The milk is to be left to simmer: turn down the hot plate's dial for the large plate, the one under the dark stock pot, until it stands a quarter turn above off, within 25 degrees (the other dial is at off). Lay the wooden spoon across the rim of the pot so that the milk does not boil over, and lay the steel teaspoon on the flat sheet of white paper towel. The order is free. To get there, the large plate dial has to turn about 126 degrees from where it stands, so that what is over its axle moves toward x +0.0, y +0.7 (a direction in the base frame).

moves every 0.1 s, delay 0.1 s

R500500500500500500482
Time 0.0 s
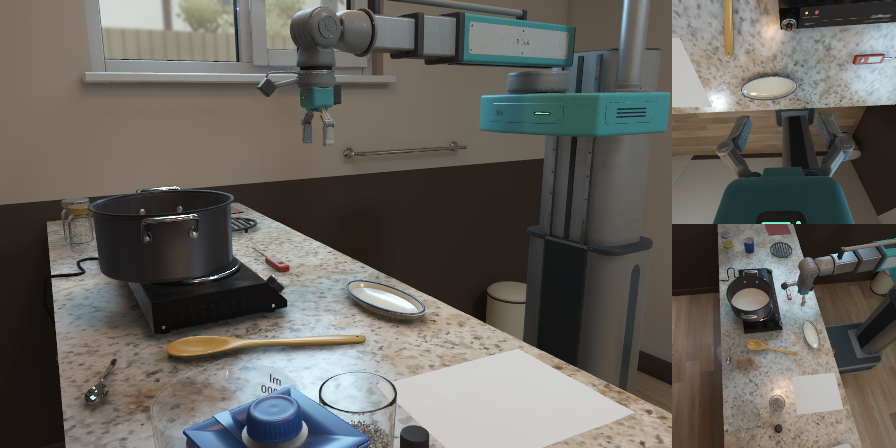C512 R491520492500600500452500588070e510471508

R499500500498502501500
R498500500495505503500
R497499500492509505500
R496498499489511506500
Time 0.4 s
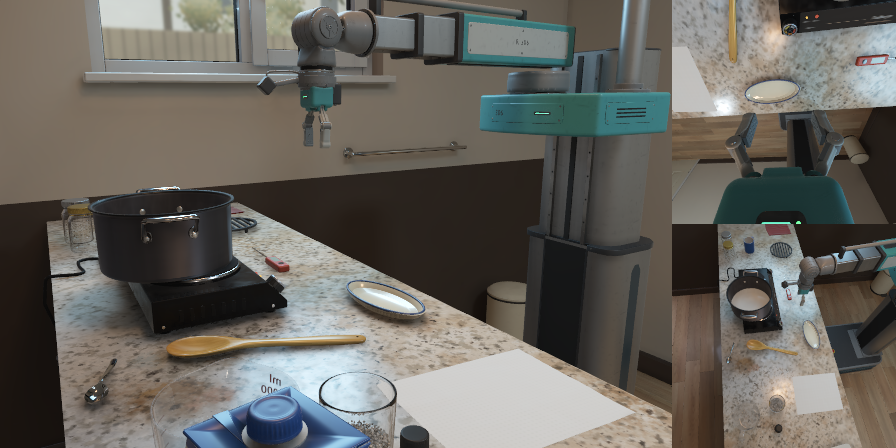C512 R490520492496600494459504591052e512471511

R495496498488512507500
R495495499488513507500
R495494499487513507500
R495493499487513507500
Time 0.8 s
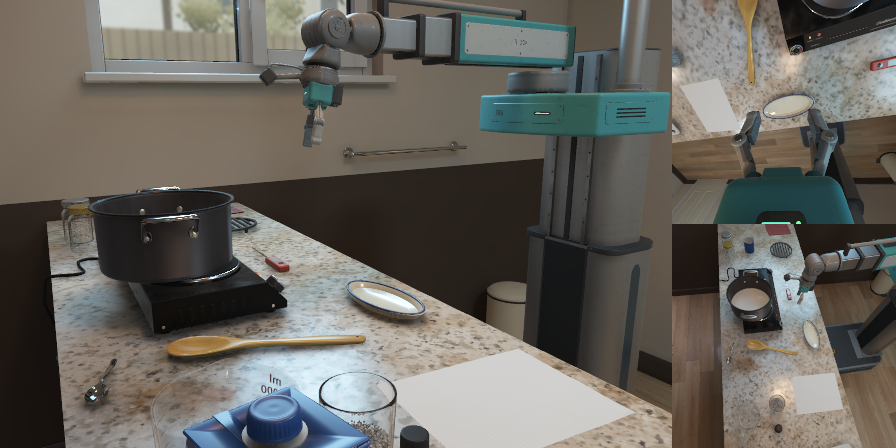C512 R487518491483596478476518595052e516471517

R495492499488513507500
R495490499488513508500
R495489499488513508500
R495488499488513507500
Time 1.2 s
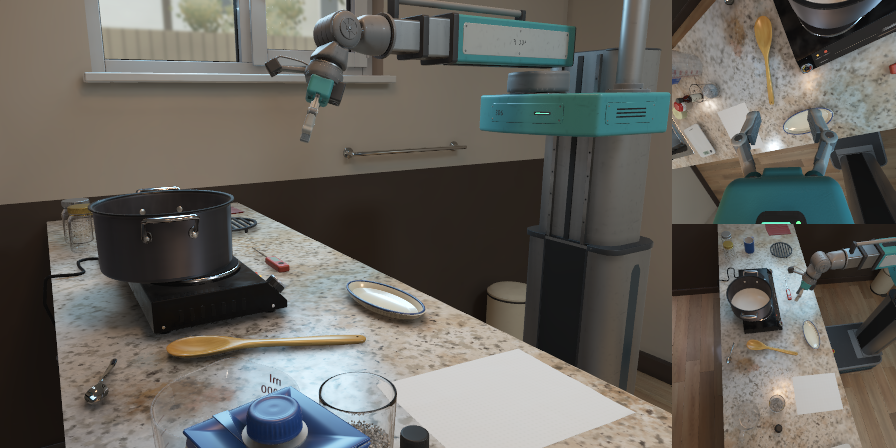C512 R485514491465587465494535593052e522471522

R494487499487513507500
R494486499487513507500
R495486500488513507500
R495485500488513507500
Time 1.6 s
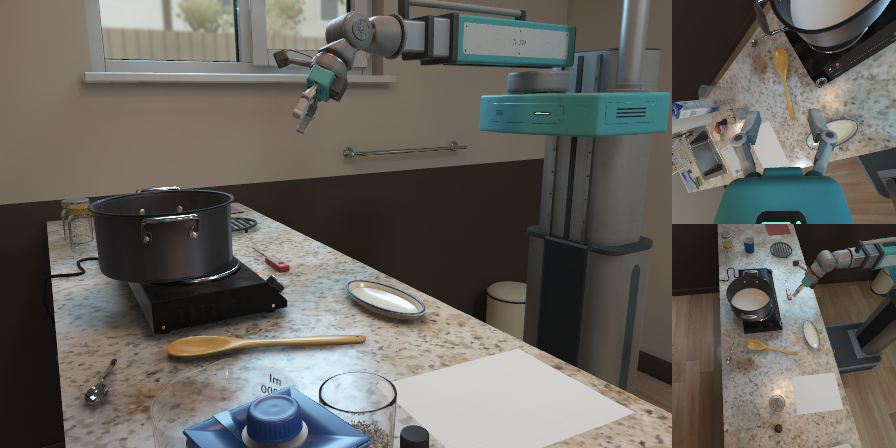C512 R483509491451576459505550586052e527471526

R495484499488513508500
R495483499488513508500
R495483500488513507500
R495483500487513507500
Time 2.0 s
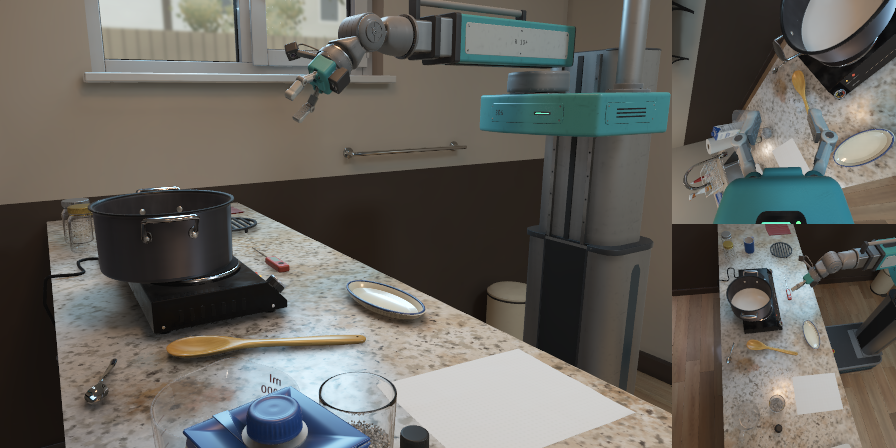C512 R480501490433561457516568572052e532471527

R496484500489511507500
R497487499492509506500
R498492500495506503500
R499496500497502501500
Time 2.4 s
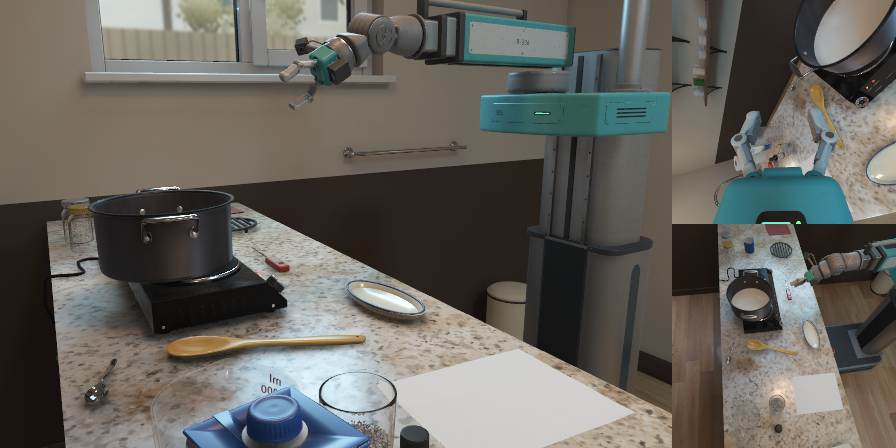C512 R479497490425552459519576562052e535471526

hold
hold
hold
R500501500
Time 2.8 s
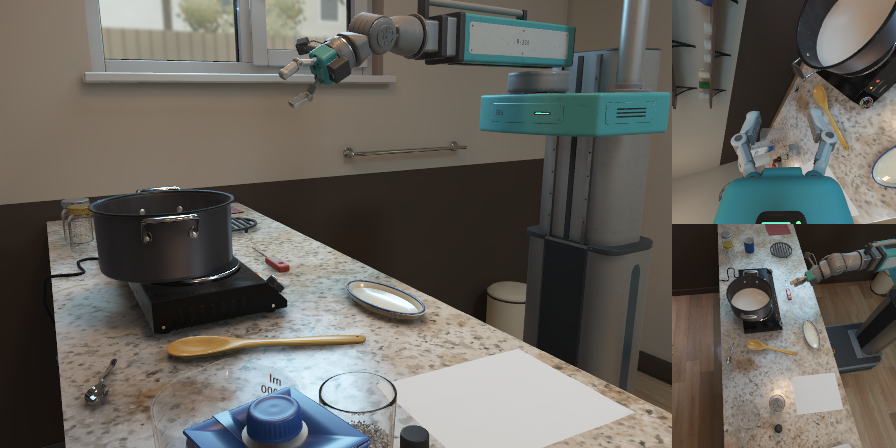C512 R479496490424551459518577561052e535471526

R500504500e500504500
R500508500e500509500
R500513500e500513500
R500516500e500517500
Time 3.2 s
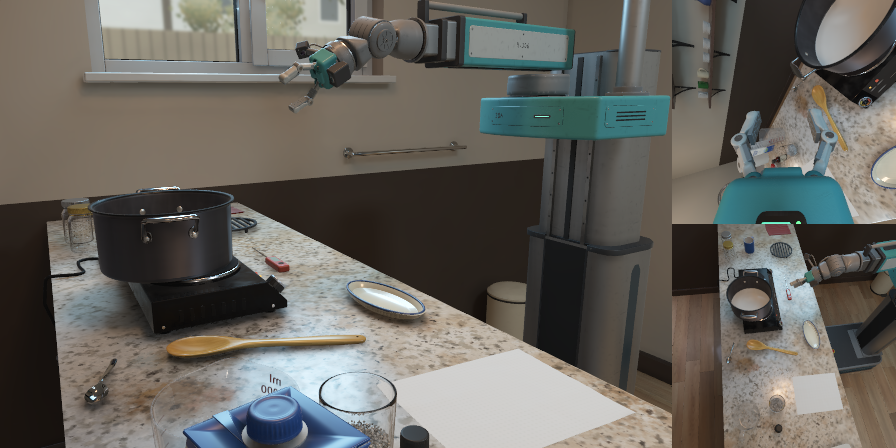C512 R479501490424551459519577561052e535475526

R500520500e500519500
R500523500e499521499
R500526500e499522499
R500528500e498522499
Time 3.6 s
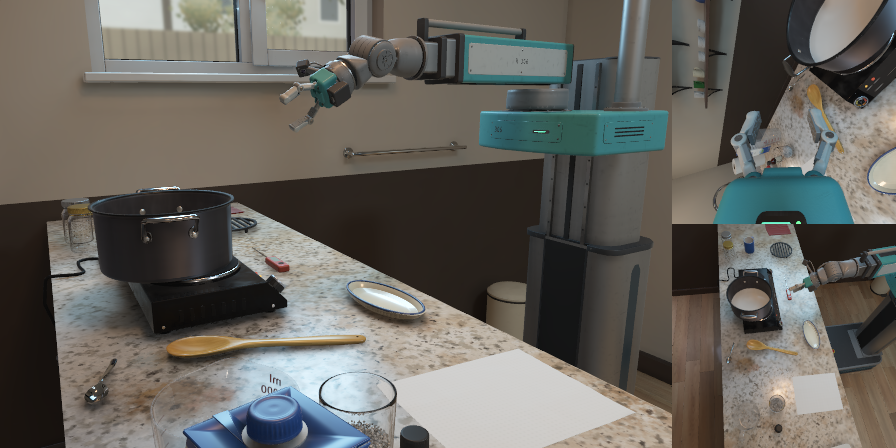C512 R479511490425552459519576562052e535484526

R500527501e499522499
R500526501e499522499
R500525500e500522499
R500525500e500522499
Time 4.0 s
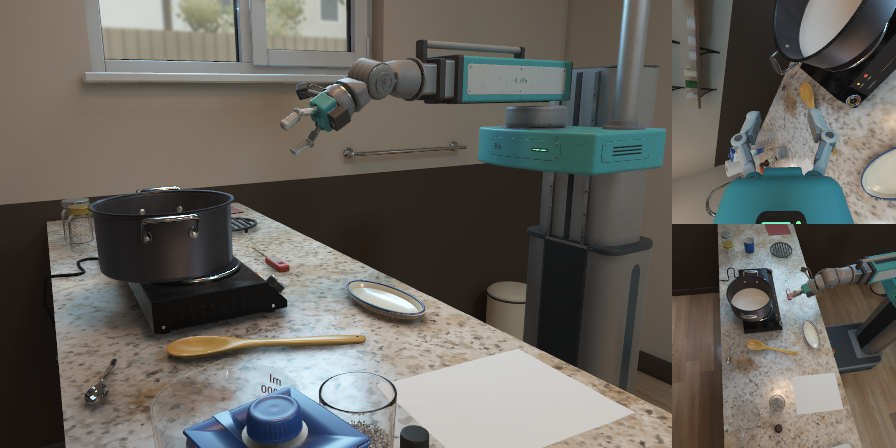C512 R479521490425553459520576562052e535494526

R500524500e500522499
R500526500e500522499
R500525500e500522499
R500524500e500522499
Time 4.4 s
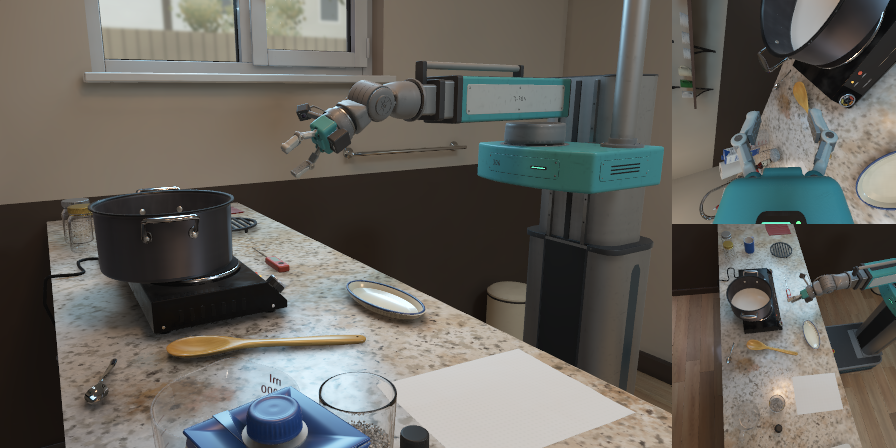C512 R479530490425553459520576562052e535504526

R500524500e500522499
R500525500e500522499
R500525500e500522499
R500525500e500522499
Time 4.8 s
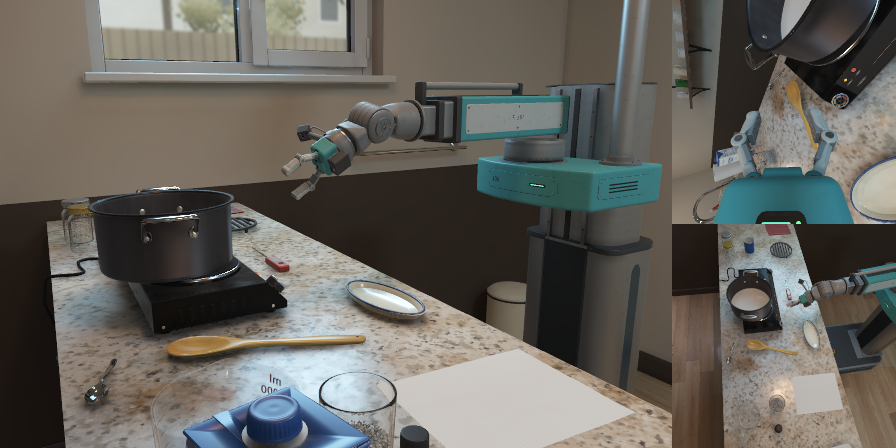C512 R479541490425552459520576562052e535514526

R500526500e499522499
R500526500e500522499
R500525500e500522500
R500525500e500522500
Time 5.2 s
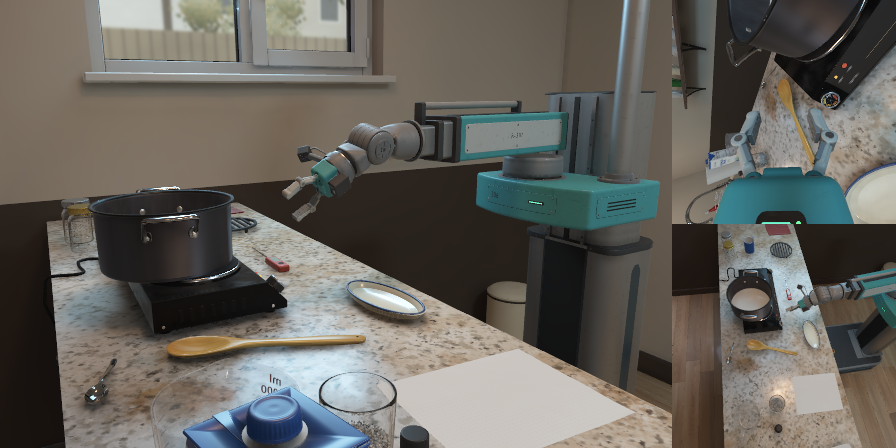C512 R479550490425553459520576562052e535524526

R500525500e500522500
R500525500e500522500
R500525500e500522500
R500525500e500522500
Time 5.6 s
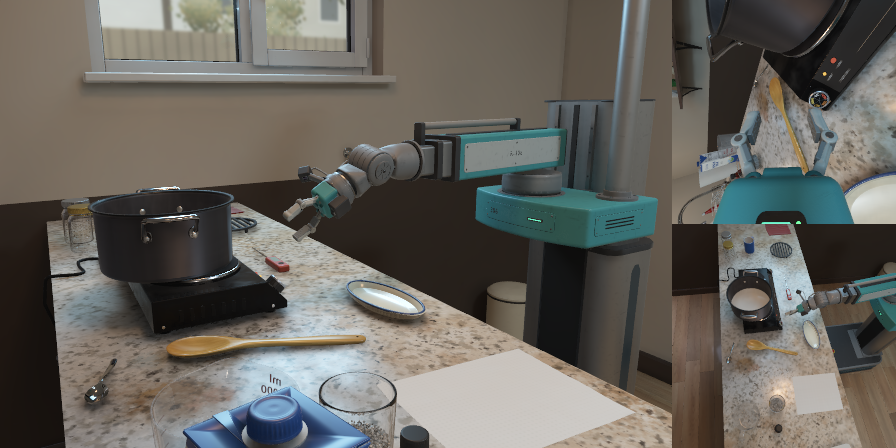C512 R479560490425552459520576562052e535534526

R500525500e500522500
R500524501e500522500
R500522501e501522500
R500518500e502521500
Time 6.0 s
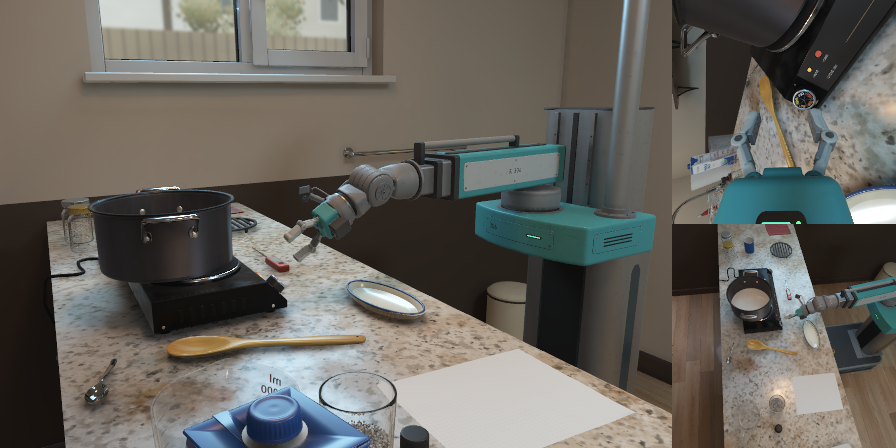C512 R479570490425551459519577562052e535544526

R500513500e501515500
R500508500e501508500
hold
hold
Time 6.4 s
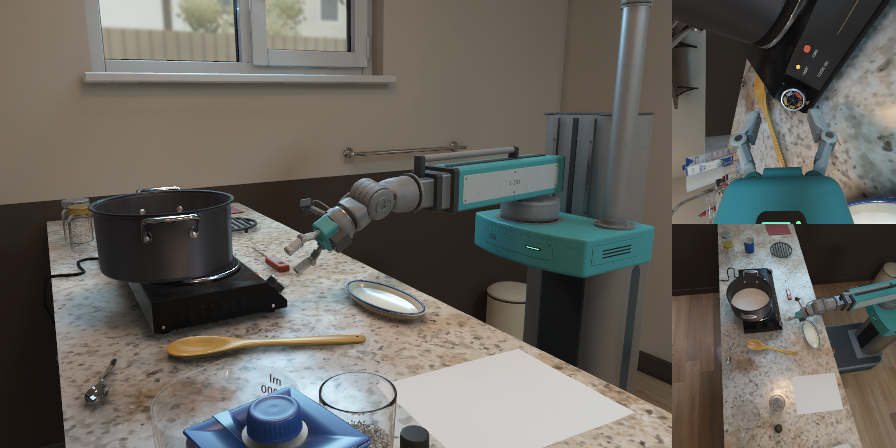C512 R479573490424551459518577561052e535548526

hold
hold
hold
hold
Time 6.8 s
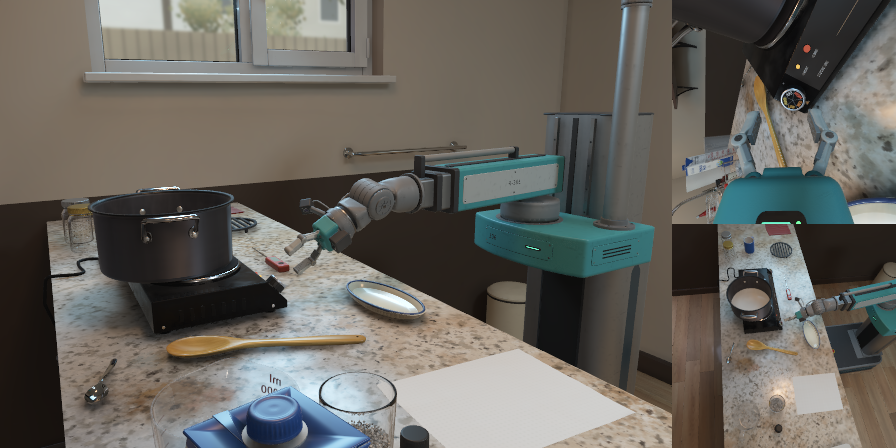C512 R479573490424551459519577561052e535548526

hold
R494509496503500495500
R487517493506500490500
R485518492506500489500
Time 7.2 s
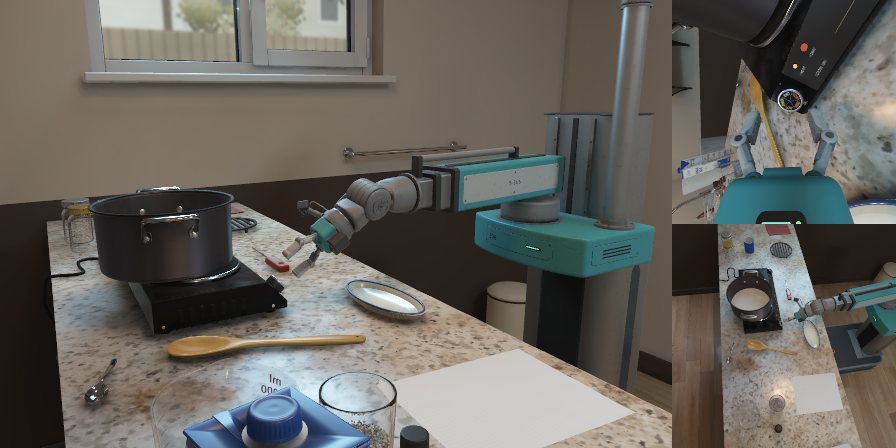C512 R475578488430560462526571565052e531548523

R489514494505500491500
R493510496504500494500
R495507497503500496500
hold
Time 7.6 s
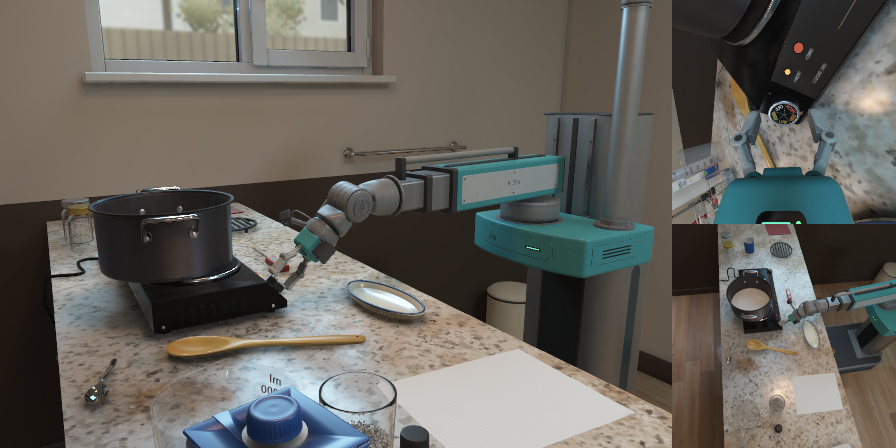C512 R472582487435568466531565569052e524549519

R499500500500500499500
hold
R500500500500500500460
R500500500500500500460
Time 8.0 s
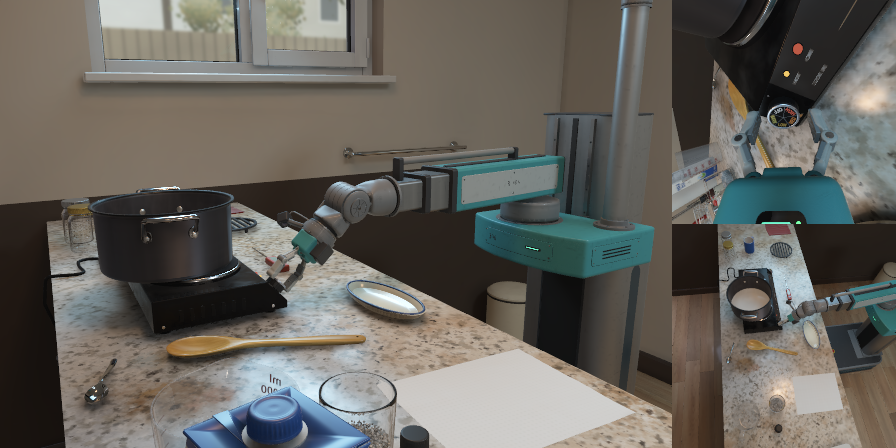C512 R472582487435568465532565569051e523549519

R500500500500500500460
R500500500500500500460
R501499500500500500460
hold
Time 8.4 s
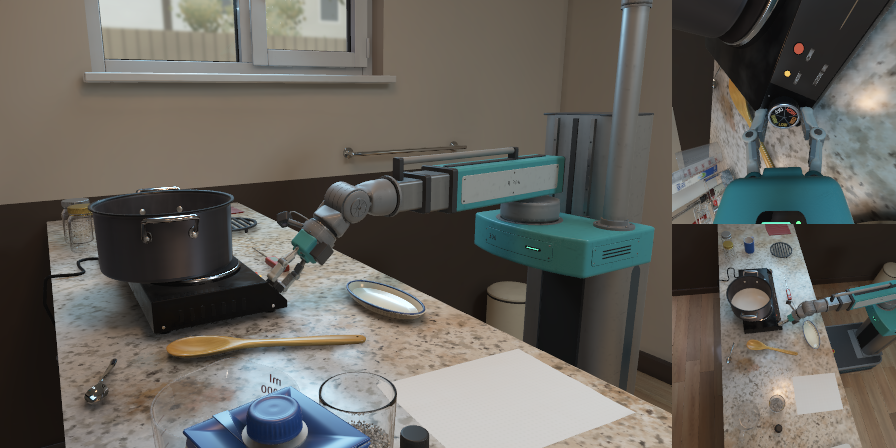C512 R472582486435568465531565569036e523548519

hold
hold
hold
hold
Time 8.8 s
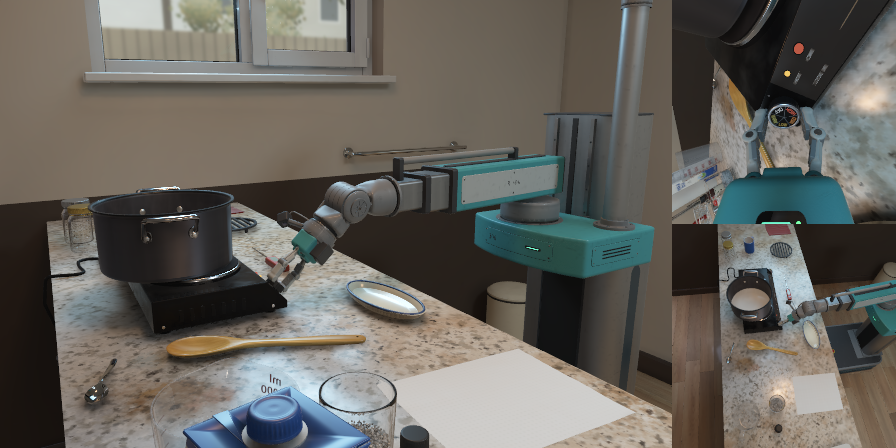C512 R472582486435568465531565569035e523548519

R500500500508492504500
R500500500517483508500
R500500500524476512500
R500500500529471515500
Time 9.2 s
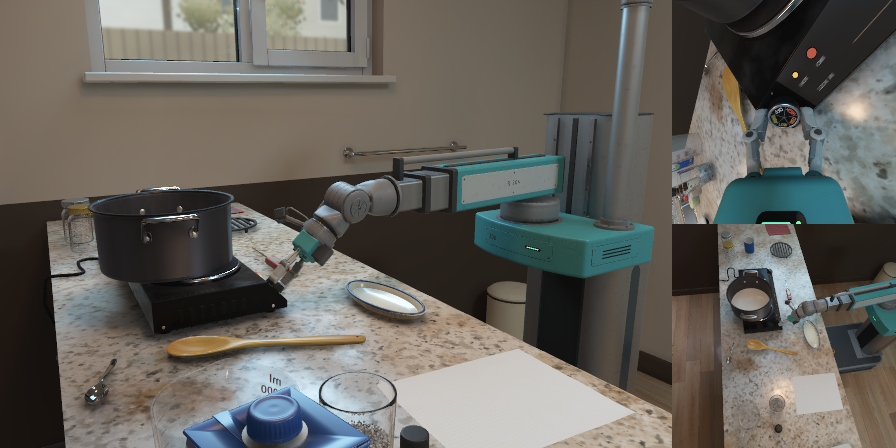C512 R472582487435568465507551586035e523548519

R500500500531469517500
R500499500531469517500
R500499500531468517500
R500499500531468517500
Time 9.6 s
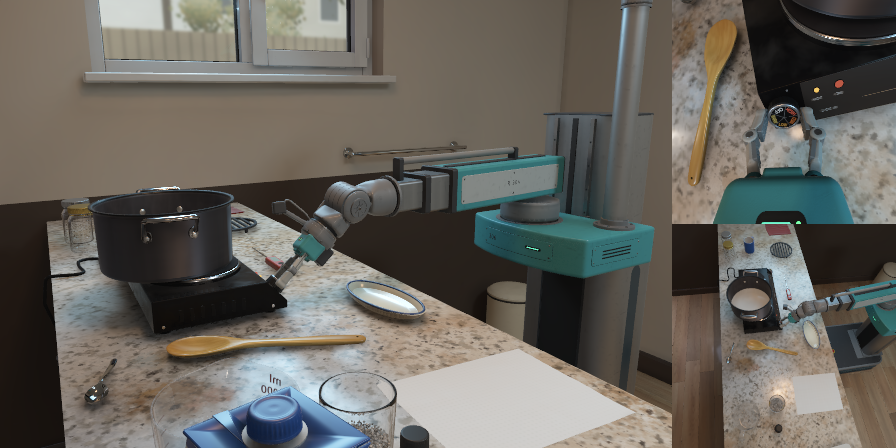C512 R472582487435568466456504590035e523548519

R501499500531468517500
R501499500530468517500
R501499500530468517500
R501499500529469516500
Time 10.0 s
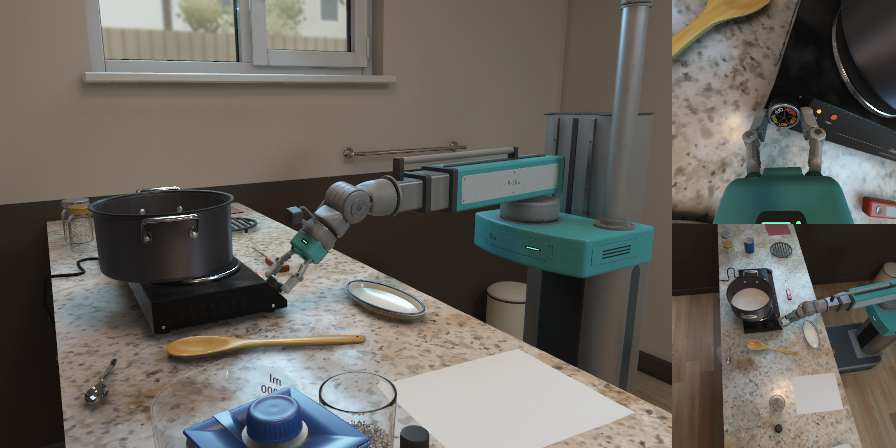C512 R472582487435568466425450544035e524548519

R501499500524473514500
R501499500518479510500
R501499499510489505500
hold
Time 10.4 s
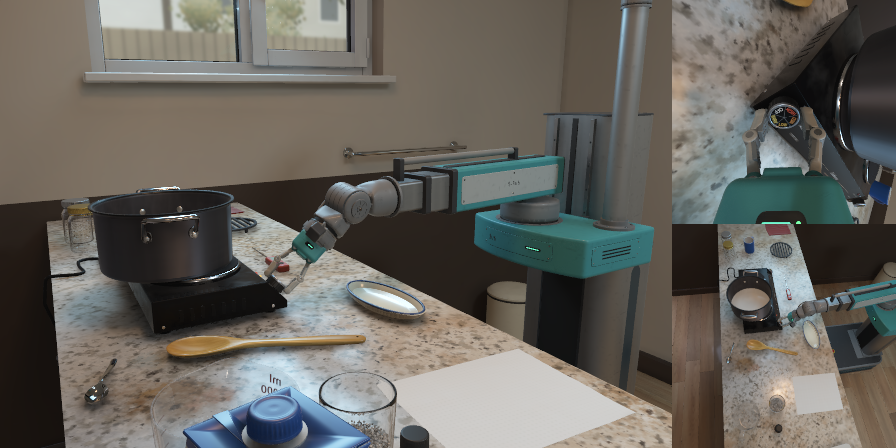C512 R472582487434567467426434512035e524549519

R501499499500499500500
hold
hold
R501499500500500500500
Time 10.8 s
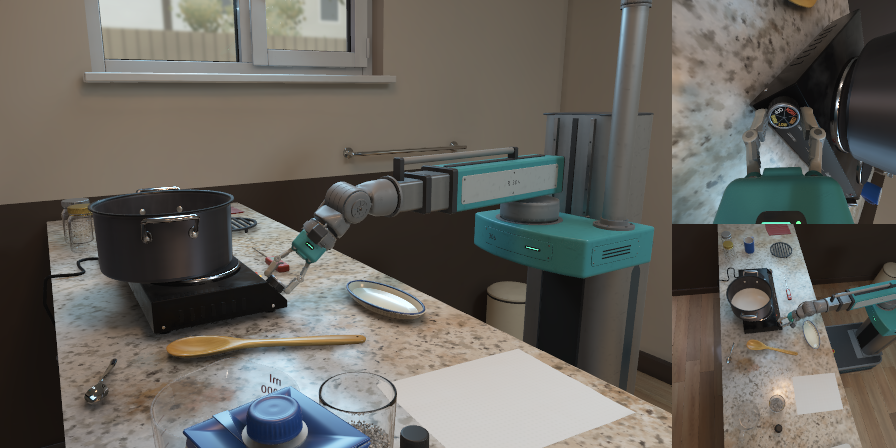C512 R472582487434568467426433511035e524548519

hold
hold
hold
R501499500500500500500
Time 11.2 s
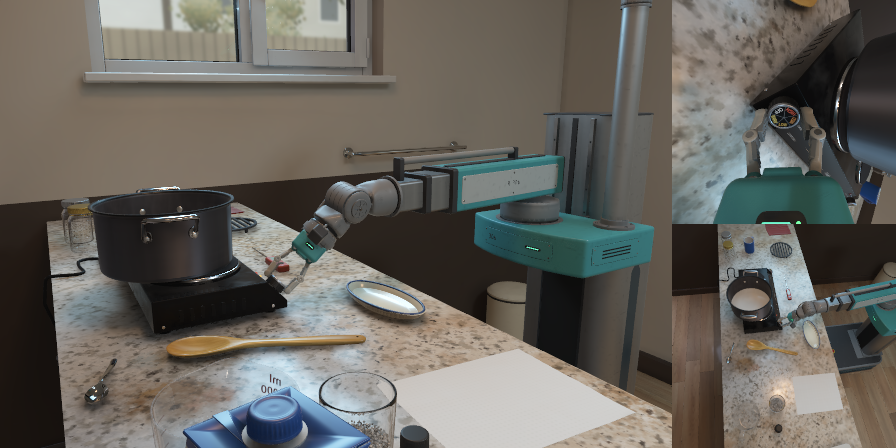C512 R472582487434568467426433510035e524548518

hold
hold
hold
R500499500500500500500
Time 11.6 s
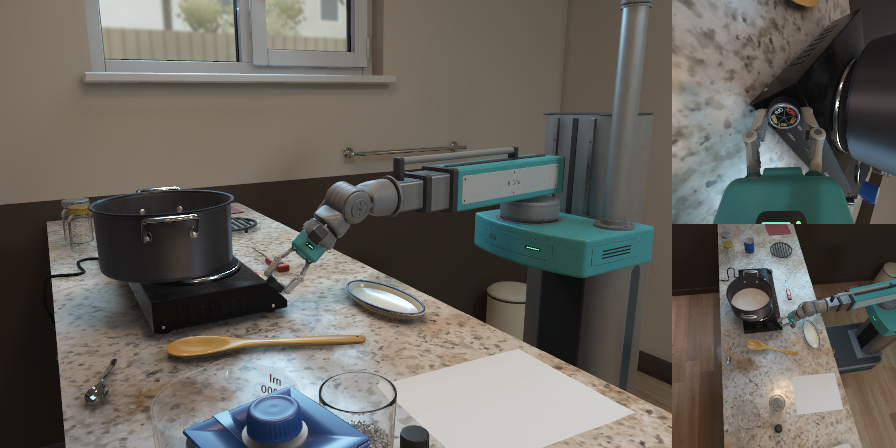C512 R472582487434568467426433510035e524548518

hold
hold
hold
hold
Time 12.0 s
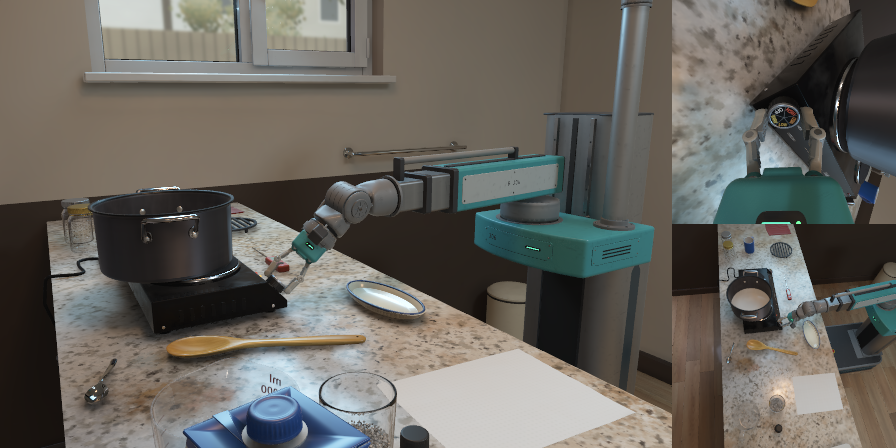C512 R472582487434568467426433510035e524548518

R500499500500500500517
hold
hold
hold
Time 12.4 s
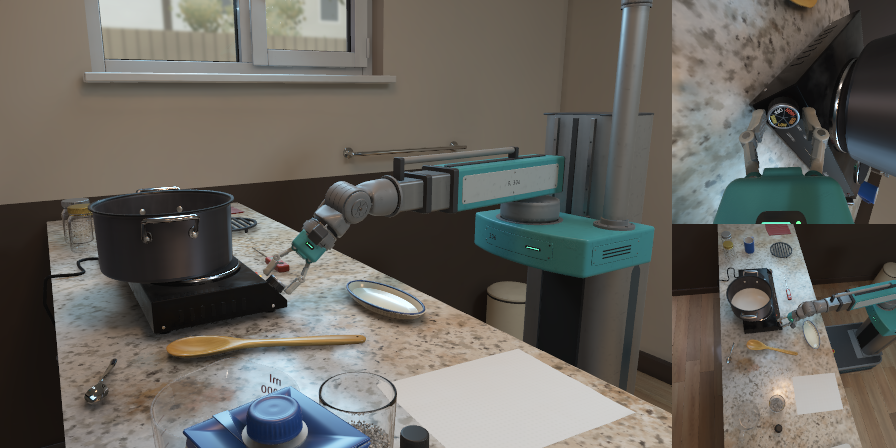C512 R472581487434568467427433509048e524548518

hold
hold
hold
hold
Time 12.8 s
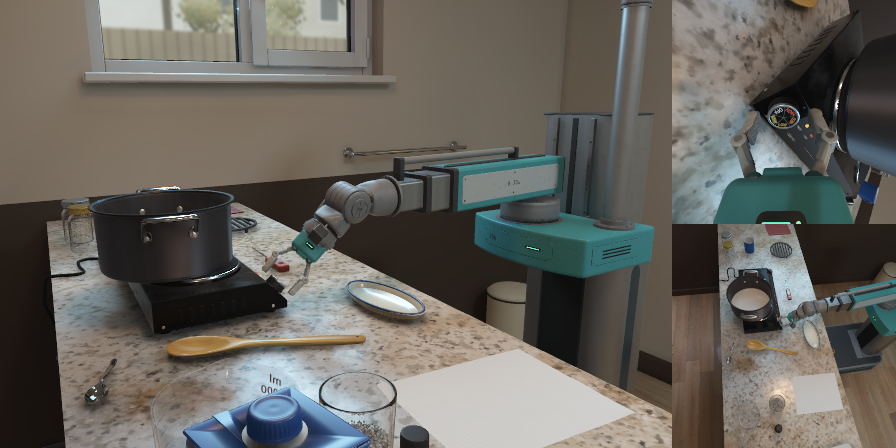C512 R472581487434568467427433510052e524548518

R507492504495500504500
R514484507492500509500
R518480509492500512500
R516482508493500511500
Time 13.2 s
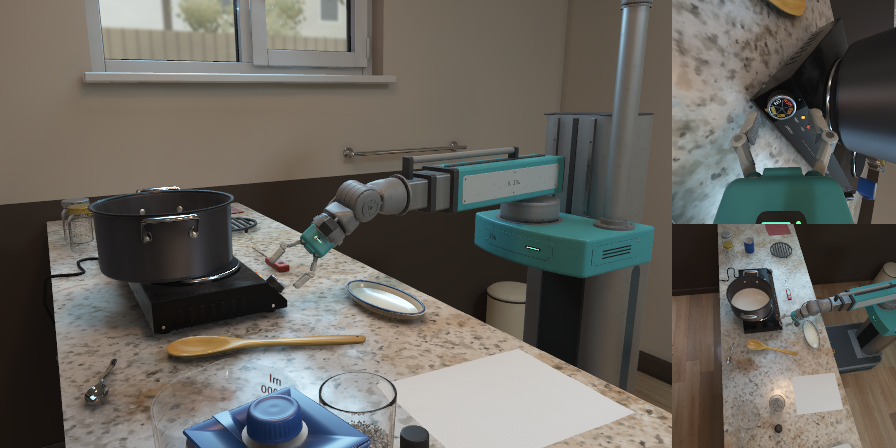C512 R477575489426555461436425517052e532548523

R509488505496500507500
R503495502
hold
hold
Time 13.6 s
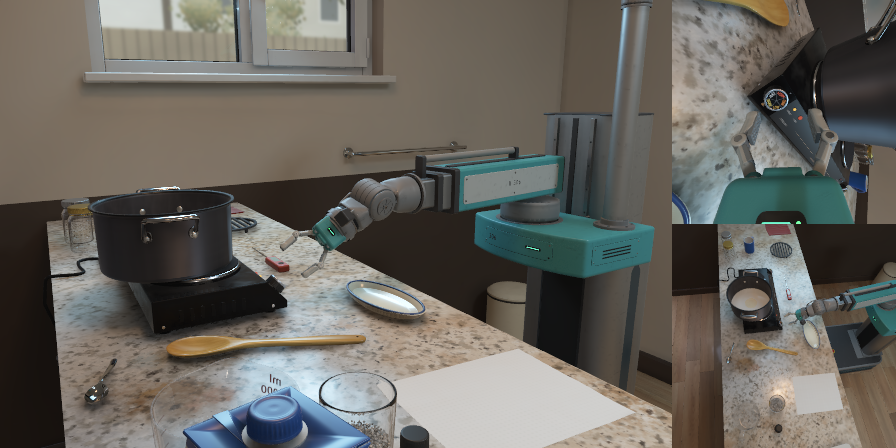C512 R479573490424551460439423519052e536548526

hold
hold
R500498500
R500491500e500491500
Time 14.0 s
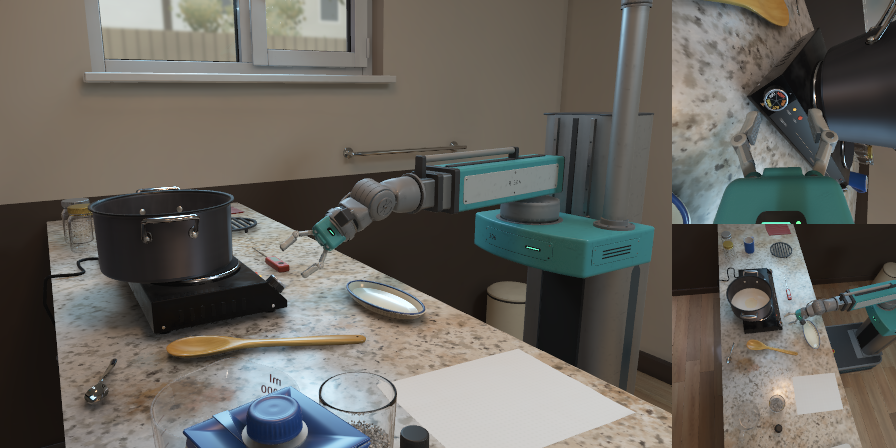C512 R479573490424551460439423518052e536548526

R500483500e500483500
R500476500e501479501
R500473500e501478501
R500474500e501478501
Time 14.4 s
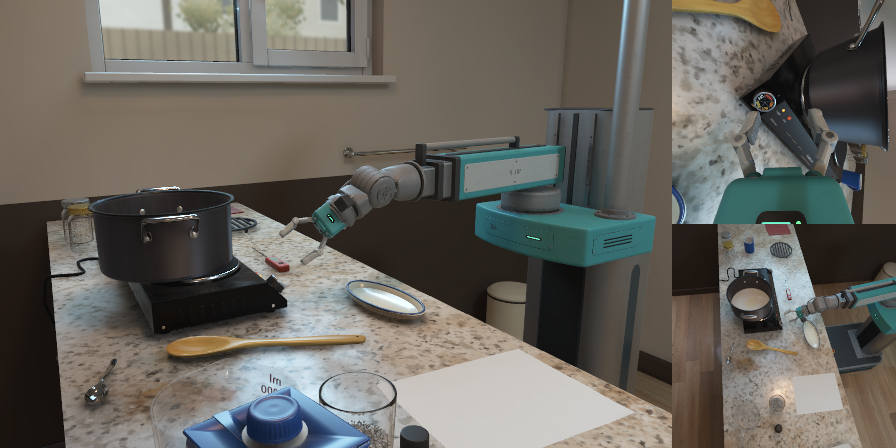C512 R479563490423550460440423519052e536540526

R500479500e500478500
R500487500e499486500
hold
hold
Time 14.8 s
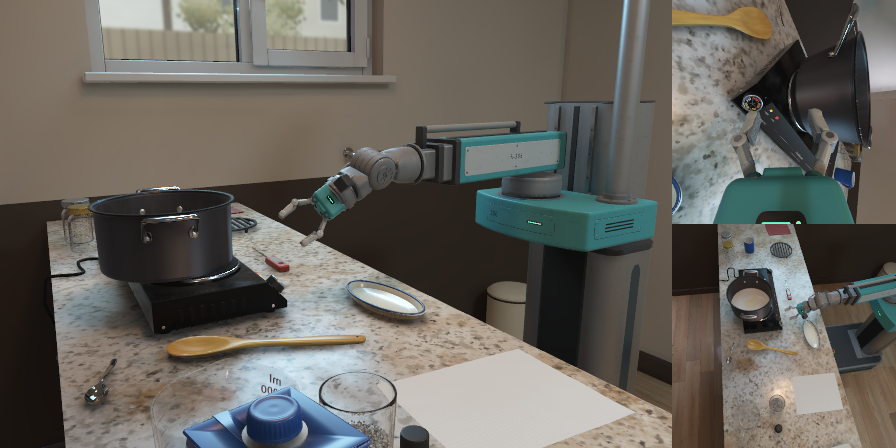C512 R479558490424551460439423518052e536533526

hold
hold
R496499496498504500478
R492498492495509499500
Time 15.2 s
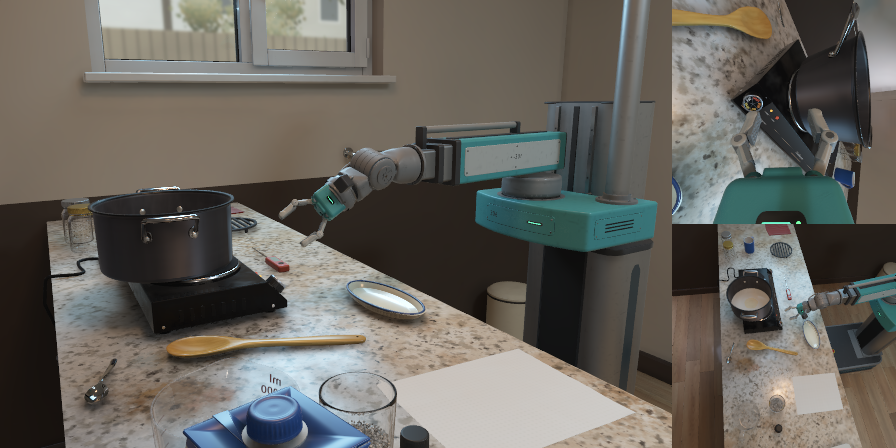C512 R478558489422550462440424523052e535533525

R488498488493513498500
R486498487492516498500
R485499486492518498500
R485499485492518498500
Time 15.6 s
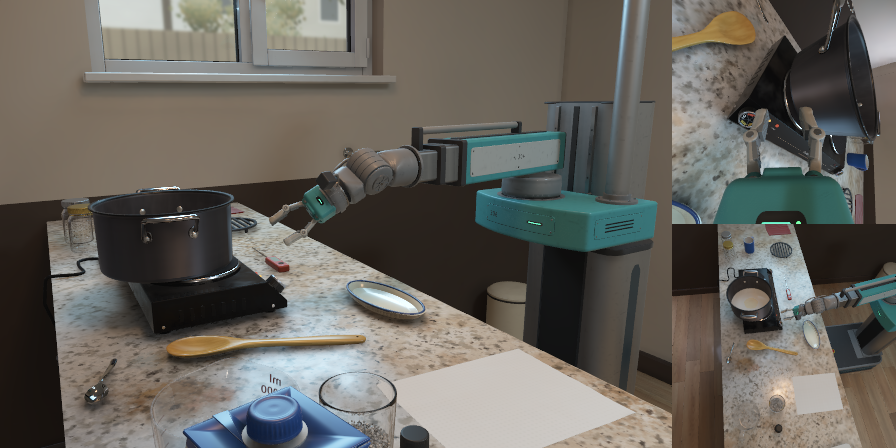C512 R473557484417549474444429542030e532533514

R485499486492517498500
R485500486492517498500
R485501486492518498500
R485502485491518498500
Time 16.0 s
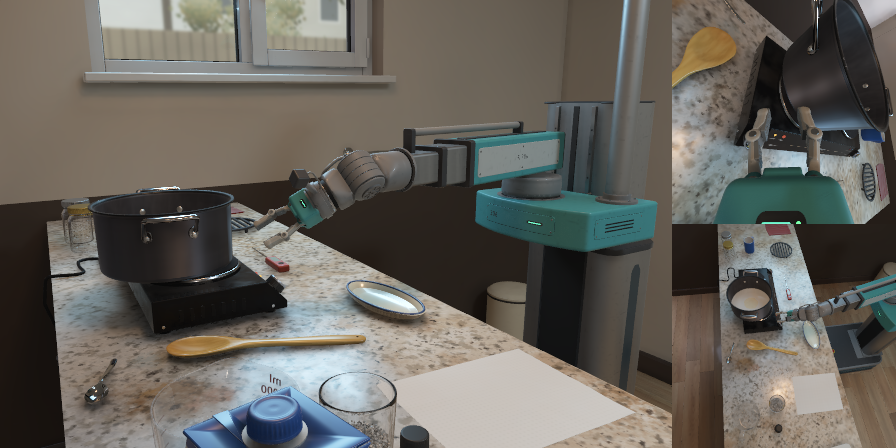C512 R466558478414549490457436564030e526533501

R485502485491517498500
R485502486492517498500
R485503486492517498500
R486504486492517498500
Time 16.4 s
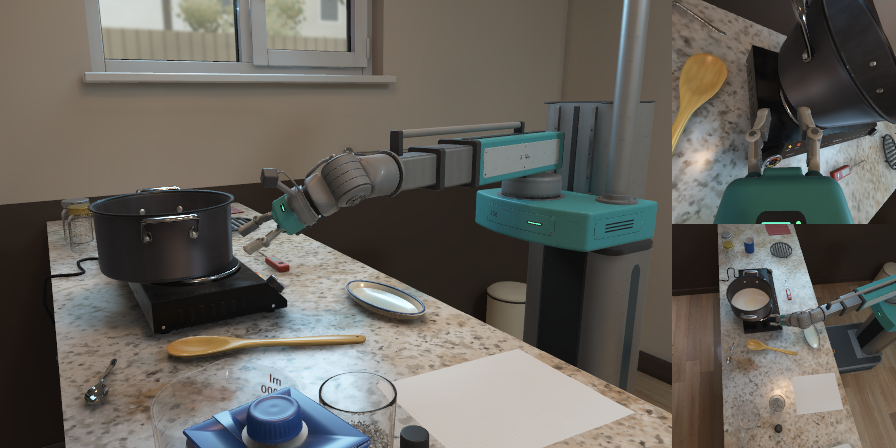C512 R459559472415552506474447581030e518533487

R486504486492517498500
R485505486492517498500
R485505486492518498500
R485506486492518498500
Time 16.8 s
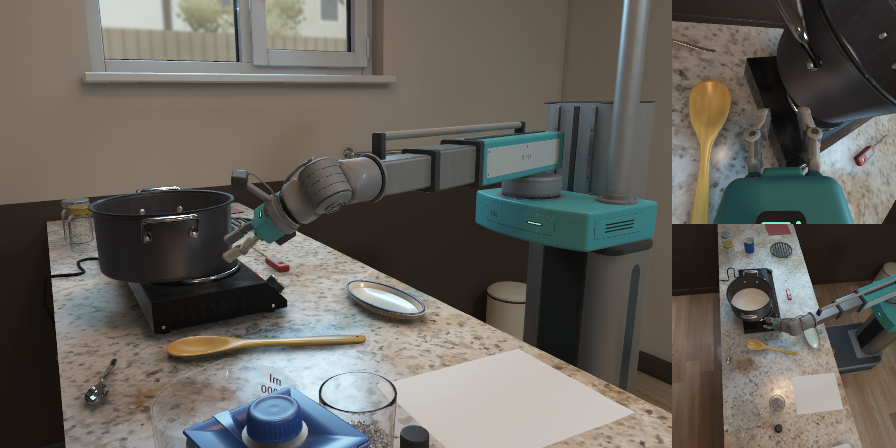C512 R452561465421556524498460591030e509533474

R486506485492517498500
R486507485492517498500
R486507485492517498500
R485507486492517498500
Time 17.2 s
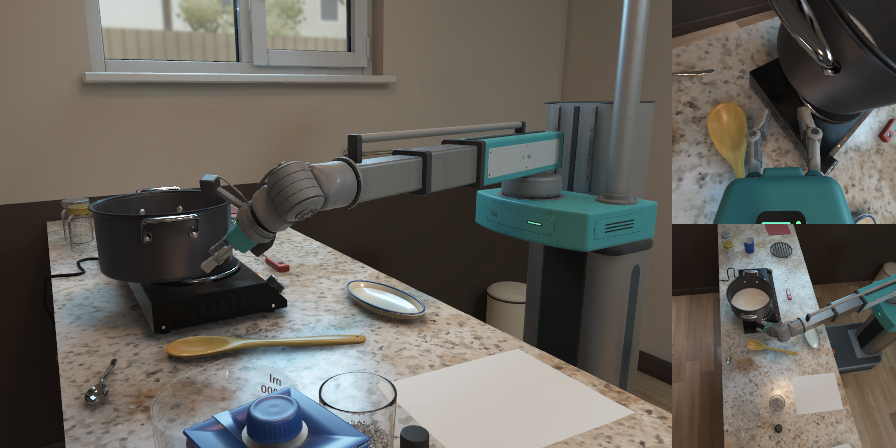C512 R446564458430562536521471593030e498533462

R486507486491517498500
R486508485491517498500
R486508485492517498500
R485508485492517498500
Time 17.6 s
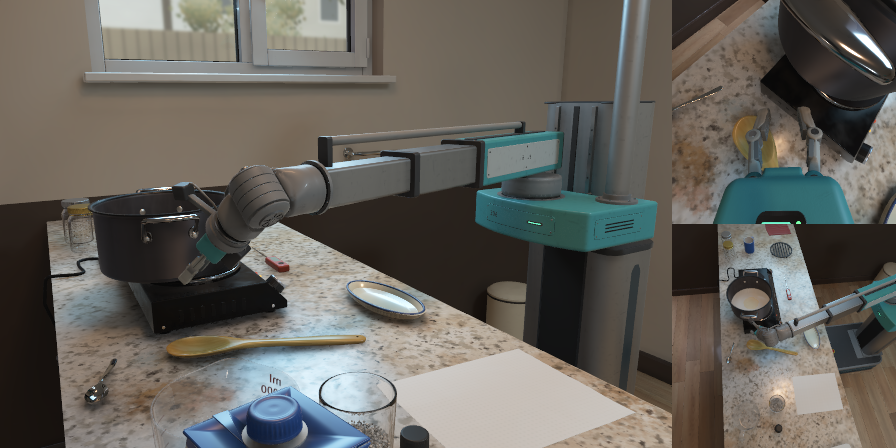C512 R440567452443569544545482588030e486533451

R485508486492517498500
R486508486492517498500
R486508485492517498500
R486508485492518498500
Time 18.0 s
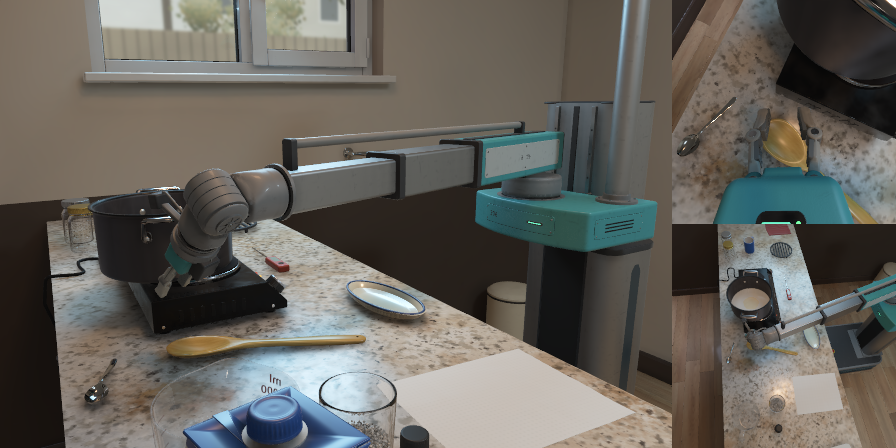C512 R434570446455576547563489577030e473533442

R486508485492518498500
R486508485491517498500
R486508485491517498500
R486508485492517498500
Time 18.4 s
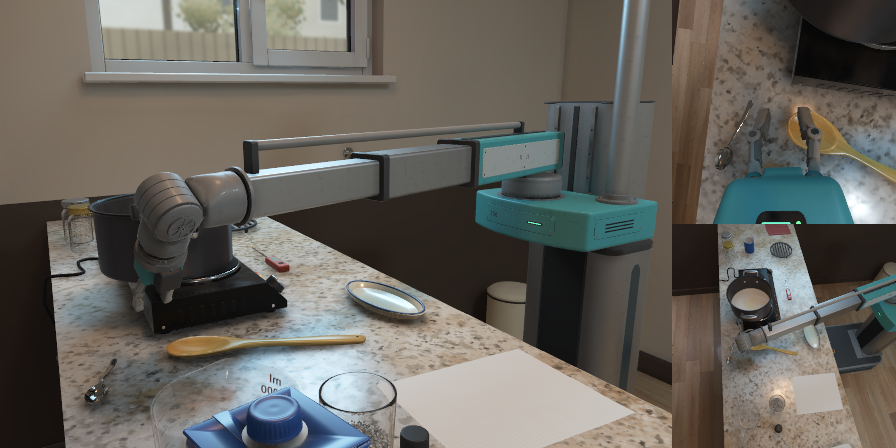C512 R428574440470583547581496558030e459533435

R485507485492517498500
R485507485491517498500
R486506485491517498500
R487506485492516498500
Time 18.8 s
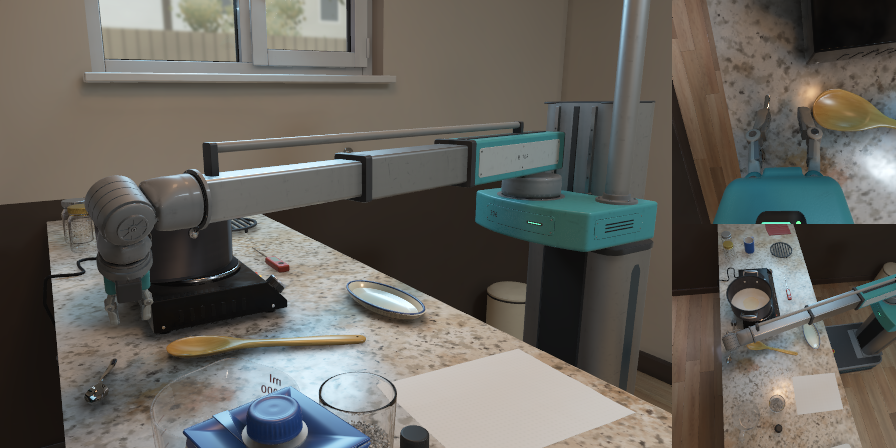C512 R421577433484589542593500536030e446533431

R489505487493514498500
R492503491495510498500
R496501496497505499500
R498500499499502500500
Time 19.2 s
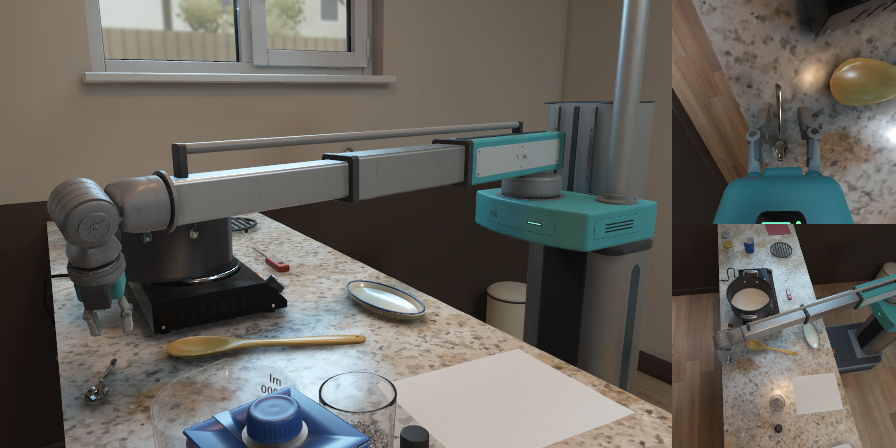C512 R418579429493592537598499521030e439533429

hold
hold
hold
hold
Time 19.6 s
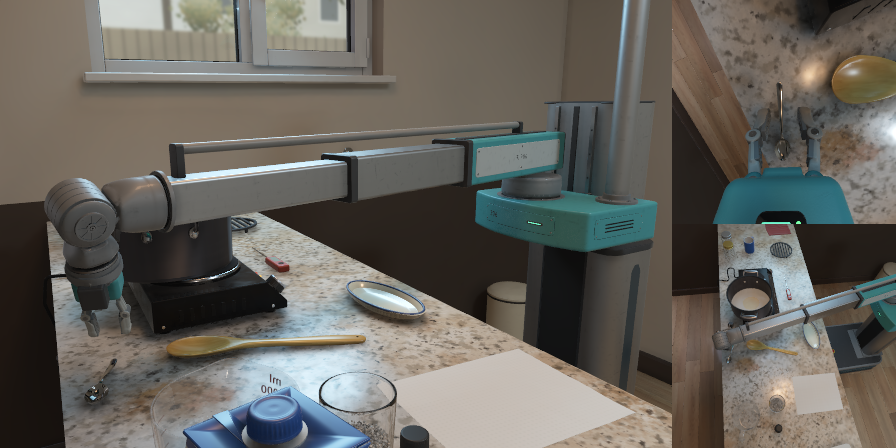C512 R418579429493592537598500520030e439533429

hold
R498500497
R496500494
R496500495
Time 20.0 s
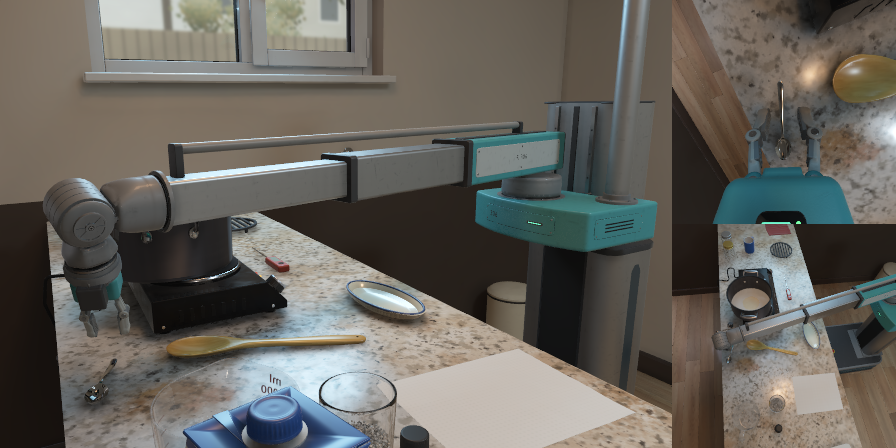C512 R416579427493593537598500520030e438533428

hold
hold
hold
R500501501
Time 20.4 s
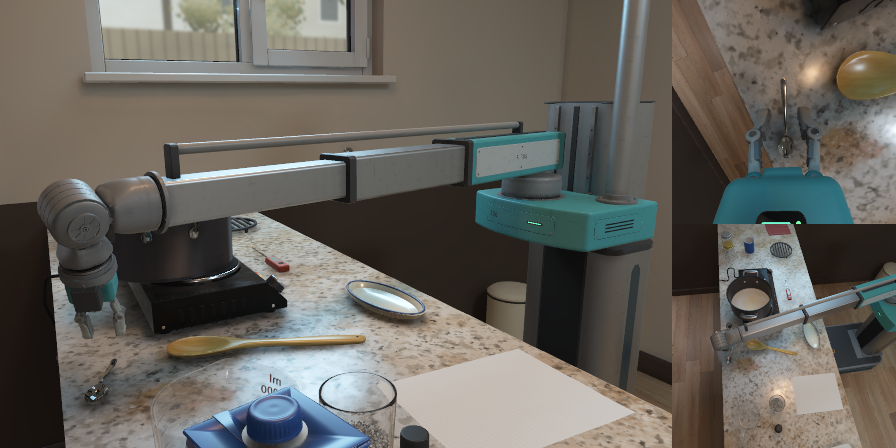C512 R416579427493593537598500520030e437533427

R500505501e501505501
R500513500e501513501
R500521500e501519501
R500525500e501522502
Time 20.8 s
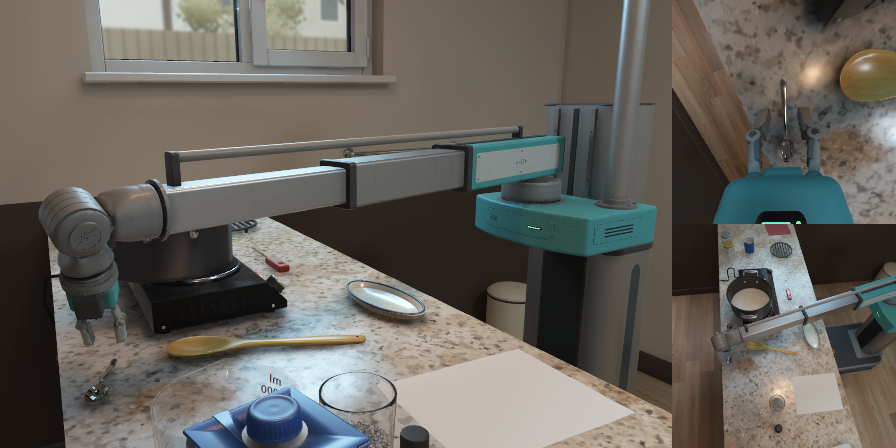C512 R416584427493593537598500520030e437539427

R501524500e501522501
R501521500e501521500
R500514500e501514500
hold
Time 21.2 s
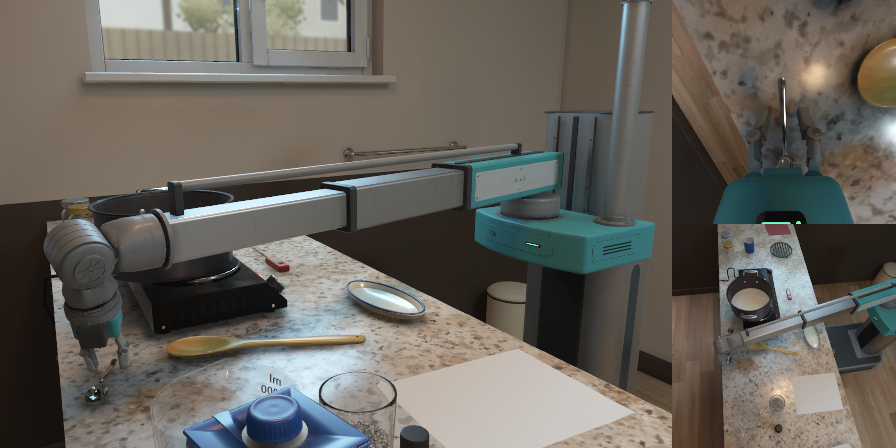C512 R416593427493592537598500520031e438547427

hold
hold
hold
R500499500499500500470
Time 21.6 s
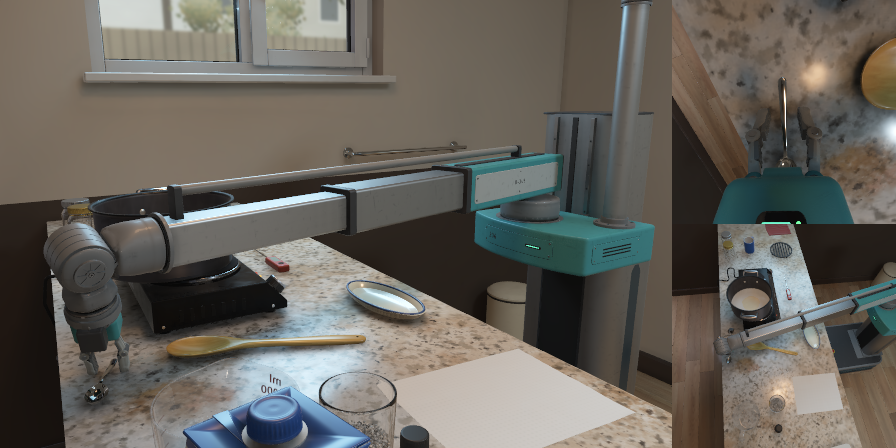C512 R416593427493593537598500520030e437547427

hold
hold
hold
hold
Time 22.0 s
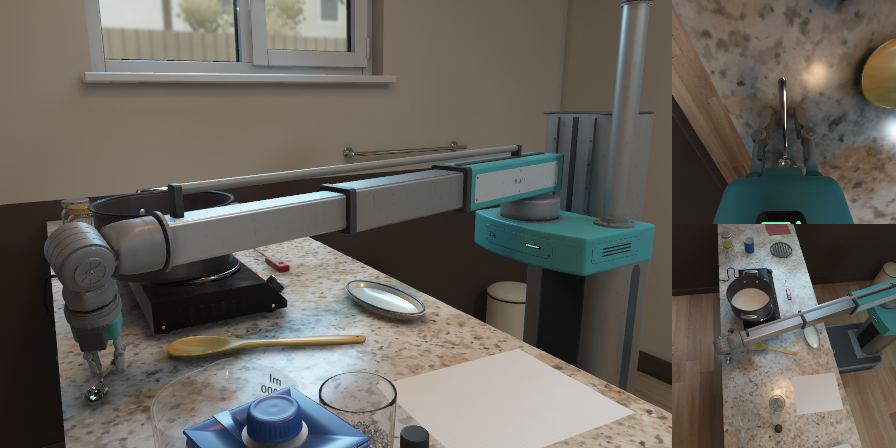C512 R416592427493593537598500520013e437547428

hold
hold
hold
hold
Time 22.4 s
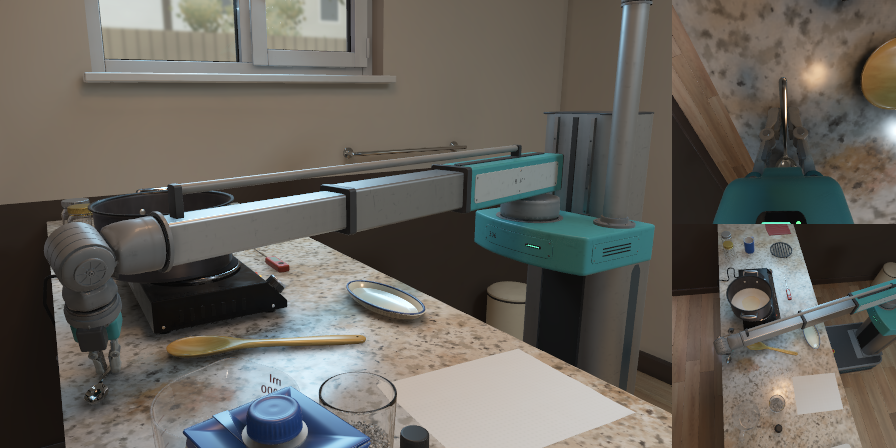C512 R416592427493593537598500520007e437547428

hold
R500498500
R500492500e501492499
R501483500e501484499
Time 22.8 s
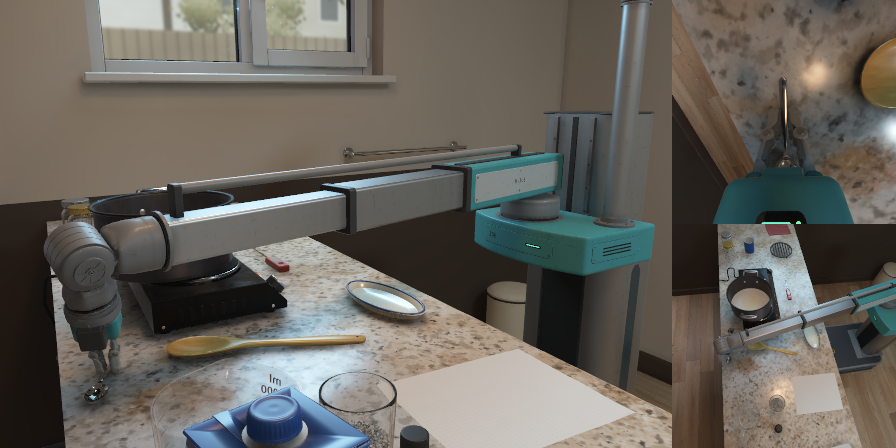C512 R416590427493593537598500520007e437546428

R501477500e501479499
R500478500e501479500
R500485500e500485500
R500493501
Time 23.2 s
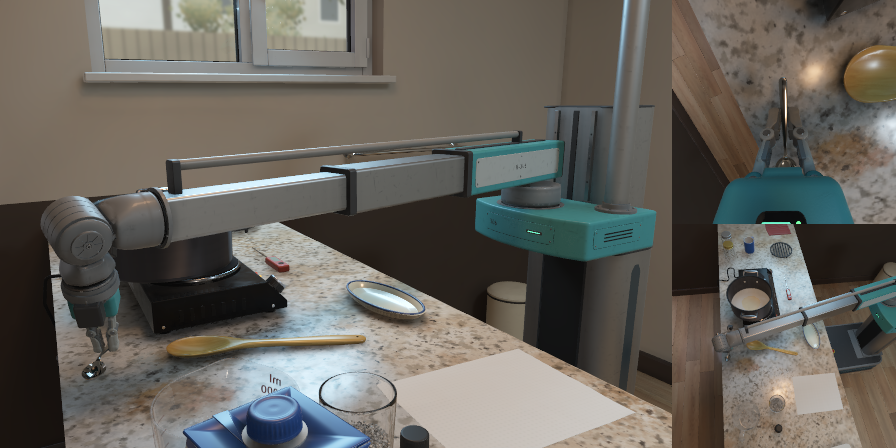C512 R416582427493593537598500520007e437537428

hold
hold
hold
hold
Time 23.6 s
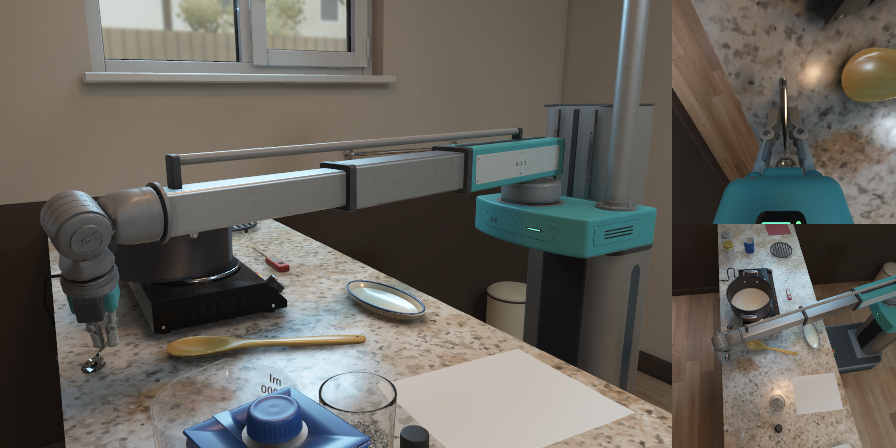C512 R416582428493593537598500520007e438537428

R513500498500495500500
R528500495500490500500
R541499494500485501500
R548500493500482501500
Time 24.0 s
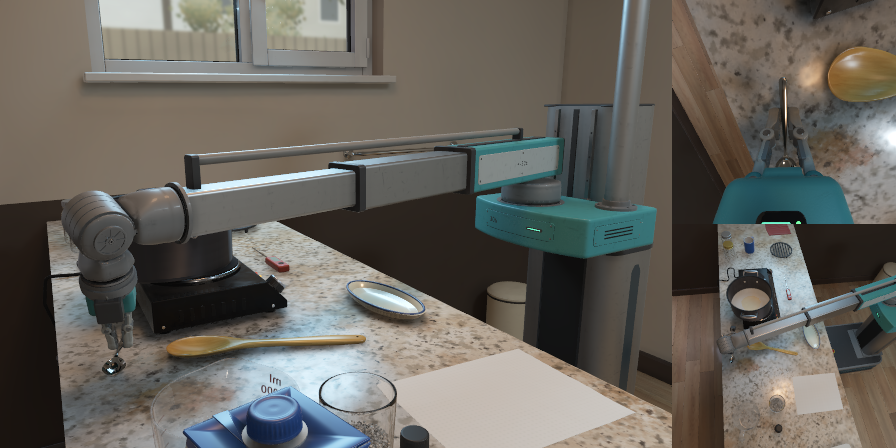C512 R429582425486593535593500537007e450537427

R552500492500481500500
R552500492500481500500
R551499493500482500500
R551499492500482500500
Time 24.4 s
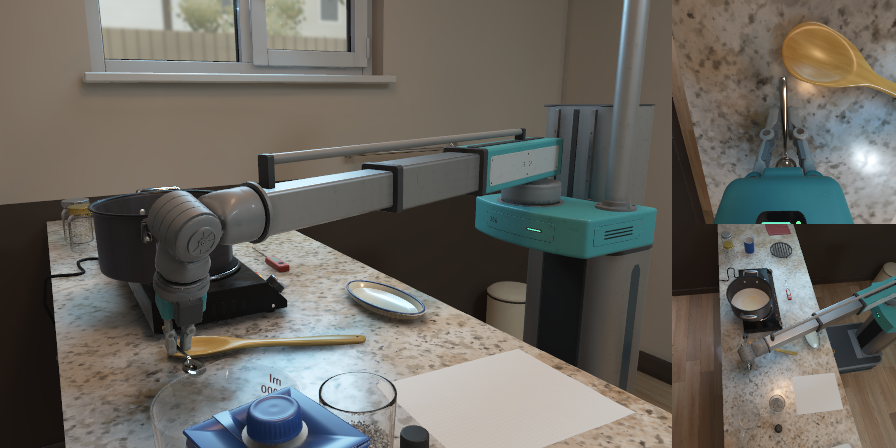C512 R449583422477593530581500559007e476537427

R552500492500481499500
R552500492500481499500
R551499492500482500500
R551499492500482500500
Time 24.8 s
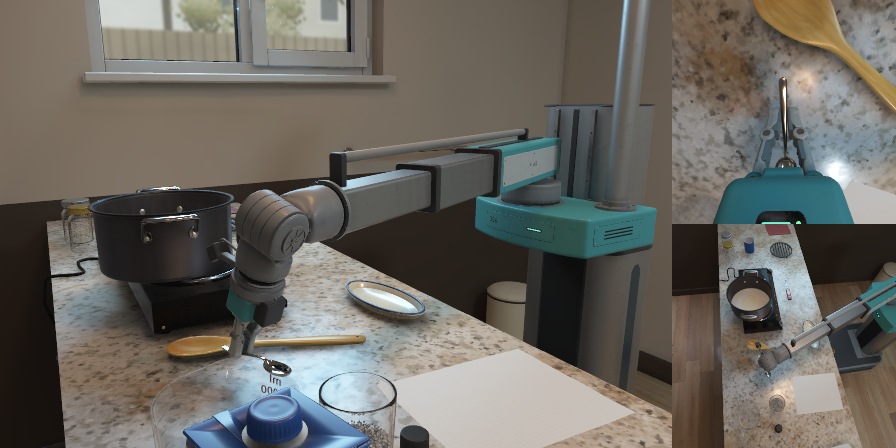C512 R472582419470592523561500579007e500537428

R551500492499481500500
R552500492499481500500
R552500492500481499500
R552500492500482499500
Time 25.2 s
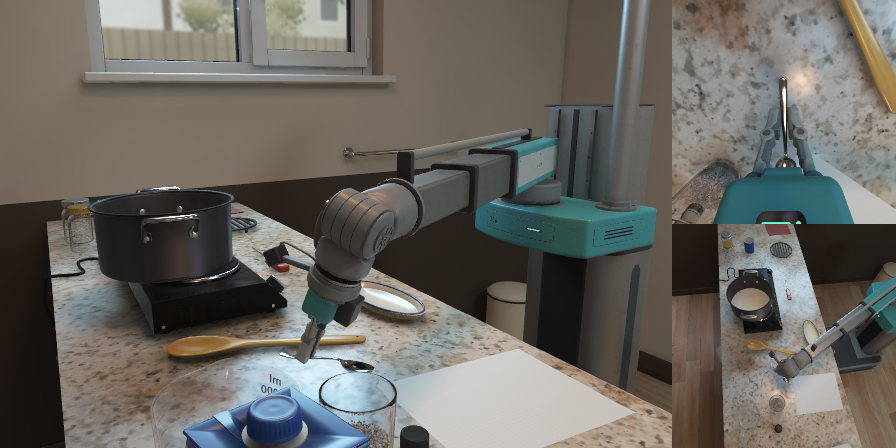C512 R494582415465593514536500593007e523537431

R551500492500482500500
R551500492500481500500
R552500492500481500500
R552500492500481499500
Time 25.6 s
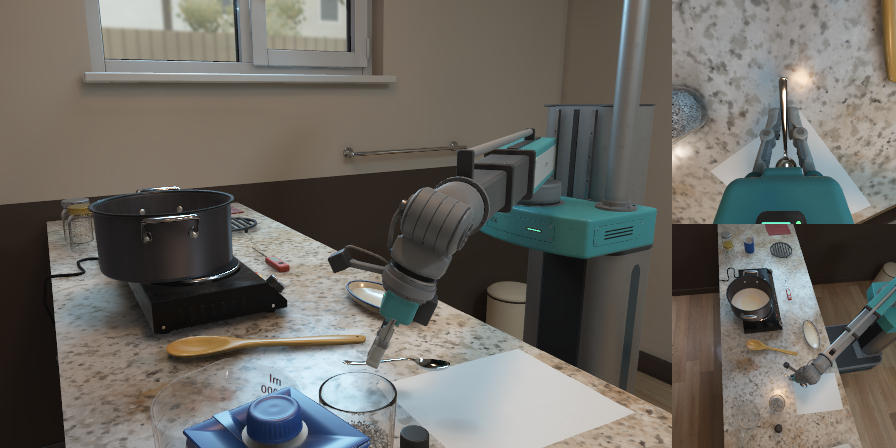C512 R520582411462592502505500600007e545537433

R552500492500482499500
R549500492499482500500
R541500494499485500500
R531500496500489499500
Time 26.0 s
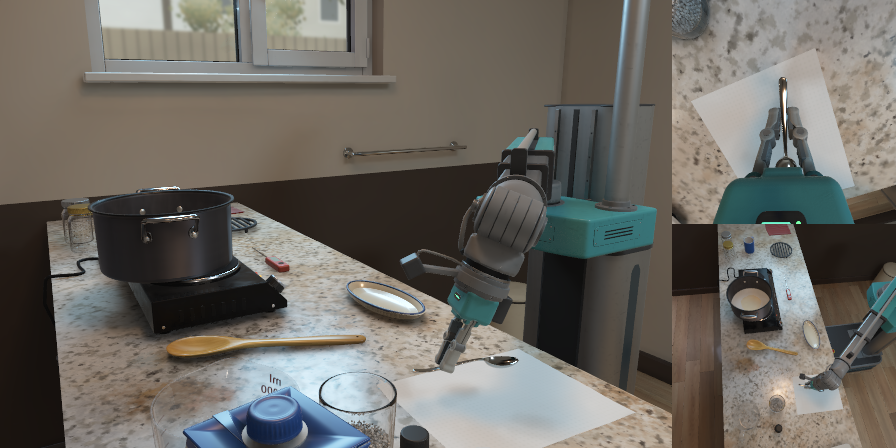C512 R538582408462592493483500598007e564537436

R517500497500494499500
R505500499500498500500
hold
hold
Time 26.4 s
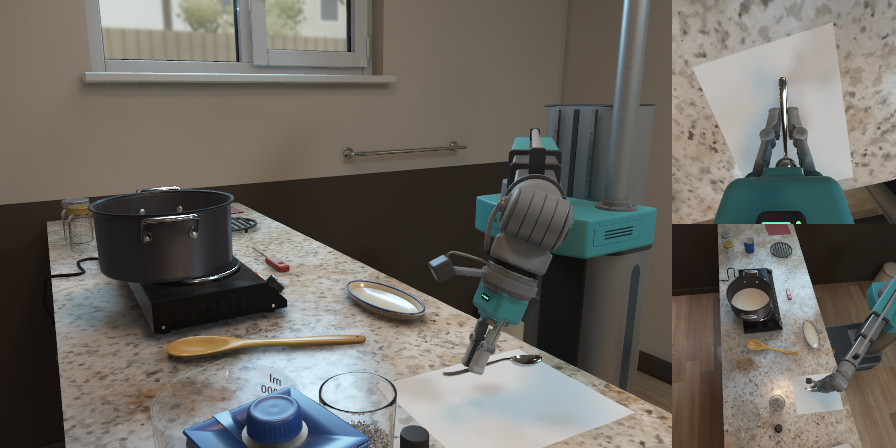C512 R542583408463593491477500597007e567537436

hold
R500505500e500505500
R500513500e500513500
R500520500e500519500
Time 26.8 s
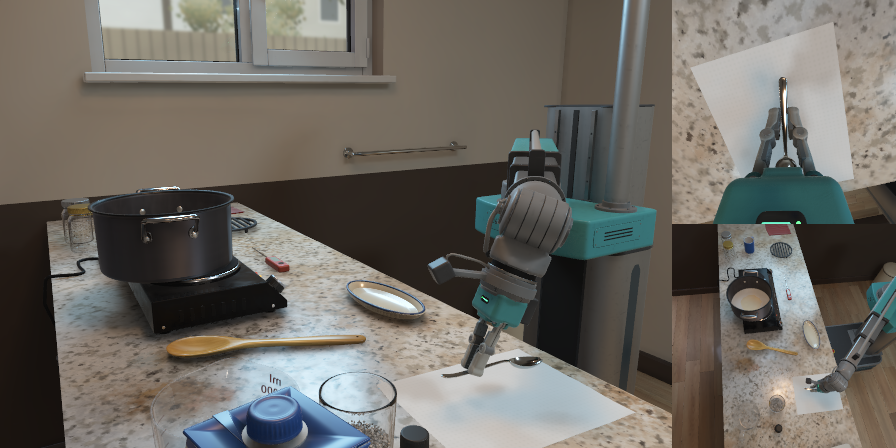C512 R542585408463593491477500597007e567540436

R500521500e500521500
R500517500e500517500
R500508500e500509500
hold
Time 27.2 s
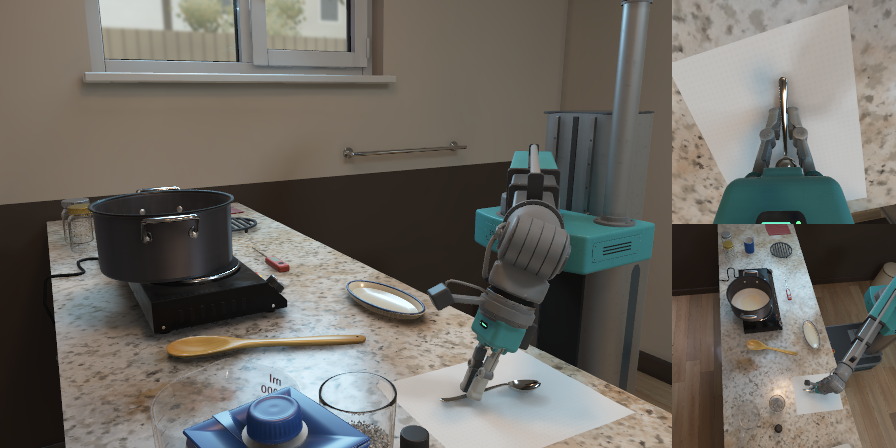C512 R542592408463593491477500597007e567547436

hold
R500500500500500500529
hold
hold
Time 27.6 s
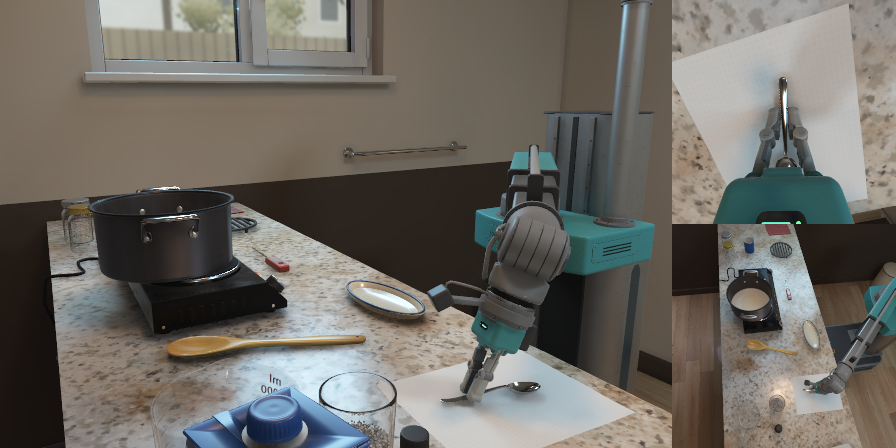C512 R542592408463593491477500597011e567547436

hold
hold
hold
hold
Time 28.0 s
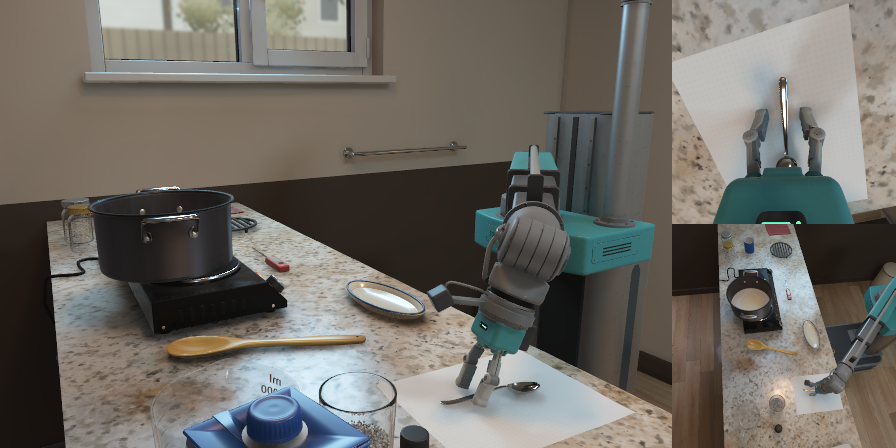C512 R542592408463593491477500597036e567547436

hold
hold
hold
R500498500
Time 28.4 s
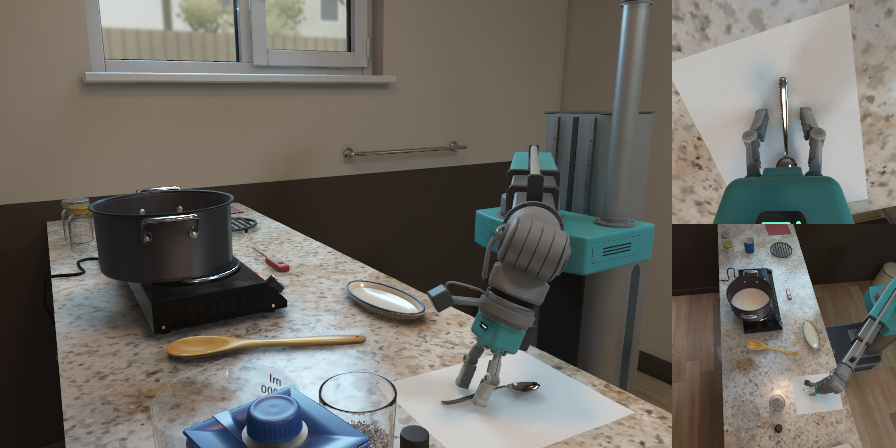C512 R542592408463593491477500597036e567547436

R500493500e500493500
R500489500e500489500
R500489501e500489500
hold
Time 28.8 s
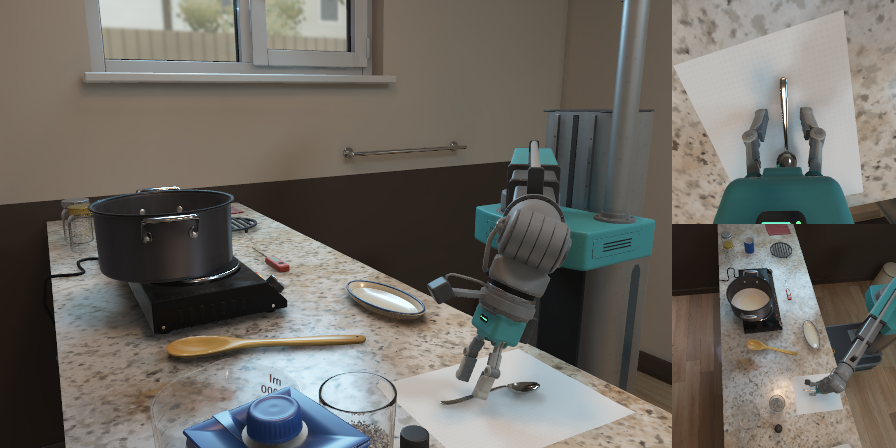C512 R542588408463593491477500597036e567543436

R500499500
hold
hold
R498500500500500500464
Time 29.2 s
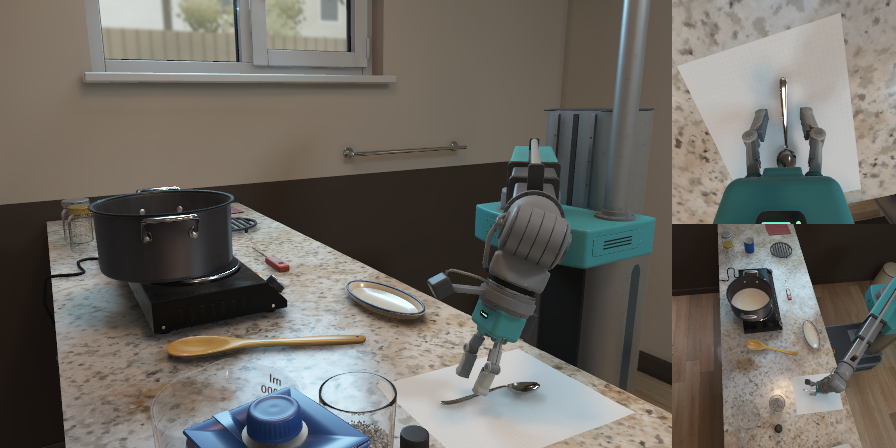C512 R542588408463593491477500597036e567543436

R488501497501501498500
R479502495501502496500
R484502496
R495500499
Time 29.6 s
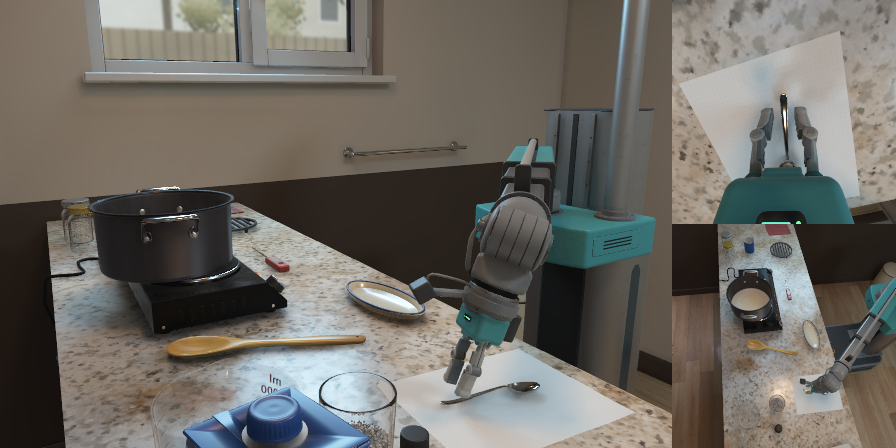C512 R536589406467594493479500598015e560543434

hold
hold
hold
hold
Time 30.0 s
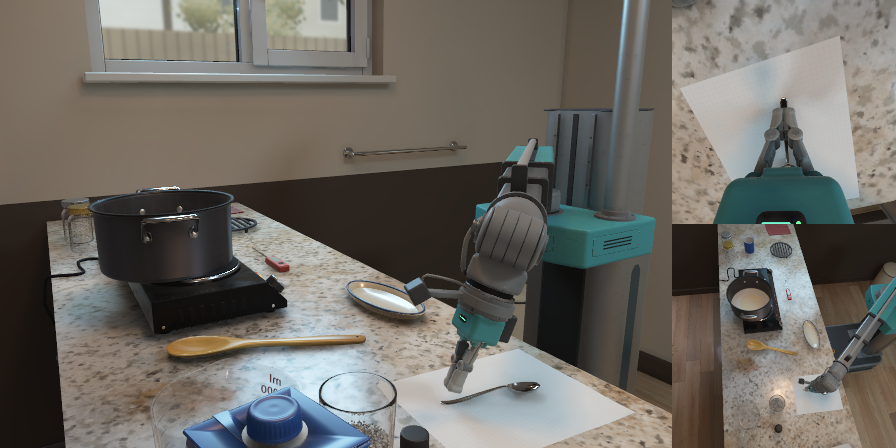C512 R536589406466594493479500598000e560543434

R500502500
R500506500e499506499
R500510500e499510499
R500509500e500509499
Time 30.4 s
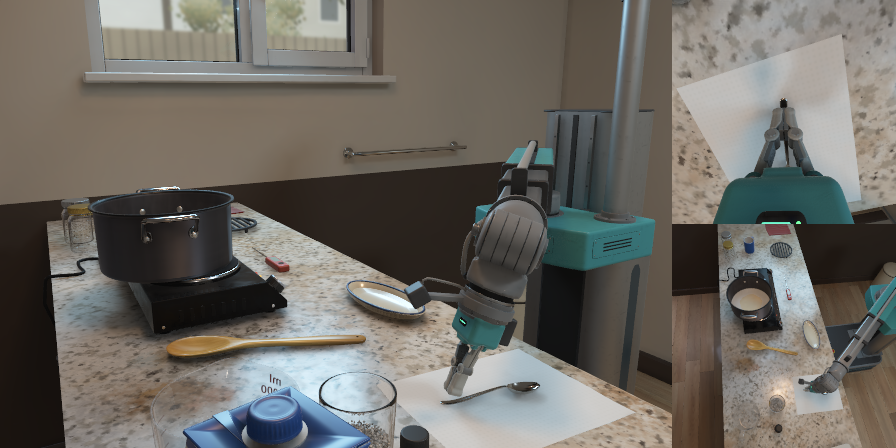C512 R536591406466594493479500598000e560545434

hold
hold
hold
hold
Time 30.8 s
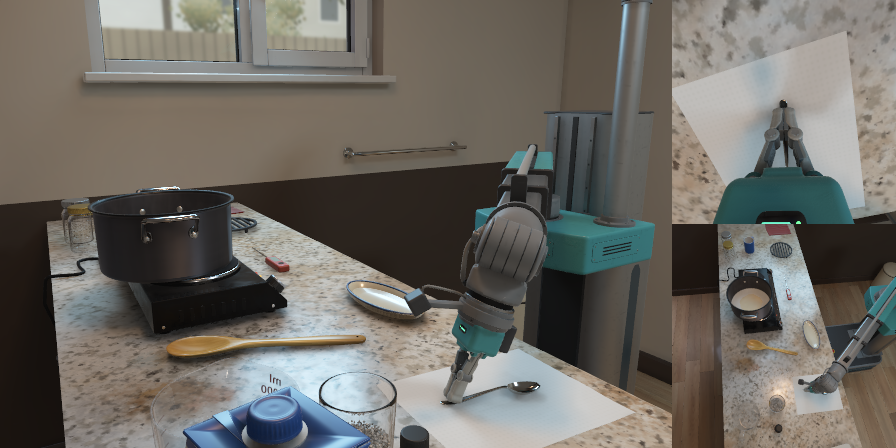C512 R536592406466594493479500598000e560546434

hold
hold
R500500500
R500501500
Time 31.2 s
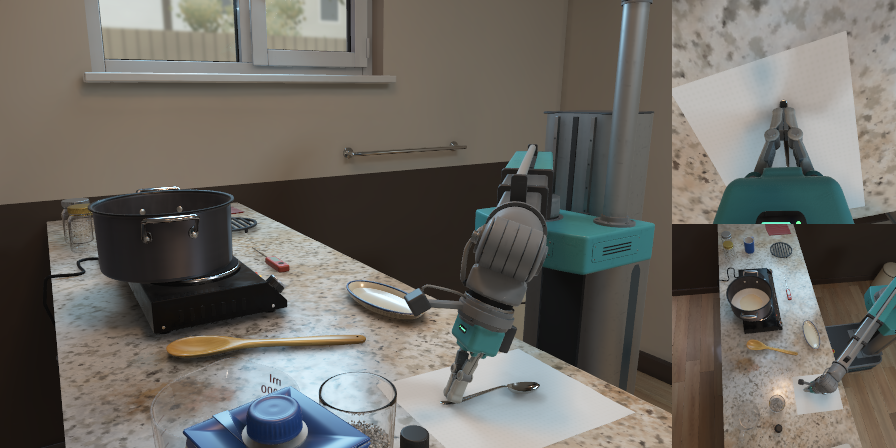C512 R536592406466594493479500598000e560546434

hold
hold
hold
R500499500
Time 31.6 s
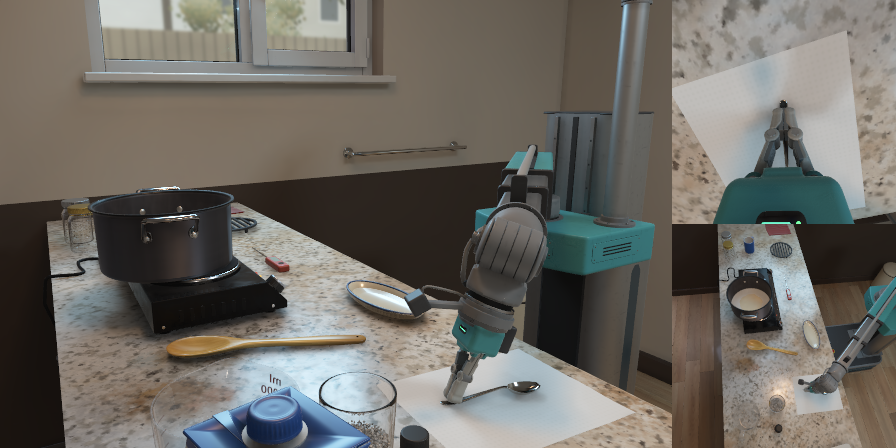C512 R536592406466594493479500598000e560547434

R500494500e499494500
R500485500e499485500
R500477500e500479500
R500474500e501477500
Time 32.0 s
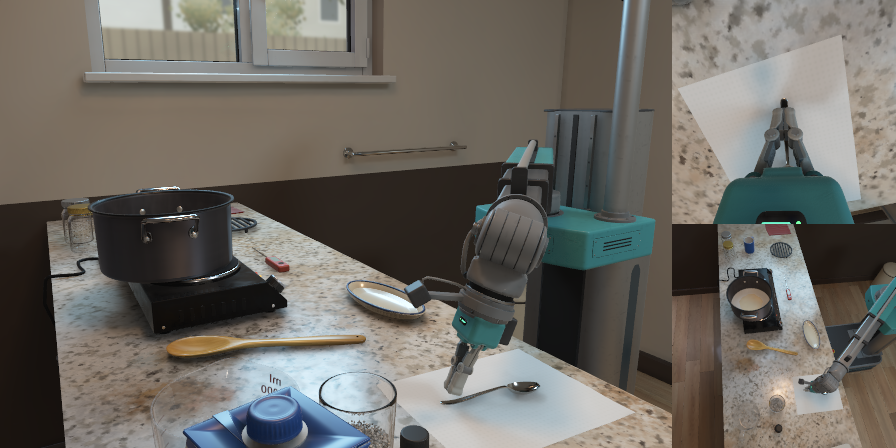C512 R536586406466594493479500598000e560541434

R500475500e501478500
R500478500e499478500
R500486500e499486500
hold
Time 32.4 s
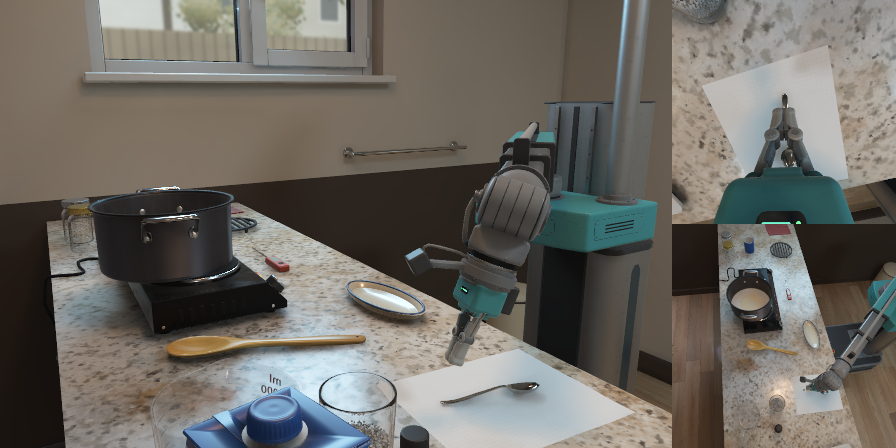C512 R536578406466594493479500598000e560532434

hold
R515500504500500500518
R531500507
R541499509
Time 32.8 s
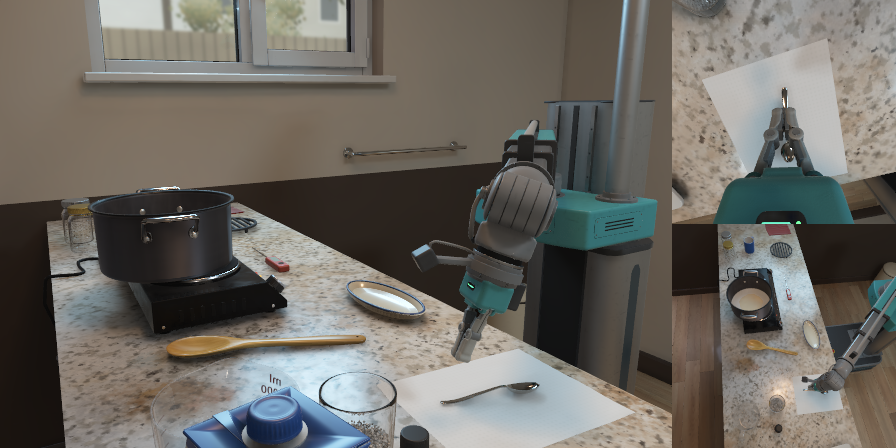C512 R545578408466594493479500598009e566532435

R541500510
R536500509
R528500507
R516501503
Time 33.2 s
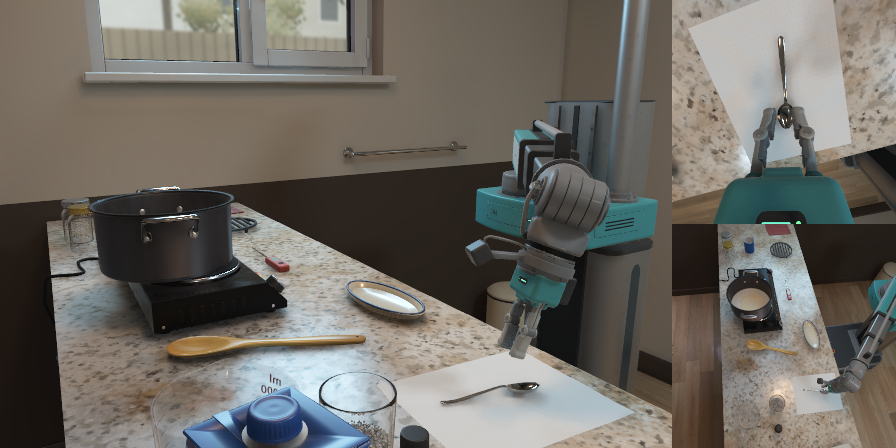C512 R558578411466594493479500598018e580532439

hold
hold
hold
hold
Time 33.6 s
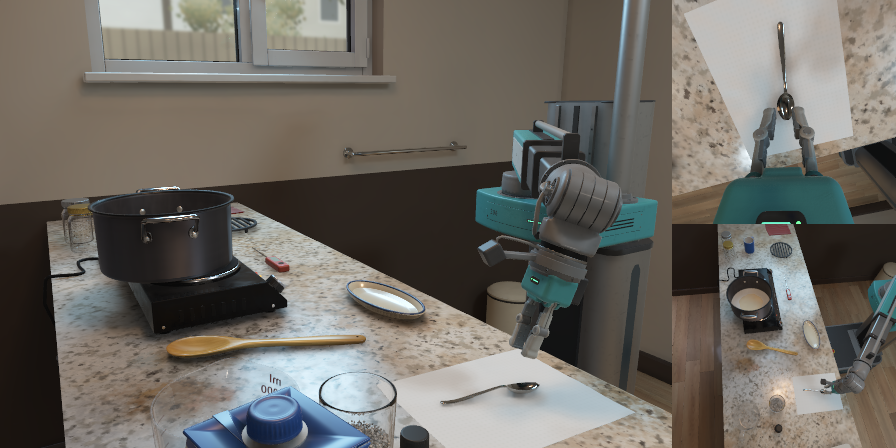C512 R559578411466594493479500598018e581533440

R500505500e499505500
R500513500e499513500
R500520500e499519500
R500522500e499521500
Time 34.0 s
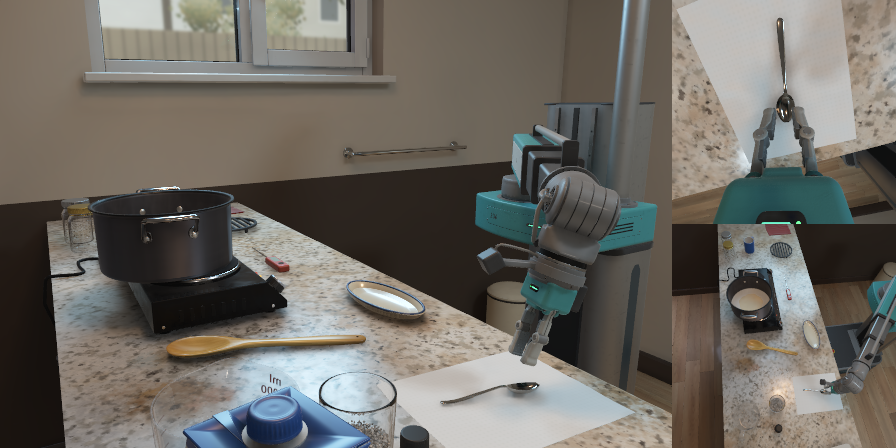C512 R559583411466594493479500598018e581538440

R500518500e499518500
R500510500e499510500
R500502500e499502500
hold
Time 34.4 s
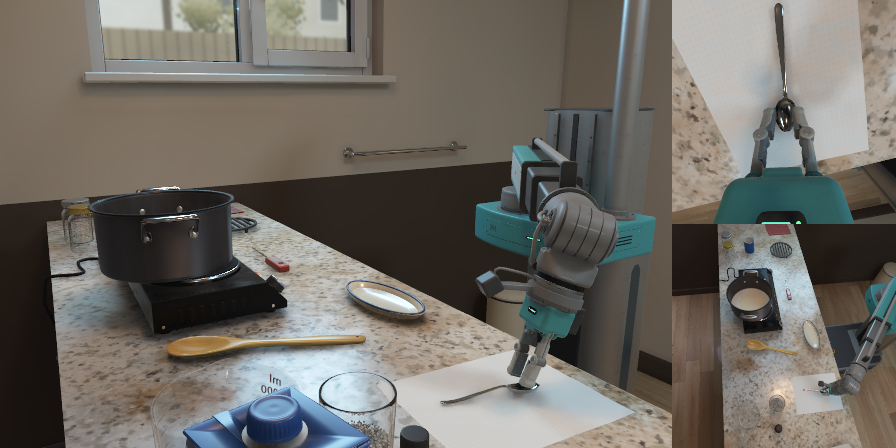C512 R559588411466594493479500598018e581543440

hold
hold
hold
hold
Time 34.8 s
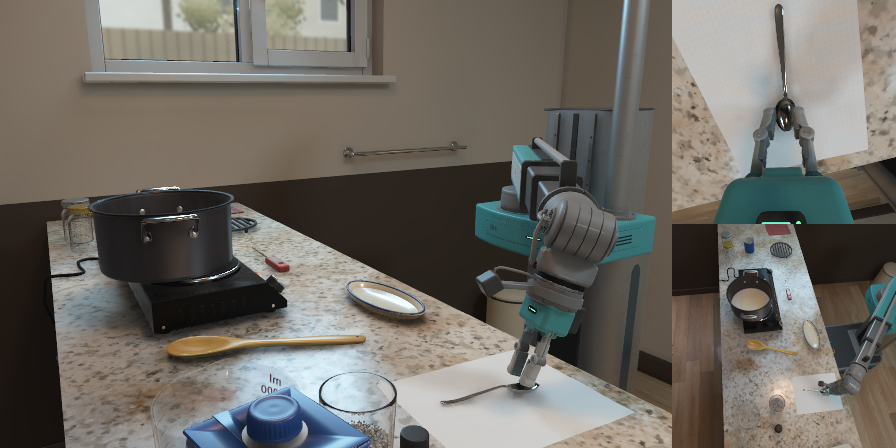C512 R559588411466594493479500598018e581542440

hold
R500501500
R500505500e500505500
R500507500e500507500
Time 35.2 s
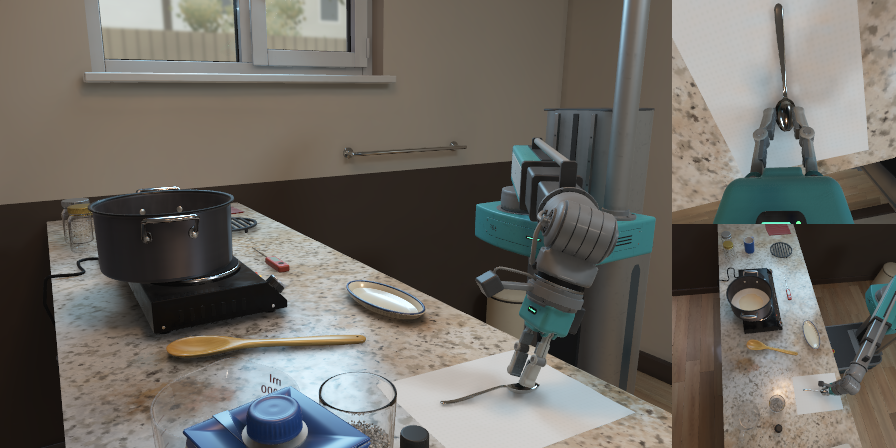C512 R559589411466594493479500598018e581543439

R500506500e500506500
hold
hold
R500500500
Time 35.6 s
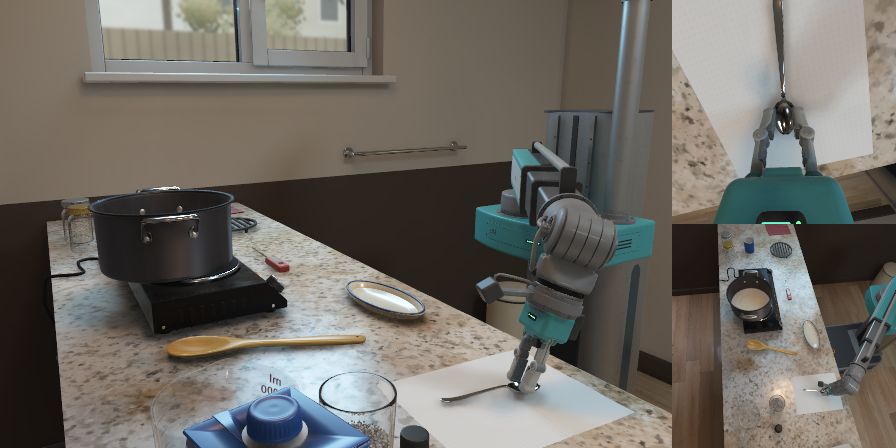C512 R559591411466594493479500598018e581545440

hold
hold
R500496500e499496500
R500489500e499489500
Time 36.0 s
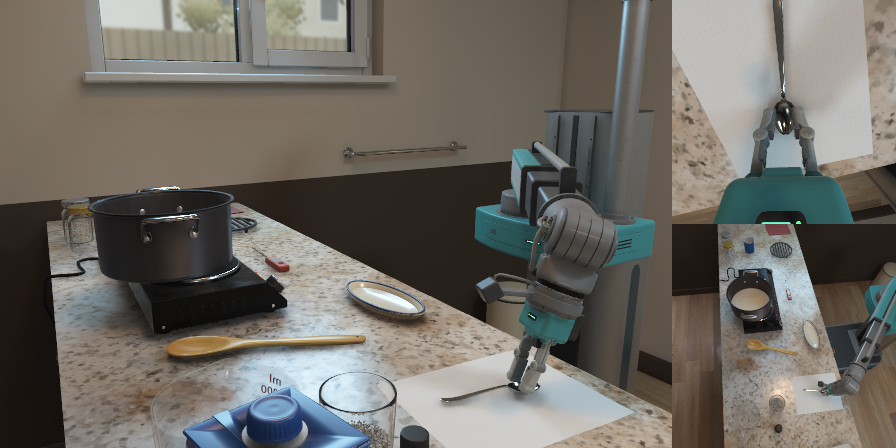C512 R559590411466594493479500598018e581544440

R500481500e500482500
R500476500e500479500
R500476500e500478500
R500480500e499479500
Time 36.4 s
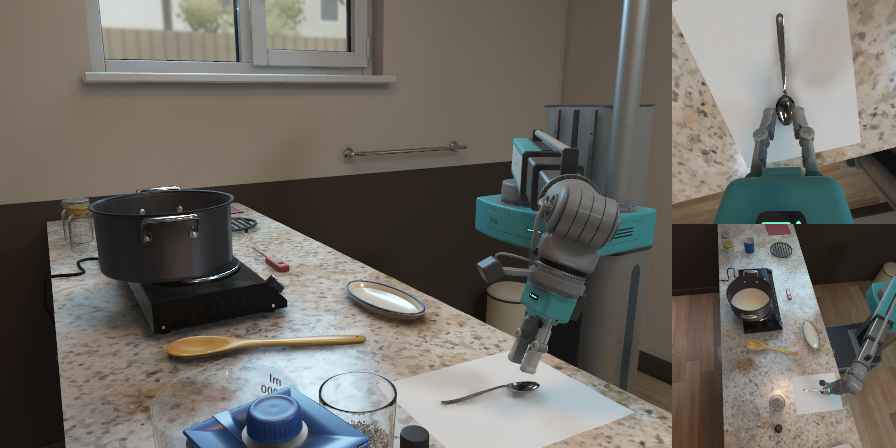C512 R559581411466594493479500598018e581535439

R500488500e499487500
R500496500
hold
hold
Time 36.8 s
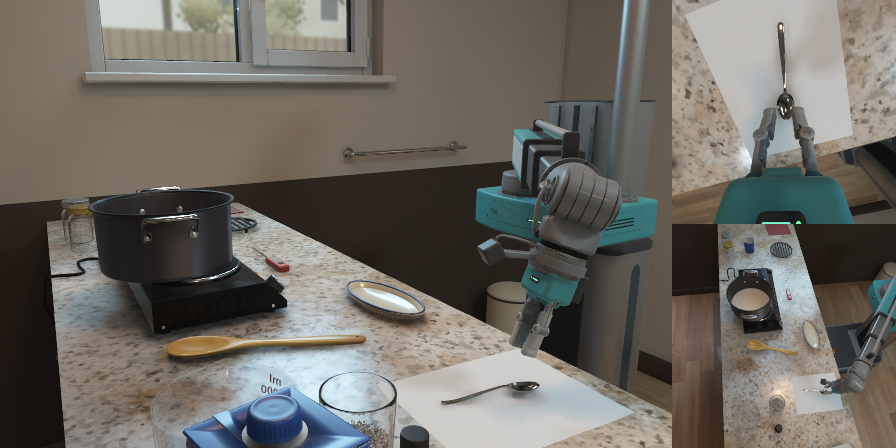C512 R559578411466594493479500598018e581532439

hold
R487499505500500499524
R473499510
R461500515500500500500
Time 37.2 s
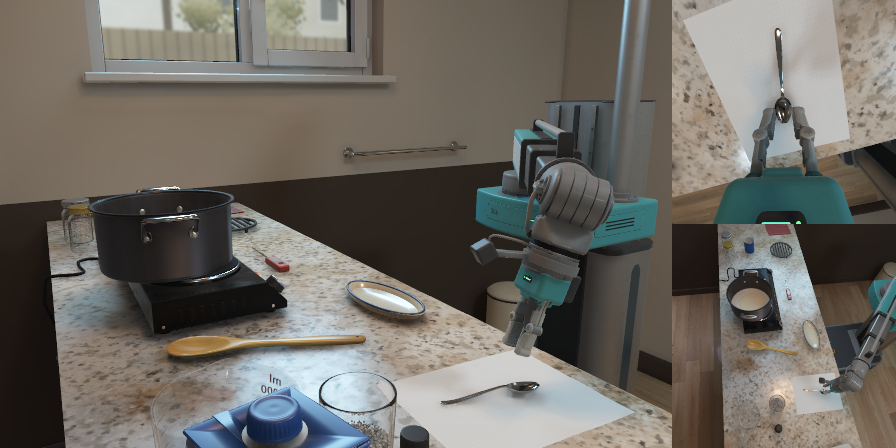C512 R554578413467594493479500598024e576532441

R454500518
R450500519500501500500
R450499519
R451499518
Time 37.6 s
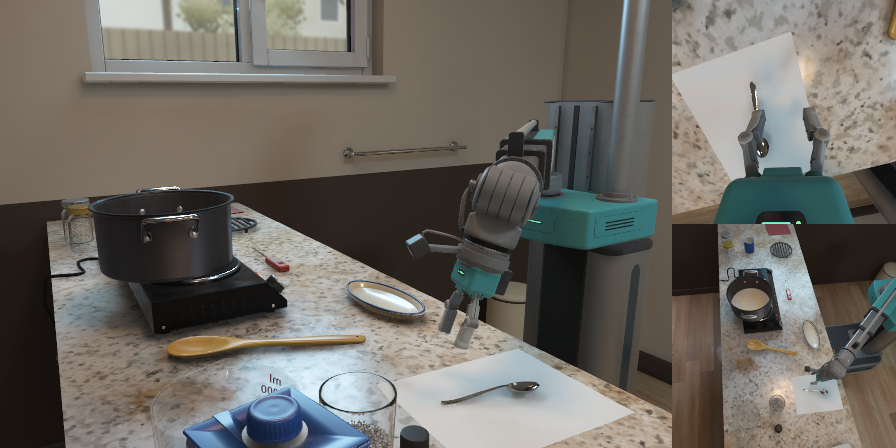C512 R530578422467594493480500598042e558532448

R450500519
R450500519500501501500
R450500518
R451499518501501500500
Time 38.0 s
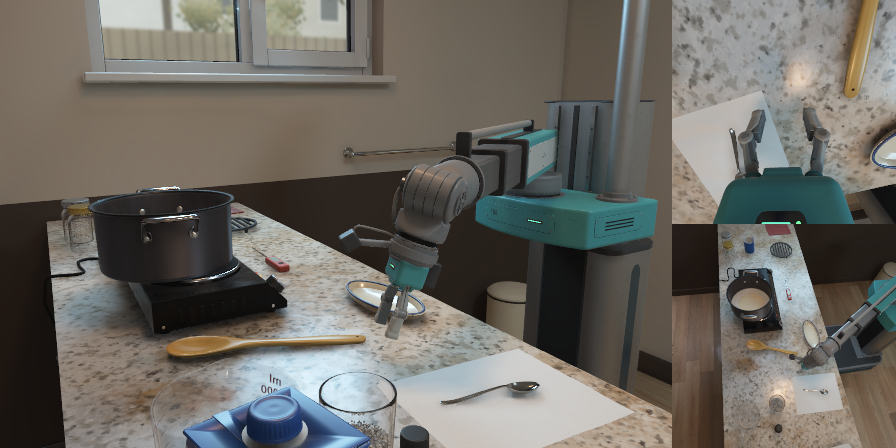C512 R508578431467594493481500598042e539532455

R450499519
R450500519500501500500
R451500519
R451500518500501501500
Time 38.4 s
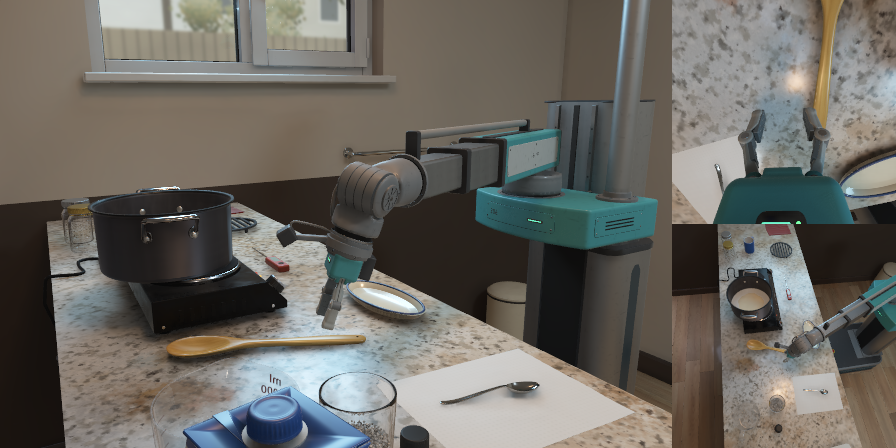C512 R489578438468594494482500598042e519532461

R452500518
R459499515
R470499511500501500500
R485499506
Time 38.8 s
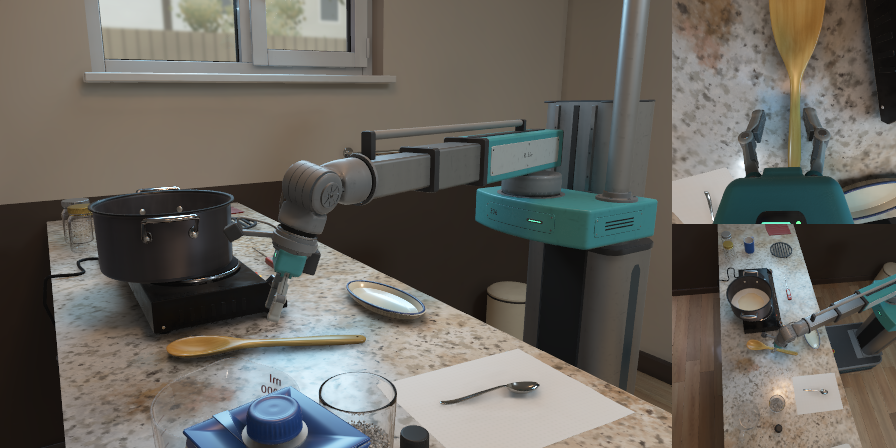C512 R471578444468594494483500599042e504532466

hold
hold
hold
R500500500
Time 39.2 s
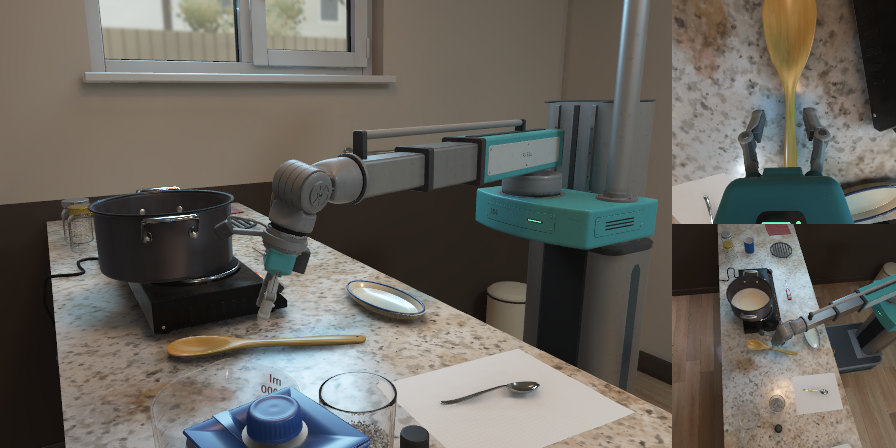C512 R470578445467594494483500599042e503532467

hold
hold
hold
hold
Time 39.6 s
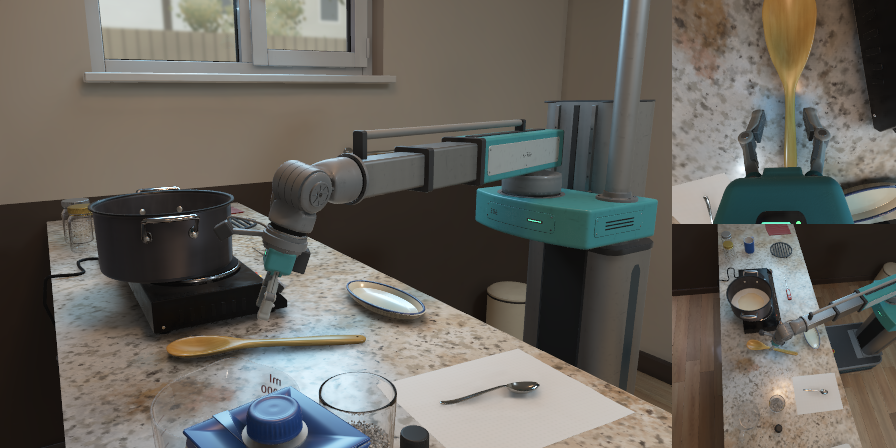C512 R470578445467594494483500599042e503532467

hold
R501500505500500501500
R502500509
R501499508
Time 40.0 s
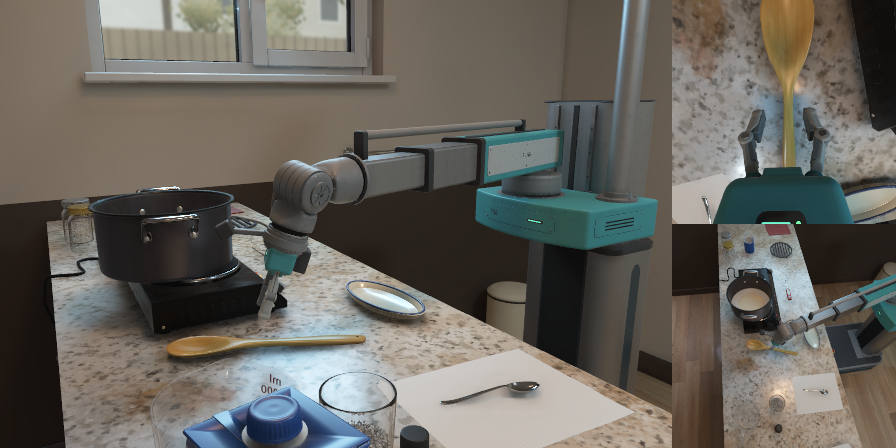C512 R471578447467594494483500599042e504532469

R500499503500501500500
hold
hold
R500500500
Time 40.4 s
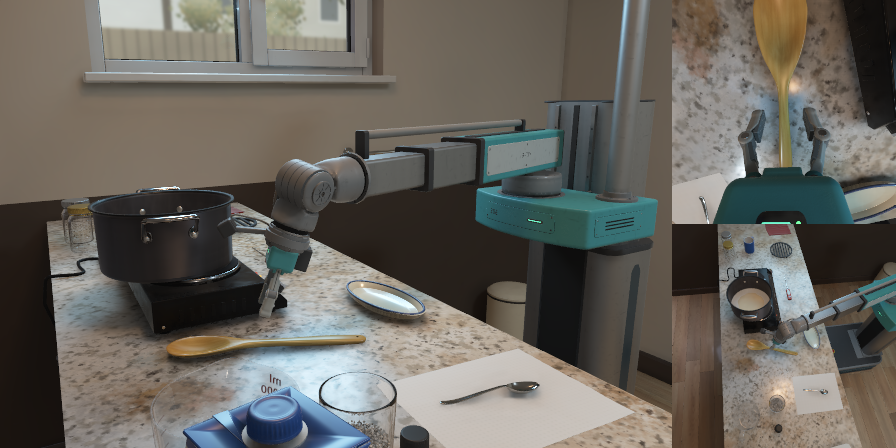C512 R471578448466594495484500599042e504532469

R500505500e500505500
R500513500e500514500
R500521500e500519499
R500526500e499522499
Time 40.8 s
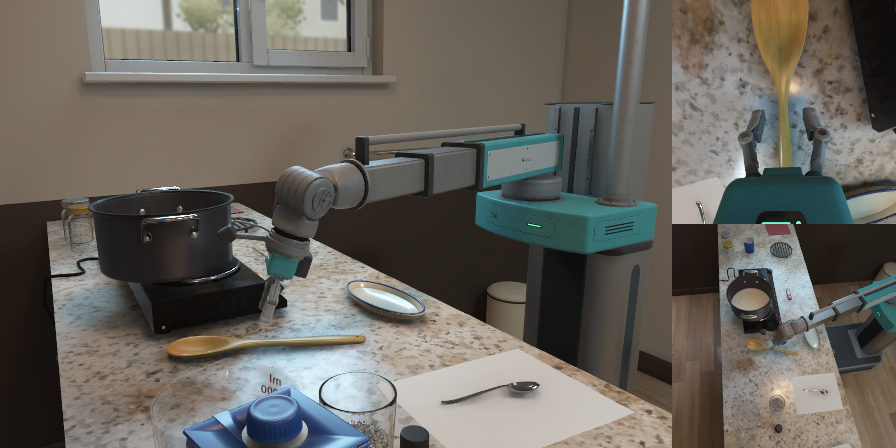C512 R471584448467594495484500599042e504537469

R500526500e499522499
R500523500e501522500
R500515500e502516500
hold
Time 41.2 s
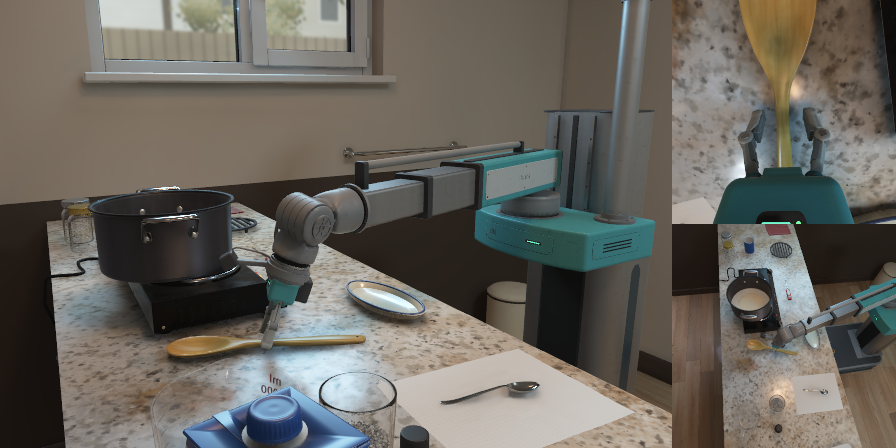C512 R471592447466594495484500599042e504546469

hold
R500499500500500500460
R500500500500500500460
R500500500500500500460
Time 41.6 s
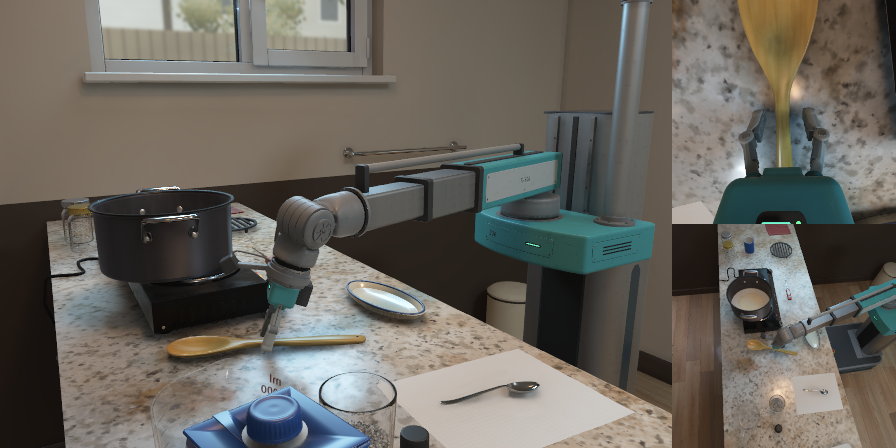C512 R471592447467594495484500599032e504546469

hold
hold
hold
hold
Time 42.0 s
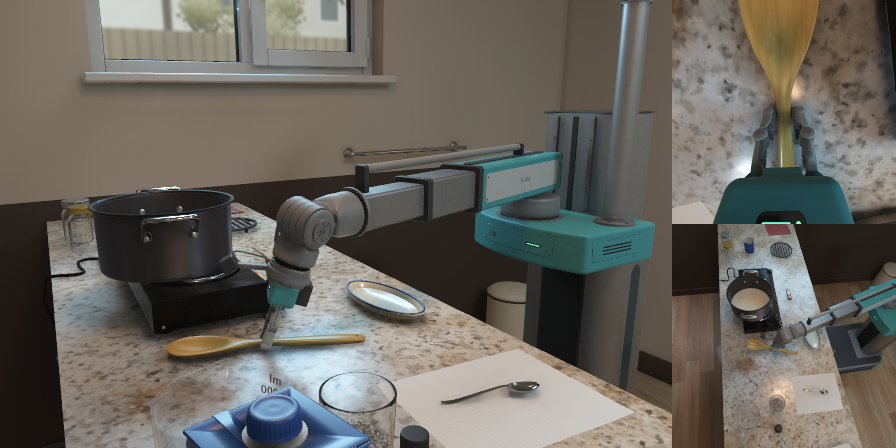C512 R471592447467594495484500599018e504546469

hold
hold
hold
hold
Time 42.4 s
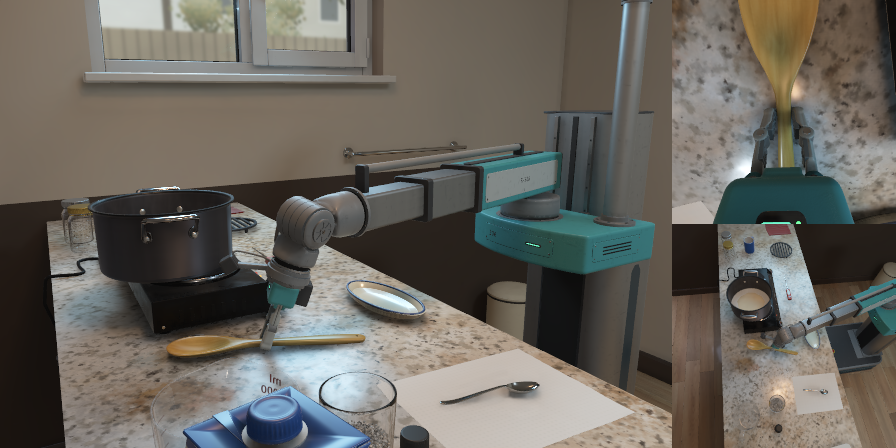C512 R471592447467594495484500599018e504546469

R500497500e501497500
R500492500e501492500
R501486500e501486500
R501481500e501482500
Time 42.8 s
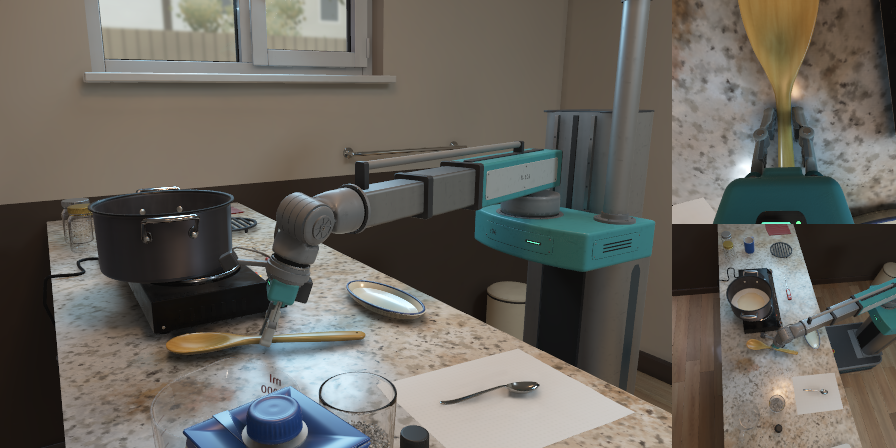C512 R471588447467594495484500599018e504543469

R500477500e501479501
R500473501e502478501
R500471501e503478501
R500471500e502478500
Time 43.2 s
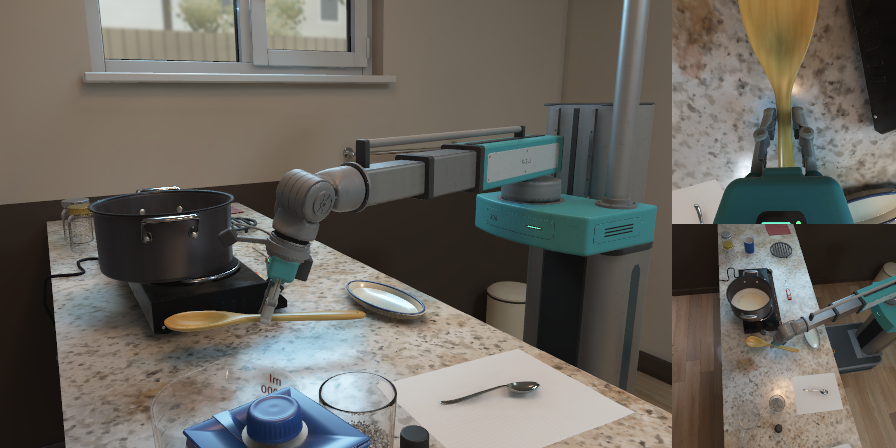C512 R471579448465594495484500599018e504533469

R500472500e501478500
R500472500e501478500
R500472500e501478500
R500472500e501478500
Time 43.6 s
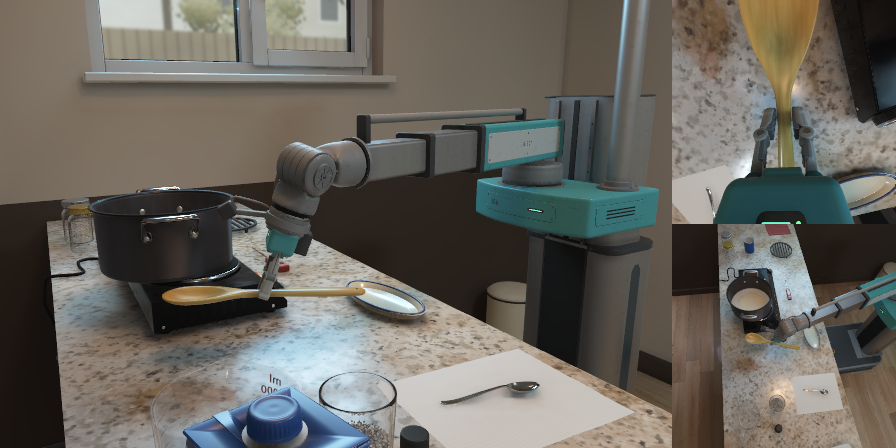C512 R471568447465594495484500599018e504523469

R500472500e501478500
R500472500e501478500
R500473500e501478500
R501471500e501478500
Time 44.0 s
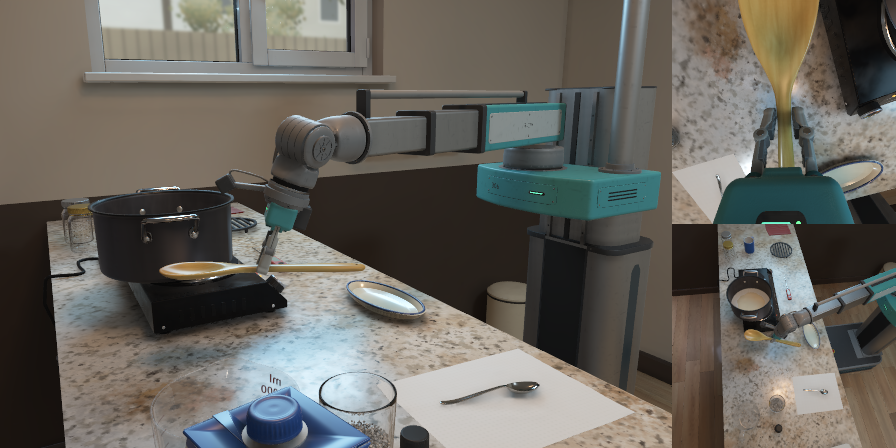C512 R471558447465594495484500599018e504513469

R500472500e501478500
R500471500e501478500
R500471500e501478500
R500472500e501478501
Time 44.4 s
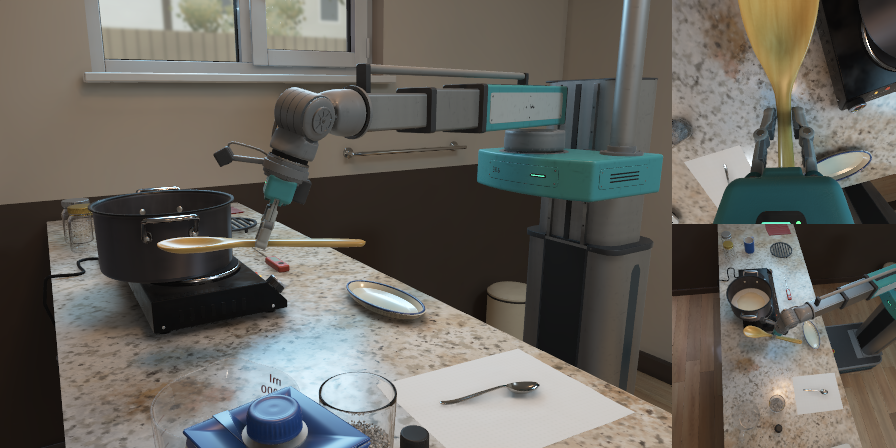C512 R471548447465593494484500599018e504503469

R500472501e501478500
R500472501e501478501
R501472500e501478500
R500474500e500478500
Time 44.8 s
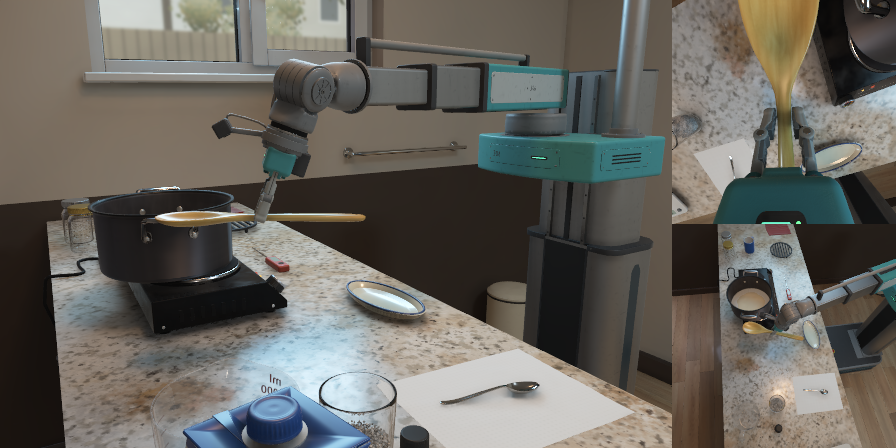C512 R471538447465594495484500599018e504493469

R500478500e498478499
R500485500e498484500
R500493500e500493500
hold
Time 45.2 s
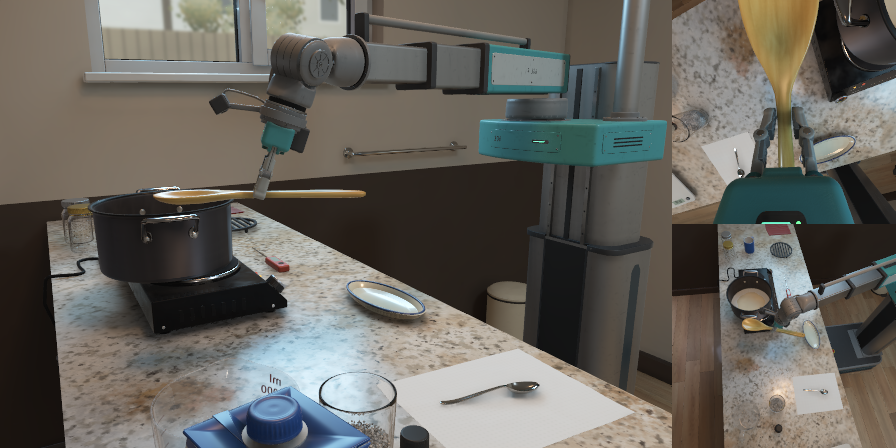C512 R471533447467594495484500599018e504487469

hold
hold
hold
R490499509500501500500
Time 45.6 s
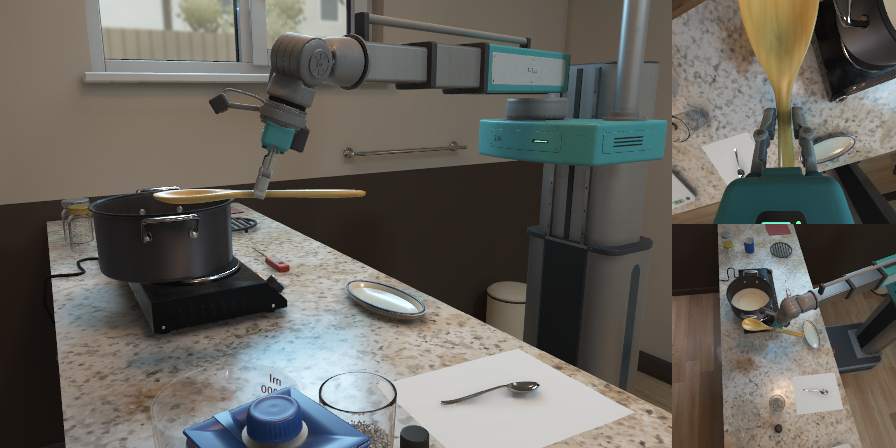C512 R470533448467594495484500599018e504487469

R478499520500503500500
R468500529500504500500
R463500533500505501500
R460499535500506501500
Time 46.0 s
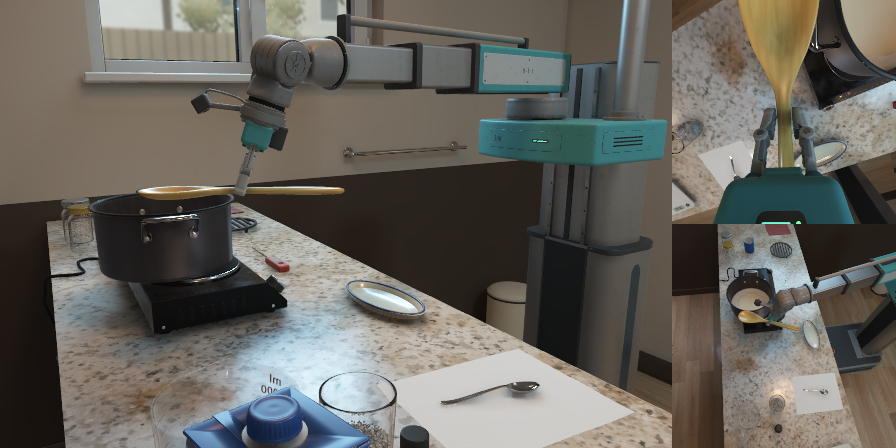C512 R458533459466594496490500599018e493487478

R459499537500506500500
R459499537500506500500
R460499536501505500500
R460500536501505500500
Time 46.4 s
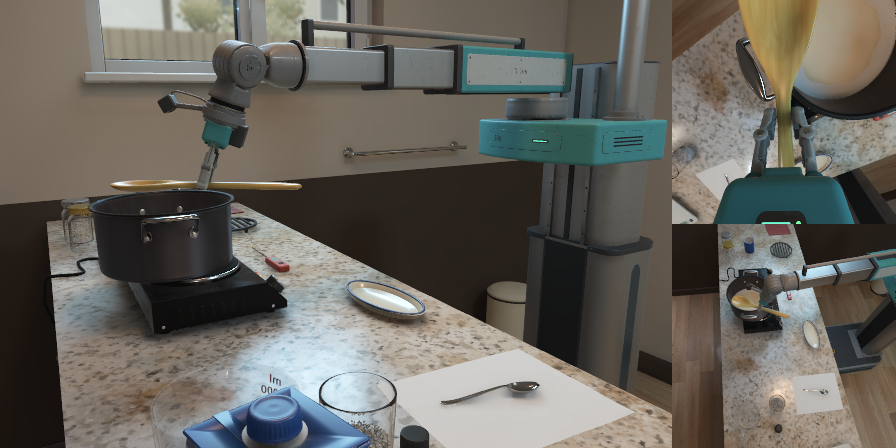C512 R438532477466594500499500600018e477486490

R460500536500506500500
R460499536500506501500
R461499534500505501500
R468499529500505500500
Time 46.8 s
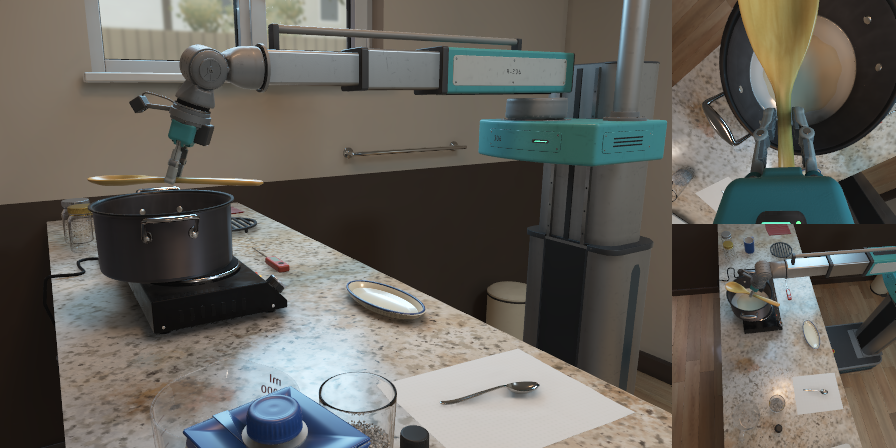C512 R421533492466594502507500600018e461487502

R476499522500504500500
R488499511
R497499503
hold
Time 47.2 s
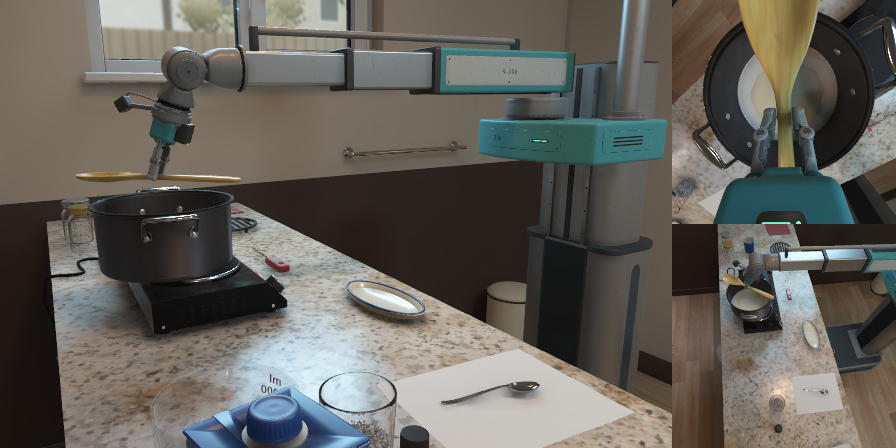C512 R416532496466594503510500600018e455486507

hold
R500501500
R500505500e500506499
R500513500e500513499
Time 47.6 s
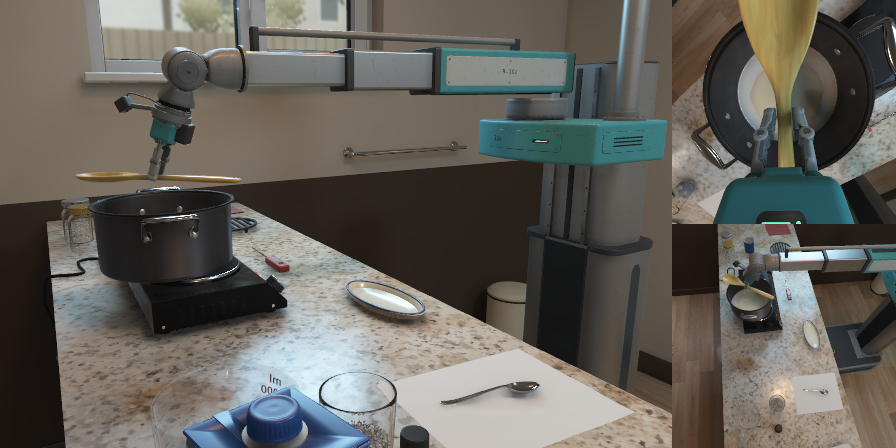C512 R416534496466594503510500600018e455487507

R500519500e500519499
R500520500e500520500
R500514500e500514500
hold
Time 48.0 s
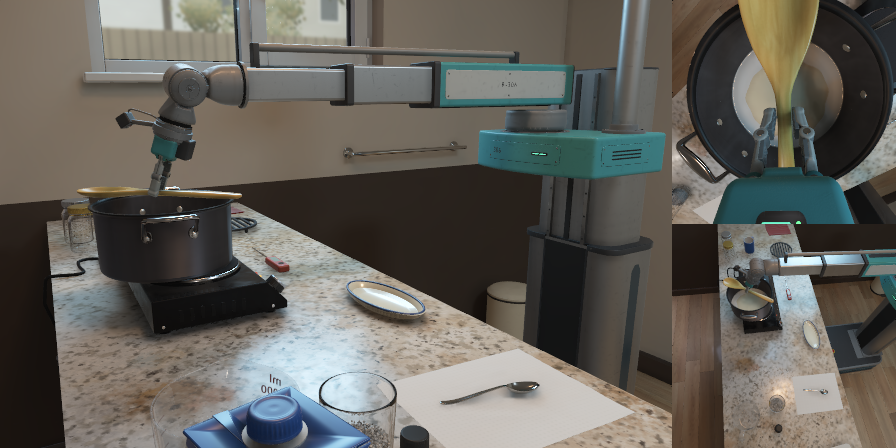C512 R416541496466594503510500600018e455495507

hold
hold
hold
hold
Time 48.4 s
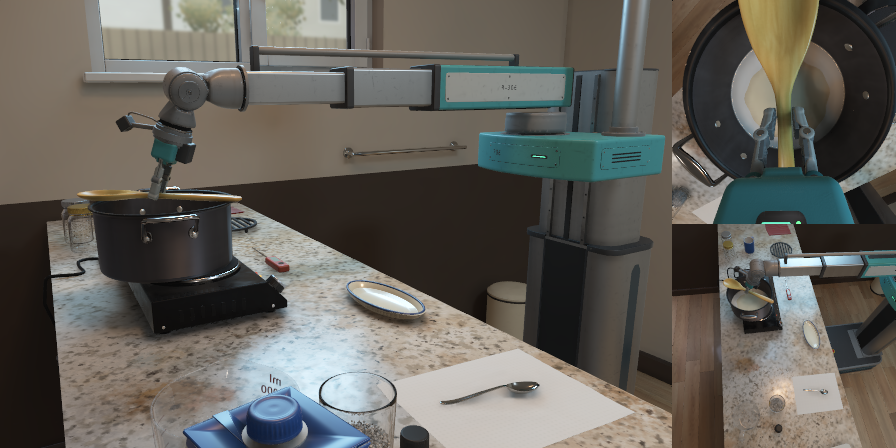C512 R416541496466594503510500600018e455495507

R500500500500500500531
hold
hold
hold
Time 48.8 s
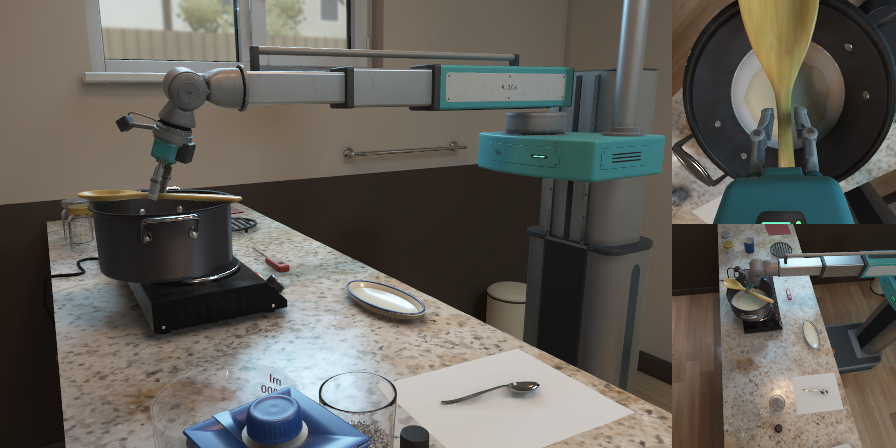C512 R416541496466594503510500600030e454495507

hold
hold
hold
hold
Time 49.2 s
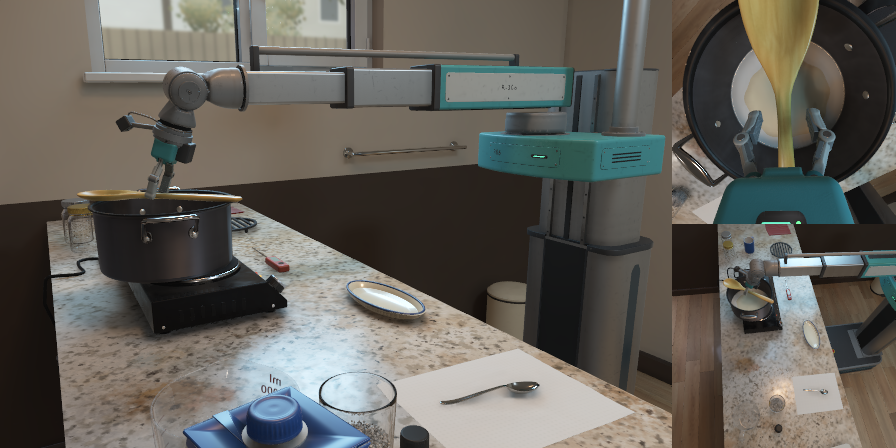C512 R416541496466594503510500600049e455495507

hold
hold
R501499500
R501493500e500494500
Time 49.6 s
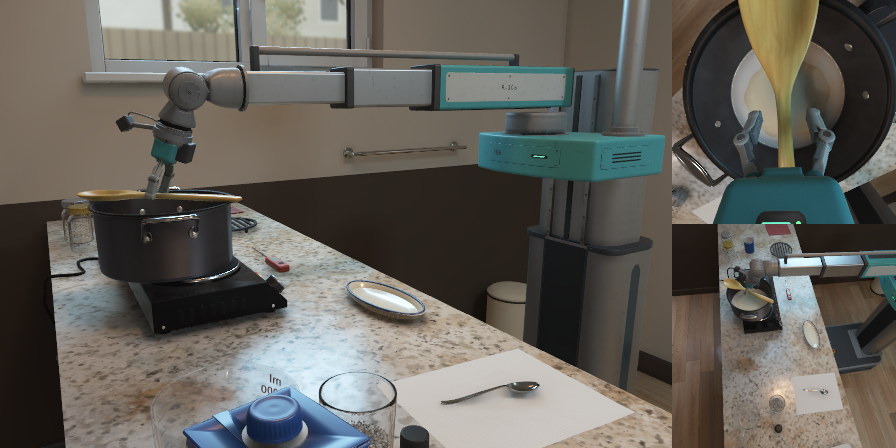C512 R416541496466594503510500600049e455495507

R500485500e500485500
R500477501e500480500
R500474501e501478500
R500473500e501478499
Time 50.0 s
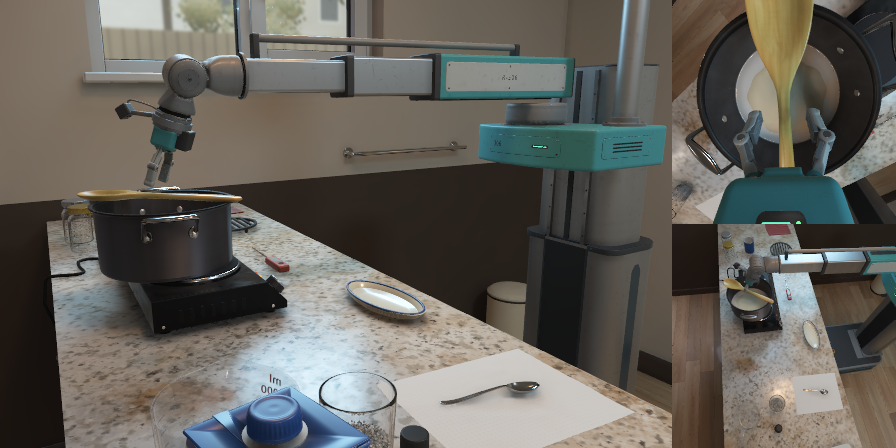C512 R416533496466594503510500600049e455487507

R500476500e500478499
R500483500e499482499
hold
hold
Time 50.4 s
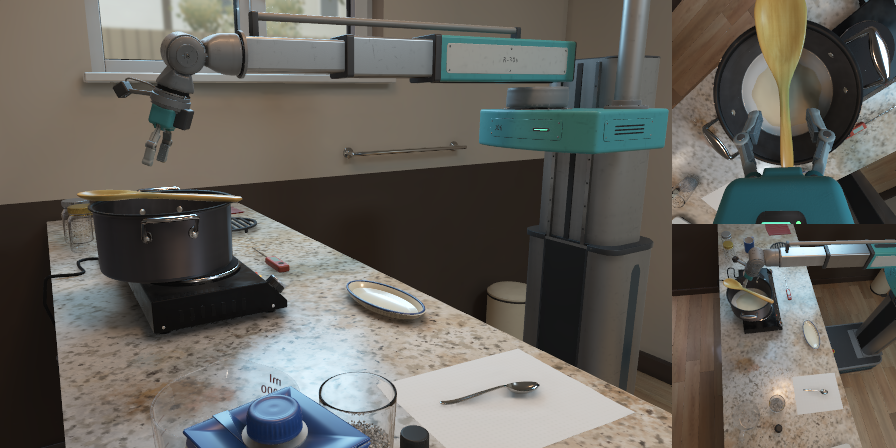C512 R416526496466594503510500600049e455480507

hold
hold
R511499505500500500522
R523499510
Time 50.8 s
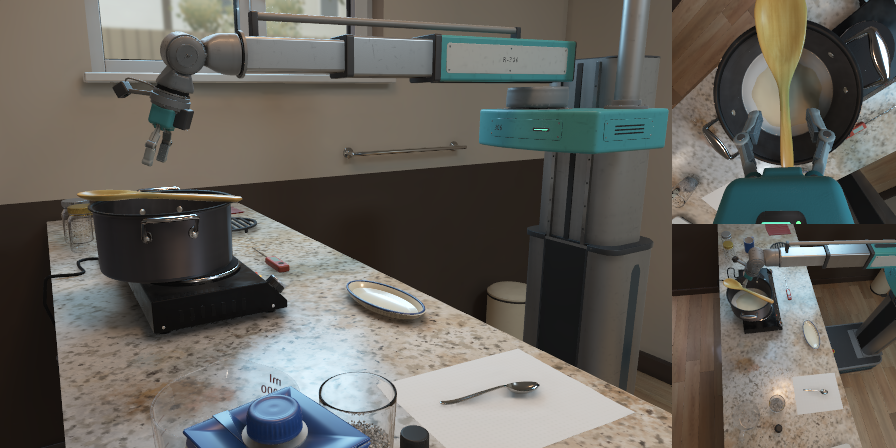C512 R418526497466594503510500600049e456480508

R535499516
R540499518
R542500519
R543500519
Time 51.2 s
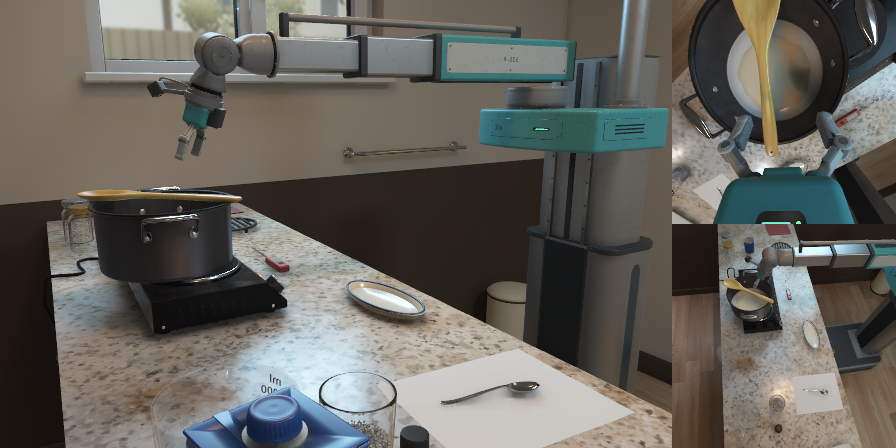C512 R436526505466594503510500600070e473480515

R543500520
R541500519
R534500516
R525500512
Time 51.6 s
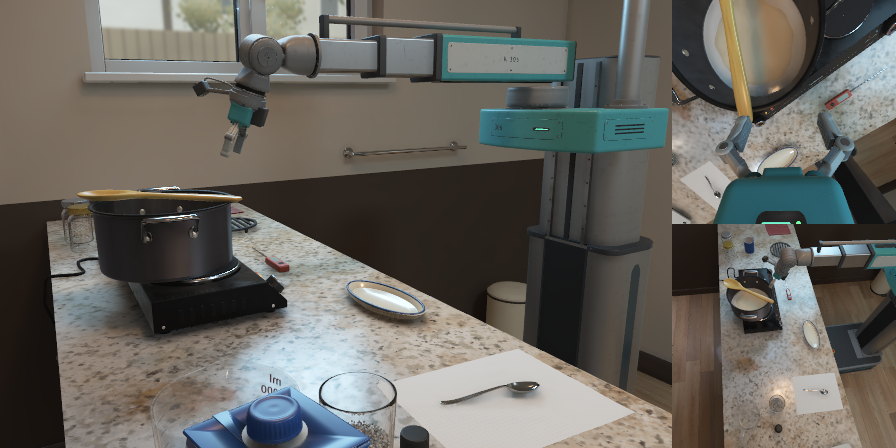C512 R452526512466594503510500600070e490480523

R513500506
hold
hold
R500500500
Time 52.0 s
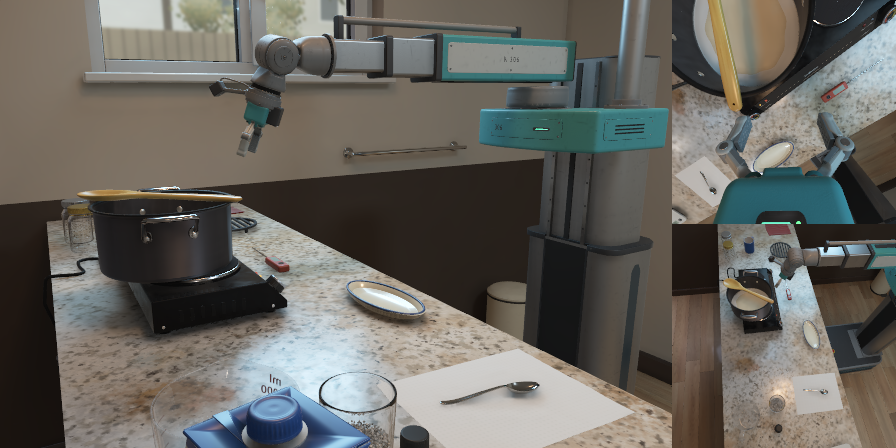C512 R455526514466594503510500600070e493480524

hold
hold
hold
hold
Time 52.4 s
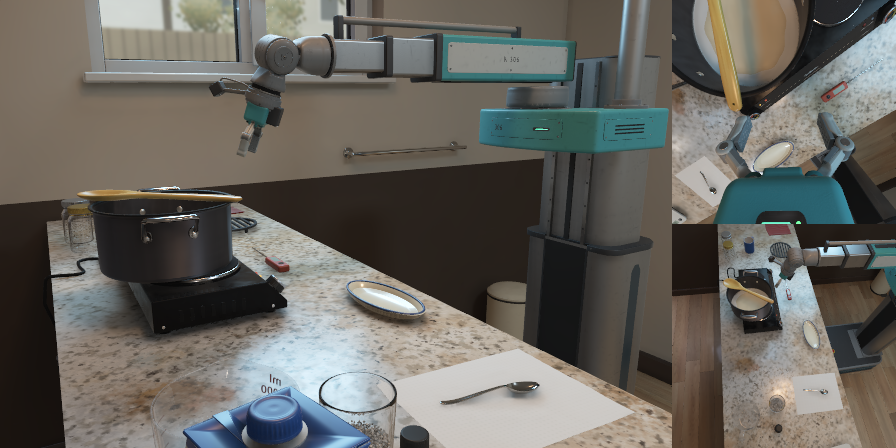C512 R455526514466594503510500600070e493480524

hold
hold
hold
hold
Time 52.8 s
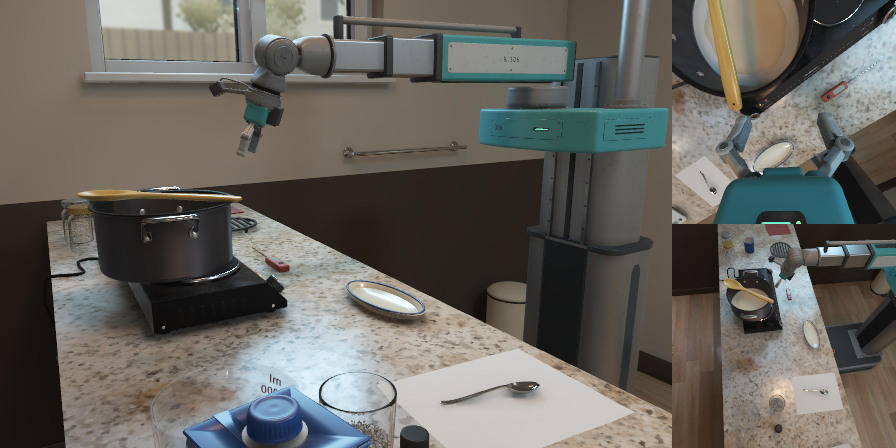C512 R455526514466594503510500600070e493480524

hold
hold
hold
hold
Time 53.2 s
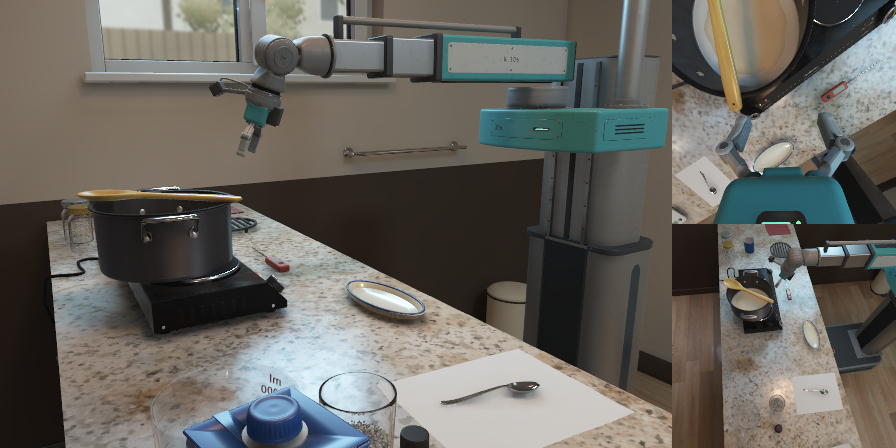C512 R455526514466594503510500600070e493480524

done
